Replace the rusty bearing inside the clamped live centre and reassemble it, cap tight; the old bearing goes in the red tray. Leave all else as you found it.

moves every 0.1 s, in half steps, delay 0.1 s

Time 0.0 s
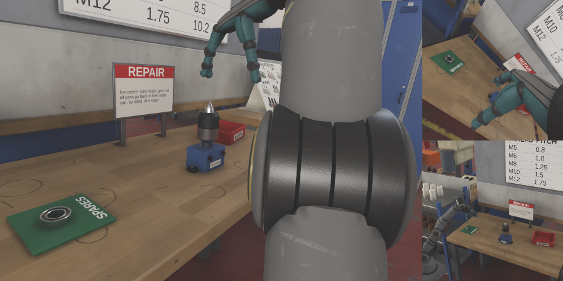C517 R510506357500600500426500567081t513490603i518589604m503590605e522519292

hold
B500498500
B501492501
R500500502 B502484502
B503475502
B504467503
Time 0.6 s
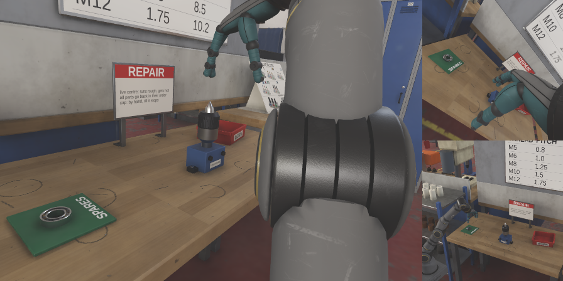C517 R512506360500600500426500567081t513490603i518589604m503590605e524519294

B505459504
B505453505
B506446505
B507440506
B508435506
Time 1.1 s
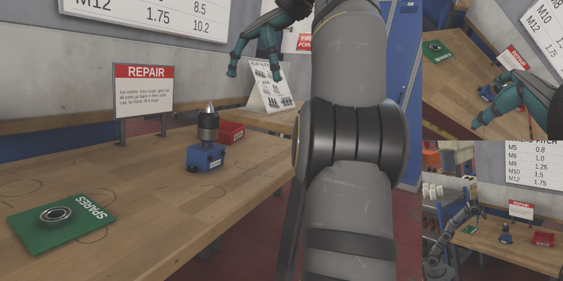C517 R523506378500600500425500566081t513490603i518589604m503590605e536519311

B508431507
B508428507
B509425507
B509424507
B509424507
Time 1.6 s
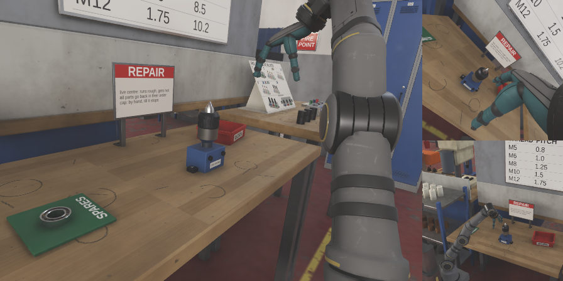C517 R541506408500600500423500564081t513490603i518589604m503590605e554519340

B509424507
B509426507
B508428507
B508432507
B508437507
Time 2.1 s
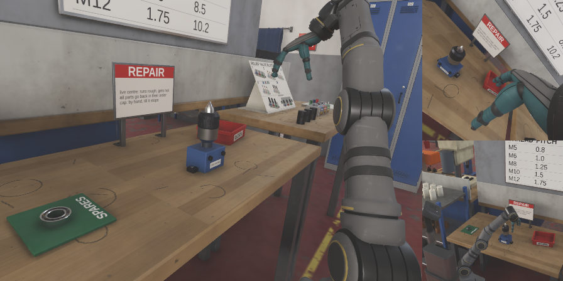C517 R559506439500600500422500562081t513490603i518589604m503590605e574519372

B507442506
B506448505
B505454504
B504462504
B503469503
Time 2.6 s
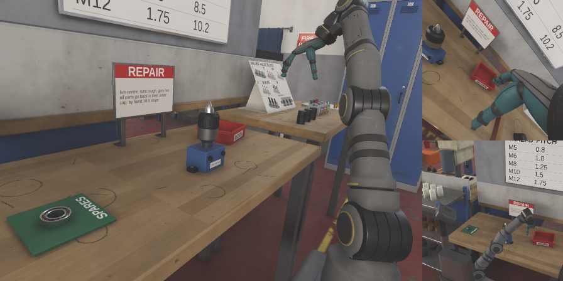C517 R572506464500600500420500561081t513490603i518589604m503590605e590519400

B503478502
B502486501
hold
hold
hold
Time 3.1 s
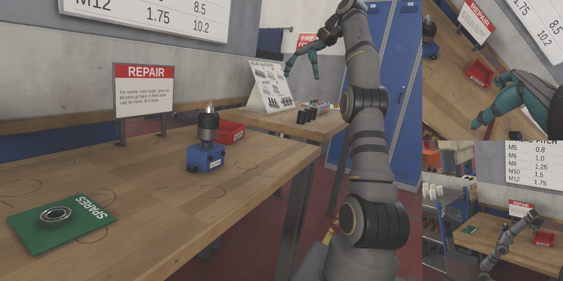C517 R575506469500600500420500560081t513490603i518589604m503590605e593519405

hold
hold
hold
Re497488485
Re495478474
Re493468466
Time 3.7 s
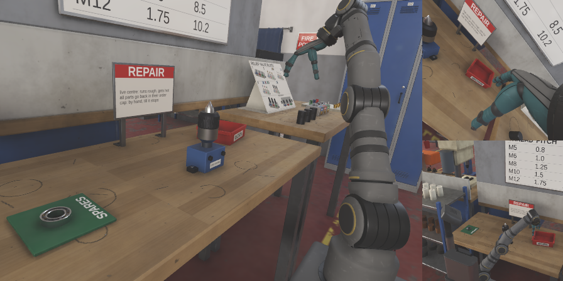C517 R575506469500600500420500560081t513490603i518589604m503590605e593518405

Re494466464
Re494462462
Re494458462
Re496456462
R500502500e496454462
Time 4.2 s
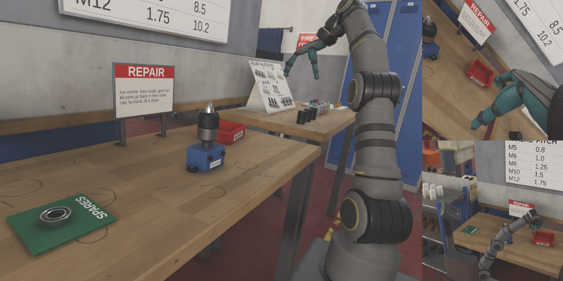C517 R575506469500600500420500560081t513490603i518589604m503590605e591509396

Re498454463
Re498452465
R500500502e499448467
Re499446467
Re501444469
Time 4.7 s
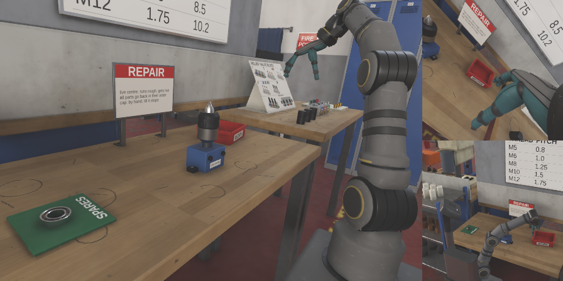C517 R575506469500600500420500560081t513490603i518589604m503590605e591501389

Re500444471
Re502444474
Re501444476
Re501444478
Re500444480
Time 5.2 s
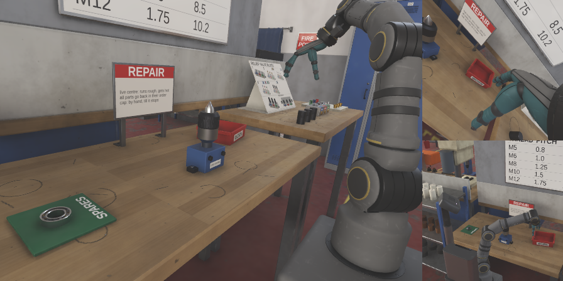C517 R575506469500600500420500560081t513490603i518589604m503590605e591489383

Re502444482
Re501444484
Re501444486
Re501444488
Re500446490
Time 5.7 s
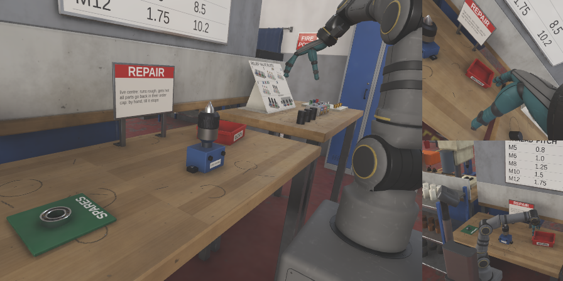C517 R575506469500600500420500560081t513490603i518589604m503590605e591477379

Re502448492
Re501448494
Re501448496
Re501448496
Re500448498
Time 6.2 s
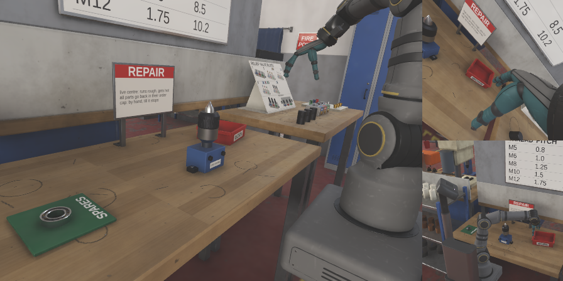C517 R575506469500600500420500560081t513490603i518589604m503590605e592465378

Re500448500
Re500448502
Re500448502
Re499448504
Re499448506
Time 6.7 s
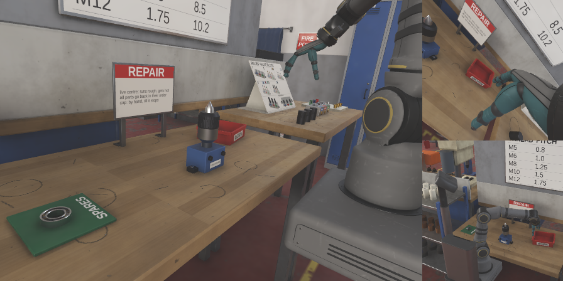C517 R575506469500600500420500560081t513490603i518589604m503590605e592454378

Re498448508
Re500450508
Re500454508
R500498502e500462508
Re498468508
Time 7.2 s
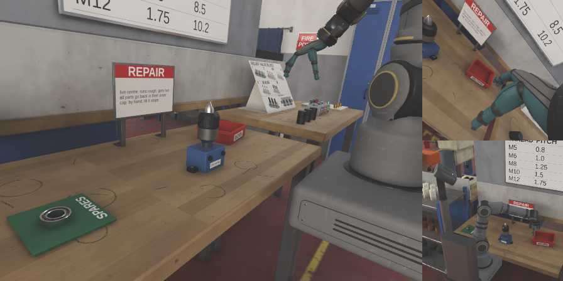C517 R575506469500600500420500560081t513490603i518589604m503590605e591443379

Re499472506
Re499476506
R500498500e501478504
Re499482504
hold
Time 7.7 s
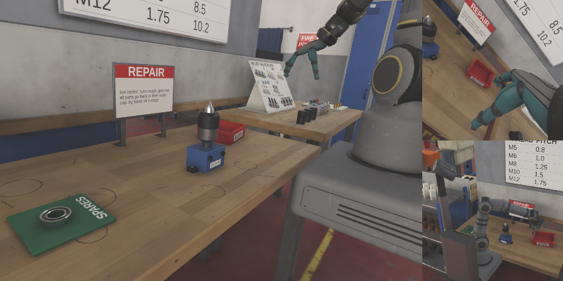C517 R575506469500600500420500560081t513490603i518589604m503590605e591437381

hold
Re500494502
hold
hold
hold
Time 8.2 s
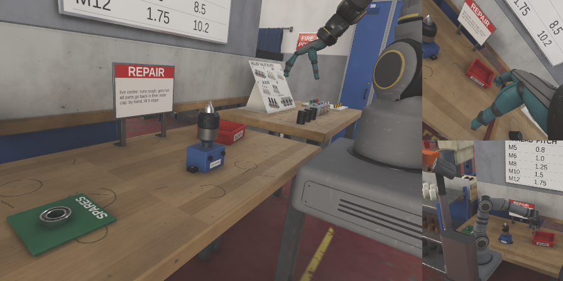C517 R575506469500600500420500560081t513490603i518589604m503590605e591435381

hold
R476504489500510500500
R453508473500522500500
R420516454500544500500
R402520444500562498500
R398520441500572500500e490498424
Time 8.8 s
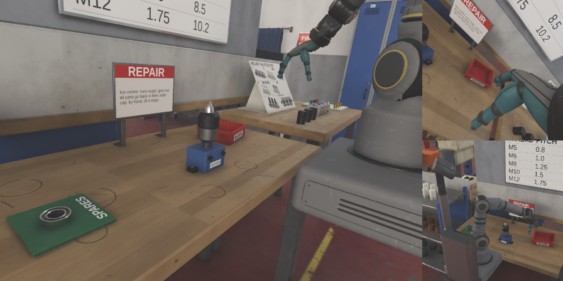C517 R566508464500600499431500573081t513490603i518589604m503590605e591434376

R401516446502572500500e471502434
R411516450502572502500e454506447
R410518452500572500500
R411518450500572500500
R407518449500574500500
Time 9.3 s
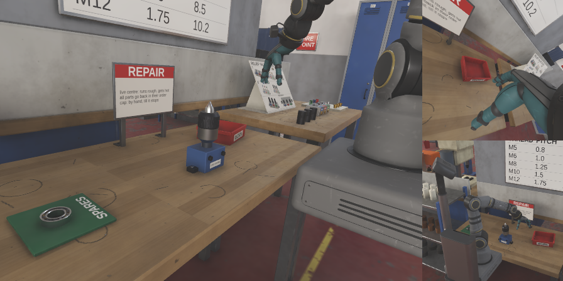C517 R546512452500600500478500598081t513490603i518589604m503590605e585434362

R403518448502578502500e418520484
R395518444502582502500e396534479
R390522439502588502500
R385526434500592500500
R386528432498592500500
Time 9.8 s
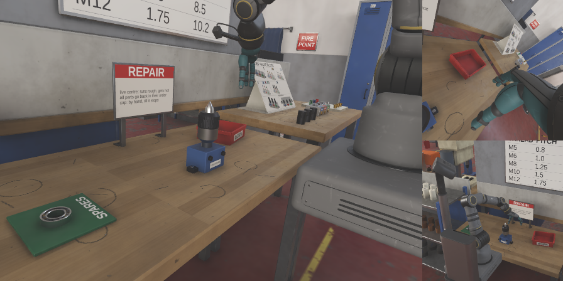C517 R525515440500600501538499592081t513490603i518589604m503590605e565440357

R393526438498588502500
R411522448498574502500
R433514461498556502500
R458506475498534502500
R476500487
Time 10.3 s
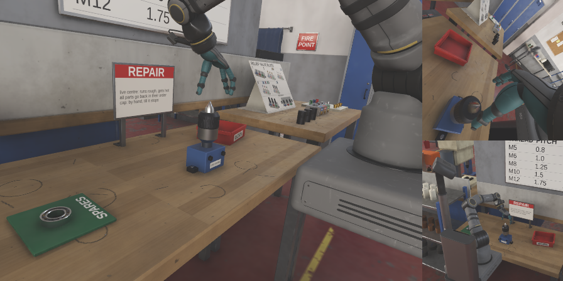C517 R505520428501600501582499557081t513490603i518589604m503590605e541459356

hold
R496498499
R500498502500500500500
hold
hold
R502508502t500504501i500496501m500496500e501496504
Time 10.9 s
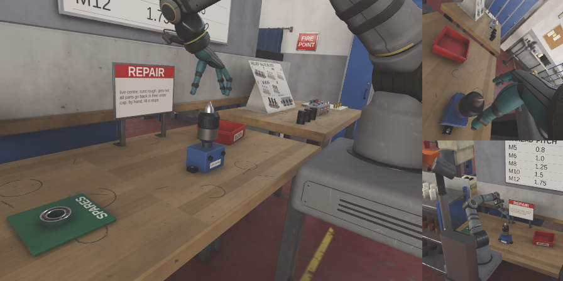C517 R503520427500600500584500554081t513490603i518589604m503590605e538462358

R504516501500504500500m500490500
R504526501500518500500t500504501i500494501m500495500
R504530501500534500500t500506500i500495500m500495500
R503536503500556502500t500505500m500499500
R503538503500572502500t500511502i500495501m500496500
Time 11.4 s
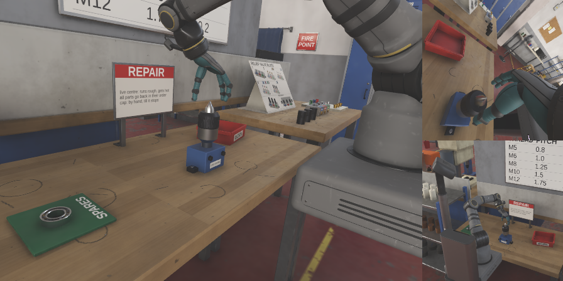C517 R503525427500600500590499543072t513497605i518581606m504582605e537463359

R503538503500584500500t500501500i500499500m500498500
R502538502500588500500t500508501i500495501m500497500
R502538502498588500500t501517499i500489500m500495500e482542572
R502538502498588502500t500497499i500501499m500501500e489536569
R502534502498586502500i500505499m500502500e496526565
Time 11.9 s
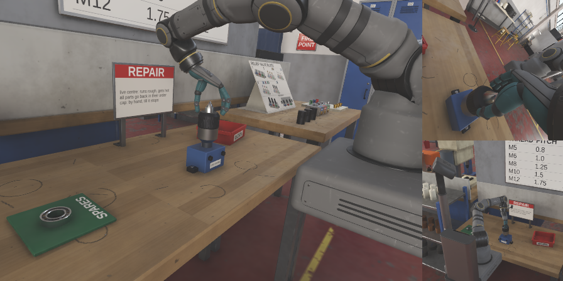C517 R503533427500600501598500482053t513509605i518572606m504577605e530474371

R503534503500584500500t501490499i500507499
R502524500500568500500
R502516500500550500500t500499500i500501500
R500508500500528502500
hold
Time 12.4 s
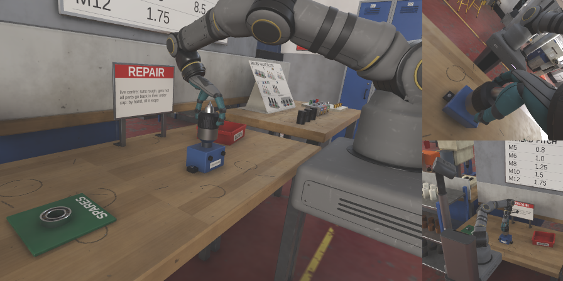C517 R503539427500600500576500435069t513499604i518580605m504580605e530479382

hold
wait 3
R503498503
hold
hold
hold
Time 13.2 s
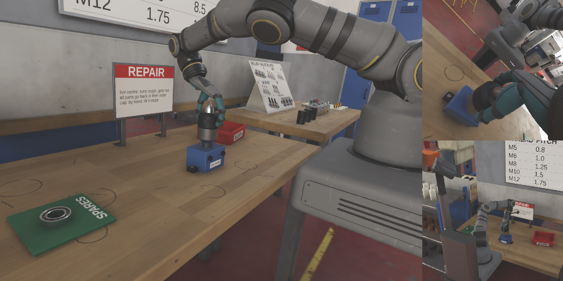C517 R503539427500600500574500433068t513499605i518580605m504580605e530479382

hold
Rt500506500i500494500m500494500
Rt500511500i500489500m500489500
R502500500498498500500t500512500i500488500m500488500
Rt500511500i500488500m500488500
R500500500500498500500t500507500i500496500m500498500
R500500502500498500500t501523497i499487499m500494498
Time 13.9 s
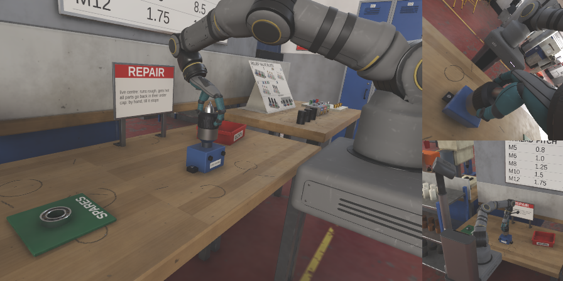C517 R504539427500600500575500433053t513506605i518571605m503571606e530479383

R500500502500496500500t502538491i499478496m500489497
R502500500500494500500t503541489i499474495m500486497
R502498500500476500500t503541488i499472494m501484497
R500498500500454500500
R500500500500420500500t501542487
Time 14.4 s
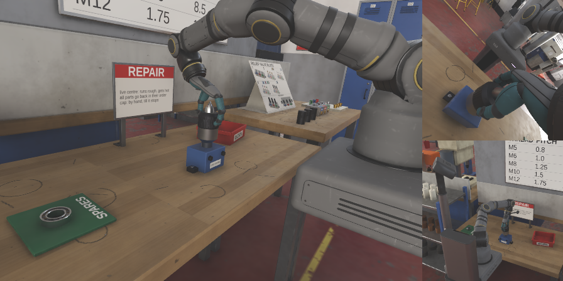C517 R504539427500600500578500437051t514508605i517571605m503571605e530479382

R500500502500394500500e500482434
R499498504500376500500t495541487
R499498504500370500500
R500498502500370498500e528450402
R498498500500370498500
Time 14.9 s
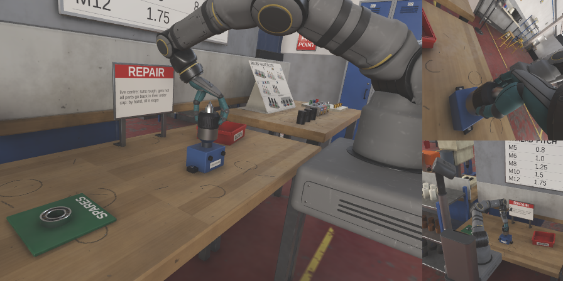C517 R503539427499600500600501506050t514508605i517571605m503571605e530475368

R498498500500370498500
R500498500500370500500e564426432
R500498500500370500500
R500498498500372502500
R502498498500372500500
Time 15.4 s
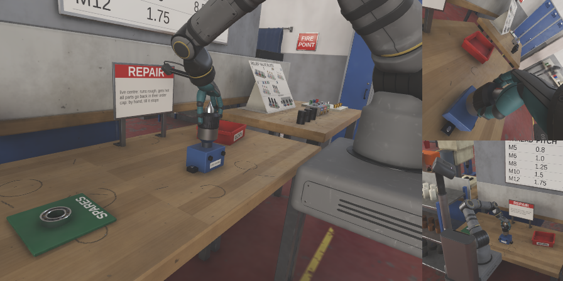C517 R503539427500600500551500586051t512508605i517570605m503571606e541461351

R502500498500372502500
R502500498500372500500
R504502499498376502500
R504502499498394502500
R502500500498416502500
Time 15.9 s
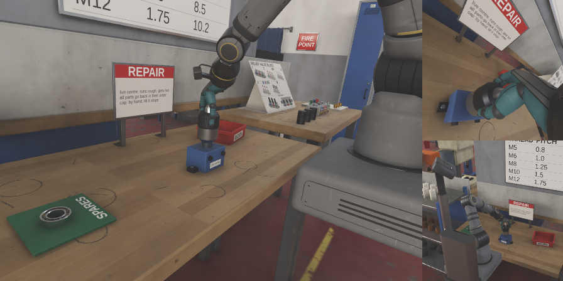C517 R503539427501600500459500591051t512508605i517571605m503571606e558443359

R502498502500448502500
R502498502500474502500
hold
hold
hold
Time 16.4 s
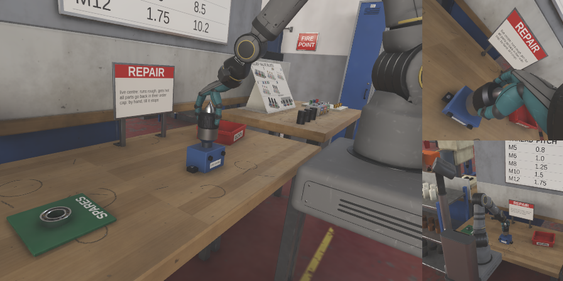C517 R503539426500600501427499568051t511508605i518570605m503571606e567438374

hold
Rt501522497i500486499m500492499
Rt501500500i499500500m500499500
Rt500499500i500501500m500501500
R502496502t500499500i500501500m500502500
R502480502498502500500t500499500i500502500m500502500e507496487
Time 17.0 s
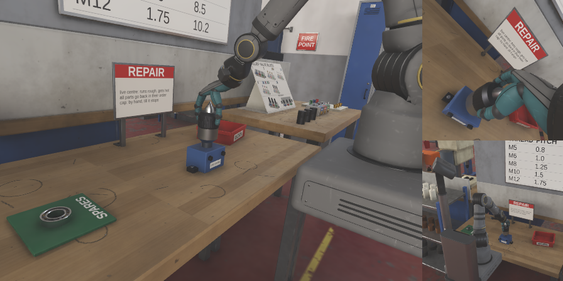C517 R503539426500600500427500569054t512505605i518572606m503573606e568438374

R502456502t500498500i500502500m500503500e520492476
R498424502500504500500t500491499i499508500m500507500
R498402500500504502500i500510500m500508500
R498396500500506500500t501495500i500506500m500505500
R502406502498508500500t501500500i500500499m500500499
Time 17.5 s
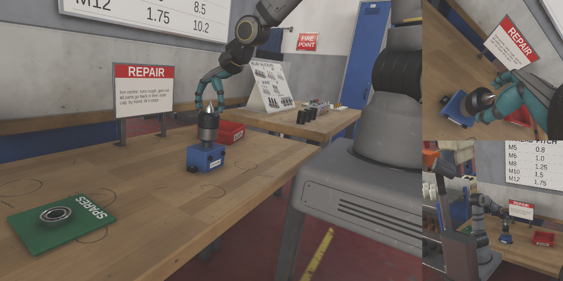C517 R503528426500600500428500570069t512498604i517581606m503580606e573436370

R501428504i500497500e568490544
R501450504e553496546
R501470504t500501500i500499500
hold
R500496500502500500500
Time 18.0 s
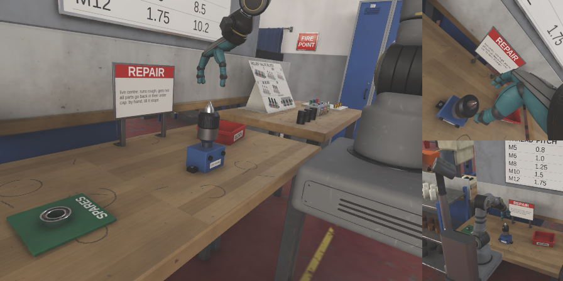C517 R503513427500600499431501572069t513498604i518580605m503580605e586434376

hold
hold
R500500502
hold
hold
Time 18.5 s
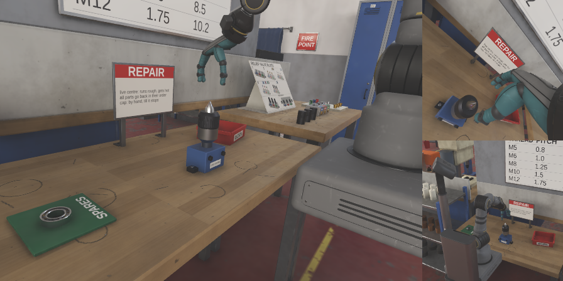C517 R503513427500600500431500572068t513499604i518579605m503580605e587434377

hold
R500498502498502500500
R500496502496504501500
R497492503493510503500
R497486503491514504500e504500509
R495482505489520506500e505502513
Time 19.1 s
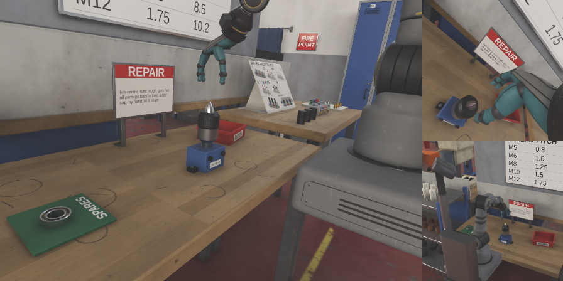C517 R503512427499600497433501575068t513499604i518579605m503580605e587434377

R495480505484526507500e508502520
R494482507480532506500e504504521
R494484507476538505500e501504525
R496486507472542504500e496506528
R498492508471546502500
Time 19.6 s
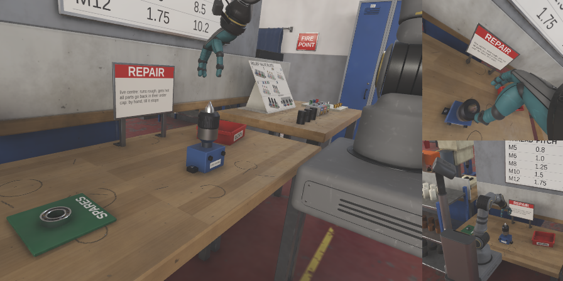C517 R502508427493599486449508585068t513499604i518579605m503580605e588435381

R498498510469550499500
R498506508470554496500e478510536
R498514510471556492500e470512532
R500520508474558486500e461512526
R503526507479560483500e456516525
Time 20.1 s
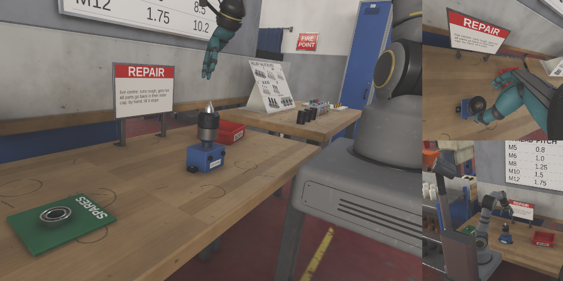C517 R501508428485594469484529594068t513499604i518579605m503580605e584437388

R503530505484562478500e449516519
R505530503491562476500e444518514
R506528501496560472500e439518507
R506524499504558472500e439520499
R505518497510554472500e439520491
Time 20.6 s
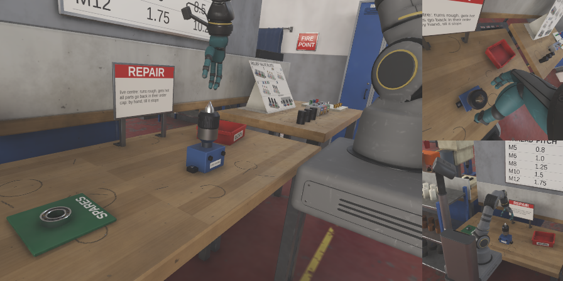C517 R502514429484592465532538587068t513499604i518579605m503580605e573440392

R505510495516550473500e440518483
R503502495520546476500e444516477
R503496495523542478500e451516473
R501490494525536481500e455516472
R502486492524530485500e463514471
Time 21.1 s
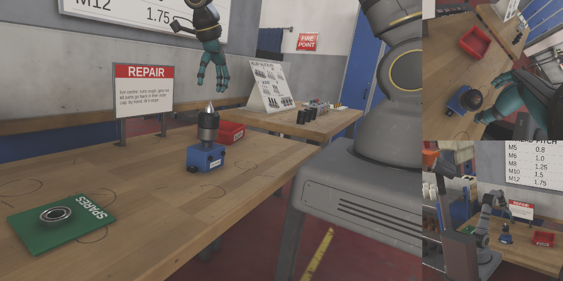C517 R503517429492598480568520571068t513499604i518579605m503580605e561444389

R500484492523526487500e469510473
R499486494521520490500e476508476
R499488496516516493500e482508482
R499492496511510496500
R500494498
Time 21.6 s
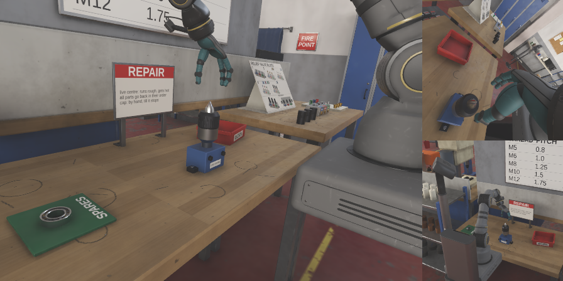C517 R503514427499600498581502558068t513499604i518579605m503580605e555446384

hold
hold
hold
R500522502
R500546502498502500500
R500574502498506500500
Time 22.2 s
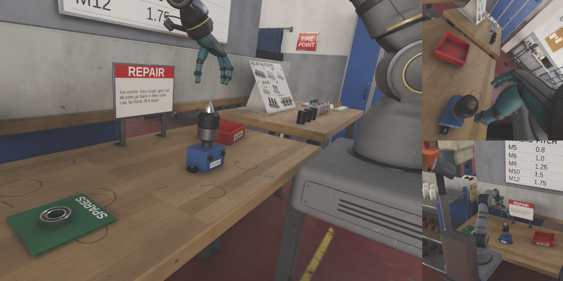C517 R503514427500600500583500556068t513499604i518579605m503580605e554447383

R500586502500508500500
R500592500500510500500
R500590500500510500500
R500576500500510500500
R502556502500508500500
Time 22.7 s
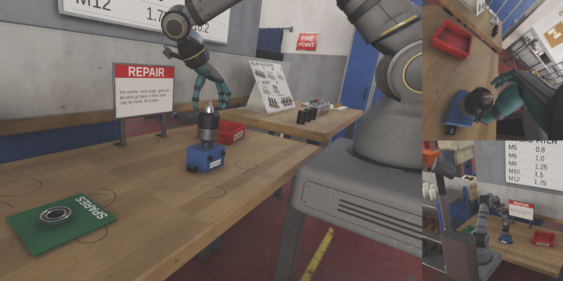C517 R503532427500600500586500552068t513499604i518579605m503580605e548452385

R502530502500506500500
R502512502
hold
hold
Rt500505500i500497500m500497500
R500500500500498500500t500511500i500492500m500491500
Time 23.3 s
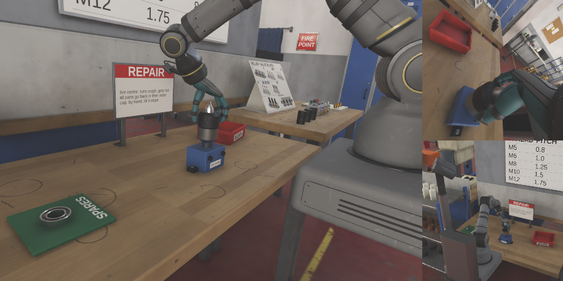C517 R503539427501600500588500548068t513499604i518579605m503580605e545455386

Rt500514500i500488500m500488500
R500500500500496500500t500513500i500488500m500488500
Rt500507500i500496500m500498500
R500500500500496502500t501523497i500487499m500494499
Rt502538491i499478497m500489498
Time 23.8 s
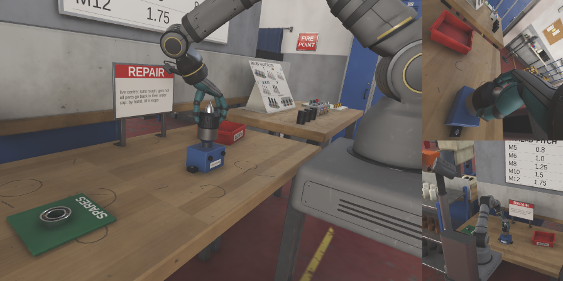C517 R503539427501600500587500550053t513507604i518572605m503573605e545455386

R502500500500494500500t503541488i499473495m501486497
R502498502500476500500t503541487i499472494m501484497
R502498500500452500500i499471494
R502498502500418500500t502541487
R500498500500390500500
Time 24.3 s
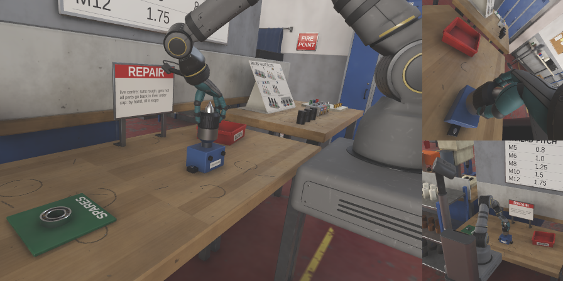C517 R503539427500600500577500564051t514509605i517572605m503572605e547453385

R500498500500374500500
R500498500500368500500
R500500500500366500500
R500500500500366500500
R500500500500366500500
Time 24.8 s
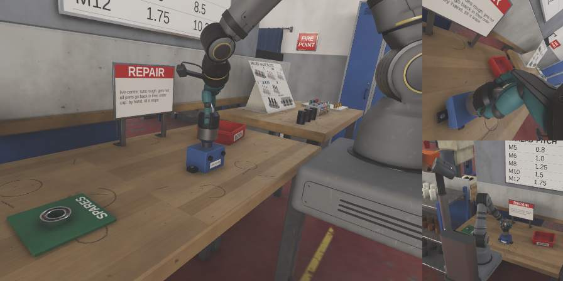C517 R503539427500600500494500600051t513508605i517571605m503572605e561442380

R500500500500372500500
R500500500500398500500
R500500500500426502500
R500500502500448502500
R500502502498456500500
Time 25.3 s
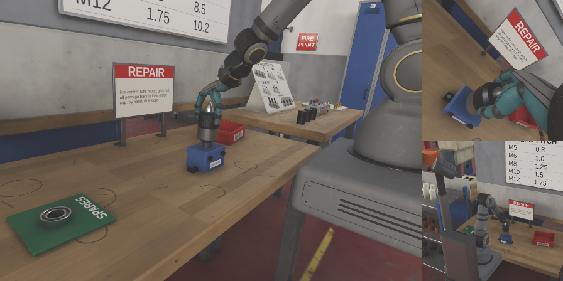C517 R503539426501600500424500566051t513509605i517571605m503572605e572437381

R500502502498458500500
R500502502498456500500
R500504502498448500500e563528598
R500504502498436500500
R500502502498428502500t502542486i500472494e585570625
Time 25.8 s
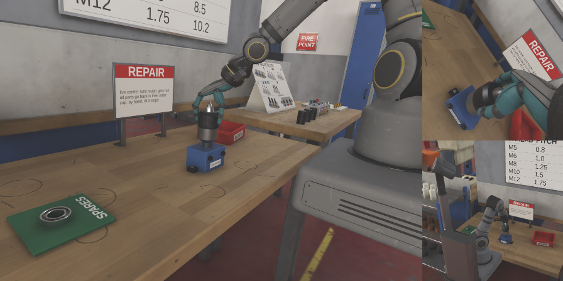C517 R503539426501600501406501535051t513508605i517571605m503572605e582440395

R500500502498414502500
R500500502498396502500e577636634
R500500502496380501500
R499500504496370499500
R500500502496366499500
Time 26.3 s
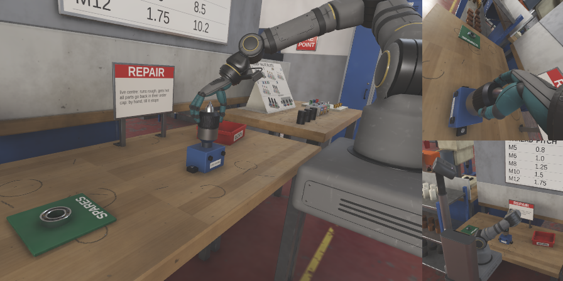C517 R504539426500600501411501455051t511508605i518571605m503572605e599468427

R500500502498366500500
R500502502498366500500
R498502502498366500500
R498500502498366498500e375546491
R498500502498366498500
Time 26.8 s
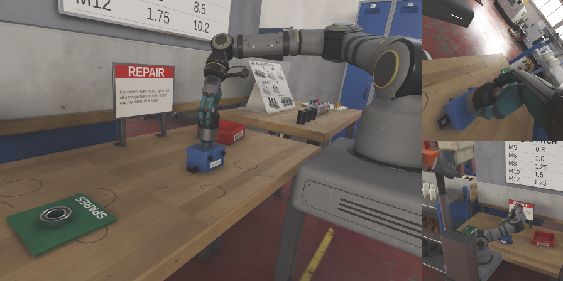C517 R504539427499600501489500401051t512508605i518571605m503572605e579485432

R498502500499366496500e377514463
R498502500499366496500e388486449
R498500500501366496500t504542487i499473495e402468444
R498500500500366498500
R498500500500376498500
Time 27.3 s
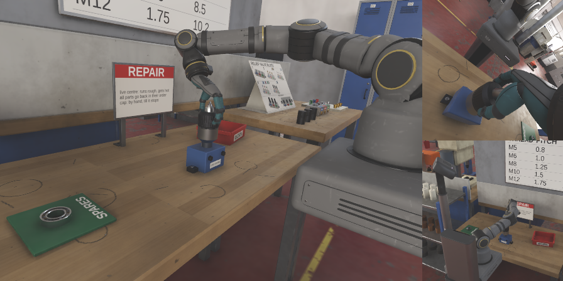C517 R504539427499600500571501430051t512508605i518571605m503572605e560484425

R498500500500396498500
R500500500500426498500
R500500498500460498500
hold
hold
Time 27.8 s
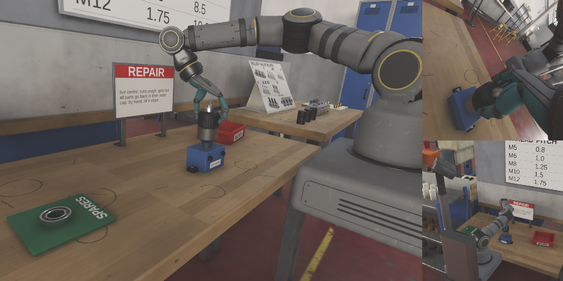C517 R503539427500600500599500483051t513508605i518571605m503572605e554480420

hold
Rt501525496i499485499m500491499
Rt500502500i500499500m500499500
R502500500500502498500t500499500i500501500m500501500
R502500500500508500500t500499500i500501500m500501500
R502500500500526500500t500499500i500502500m500502500
R502500500500550500500t500499500i500502500m500503500
R502500500500582500500t500492499i500508500m500508500
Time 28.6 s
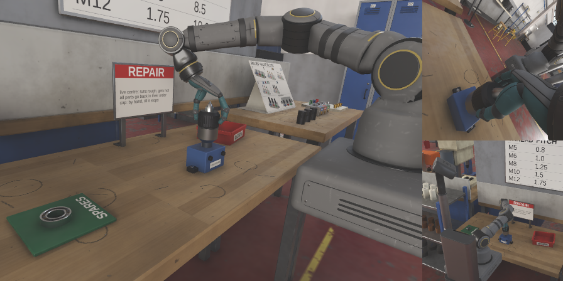C517 R503539427500600500598500479056t513505605i519574606m503574605e554480420

R502500498500610500500t500492499i499508500
R502500498500628500500t500495500i499504500m500504500
R502500498498634500500t500500501i499499500m500499500
R502498500498634500500i500497500e588488540
R502498498498634502500t500502500m500498500
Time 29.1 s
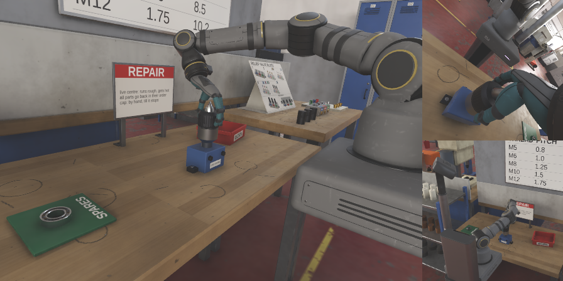C517 R504539427500600501555501417070t513498604i518580606m503581605e560481425

R500498498500634502500
R500498498500636502500
R500498498500636502500
R500498498498636502500
R500498498500634502500
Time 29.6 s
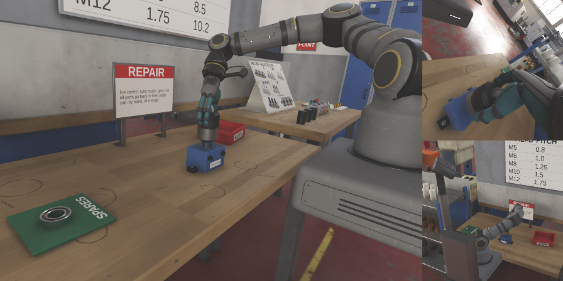C517 R503539426501600501459501409066t513500604i518578606m503579605e583472429

R498500500500634502500
R498500500500634502500
R500502500500630500500
R500502500500610500500
R500500500502586500500
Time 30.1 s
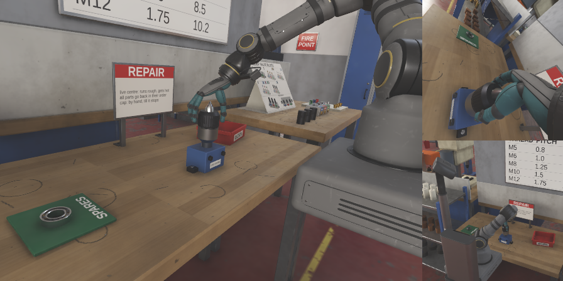C517 R503539426501600499401501485066t513500604i518578606m503579605e592451414

R500500502502568500500
R500500502502560500500
R500498502502554500500
R500496502502546500500
R500494502502538500500
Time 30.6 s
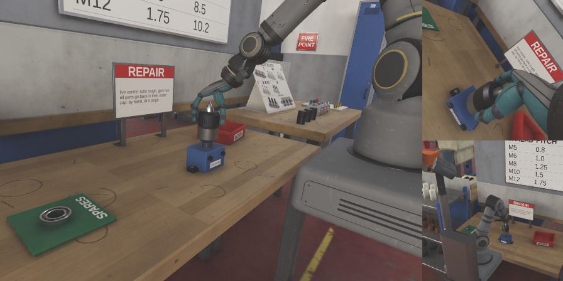C517 R503539426501600499408501540066t513500604i518578606m503579605e579439393

R500496502502534500500
R500498502500532500500
R500498502500534500500e467500446
R502498502500534500500
R499500504502534498500
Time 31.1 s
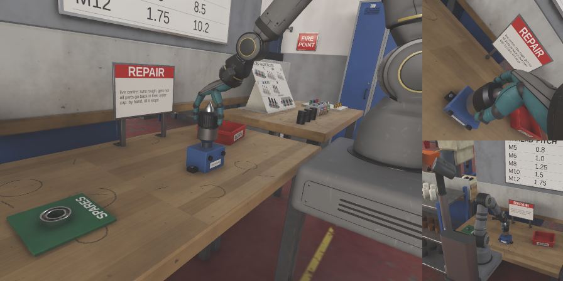C517 R503539426500600499422501563066t513500604i518578606m503579605e571437379

R500500502500544498500e462512440
R499500504500562498500
R499498504502582500500e448528421
R497496505502600500500
R497496503502616500500
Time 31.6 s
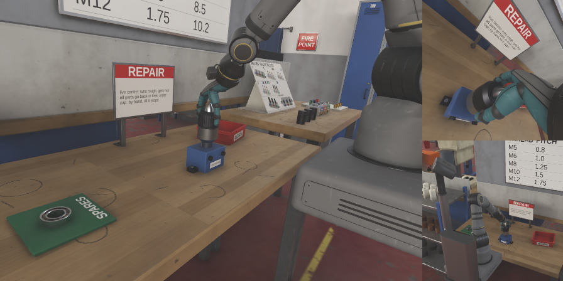C517 R503539426501600499451502587066t513500604i518578606m503579605e562440366

R499498504502628500500
R500502502502634498500
R502502500500636498500
R502504500498636500500
R502504500498634500500
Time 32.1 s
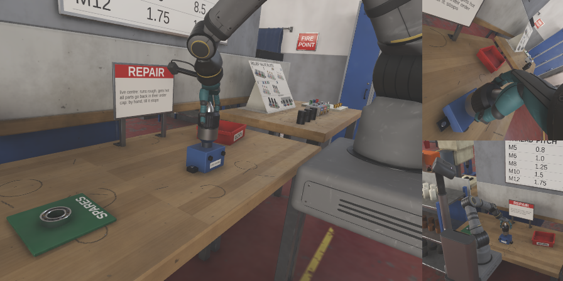C517 R503538427500600501541499591066t513500604i518578606m503579605e546453356

R502504500498634500500
R502504500498634500500
R504502501498634500500
R504502501498634502500
R504502501496634501500
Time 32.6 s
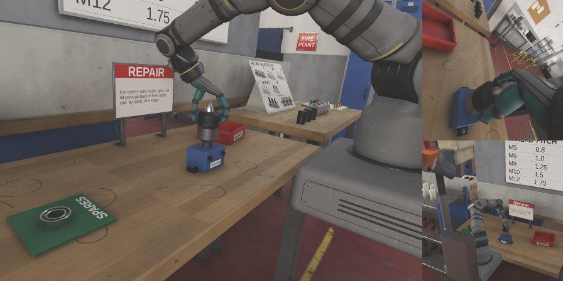C517 R503538427500600502599500514066t513500604i518578606m503579605e532469369

R504502501496622501500
R504500501496600501500
R504500501498566502500
R502500502498536502500
hold
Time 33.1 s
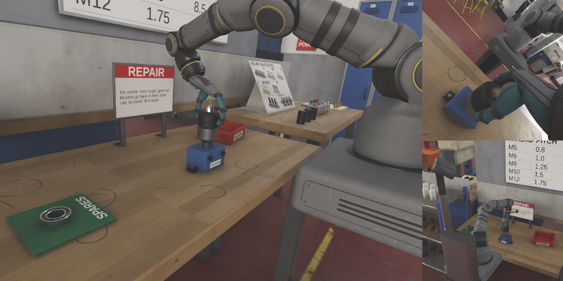C517 R504539427501600501578500437066t513500604i518578606m503579605e532475384

hold
hold
R502500500500498502500t500504500i500498500m500497500
Rt500510500i500492500m500491500
Rt500513500i500489500m500488500
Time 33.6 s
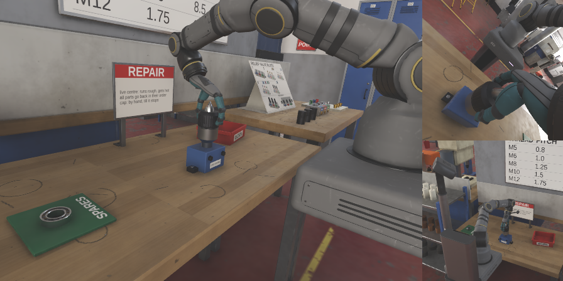C517 R504539427501600500574499432065t513501604i518578606m503578605e532475385

R500498500500498500500t500512500i500489500m500488500
R500498500500496500500t500501500i500501500m500500499
Rt501517499i499492500m500496499
R500500502500496500500t502532494i499482497m500491497
R502498502500494500500t503542488i499473495m501486497
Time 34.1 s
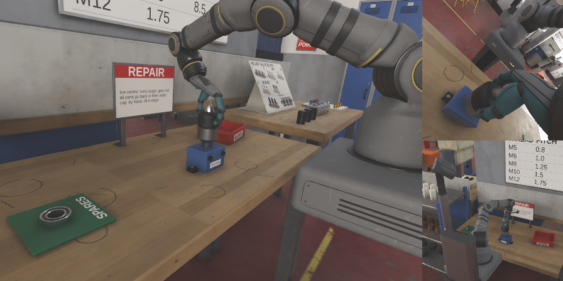C517 R504539427500600500575500434054t513506605i518572606m503572605e532475385

R502498500500476500500
R502498500500454500500t502541487i500472494m501484497
R502498502500420500500
R502498502500394500500i499472494
R500498502500378500500
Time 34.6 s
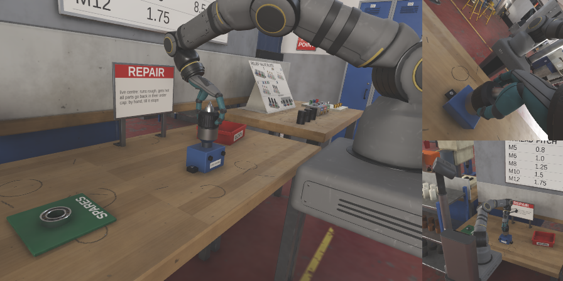C517 R503539427500600500589500454051t513508604i519571606m503571605e531474381

R500498502500372500500
R498498502500370500500
R498498502500370500500
R498498500500370500500
R498498500502370500500
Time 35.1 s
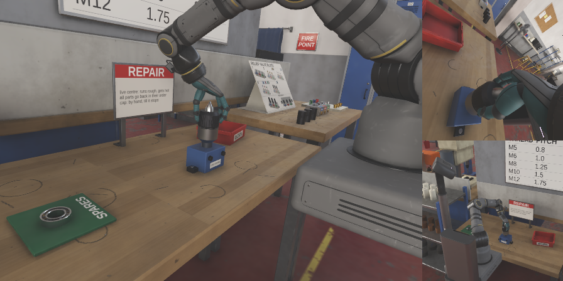C517 R503539427500600499590500544051t512508604i518571605m503571605e535464365

R498498500502370500500
R498498500500372500500
R498498500500372500500
R498498500500372502500
R500500498500372502500
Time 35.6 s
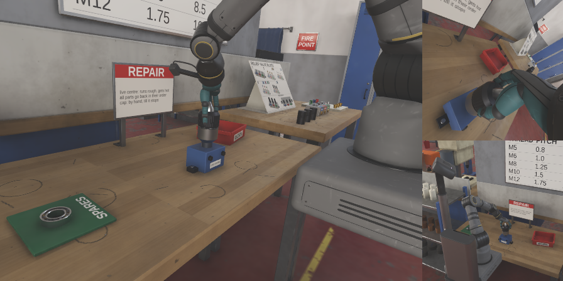C517 R503539427501600500505500600051t512508604i518571605m503571605e554446359

R500500498498376502500
R498500498500402500500
R498498500500434502500
R498500500500458500500
R498500500498466500500
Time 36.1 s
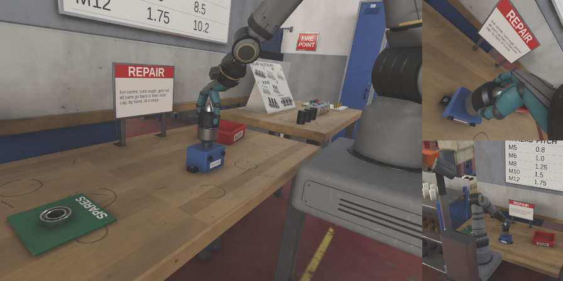C517 R503539427500600500438500579051t512508604i518571605m503571605e565439370

R500500500498466500500
R500500500498466500500t505541487
R500500500500468500500
R500500500500466500500
R500502498500464500500
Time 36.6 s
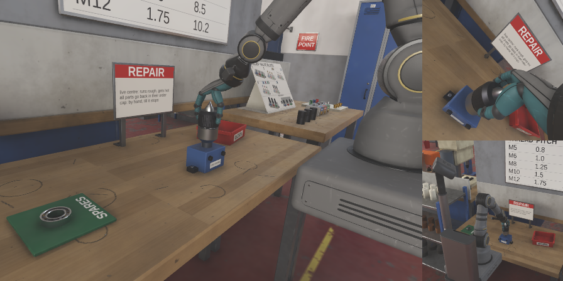C517 R503539427501600500420501560051t512508604i518571605m503571605e572437381

R500500500498464500500e539508564
R498500500498462500500
R498500500498462502500
R498500500498460502500e540520560
R498500500500462502500
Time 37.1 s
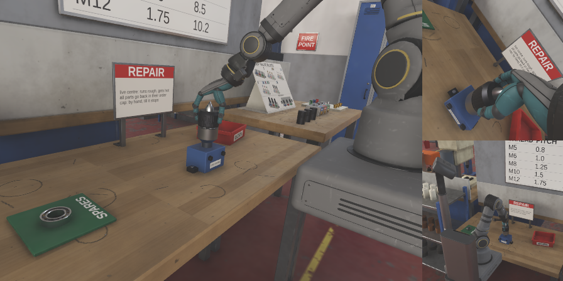C517 R503539426501600500407501537051t512508604i518571605m502571605e581439394

R498500498500444500500
R500500498500416500500
R500500498498388500500
R500498500500374500500
R500500500500370500500
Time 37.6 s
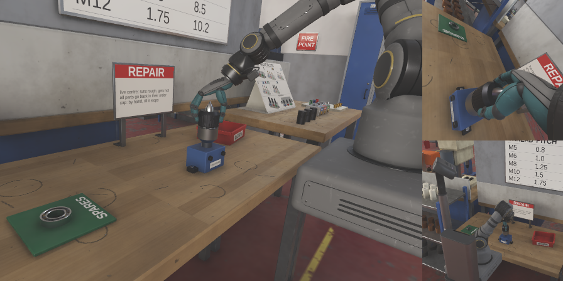C517 R503538426500600500401500489051t512508604i518571605m502571605e591449412

R502500500500370500500
R502500500500370500500
R502500500500370498500
R502500500500370498500
R502500500500370498500
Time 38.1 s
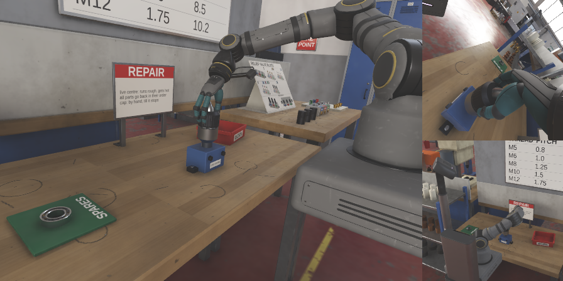C517 R504538427499600500453499412051t513508604i518571605m503571605e586471428

R502500500500370498500
R500500500502370498500
R500500500503370497500
R500500502503370497500
R500498502503380497500
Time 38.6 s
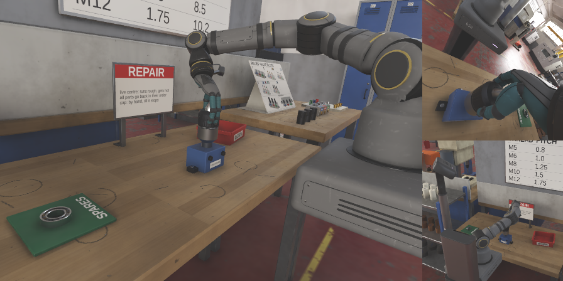C517 R504538427499600499545500411051t513507604i518571605m503571605e563480426

R500498502502402498500e458502475
R500498500502432498500
R500498500502464498500
hold
hold
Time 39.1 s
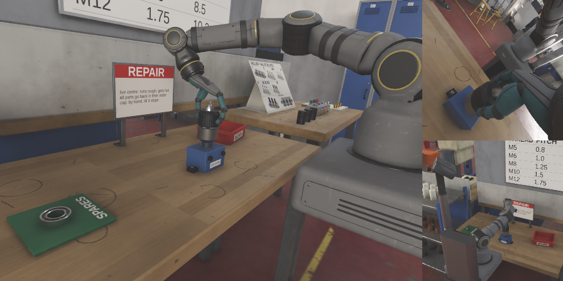C517 R503538427500600499591500458051t514508604i518571605m503571605e554481421

hold
Rt501522497i498486499m501492499
Rt500499500i500499500m500499500
R502500500500502500500i500501500m500501500
R502500502500506500500t500499500i500501500m500502500
R502500502500524500500t500499500i500502500m500502500
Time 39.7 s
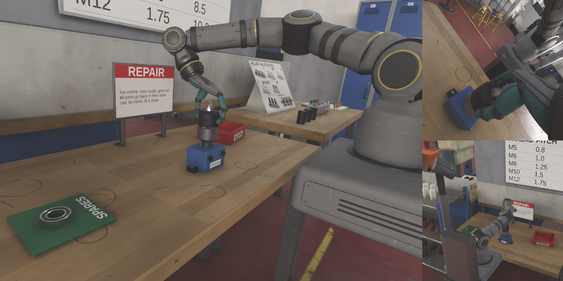C517 R504538427500600499591500458055t514505604i518573605m502572606e554481421

R502500500500548500500t500499500i500502500m500503500
R502500500500580500500t500492499i500508500m500508500
R502500498500606500500t500493500m501507500
R502498500500624500500t499496500i499504500m501504500e571494538
R502498498500630500500t499500501i499499500m501500500
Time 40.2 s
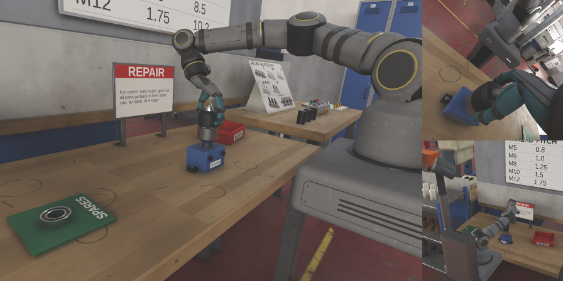C517 R504538427500600500560500420070t513498604i518581606m503580606e558481423

R500498498500632500500t500502501
R500498498500632502500t500502500
R500498498500632502500
R500498498498632502500
R498498498498632502500
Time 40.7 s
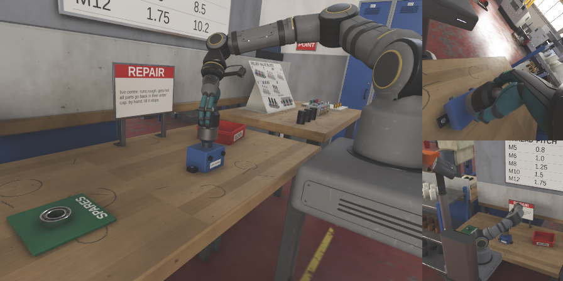C517 R504538427501600501467501406067t513500605i517579606m504579606e579474429

R498498498500632502500
R498498498500632502500
R500500500500632502500
R500502500500632500500
R500504500502626500500
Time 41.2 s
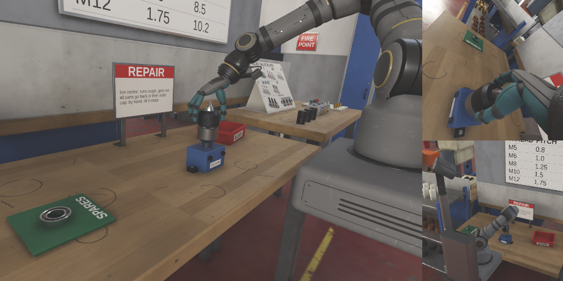C517 R503538426501600499403500476067t513500604i517579606m504579606e593455418

R498500502502600500500
R498496502503568503500
R499494504502544502500
R502498502502534500500
R500498502500532500500
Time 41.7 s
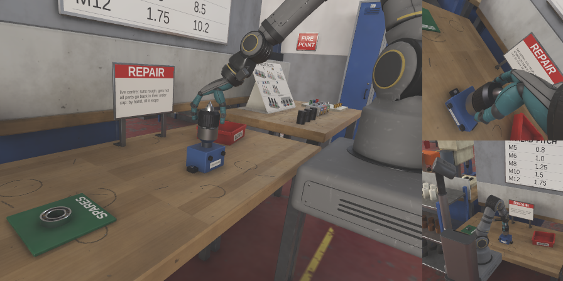C517 R503538426500600499407500537067t513500604i517579606m504579606e581439395

R500498500500532500500
R500498500500532500500
R500498500502534500500
R500498502500534498500e463498443
R500498502500534500500
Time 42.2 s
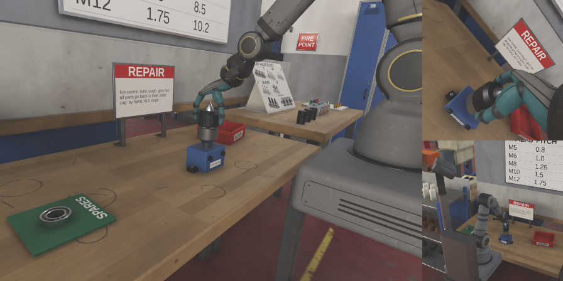C517 R503539426500600499419500558067t513500604i517579606m504579606e574437383

R499498504500536500500
R499498504502536500500e468506448
R497498503502536498500
R499498504502536498500
R499500504500536500500
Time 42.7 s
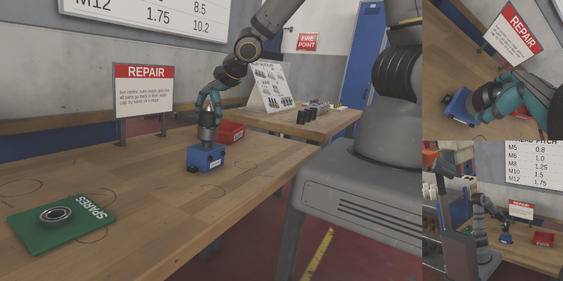C517 R503538426500600499436501577067t513500604i517579606m504579606e567438372

R500498502500544500500
R500498502500552500500
R500500502502546500500e475516466
hold
R500500502
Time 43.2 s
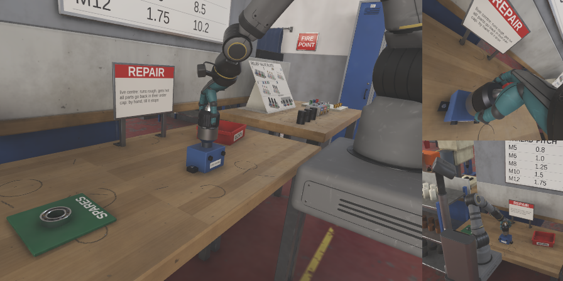C517 R503538427500600500465500594067t513500604i517579606m504579606e561441363

hold
hold
Rt500502500
R502500502498498500500t500507500i500495500m500494500
Rt500513500i500490500m500489500
Rt500512500i500490500m500489500
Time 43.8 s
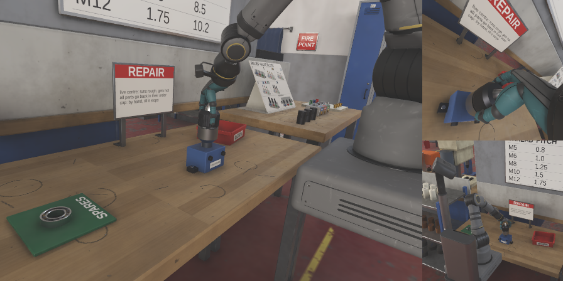C517 R503538427500600500466500594063t513502604i517578606m504578606e560441363

R500500500500496500500t500499500i500490500m500491500
Rt500514499i500494500m500496499
Rt502531495i500485499m500491498
R500500500500494500500t503543488i499477496m500487497
R500500502500476500500i499476496m500486497
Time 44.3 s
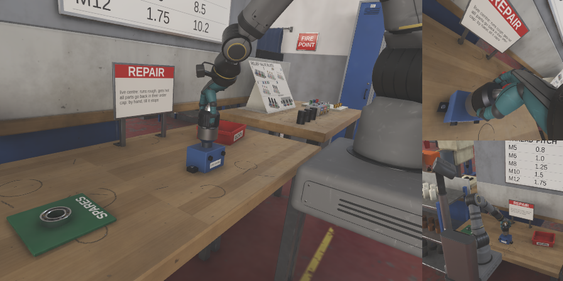C517 R503538427500600500464500593052t513507605i518572606m503573606e561441364

R502500502500458500500t503541487i499474495m501483496
R502500502500452500500
R502500502500456500500
R500500502500462500500
R500500502500464500500
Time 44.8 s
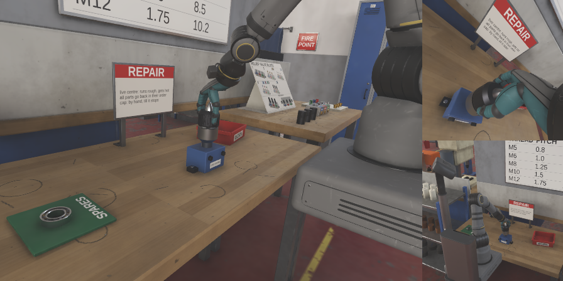C517 R503538426500600500442500582051t514509605i517571606m503572605e565439369

R500500502500466500500
R500500502500466500500
R500502502500466500500
R500502502500466500500
R500502502500464500500
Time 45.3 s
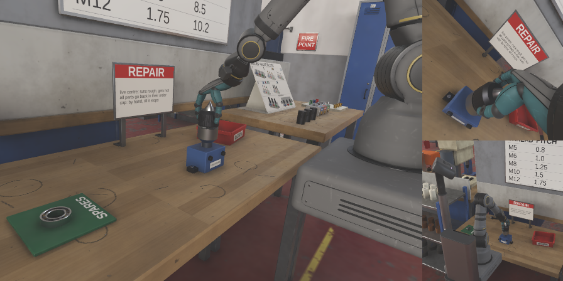C517 R503538426501600500423501564051t514509605i517571606m503572605e571437379

R500502502498464500500
R500500502498464502500e538508560
R500500502498464502500t501541487m501484497
R500500502500464502500
R500500502500464500500
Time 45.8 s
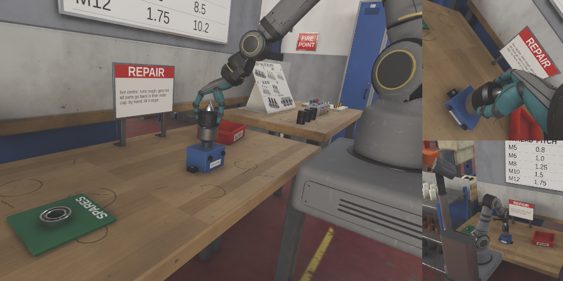C517 R503538426501600500408501540051t514509605i517571606m503572605e580439393

R500502502500464500500
R500502500498440500500
R500502500498408500500
R500500502498382502500
R499500504498370502500
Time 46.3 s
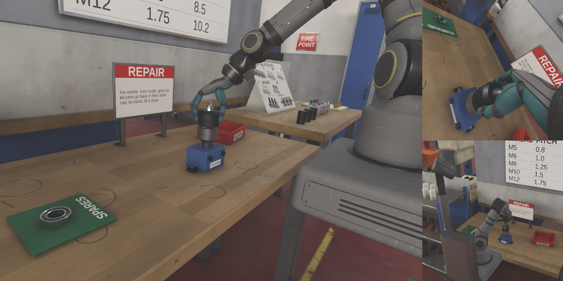C517 R503538426501600500400501505051t513509605i517571606m503572605e589445406

R499500504498368502500
R500500502498368502500t501541487
R500500502500368500500
R500500502500368500500
R498500502500368500500
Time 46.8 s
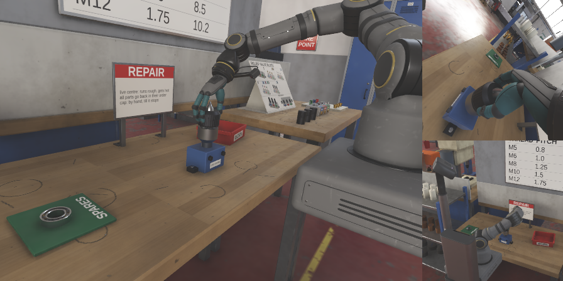C517 R504538427500600500439500421051t514508605i518571606m503572606e589468427

R498500502498368500500
R498500502498368498500
R498500500500368498500
R498500500500368498500
R498500500500368498500
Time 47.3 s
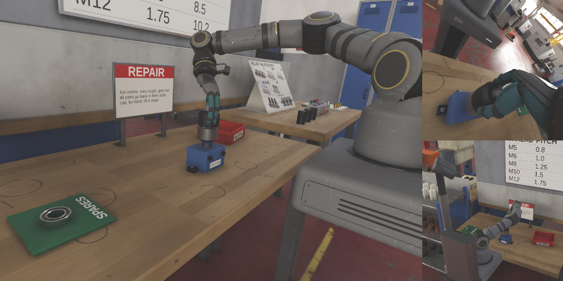C517 R504538427499600500541500409051t514509605i518571606m503572606e562481426

R498500500500384498500e441510469
R498498498500408498500
R498494498500442498500
R500492498
R500488498
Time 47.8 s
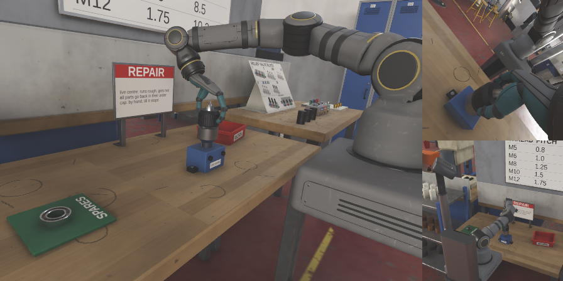C517 R503538428500600500590500457051t513509605i518571606m503572606e554481421

R500486498e497486493
R500486498
hold
hold
hold
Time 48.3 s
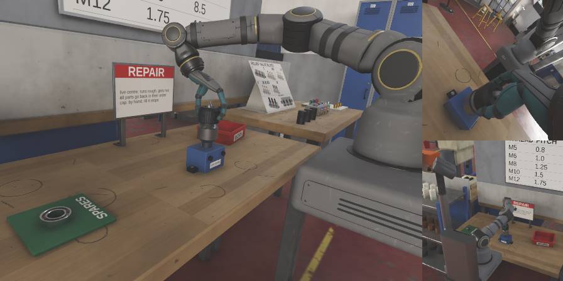C517 R503536427500600500591500459051t512509605i518571606m503573606e554479420

R502490500
R502482500e500484492
R502472500500506500500e500478490
R500462500500516500500e499472485
R500448500500534500500e503466484
R502434500500552500500e507460485
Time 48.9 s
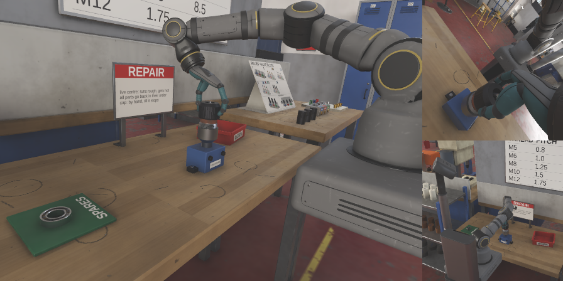C517 R504531427500600500589500454051t511509605i518571606m503573606e554475418

R506430501500570500500e522460495
R513434505500584500500
R526450510500592500500
R540468513500596500500
R552494515498596500500
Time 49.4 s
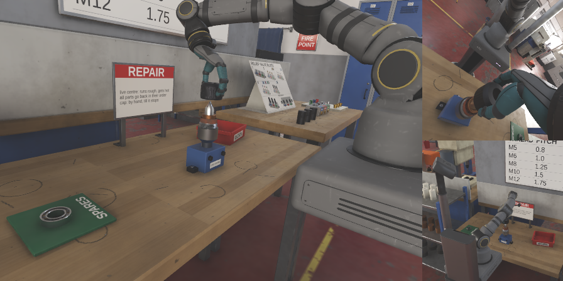C517 R505519428500600500556500417051t511509605i518571606m503573606e560468418

R558516517498598500500
R562542518498598500500
R562562518500598500500t505541487
R558576517500598500500
R552584515500598502500
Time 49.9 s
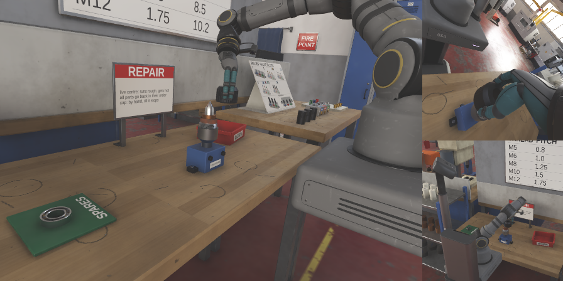C517 R517523431501600500487500401051t511509605i518571606m503573606e582457419

R550586515500598502500
R550586515500596500500
R548586513500596500500
R546588512500596500500
R543590511502596500500
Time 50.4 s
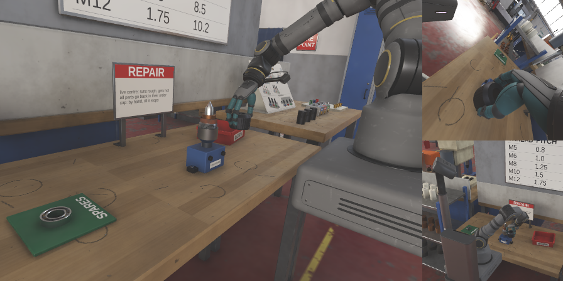C517 R527542434500600499424500435051t512509605i518571606m503573606e597451414

R537590510502592500500
R527586506502578498500
R520576504500564500500
R510562500500544500500
R504546499500528500500
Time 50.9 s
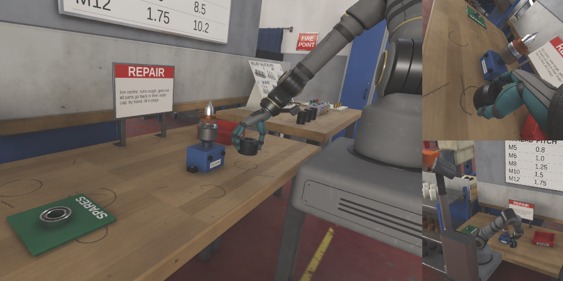C517 R535561436500600499400500493051t512509605i518571606m503573606e605455416

R500532498
R500522500
R500512500
hold
hold
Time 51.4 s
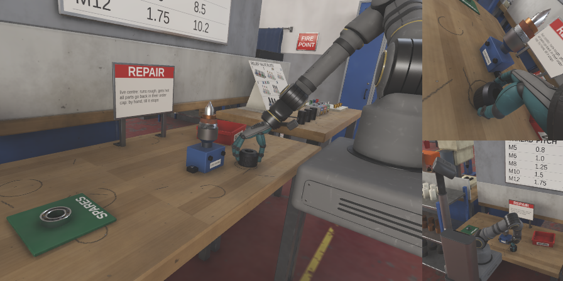C517 R536568436500600499400500506051t512509605i518571606m503573606e607460420

R498502500t503532493i499480497m501487498
Rt501511499i499493500m500496500
R500502500500498500500t500499500i500501500m500501500
Rt500499500i500501500
Rt500499500i500502500m500502500
R500496500t500499500i500502500m500502500
R500476502t500495499i500505500m500506500
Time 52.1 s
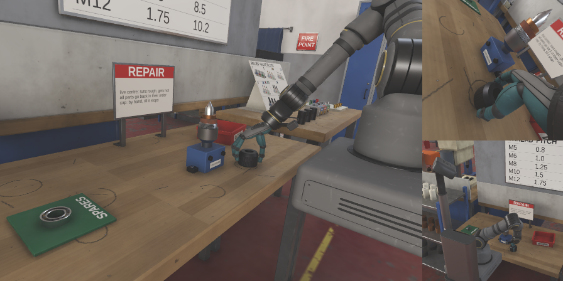C517 R536569436500600500400500505056t512506605i518574606m503575606e607461420

R498450502t500489500i500510500m500510500
R496416501500496500500t500492500m500507500
R494394499500490500500t500497500i500503499m500502499
R485380495500484500500i500498500m500498500
R472378490500480500500i500496500m500497500
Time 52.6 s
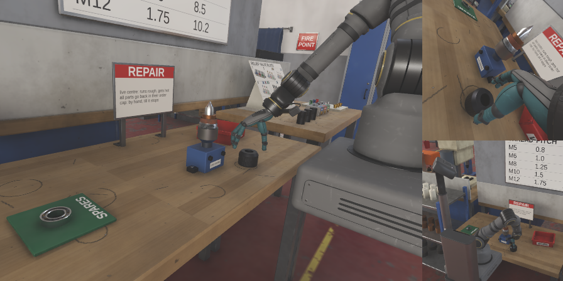C517 R535556437500600500400500503074t512497605i518584606m503583606e606451412

R454382486500480500500i500498500
R439390480498480500500
R427396478498480500500
R418404474498480500500
R410422472500480502500
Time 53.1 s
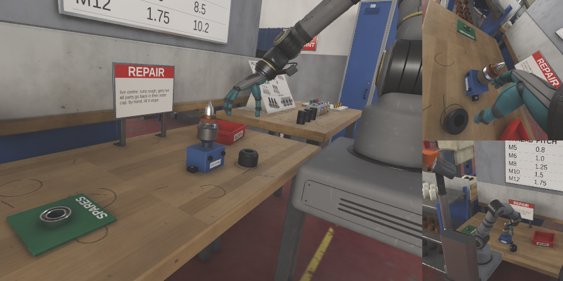C517 R525532433501600500401501488070t512498604i518580606m503581606e598439396

R404444469500482502500
R414468473500486502500
R429486478500490500500
R454496486
R471500492
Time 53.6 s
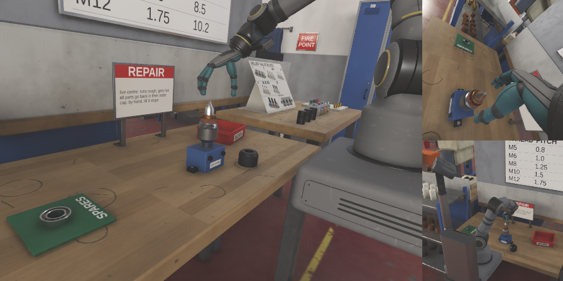C517 R507520427500600500403500476070t512498604i518580606m503581606e590439397

R486500497
hold
hold
hold
R500520502t500503500i500498500m500498500
R500540502t500505500i500496500m500496500
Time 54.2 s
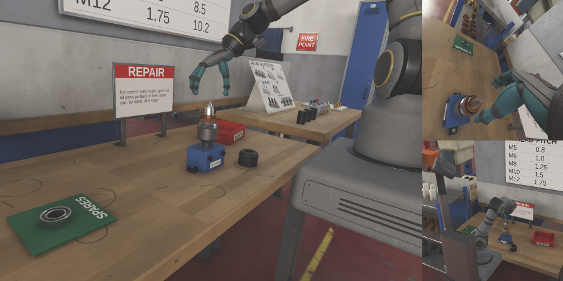C517 R503520426500600500403500475070t512498604i518580606m503581606e588440399

R500562502t500505500i500496500m500496500
R500568502t500505500i500496500m500496500
R500560500t500504500i500496500m500496500
R500546500t500501500i501500500m500500499
R500528500t501510500i500495500m500497499
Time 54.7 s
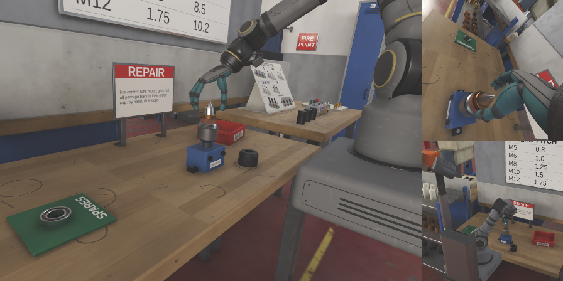C517 R503532426500600500403500475058t512505605i517575606m503575606e587444406

Rt500501500i500499500m500498500
Rt500507500i500496500m500497500
Rt500497500i500500499m500499500
Ri500501500
Rt500501500i500498500m500497500
Rt500509500i500492500m500492500
Rt500511500i500488500m500488500
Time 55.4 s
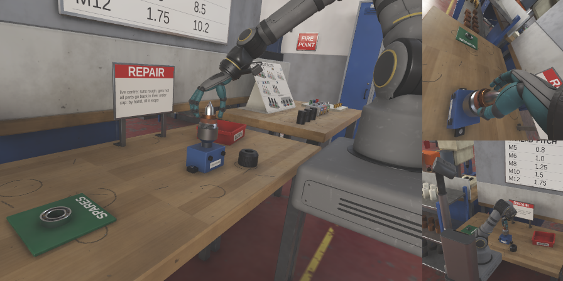C517 R503535426500600500403500475051t513508605i518572605m503572605e587446407

R500498502500498500500t500511500i500488500m500488500
Rt500501500i500494500m500494500
Rt500504499i500500499m500501500
R500496500t501512497i500496499m500500499
R500480500500502500500t501519495i499492498m500498498
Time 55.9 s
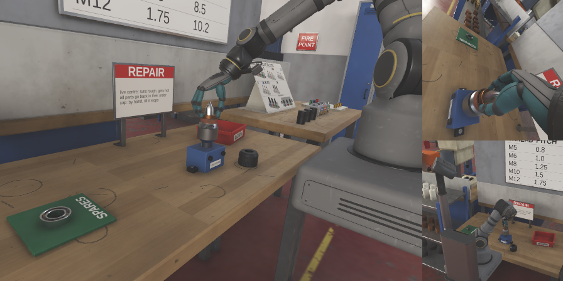C517 R503535426500600500403500475033t513515605i518561605m503561606e587446408

R500456500500508502500m500496498
R498434502500522502500t501519495i499487497m501492498
R492424500500538500500
R473432500498558498500
R453448498498570498500
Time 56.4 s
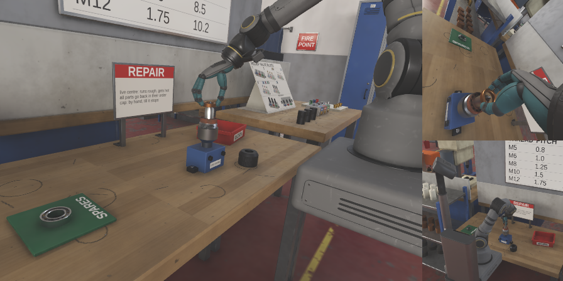C517 R503526426500600500401500485030t513519604i517561605m503562605e588441400

R429472499500574500500
R413490497502570502500
R404510497502568502500
R409534496500568502500
R419558497500570500500
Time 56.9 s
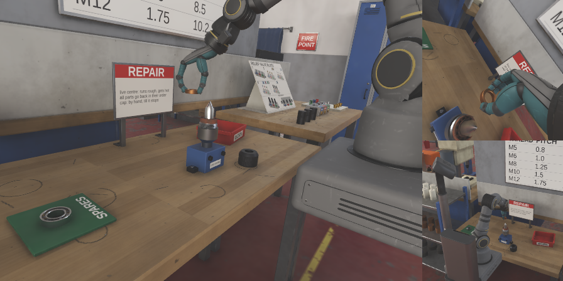C517 R489520426501600499407501536030t513518604i517561605m504562605e576438388

R433588498502574500500
R445610500504578501500
R455626500504582501500
R463630502504582499500
R469632501504580499500
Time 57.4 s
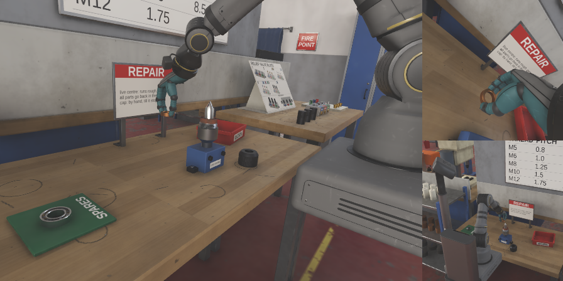C517 R474539425500600498440502580030t513518604i517561605m504562605e552447381

R477632501504576499500
R485618501504562499500
R494600501502544500500
R498570502502524500500
R502546502e484538507
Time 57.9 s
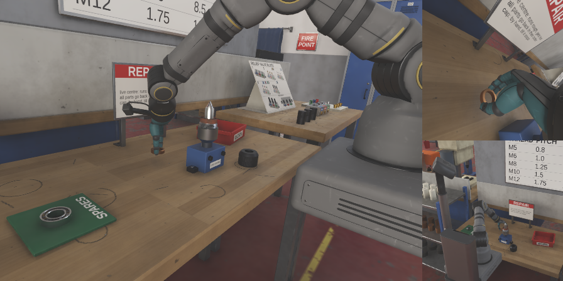C517 R469565425500600500487501599030t513518604i517561605m504562605e532470374

R502524502500504500500
hold
hold
hold
Rt500509498i500494499m500496499
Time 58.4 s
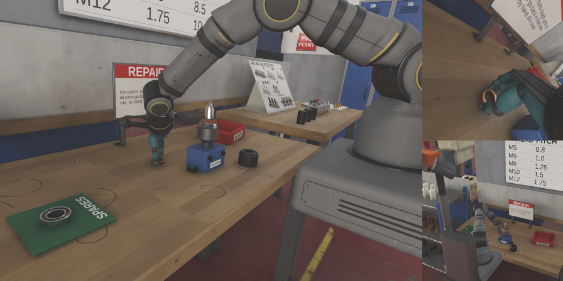C517 R469571425500600500492500600030t513518604i517561605m504562605e530475375

R502500500500498500500t500499500i500499500m500499500
Ri500501500m500501500
R502494500t500499500i500502500m500502500
R502472500t500499500i500503500m500503500
R506442501500502500500t500498500i500503500m500503500
R516408503500504500500t500492500i500508500m500508500
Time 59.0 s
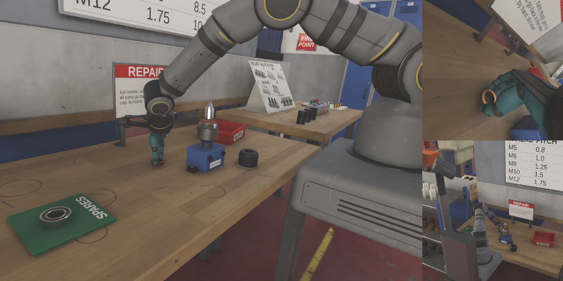C517 R469570425500600500492500600035t513516604i518563605m503564605e531474375

R528384504t500487500i500512500m500512500
R542374505500506500500t500489500m500509500
R554372504498508500500m500505500
R563374503498508498500
R567374504498508498500i500501500
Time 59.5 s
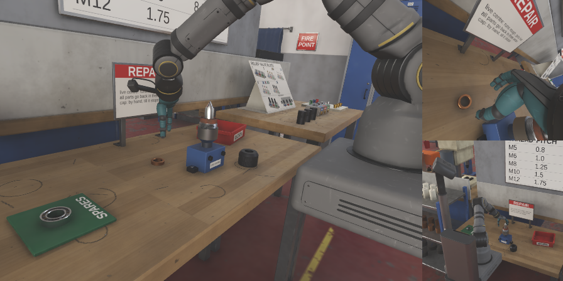C517 R475547426499600500495500600059t513503605i518575605m503575605e540457374

R572380506500508498500
R576392506500510500500
R587424507500508498500
R590458508498508498500
R581504505498508498500
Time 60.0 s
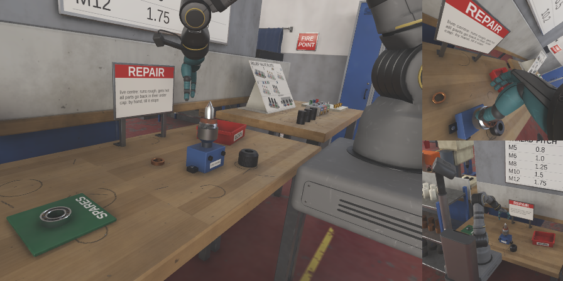C517 R491522426499600500501500600061t513502604i518576605m503576605e559442372

R560538505500508498500
R534568503500508498500
R516580503
R506576501
R502560502500502500500
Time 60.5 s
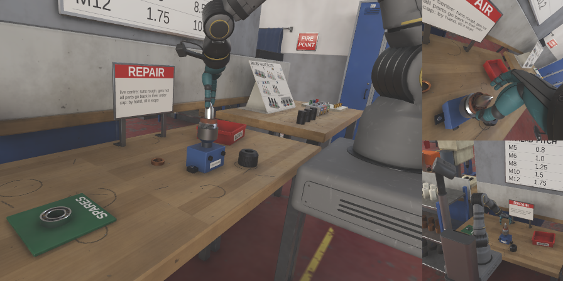C517 R503530427500600500506500600061t513502604i518576605m503576605e563440372

R500536500
hold
hold
hold
Rt500503500i500497500m500497500
Rt500509500i500492500m500492500
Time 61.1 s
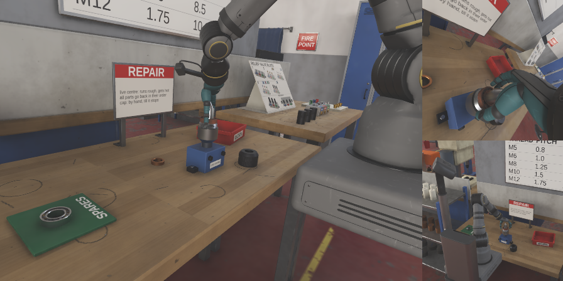C517 R503538427500600500507500600061t513502604i518576605m503576605e558442372

R502500502t500512500i500488500m500488500
R502500502500498500500t500512500i500488500m500488500
Rt500511500i500489500
R500496502t500504500i500498500m500499500
R500478502t501514498i499494499m500497499
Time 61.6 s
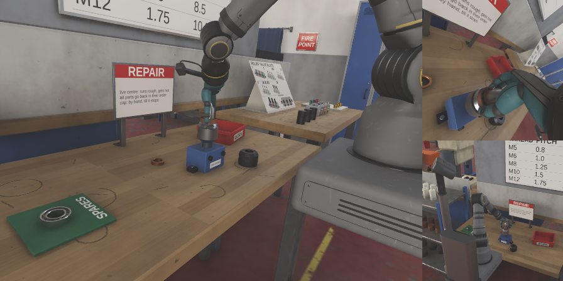C517 R503538427500600500506500600041t513511605i518565606m503566606e558442372

R500456502500502500500t501523495i499488497m500494498
R502430502t502524494i499486496m500492497
R501416504t502526494i500482496m501488497
R503418515
R507430532
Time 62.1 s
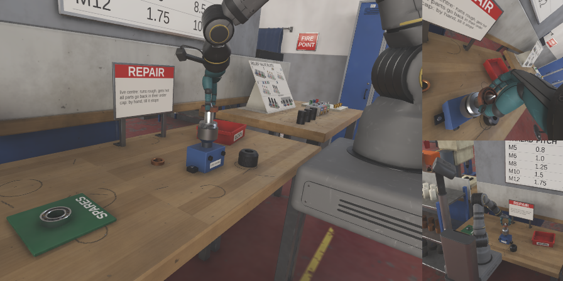C517 R503528427500600500507500600040t513513605i518565605m503566605e564440372

R513462564498498500500t501526493
R518490594
R521520617500498500500
R524536626
R525546628
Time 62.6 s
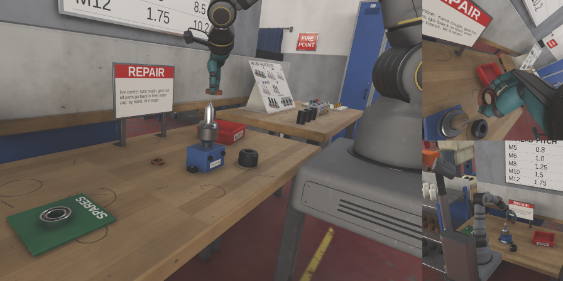C517 R505521441500600499506501600039t513513605i519564605m504565605e565439376

R525552628
R525554628500498500500
R523554628
R525554628
R524554626502498502500t503526493
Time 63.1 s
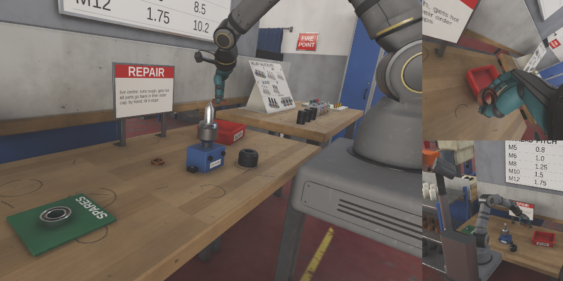C517 R511532468501600499505501600039t512513604i519564605m504566605e555447389

R526554626
R524554626
R521558617
R519562602502498500500
R513560572
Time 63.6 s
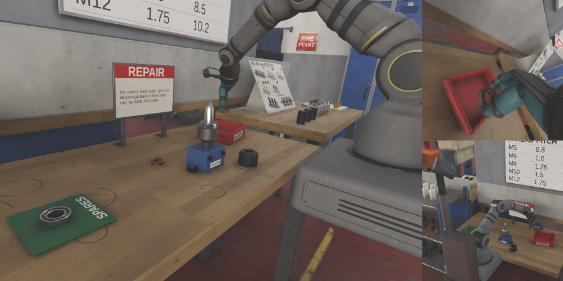C517 R516543495500600499505501600039t513513604i519564605m504565605e553462408

R509550543
R502532519
hold
R500504502
hold
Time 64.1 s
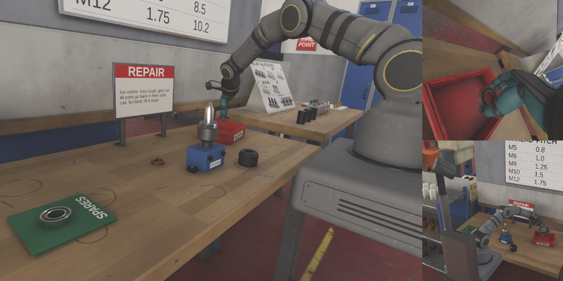C517 R518553505500600500504500600039t513513604i519564605m504565605e553473416

hold
hold
hold
R498498498
hold
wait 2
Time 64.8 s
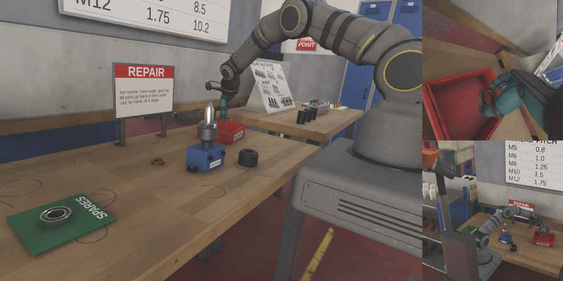C517 R518553505500600500504500600039t513513604i519564605m504565605e553473416

R500516500
R500536500
R500556500
R500564500
R500560500
R500550500
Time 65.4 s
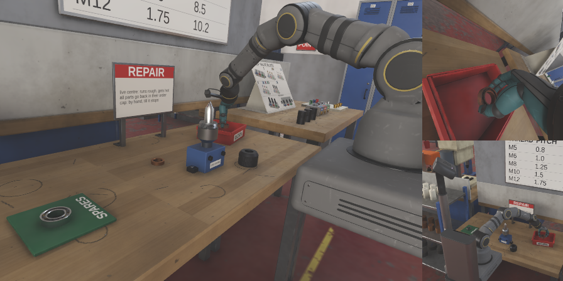C517 R518561505500600500504500600039t513513604i519564605m504565605e551478417

R502538500
R502526500
R500514500
hold
hold
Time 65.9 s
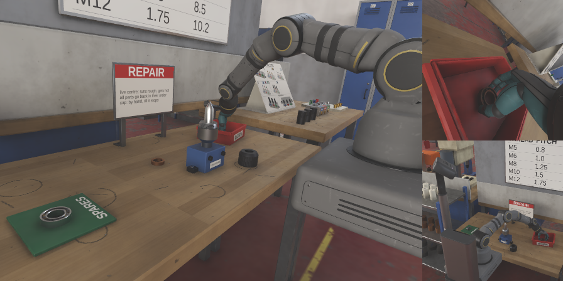C517 R518569505500600500504500600039t513513604i519564605m504565605e550483418

hold
Rt502520496i498487498m500492498
Rt501507499i499496499m500497499
Rt500499500i501500500m500501500
R502500500500498500500t499499500i501501500
Rt499499500i500502500m500502500
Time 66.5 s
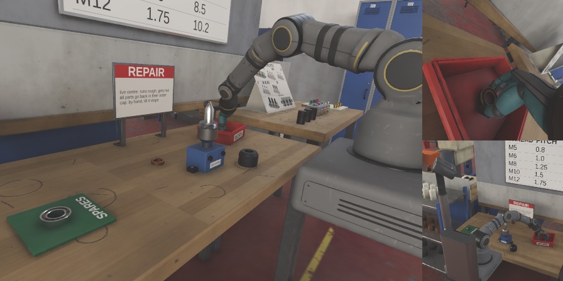C517 R518569505500600500504500600043t514511604i519565605m503566605e550483418

R500496500t500498500i500502500m500503500
R500474500t500495500i500506500m500506500
R498448500t500491500i500509500m500509500
R497422495t499493500i499508500m500507500
R491410486500498500500
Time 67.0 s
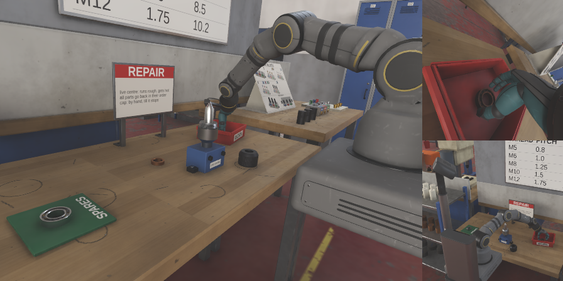C517 R517564505500600500503500600057t513504605i519573605m503574605e551478417

R479420465500496500500t500499500m500501500
R466440441500492500500
R450466418498490500500
R440482401498488500500t500501500e482452441
R434492389498486500500e479458438
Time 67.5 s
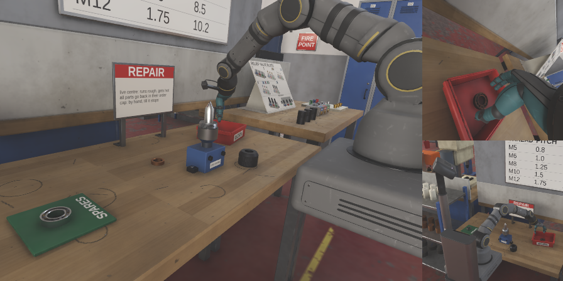C517 R512551497500600500499500600062t513502604i518576605m503576605e550468410

R433494387500484500500
R431494385500484500500
R431496385498484500500
R433496385498484500500
R433496387498484500500
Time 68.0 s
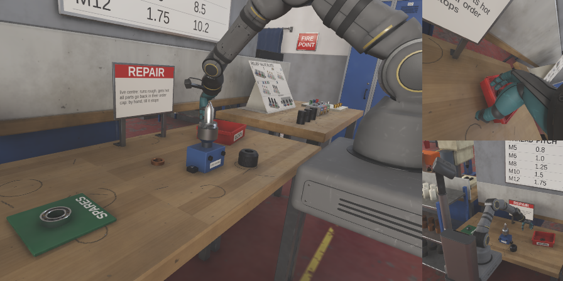C517 R497549472500600500488500599061t513502604i518576605m503576605e545460395

R435496385500484500500
R435496383500484500500
R440498382500484500500
R440498382500484500500
R442500383498484500500
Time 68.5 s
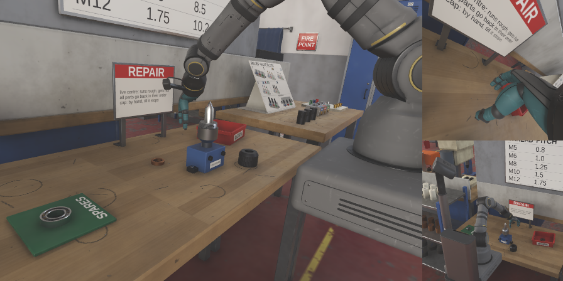C517 R483549447500600500476500597061t513502604i518576605m503576605e542457381

R442500381498482500500
R444500381498482500500
R445500379500484500500
R446502380500484500500e495508458
R449504378500484500500
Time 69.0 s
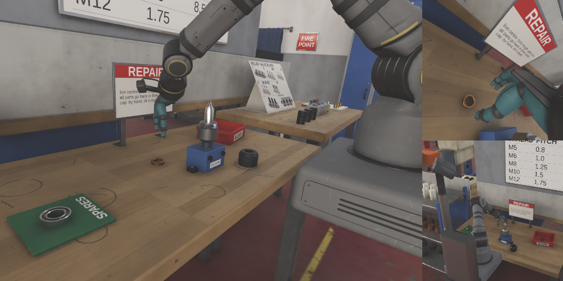C517 R470549421500600500464500593061t513502604i518576605m503576605e540457370

R451504379500484500500
R451504379500484500500
R451502379500484500500
R451504379498484502500
R453504379498484502500
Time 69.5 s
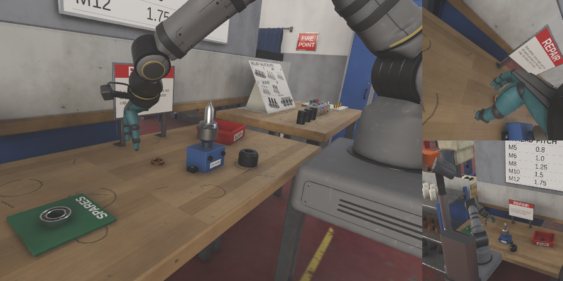C517 R458550392500600500452500588061t513502604i518576605m503576605e538461359

R453504379500484500500
R451502377500484500500
R451504377500486500500
R454506381498490502500
R456510390500492502500
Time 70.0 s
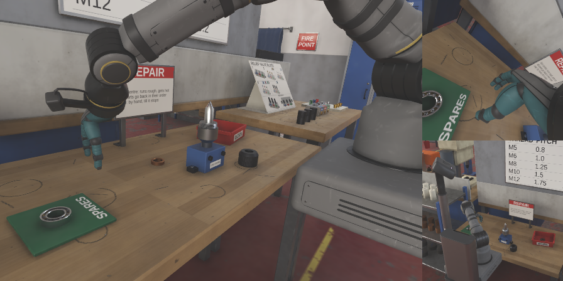C517 R448551368500600500443500582061t513502604i518576605m503576605e536468352

R466520411
R475528437
R487528466
R493522484
hold
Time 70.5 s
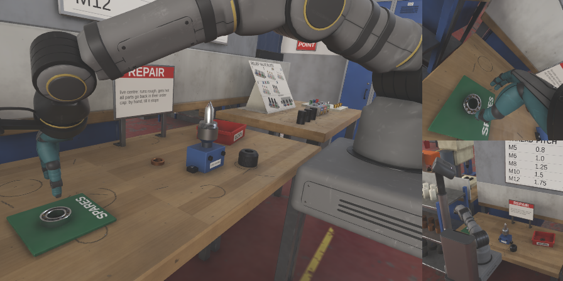C517 R441555350500600500440500580061t513502604i518576605m503576605e532482347

R500504500
hold
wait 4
R501498504
hold
hold
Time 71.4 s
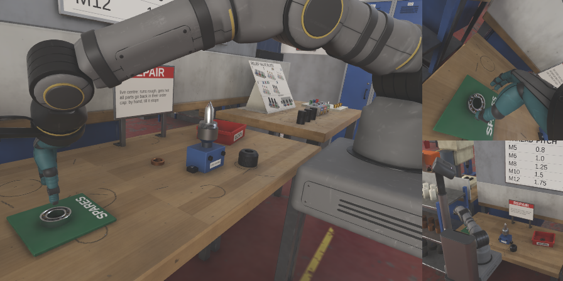C517 R441557349500600500440500580061t513502604i518576605m503576605e531483347

hold
R502514502
R504532501
R504550501
R502556500
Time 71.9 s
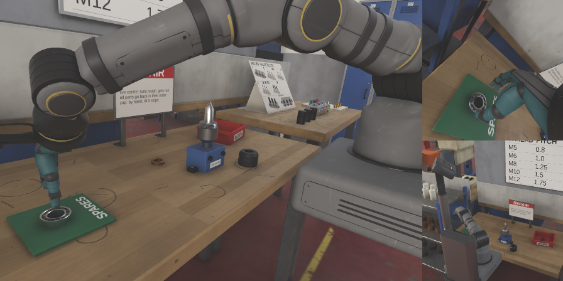C517 R441560349500600500440500580061t513502604i518576605m503576605e531484347

R502550502
R502538502
R502522502
hold
hold
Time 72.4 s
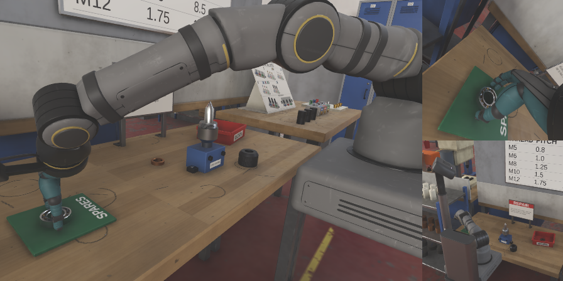C517 R441569349500600500440500580061t513502604i518576605m503576605e530491346

hold
R500498500t500503500i500498500m500497500
R500498498500498500500t500509500i500492500m500492500
R500498498t500512500i500488500m500488500
Rt500512500i500488500m500488500
Rt500511500i500489500m500489500
R502494502t500504499i500498499m500500499
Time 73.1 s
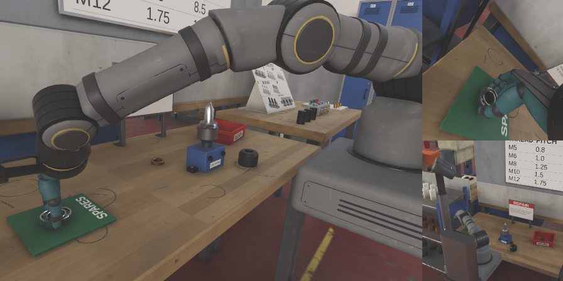C517 R441569349500600500440500580042t513511605i518566606m503566606e530491346

R503472505t501514498i499494499m500498499
R508446510498504500500t501524495i499488498m501495498
R522418529498508500500t501524495i499486497m501493498
R538406549500514500500t501525494i499482496m501489497
R556412574500518500500
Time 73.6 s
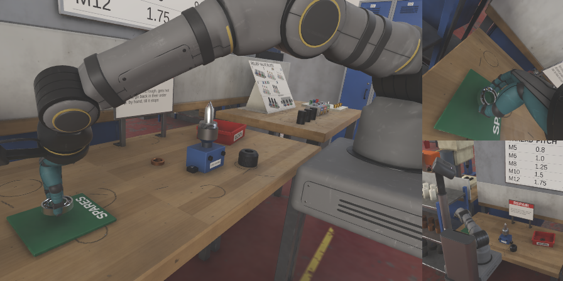C517 R442562350500600499441500581040t513513604i518566606m503566606e531484346

R569424589500524498500
R577438599500528498500
R580442603500530498500
R580444603500530498500
R580444603500530498500
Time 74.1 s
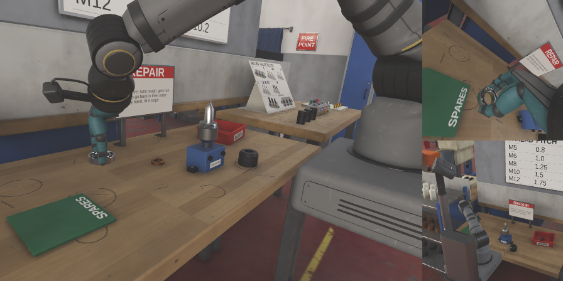C517 R456546368499600500455500590040t513513605i518565605m503566605e540462350

R580444603500532498500
R580444603500532498500
R580444603500532498500
R580444603500530498500
R580444603500530500500
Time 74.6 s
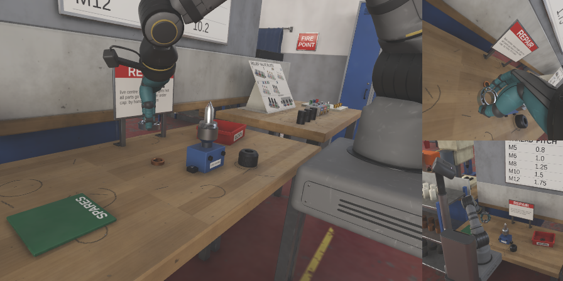C517 R473534390500600499477501597040t513513605i518565605m503565605e551449357

R580444603500530498500
R580448603500530498500
R580454603500528498500
R578466601500524500500
R573478596500518500500
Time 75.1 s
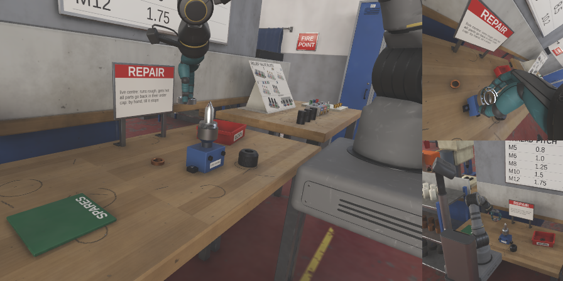C517 R490523411500600499499501600040t513513605i518565605m503565605e561441364

R559490578
R543496556t503526494m500490498
R524500532
hold
hold
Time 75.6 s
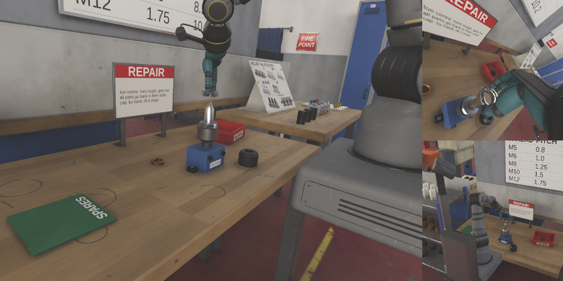C517 R502520427500600499506501600040t513513605i518565605m503565605e567438369

hold
hold
Rt501526493
hold
R500500500
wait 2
R502518500
R502538500t500525494
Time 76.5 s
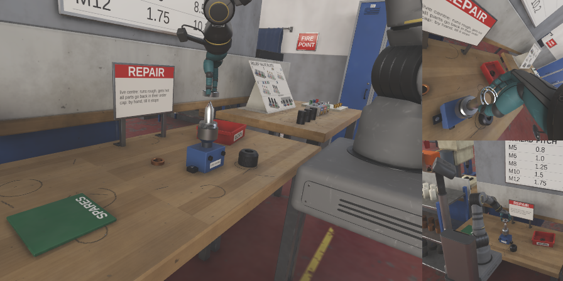C517 R503520427500600499506501600039t514513605i518565605m502565605e566438369

R502556500
R502562502
R502562502
R502560502
R502548500
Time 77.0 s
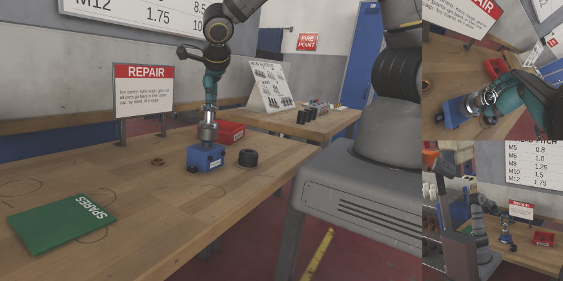C517 R503531427500600499506501600039t513513605i518565605m502565606e561441368

R502536500
hold
R502508502
hold
hold
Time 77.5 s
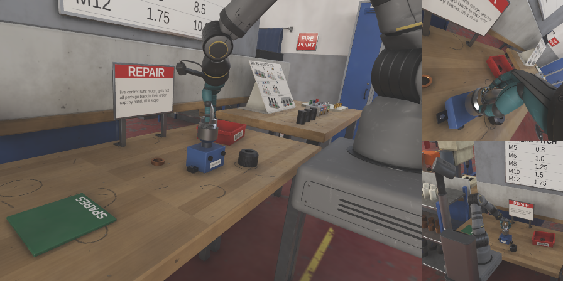C517 R503538427500600500506500600039t513513605i518565605m502565605e557443367

Rt500520496i500487498m501493498
Rt500507499i500496499m500497499
R500502502500500500500t500499500i500501500m500501500
Rt500499500m500501500
Rt500499500i500502500m500502500
R500496500500498500500t500498500i500502500m500503500
R502478500500500500500t500494500i500506500m500506500
R502456502t500491500i500509500m501508500
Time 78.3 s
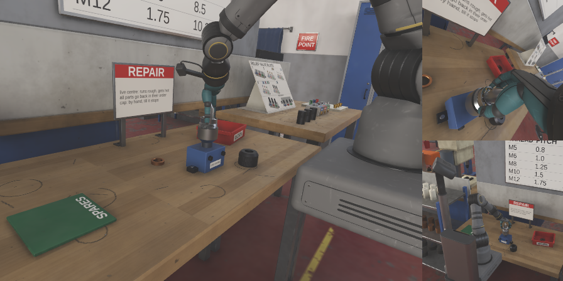C517 R503538427500600500506500600045t513510605i518568605m502568605e556443367

R502432502500500500500t500494500i500506500m501506500
R498418502500496500500
R485420501500494500500
R469432499500492500500
R445466498500492500500t500501500
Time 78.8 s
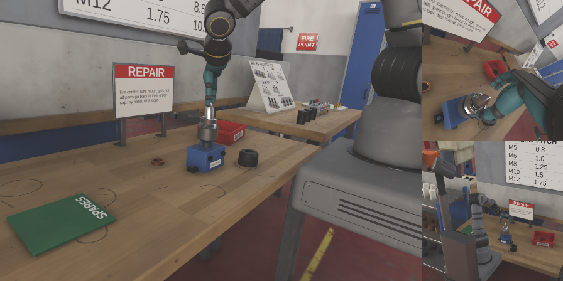C517 R503525427500600500505500600060t513503605i518575605m503575605e564439368

R425504498500492500500
R413550497500492500500
R411582497500492500500
R415604498500492500500
R419612497500492500500
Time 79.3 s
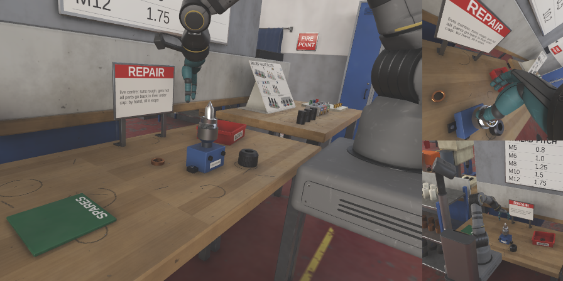C517 R487527426500600500499500600059t513504605i518575605m503575605e553445368

R425614498500492502500
R431612497500492502500
R447600499
R465582501500496502500
R482556500
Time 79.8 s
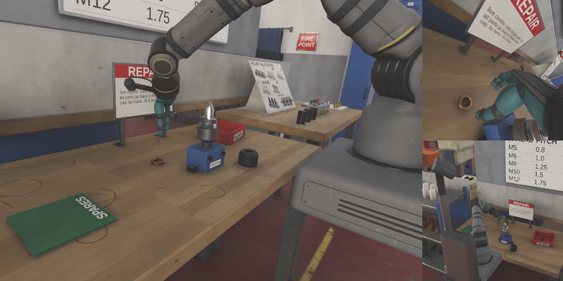C517 R471551425501600500493500600059t513504605i518575605m503575605e536463370

R492534500
R498516502
hold
R502500502
hold
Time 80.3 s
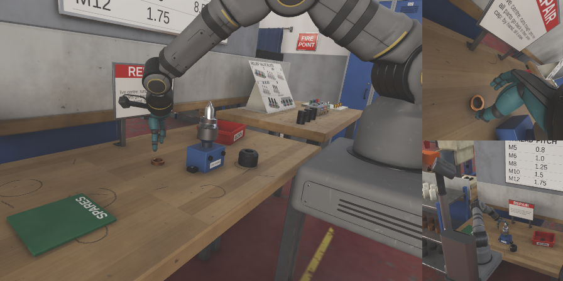C517 R469559425500600500492501600059t513504605i518575605m503575605e532469370

hold
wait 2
R502514500i500499500
R502532500t500507500i499495500m500498500
R502548500t500501500i500497500
R502554500t500505500i500496500m500498500
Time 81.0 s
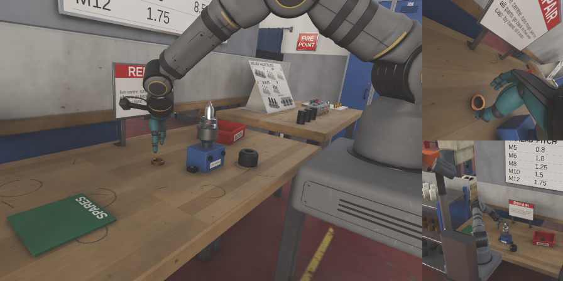C517 R469561425500600500492500600057t513505605i518574605m503575605e532470370

R502548500t500499500i500501500m500498500
R502538500i500501500
R502522502t500499500
hold
hold
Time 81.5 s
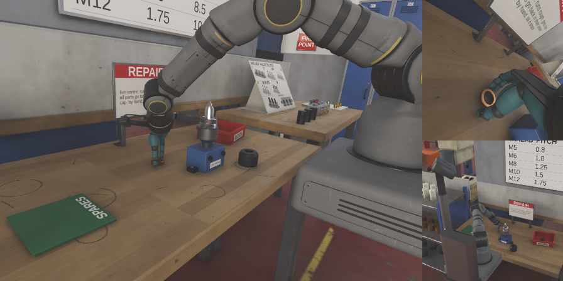C517 R469570425500600500492500600053t513507605i518572605m503572605e529476370

hold
R502498500t500502500i500497500m500497500
R502498500500498500500t500507500i500491500m500492500
Rt500511500i500488500m500488500
Rt500511500i500488500m500488500
Rt500510500m500489500
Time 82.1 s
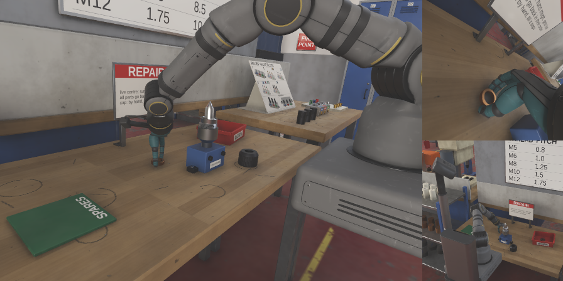C517 R469571425500600500492500600036t513514605i518563605m503563605e529476370

R502496500500498500500t500500499i500499500m500499500
R502478500t500507498i500496499m500499499
R502454500500494500500t501515497i500492498m500497498
R502420502500478500500t501520495i499489497m500494497
R500396502500458500500t501518496
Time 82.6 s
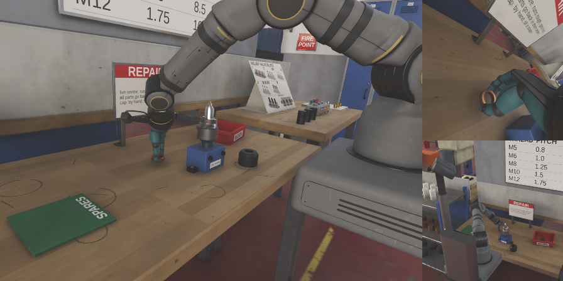C517 R469566425500600500489500599031t513517604i518559605m503561606e530474370

R500380502500436500500t501519496i499487497m501491498
R502378500500420500500
R504376501500410500500t501519495
R506378501498408500500t501520495m500492498
R516384503500408500500
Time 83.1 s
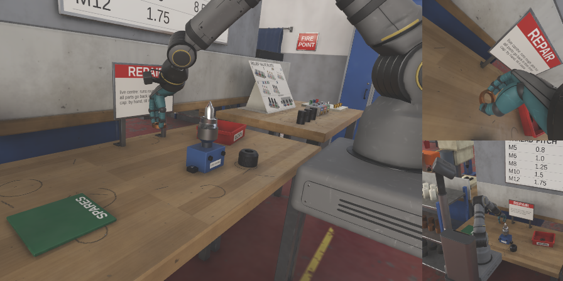C517 R470539425500600500436501577030t513517605i518559605m504560606e548450378

R529396506500410500500
R550414507500410500500
R568432507498410500500e606474568
R589456505498410500500
R603474504498410502500
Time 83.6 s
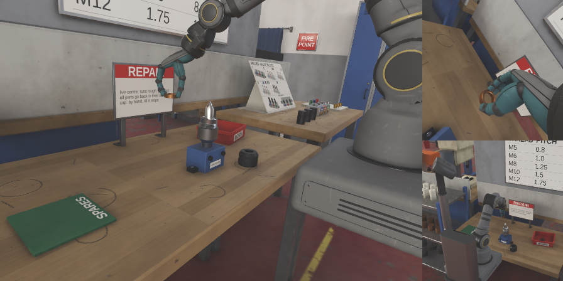C517 R479522426501600501404501527030t513517605i518559605m503560606e567442392

R608488503496420501500
R603494504496434501500
R585498504496456501500
R563500503
R538500502
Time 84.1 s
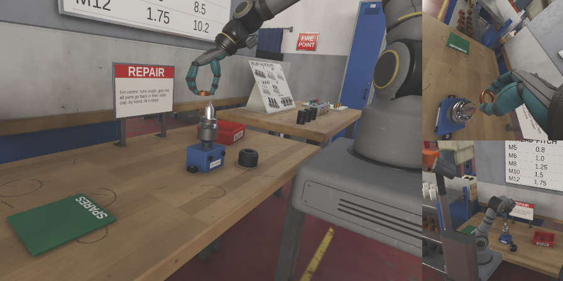C517 R500520426500600501403500477030t513517605i518559605m503560606e585440398

hold
hold
hold
R500516500
R498532500
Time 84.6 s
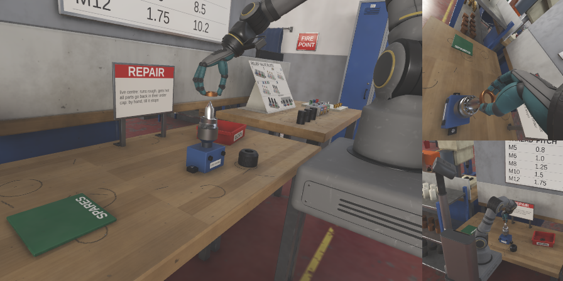C517 R503520426500600500403500476030t513517605i518559605m503560606e587440397

R498550498
R498554498
R500554500
R500548500
R500540500
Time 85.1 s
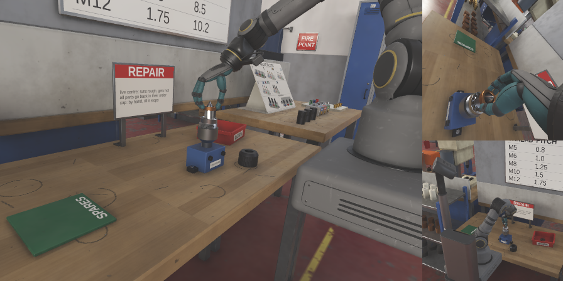C517 R503531426500600500403500476030t513517605i518559605m503560606e586443402

R500528500
R500516500
hold
hold
R500502502500498500500t501515497i500491498m501494498
Rt500505499i500497499m500498499
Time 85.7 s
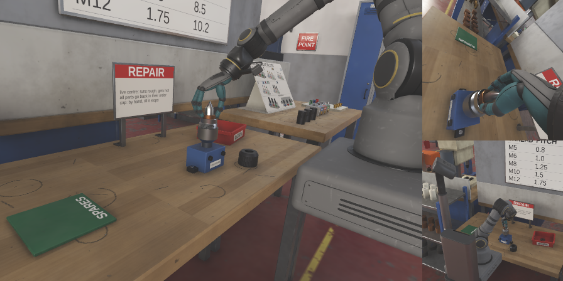C517 R503535426500600500403500476030t513517605i518558605m503560606e586445406

Rt500499500i500501500m500501500
Rt500499500i500501500m500501500
Rt500499500i500502500m500502500
R500498500500498500500t500498500i500503500m500503500
R500480500t500495500i500507500m500508500
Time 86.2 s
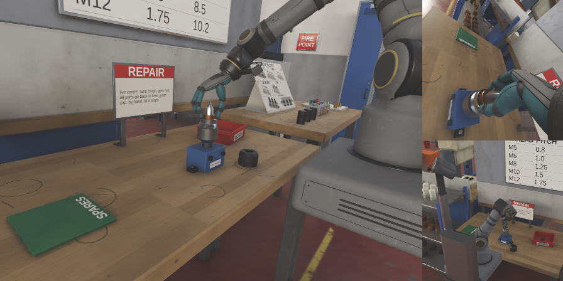C517 R503535426500600500403500475034t513514605i518561605m503561605e586445406

R500458500500496500500t500490500i500511500m500514500
R500436502500490500500t500487500i500515500m500515500
R505426503498480498500t500487500i500514500m500513500
R521432509498468498500t500492500
R542448515498460500500
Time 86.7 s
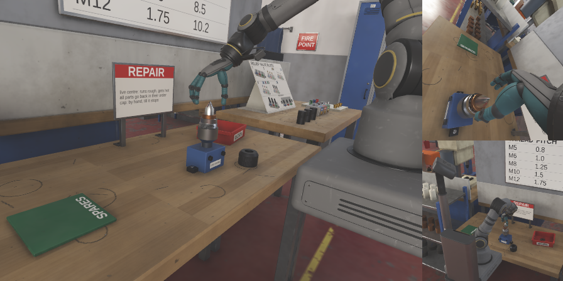C517 R503525426500600500405500467067t513499605i518579606m503579605e587442402

R567476523500458500500
R586504529500456500500
R594540531500456500500
R591572532498456500500
R582598528498456500500
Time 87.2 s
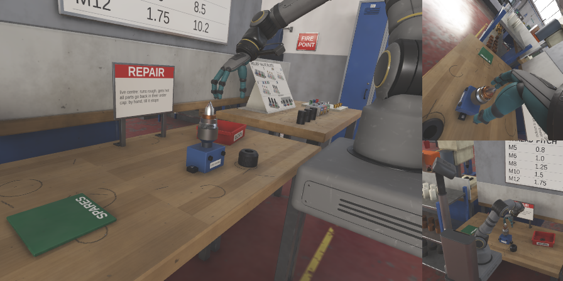C517 R519524431500600500421500439071t513497605i518581606m503581605e593443404

R571610524500456498500
R559614519500458498500
R551612517500462498500
R538598512500472498500
R527578508500480500500
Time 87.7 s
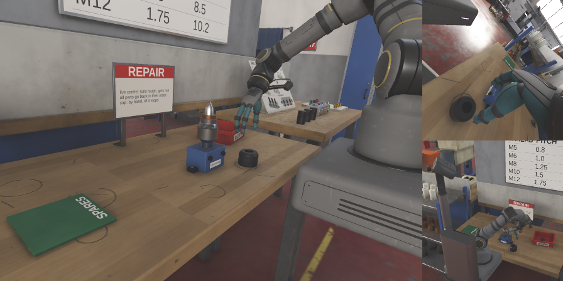C517 R533547436500600499443499418071t513497605i518581606m503581605e596455418

R514552503
R506530501
R502514502
hold
hold
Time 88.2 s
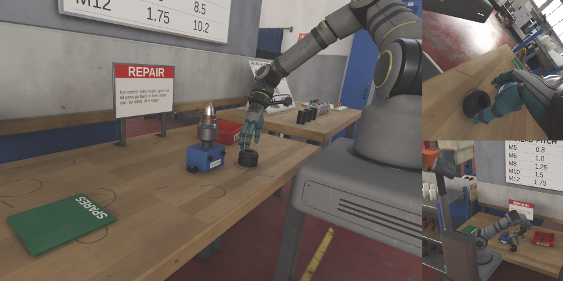C517 R536557437500600499448499414071t513497605i518581606m503581605e596462423

hold
R498514502
R497530503
R499548504
R499554504
R500550502
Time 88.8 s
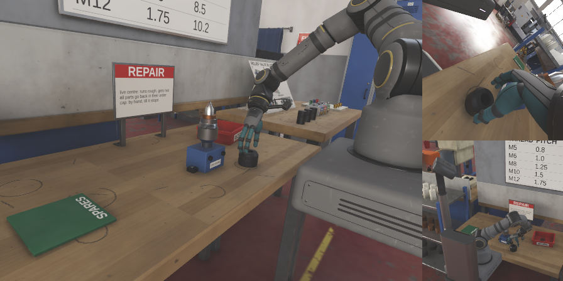C517 R536561437500600499448499414071t513497605i518581606m503581605e595465425

R498538502
R500522500
hold
hold
hold
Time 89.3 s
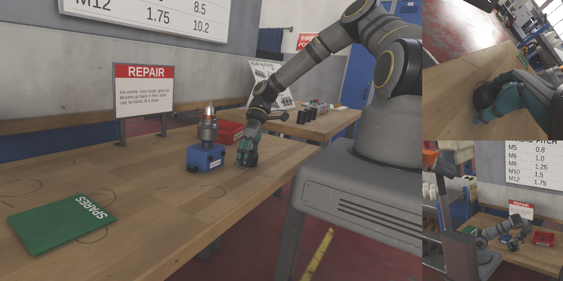C517 R536569437500600499448499415071t513497605i518581606m503581605e594470428

Rt500502500i500498500m500497500
Rt500507500i500492500m500492500
Rt500511500i500489500m500488500
R498498500500498500500t500510500i500489500m500488500
Rt500510500i500497500m500488500
R500498500t500506500i499497500m500499500
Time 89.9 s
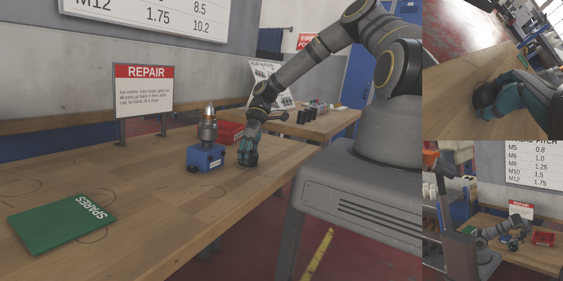C517 R536568437500600500449499414054t513505605i518571606m503571606e594470428

Rt501523498i499487499m501495499
R500496500t502537492i499477496m501490497
R498474500t503540490i499474495m501487497
R494446499t503541488i499472494m501484496
R487410495
R477386491
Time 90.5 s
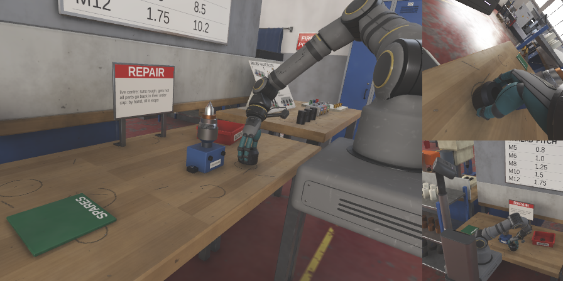C517 R535565437500600500449500414051t513507605i517571606m503571606e594467427

R464374488
R452374483500498500500
R445378482
R441380479500498500500
R435384478500498500500
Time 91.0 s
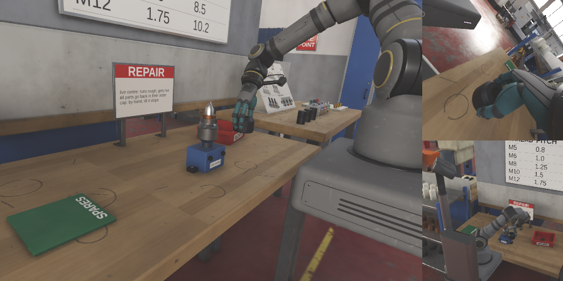C517 R528540435500600500449500414051t513508605i517571606m503571606e593455418

R427392476
R416418471498498500500
R410444470498498500500
R420474472
R439490480
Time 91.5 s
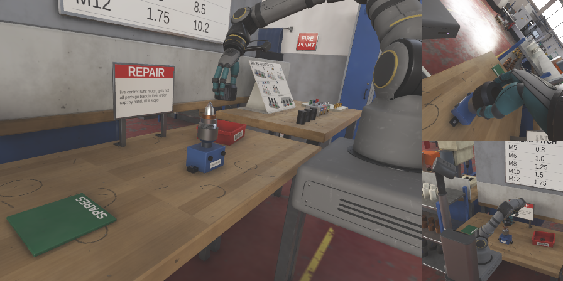C517 R511519429500600500451500413051t513508605i517571606m503571606e585451413

R466498488
hold
hold
hold
R502508502502498500500
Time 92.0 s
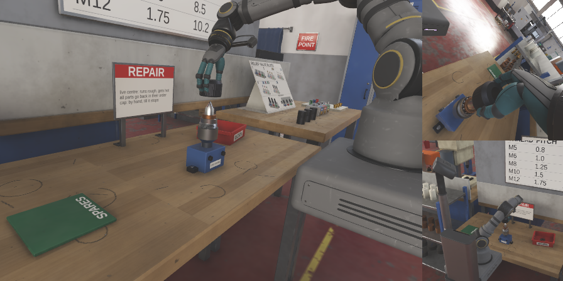C517 R503518426500600500451500413051t513508605i517571606m503571606e580453414

R502516502502492500500
R502526502500474500500
R502530502500450500500
R502532502500428500500
R500534502500412500500
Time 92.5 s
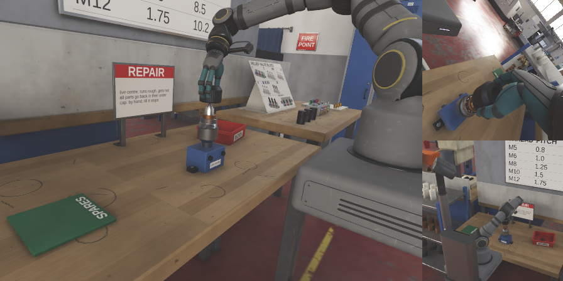C517 R504523427500600500468500405051t513508605i517571606m503571606e578456417

R500534502500404500500
R500536502500402500500
R500534502500402500500
R500534502500404498500
R500528500500410498500
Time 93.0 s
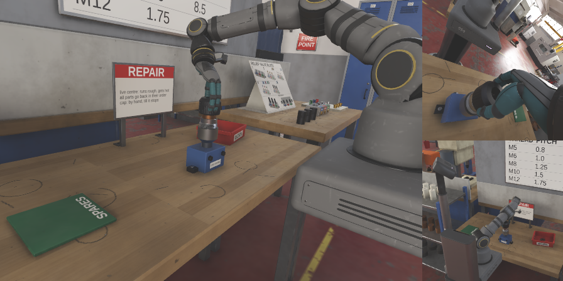C517 R504531427499600500537500407051t513508605i517571606m503571606e563469421

R500524500500420498500
R500518500500444500500
R500514500502468500500t502540488i500472494m500484496
R502512502
R502510500
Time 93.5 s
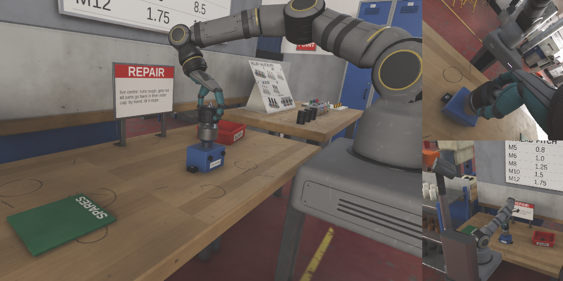C517 R503536427500600500575500434051t513508605i518571606m503571606e554474418

R502510500
R500510500
hold
hold
hold
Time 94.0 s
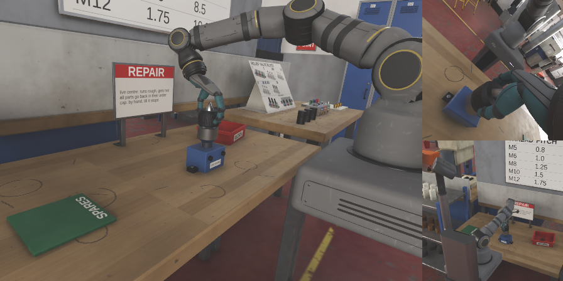C517 R503538427500600500575500434051t512508605i519571606m503571605e554475418

R500500502500522500500
R500500500500548500500
R502500500500582502500
R502500500500608502500
R500500500500624502500e584464529
R500500500500632500500
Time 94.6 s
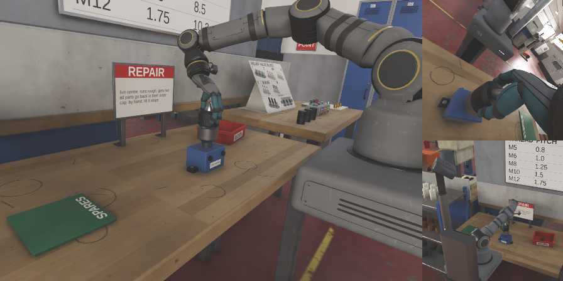C517 R504538427500600500544500410051t511507605i519571606m503571605e560473421

R500500500500634502500t505540488
R500500498500634502500
R500500498500632502500
R498500498500632500500
R498500498500632500500
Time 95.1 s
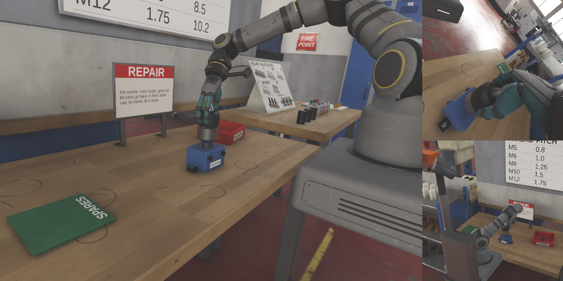C517 R503538427500600500449500414051t512507605i519570605m503570605e579460421

R498500498500632500500t506541488
R498500500500632500500
R498500500500628500500
R500500498502602500500
R500500498502574500500
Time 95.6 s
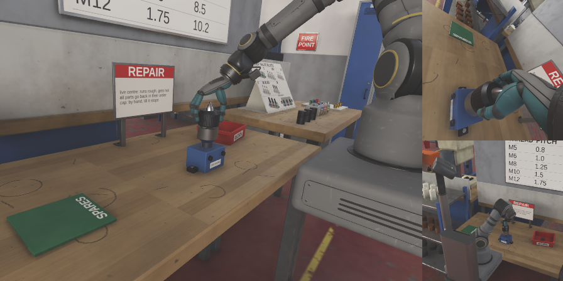C517 R503538427500600500400500494051t512506605i519570605m503570605e585444404

R500500498500550500500
R500500498500542500500
R500500498500540500500
R498500498500542498500
R498500498500540498500
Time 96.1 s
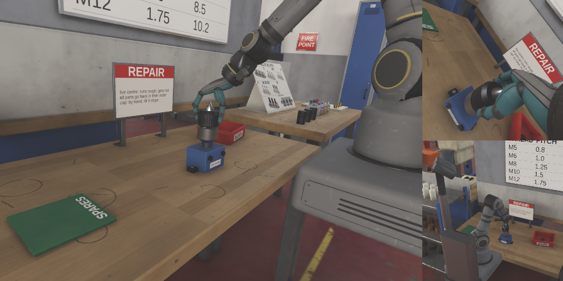C517 R503538427500600500408500538051t513507604i519570605m503570605e579438391

R498500498500536500500
R498500498500534500500
R498502498500532500500
R498502498500532498500
R498500498500532498500e463510443
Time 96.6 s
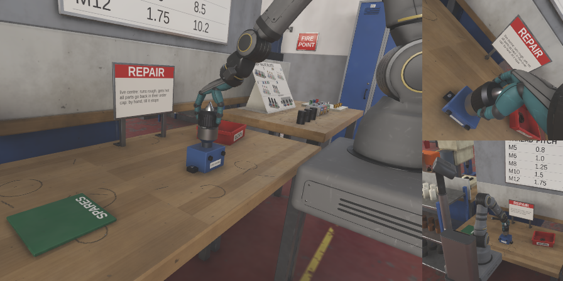C517 R503538427500600500422500562051t512507604i519570605m503570605e570437378

R498500498500532498500t508541488i498473494
R498500498500536498500
R498502498500558498500e444534412
R498502500500588498500
R496500499502614498500
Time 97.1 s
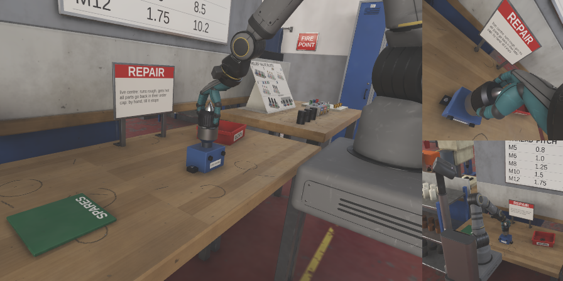C517 R503538427500600499442501582051t514507605i518571605m502570605e562440365

R496498499502626498500
R494498499502630498500t503541488
R496500501500632500500
R496500501500632500500
R496500501500632500500
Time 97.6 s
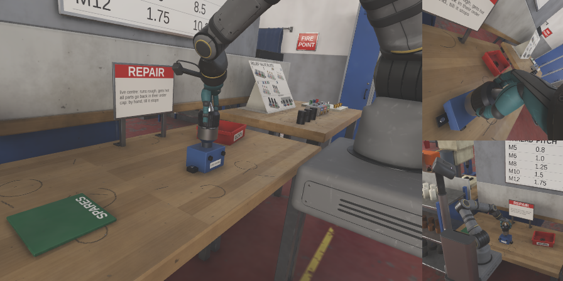C517 R503538427499600500528500596051t514507605i518571605m502570605e544461345

R498500502500632498500
R498500502498632498500
R498500502498632500500
R498500502498630500500
R500500502498630500500t504540489
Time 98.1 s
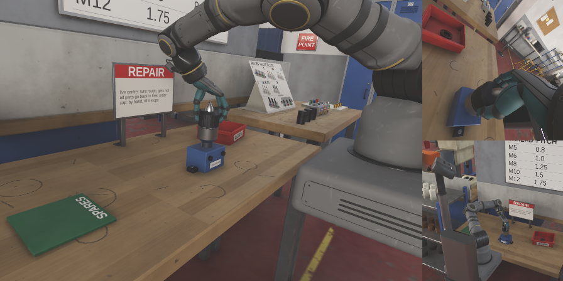C517 R503538427500600501596500529051t513507605i518571605m502570605e530476359

R500500502498630500500
R500498502498616502500
R500498502498594502500
R500498502498562502500
hold
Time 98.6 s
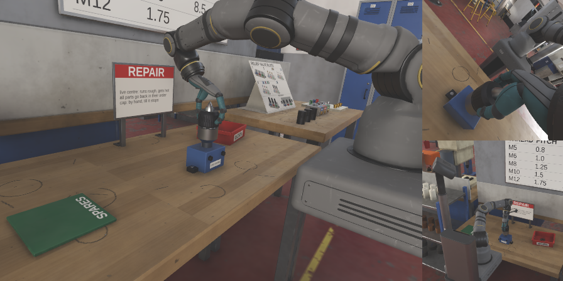C517 R504539427500600501583500444051t513507605i518571605m502570605e529481379

hold
hold
Rt503536492i499475495m502486497
R500500502500498500500t501517498i499488499m501494499
Rt500499500i500501500m499500500
R500500502500492500500t500499500m499501500
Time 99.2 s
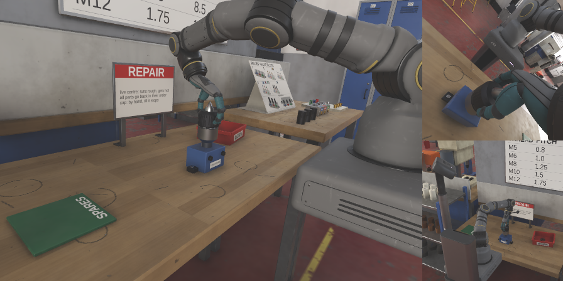C517 R504539427500600500574500433052t513507605i518572605m503571605e529481381

R500500502500476500500t500498500i500501500m500501500
R500500500500452500500t500498500i500501500m500501500e494506472
R500500502500420500500t500497499i500503500m500503500
R500498502500394500500t500492499i500509500m501509500
R498498502500376500500t500494500i500508500
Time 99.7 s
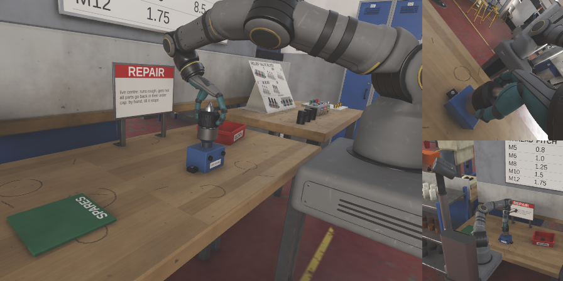C517 R503539427499600500591501459060t513503604i518576605m502575605e528481377

R498498500500370498500t499497501i500503500m501504500
R498498500500370498500i500498500m501499500e525466387
R498498500502370498500t500502500i500497500
R500498500502370498500i500498500m500498500
R500498498502370498500m500499500
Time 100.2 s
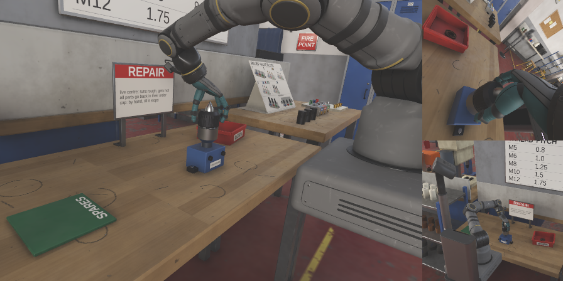C517 R503539428499600500586501551068t513499605i518579605m503580605e531475357

R500498498500370498500
R500500498500370500500
R500500498500370500500
R500502498500370500500
R502502498500370500500
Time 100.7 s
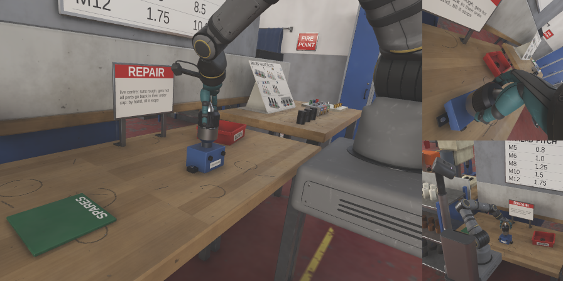C517 R503538427500600499507501600066t513500604i518579605m503579605e545458346

R502502498500376502500
R500498498500402502500
R498494500501432504500
R498494500500456502500
R500498500500466502500
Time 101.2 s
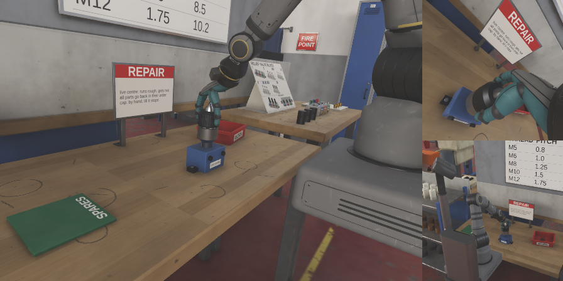C517 R503539426501600500437500577066t513500604i518579605m503579605e562440366

R502498502500468500500
R502498502500468500500
R502498500498466500500
R502498500498466500500
R500498500498466502500
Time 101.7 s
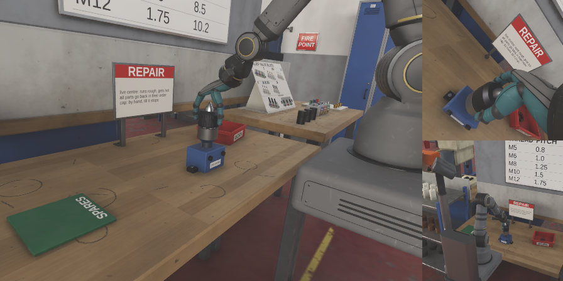C517 R503539426501600500419501559066t513500604i518579605m503579605e570438379

R500498500500464502500e537504555
R500498500500464502500
R498498500500464500500
R498498502500462500500
R500500502498462500500
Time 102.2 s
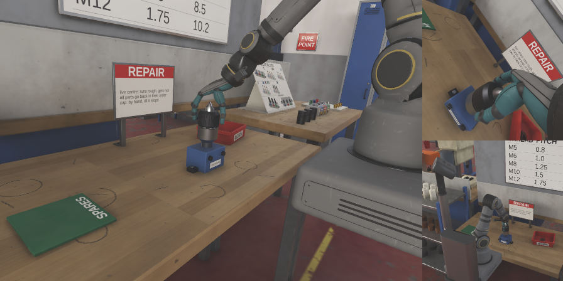C517 R503539426500600501407500536066t513500604i518579605m503579605e578438390

R502500502498454500500
R502500502498426500500e535534575
R500500500500398502500
R502498502500378502500
R502500502500372502500
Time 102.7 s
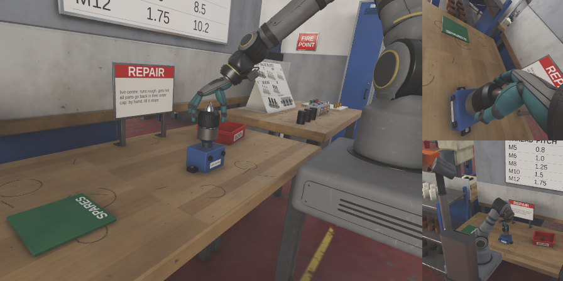C517 R503538426500600500401500485066t513500604i518579605m503579605e585444404

R503500503498370500500
R502502502498370498500
R503502503500372498500
R503502503500372498500
R502502502500370498500
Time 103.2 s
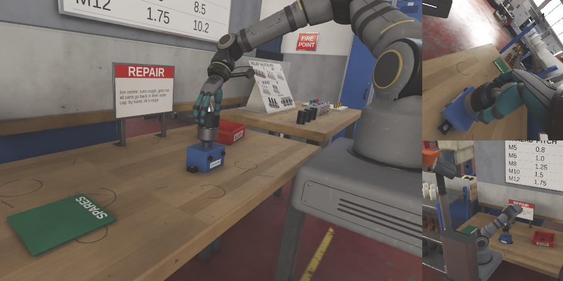C517 R503538427499600500456500410066t513500604i518579605m503579605e580460421

R500502502500370498500
R500502502500370498500
R500502500502370498500
R500500500503370497500
R498500500503376497500
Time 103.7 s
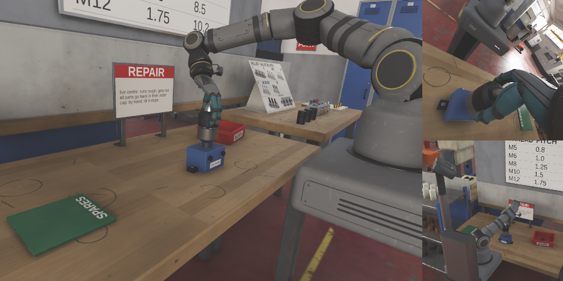C517 R504539427499600499549500413066t513500604i518579605m503579605e562474422

R498498500503396497500
R498498500502422498500
R498498500502456498500
hold
hold
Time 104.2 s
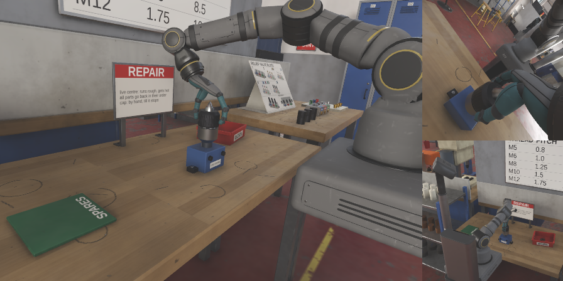C517 R503538427500600499591500458066t513500604i518579605m503579605e552475417

hold
Rt500505500i500497500m500496500
Rt500511500i500491500m500491500
R502500500500502502500t500513500i500489500m500488500
Rt500512500i500489500m500488500
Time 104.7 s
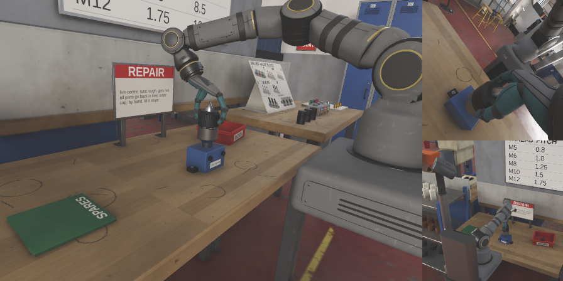C517 R503538427501600500591499459055t513506604i518574605m503573605e552475416

R502500500500504500500t500507500i500497500m500498500
Rt501524497i499488499m500494498
Rt503539491i499478497m500489497
R500500500500506500500t504542488i499475495m500487497
R500498500500524500500t504542487i499473495m501485497
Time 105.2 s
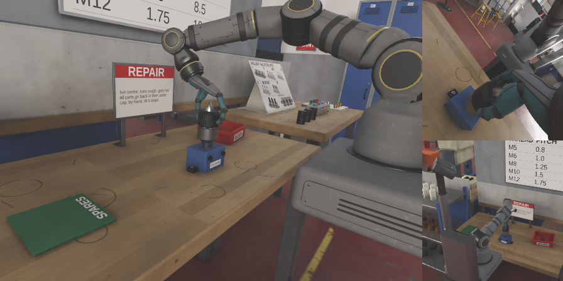C517 R503539427500600500590500457052t513508605i518572605m503572605e552475417

R502500498500548502500
R502500498500580502500
R502500498500604502500
R501500496500622500500
R501500496500628500500
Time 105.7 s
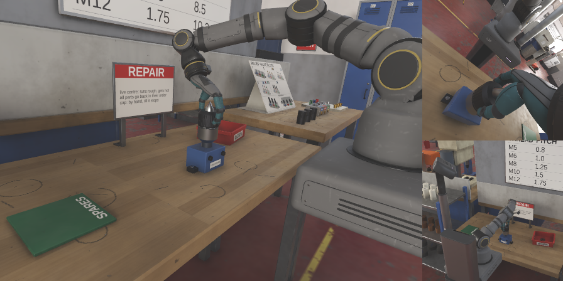C517 R504539427500600500559501419051t513508605i518571605m504572605e556475420

R501500496500630500500
R501500496498628502500
R499500496498628502500
R499500496500628502500
R497500497500630500500
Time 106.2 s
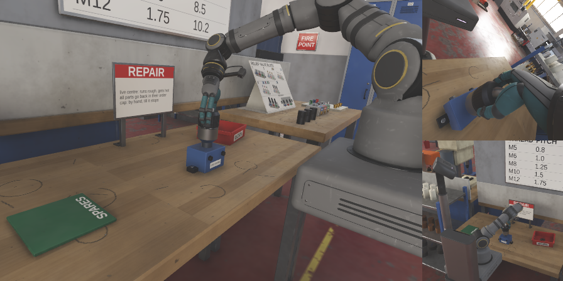C517 R504539427500600500458500409051t513507605i518571606m504571605e577462422

R497500497500630500500
R497500497500628500500
R497500497500628500500
R496500499502628500500
R496500499502622500500
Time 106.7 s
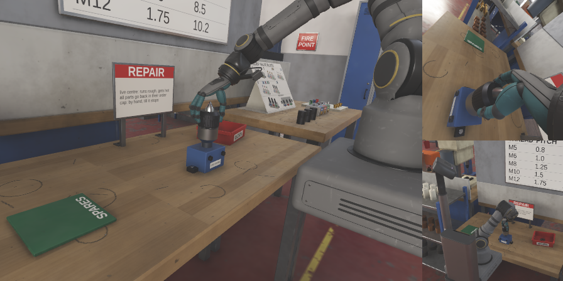C517 R503539426501600499403500474051t512507605i518570606m504571605e586449411

R496500501502596500500
R496500501502566500500
R498500502502544500500
R498500502502536500500
R498500502500534500500
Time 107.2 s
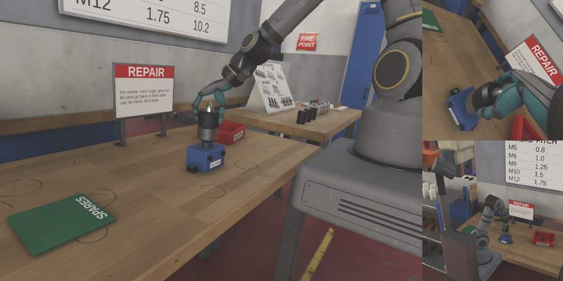C517 R503539426500600500406500534051t512507604i518571606m504571605e580439394

R498500502500534500500t506543487
R498500502500532500500
R498500500500532500500
R498502500500532500500
R498500500500534498500
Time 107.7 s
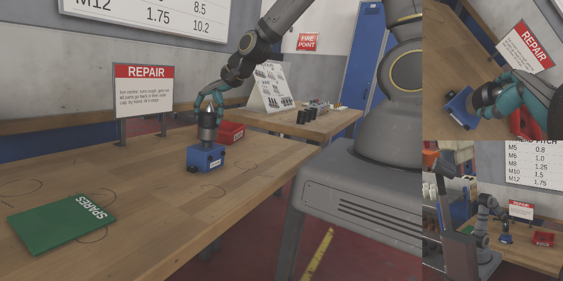C517 R503539426500600499418500557051t513507605i518571606m503571605e573437383

R498500502500534498500e460506438
R498500502502532498500
R498500502502532498500
R498500502502532498500
R498500502500536498500e464520441
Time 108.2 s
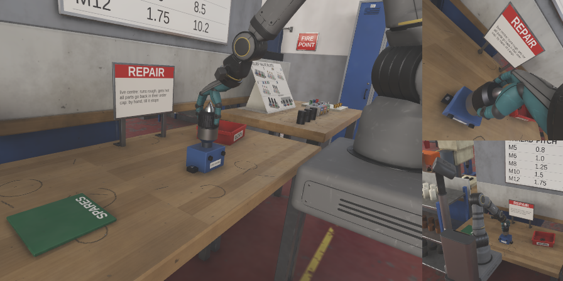C517 R503539427500600500434500576051t513507605i518571606m503571605e565439370

R498502502500562498500
R497500503500592498500
R498500502502616498500e410598376
R498500502502626498500
R499500504502630498500
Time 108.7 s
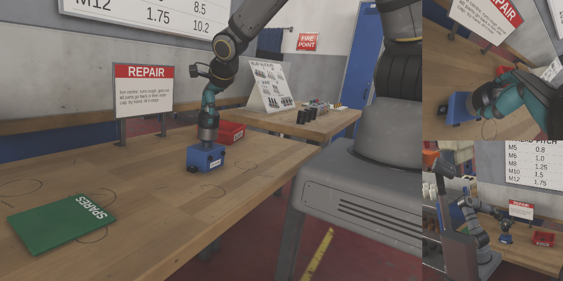C517 R503539427500600499488501599051t513508605i518571606m503571605e552449351

R499500504500630498500
R500500502500630498500
R502500502500630498500
R502500502498630498500
R502500502498628500500
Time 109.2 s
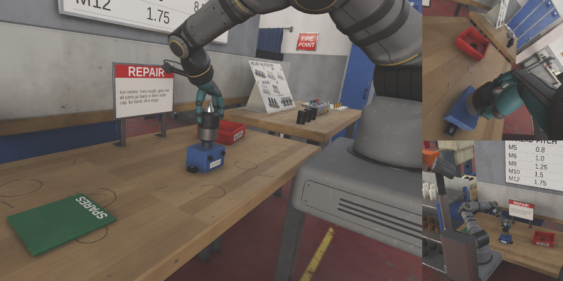C517 R503539427499600501575500566051t512508605i518571606m503572605e536470348

R502500500498628500500
R504500501498628500500
R504500499496630499500
R504500499496628499500
R502500498496610499500e501518578
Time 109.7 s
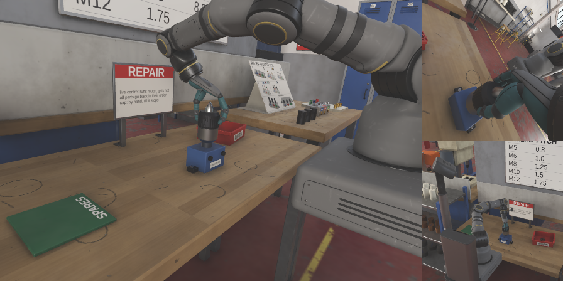C517 R503539427500600502597501476051t514508605i518572606m504572605e528480369

R502500498496586501500
R502500498498552502500
R502498500498526502500
hold
hold
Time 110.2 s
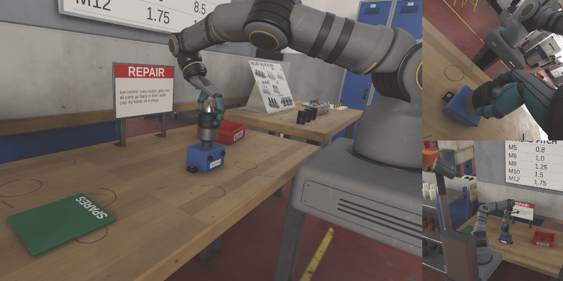C517 R503539427500600500574500433051t515508605i518571606m504572605e529482381

R500500500500500500500
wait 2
Rt501534492i499478496m500488498
R502498500500498500500t500514499i499491500m500495500
Rt500499500i500501500m500501500
R500500500500494500500t500499500i500501500
R500500500500476500500t500499500i500502500m500502500
R500500500500454500500t500499500i500502500m500502500
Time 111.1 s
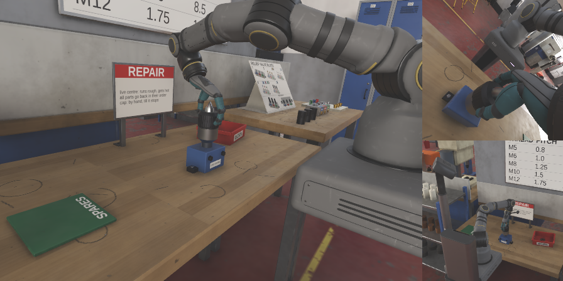C517 R503539427500600500575500434055t515505605i518573606m503573605e529482381

R500500502500420500500t500496499i500505500m500505500
R500498502500394500500t499491499i500509500m500508500
R500498502500378500500t499494500i500507500m500506500e502484406
R500498500502372498500t498498500i500502499m500501499
R498498502502370498500i500498500m500498500
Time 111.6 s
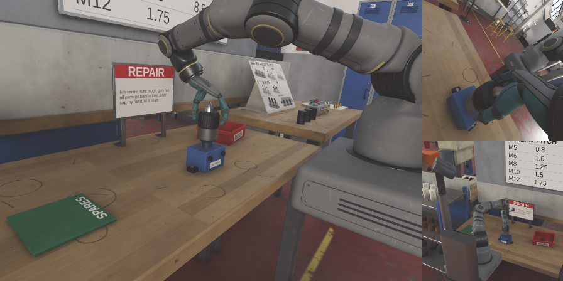C517 R503539427499600499599501486071t514498604i518582606m503580606e528480370

R498498502502370498500i500497500
R498498500500370500500t500501500
R500498500500370500500i500498500
R500498500502370500500
R500500500502370500500
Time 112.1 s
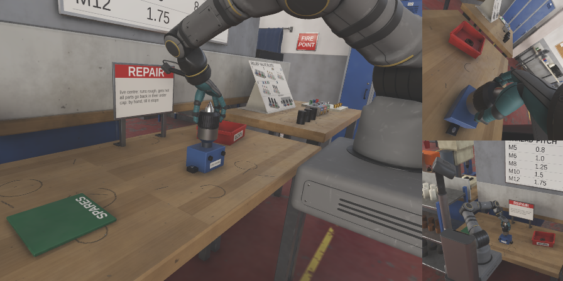C517 R503539427500600499568501573067t513500604i518579606m503579606e536470349

R500500498502370500500
R502500498502370500500
R502502498500370500500
R502504498500376500500
R500500500500402502500
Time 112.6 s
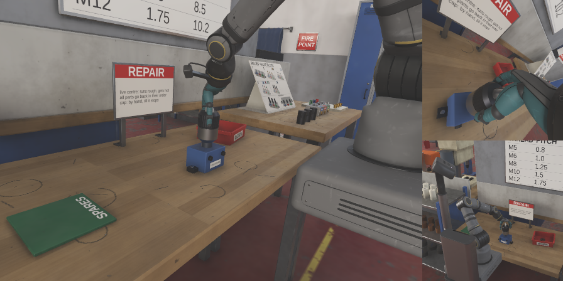C517 R503539427501600500478501598066t513500604i518578606m503579606e552449351

R500496500501434504500
R500494502499456504500
R500496500500466502500
R500496502500468500500
R500498500500468500500
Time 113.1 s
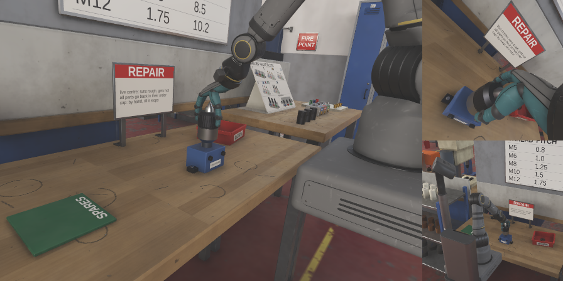C517 R503539426500600500429500571066t513500604i518578606m503579606e567438374

R502500500498468500500
R502498502498466500500
R502498502500466500500
R500498500500464502500e539506556
R498498500500464502500
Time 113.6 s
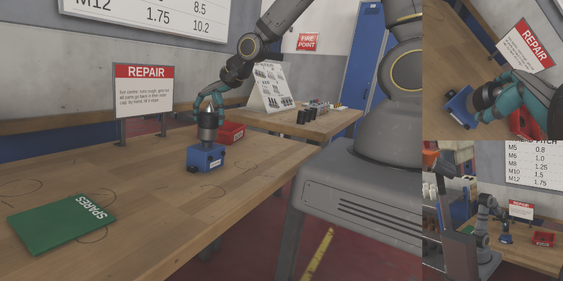C517 R503539427501600500415501553066t513500604i518578606m503579606e573437384

R498498500498464502500
R498498502500462500500
R500498502500462500500
R500500500500456500500
R502500500498430500500
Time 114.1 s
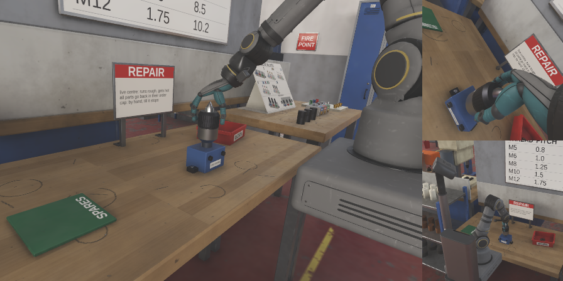C517 R503539426501600501404500529066t513500604i518578606m503579606e580440395

R502500502498400500500e537550594
R501498504498380502500
R502498502498372502500
R502500502498370500500
R503502503500370500500
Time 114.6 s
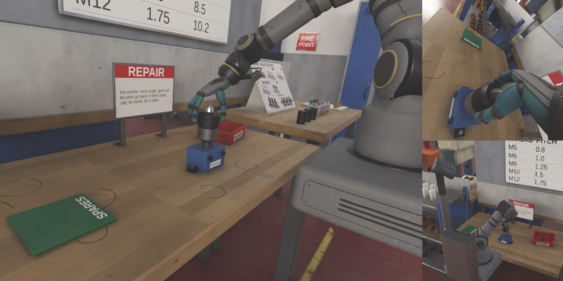C517 R503539426500600500408500460066t513500604i518578606m503579606e586450413

R503504503500372498500
R503504503500372498500
R502502500500372498500
R502502502500370498500
R500502500500370498500
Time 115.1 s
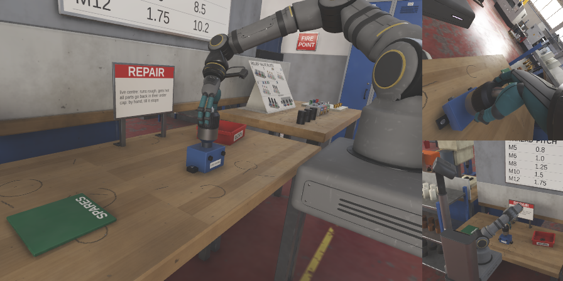C517 R504539427499600500481500402066t513500604i518578606m503579606e574467424

R500502502503370497500
R498500500503370497500
R498498500502376498500
R498498500502394498500
R498498500502420498500
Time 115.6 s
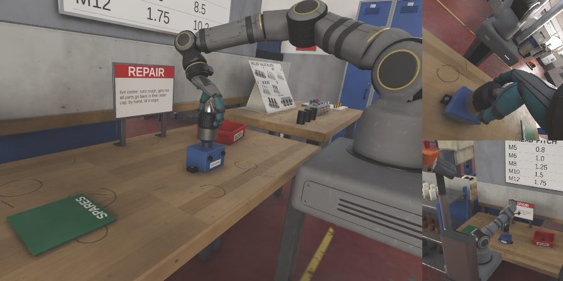C517 R504539427499600499569500428066t513500604i518578606m503579606e556476420

R498500500502452498500
hold
hold
hold
Rt500505500i500498500m500497500
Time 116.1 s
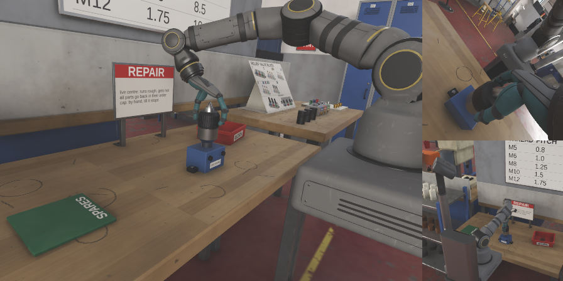C517 R503539427500600500591500458066t513500604i518578606m503579606e552476417

Rt500510500i500492500m500491500
R502498500500502500500t500513500i500489500m500488500
Rt500513500i500489500m500488500
R502498500500504500500t500507500i500497500m500498499
Rt501523497i499488499m500494498
R500500500500504500500t503538491i499479497m501489497
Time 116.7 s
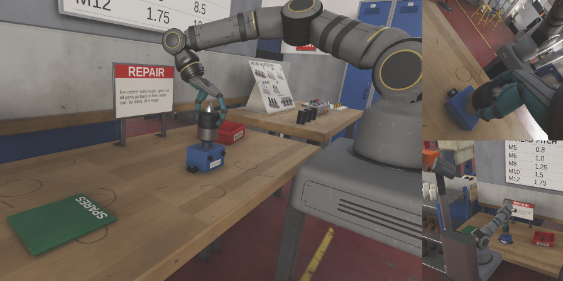C517 R504539427500600500590500457053t513506604i518572606m503572606e552475417

R500500500500506500500t504542488i499475496m501486497
R500498500500524500500t504542487i499473495m501484497
R502498498500548500500
R502500498500580500500
R502500498500606500500i498473494
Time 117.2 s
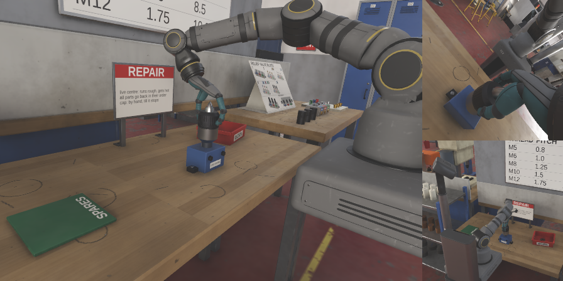C517 R503539427500600500584500446051t513508605i519571606m504572605e553476418

R502500498500624500500
R503500497500630502500e583468532
R501500496500630502500
R501500496500630502500
R498500498498630502500
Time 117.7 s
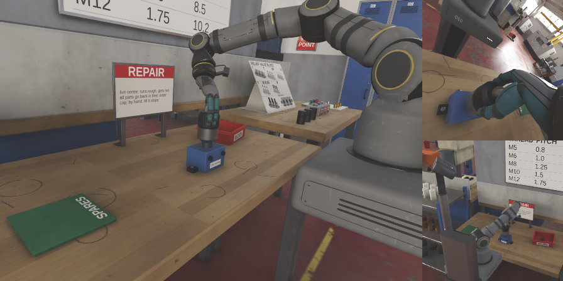C517 R504539427500600501513501401051t513508605i519571605m504571605e567471423

R498498498498632502500
R497498497498632502500
R497500497500630500500
R497500497500630500500
R496500499500630500500
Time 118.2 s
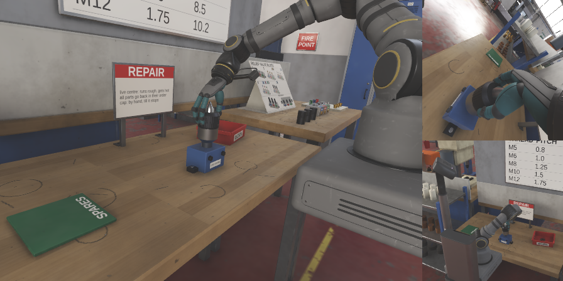C517 R504539426500600500424500435051t513507605i519570605m504571605e584456418

R496500499500630500500t505543487i498475495
R496500499502624500500
R498500500502596500500
R498498502502566502500
R498500502502542500500
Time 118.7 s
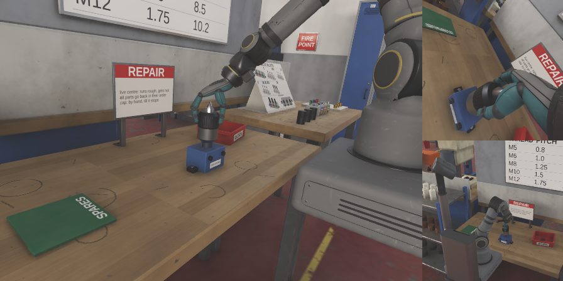C517 R503539426501600500402501521051t512508605i518570605m503571605e582441398

R498500502502534500500
R498500500502532500500
R498500500500532500500
R498500500500532500500
R498500500500532500500
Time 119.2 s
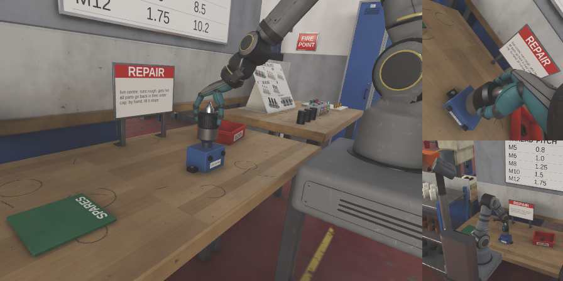C517 R503539426500600500413500549051t513508605i518571605m503571605e575438386

R498500500500534500500
R498500500500534500500
R498500502502534498500e461508436
R498500502502534498500t506542487
R498500502502536498500
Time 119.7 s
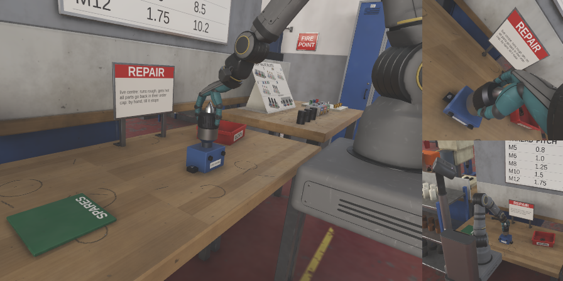C517 R503539426500600499428500569051t512508605i517571605m503571606e567438374

R498500502502536500500
R498500502500540500500
R500500502500564498500
R500500502500594498500e423580383
R498498502502618498500
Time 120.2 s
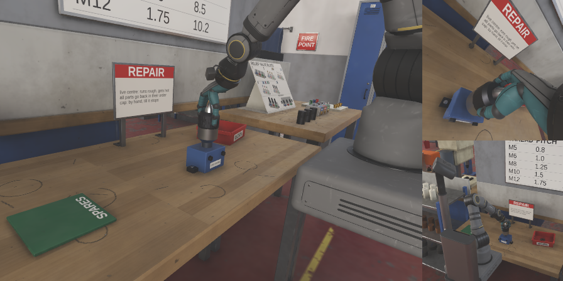C517 R503539427500600499453501588051t513508605i518571605m503571605e558443360

R498498502502628498500
R498498502502632498500
R500498502500632498500
R500500502500630498500
R502500502500630498500
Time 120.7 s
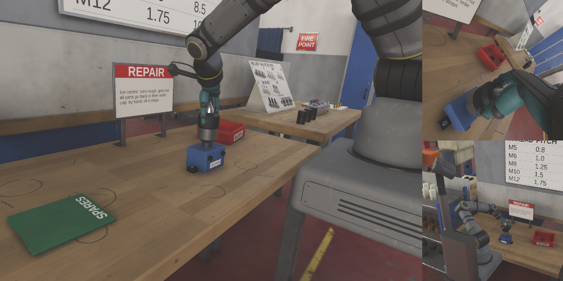C517 R503539427499600500551500586051t513508605i517571605m503571606e537469346

R502500502500630498500
R502500502498632500500
R502500500498632500500
R502500500496628499500
R502498498496610499500
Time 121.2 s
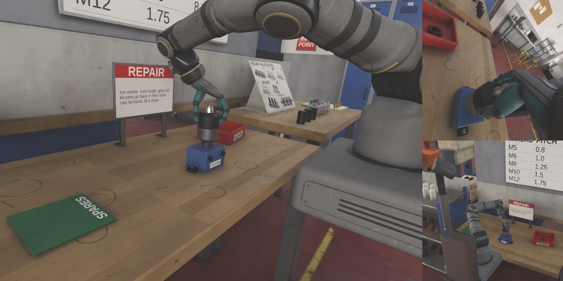C517 R503539427499600501599501516051t513508604i518571606m503572606e529479362

R502498498496588499500
R502498498498556500500t508541487m499483496
hold
Rt516541487m497480495
hold
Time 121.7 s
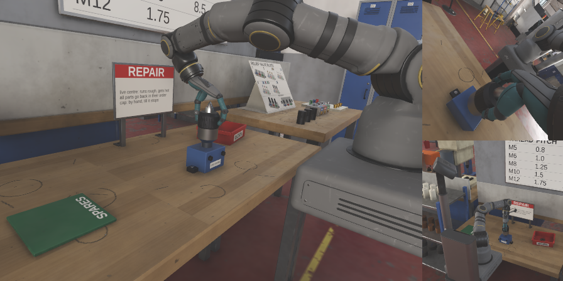C517 R504540428501600501591500460050t504509604i521570606m504574606e528482376

Rt518541487i495474494m499481496
Rt516534492i496479496m500485497
Rt506514499i498492499m500494499
Rt499500500i500501500m501501500
Rt499499500i499501500m500502500
R501498496498502502500t499499499i499501500m500502500
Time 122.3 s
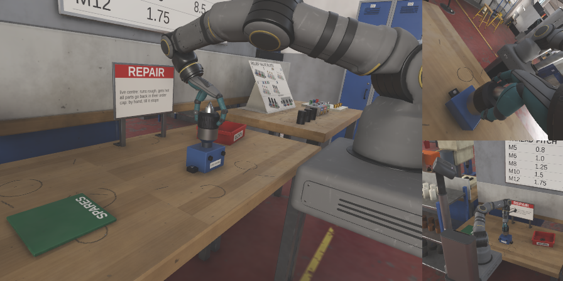C517 R503539428500600501591500459053t505507604i523572606m503574605e528482376

Rt499499499i499501500m500503500
R502498500500498500500t501496499i499504500m500505500
R502478502500492500500t505488500i498511500m500510500
R502452502500482500500t506486501i497512500m500513500
R502422500500458500500t506486500i497509499e507470469
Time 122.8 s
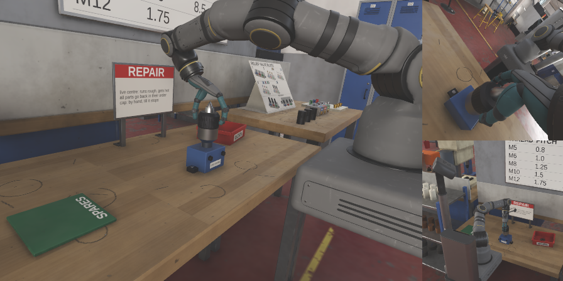C517 R503537427500600500592500460070t507499603i521581606m503582606e528481376

R502404498500434500500t504493499i498506498
R512400492500414500500i499503499
R524404483500406500500t502499500
R545418471500402498500
R560432462500404498500
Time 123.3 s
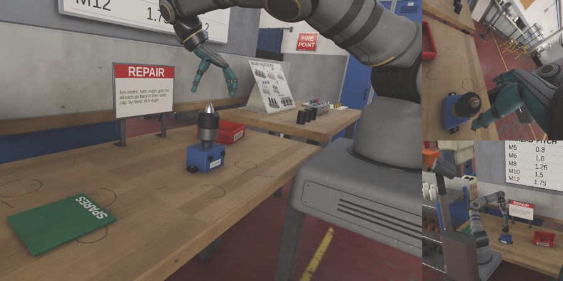C517 R506518425499600500599501513081t512489603i518589604m503590605e532471364

R560452462500416498500t500501500
R550468470500432498500
R531482482500458498500
hold
hold
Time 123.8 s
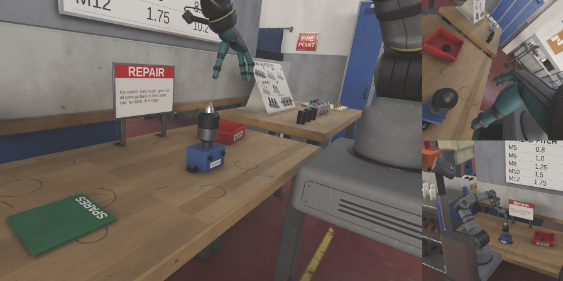C517 R516509418499600500579501561081t513490603i518589604m503590605e549455344

hold
hold
hold
hold
hold
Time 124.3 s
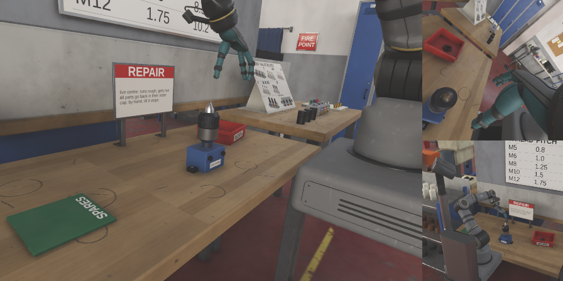C517 R516509418500600500579500561081t513490603i518589604m503590605e550455343

hold
hold
hold
hold
hold
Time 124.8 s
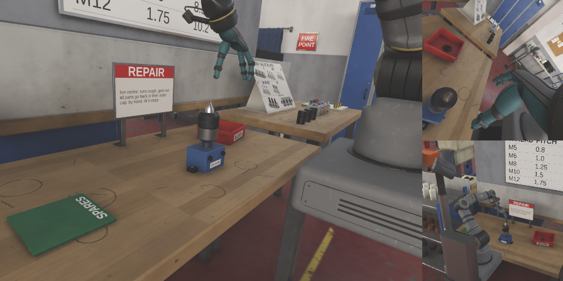C517 R516509418500600500579500561081t513490603i518589604m503590605e550455343

done
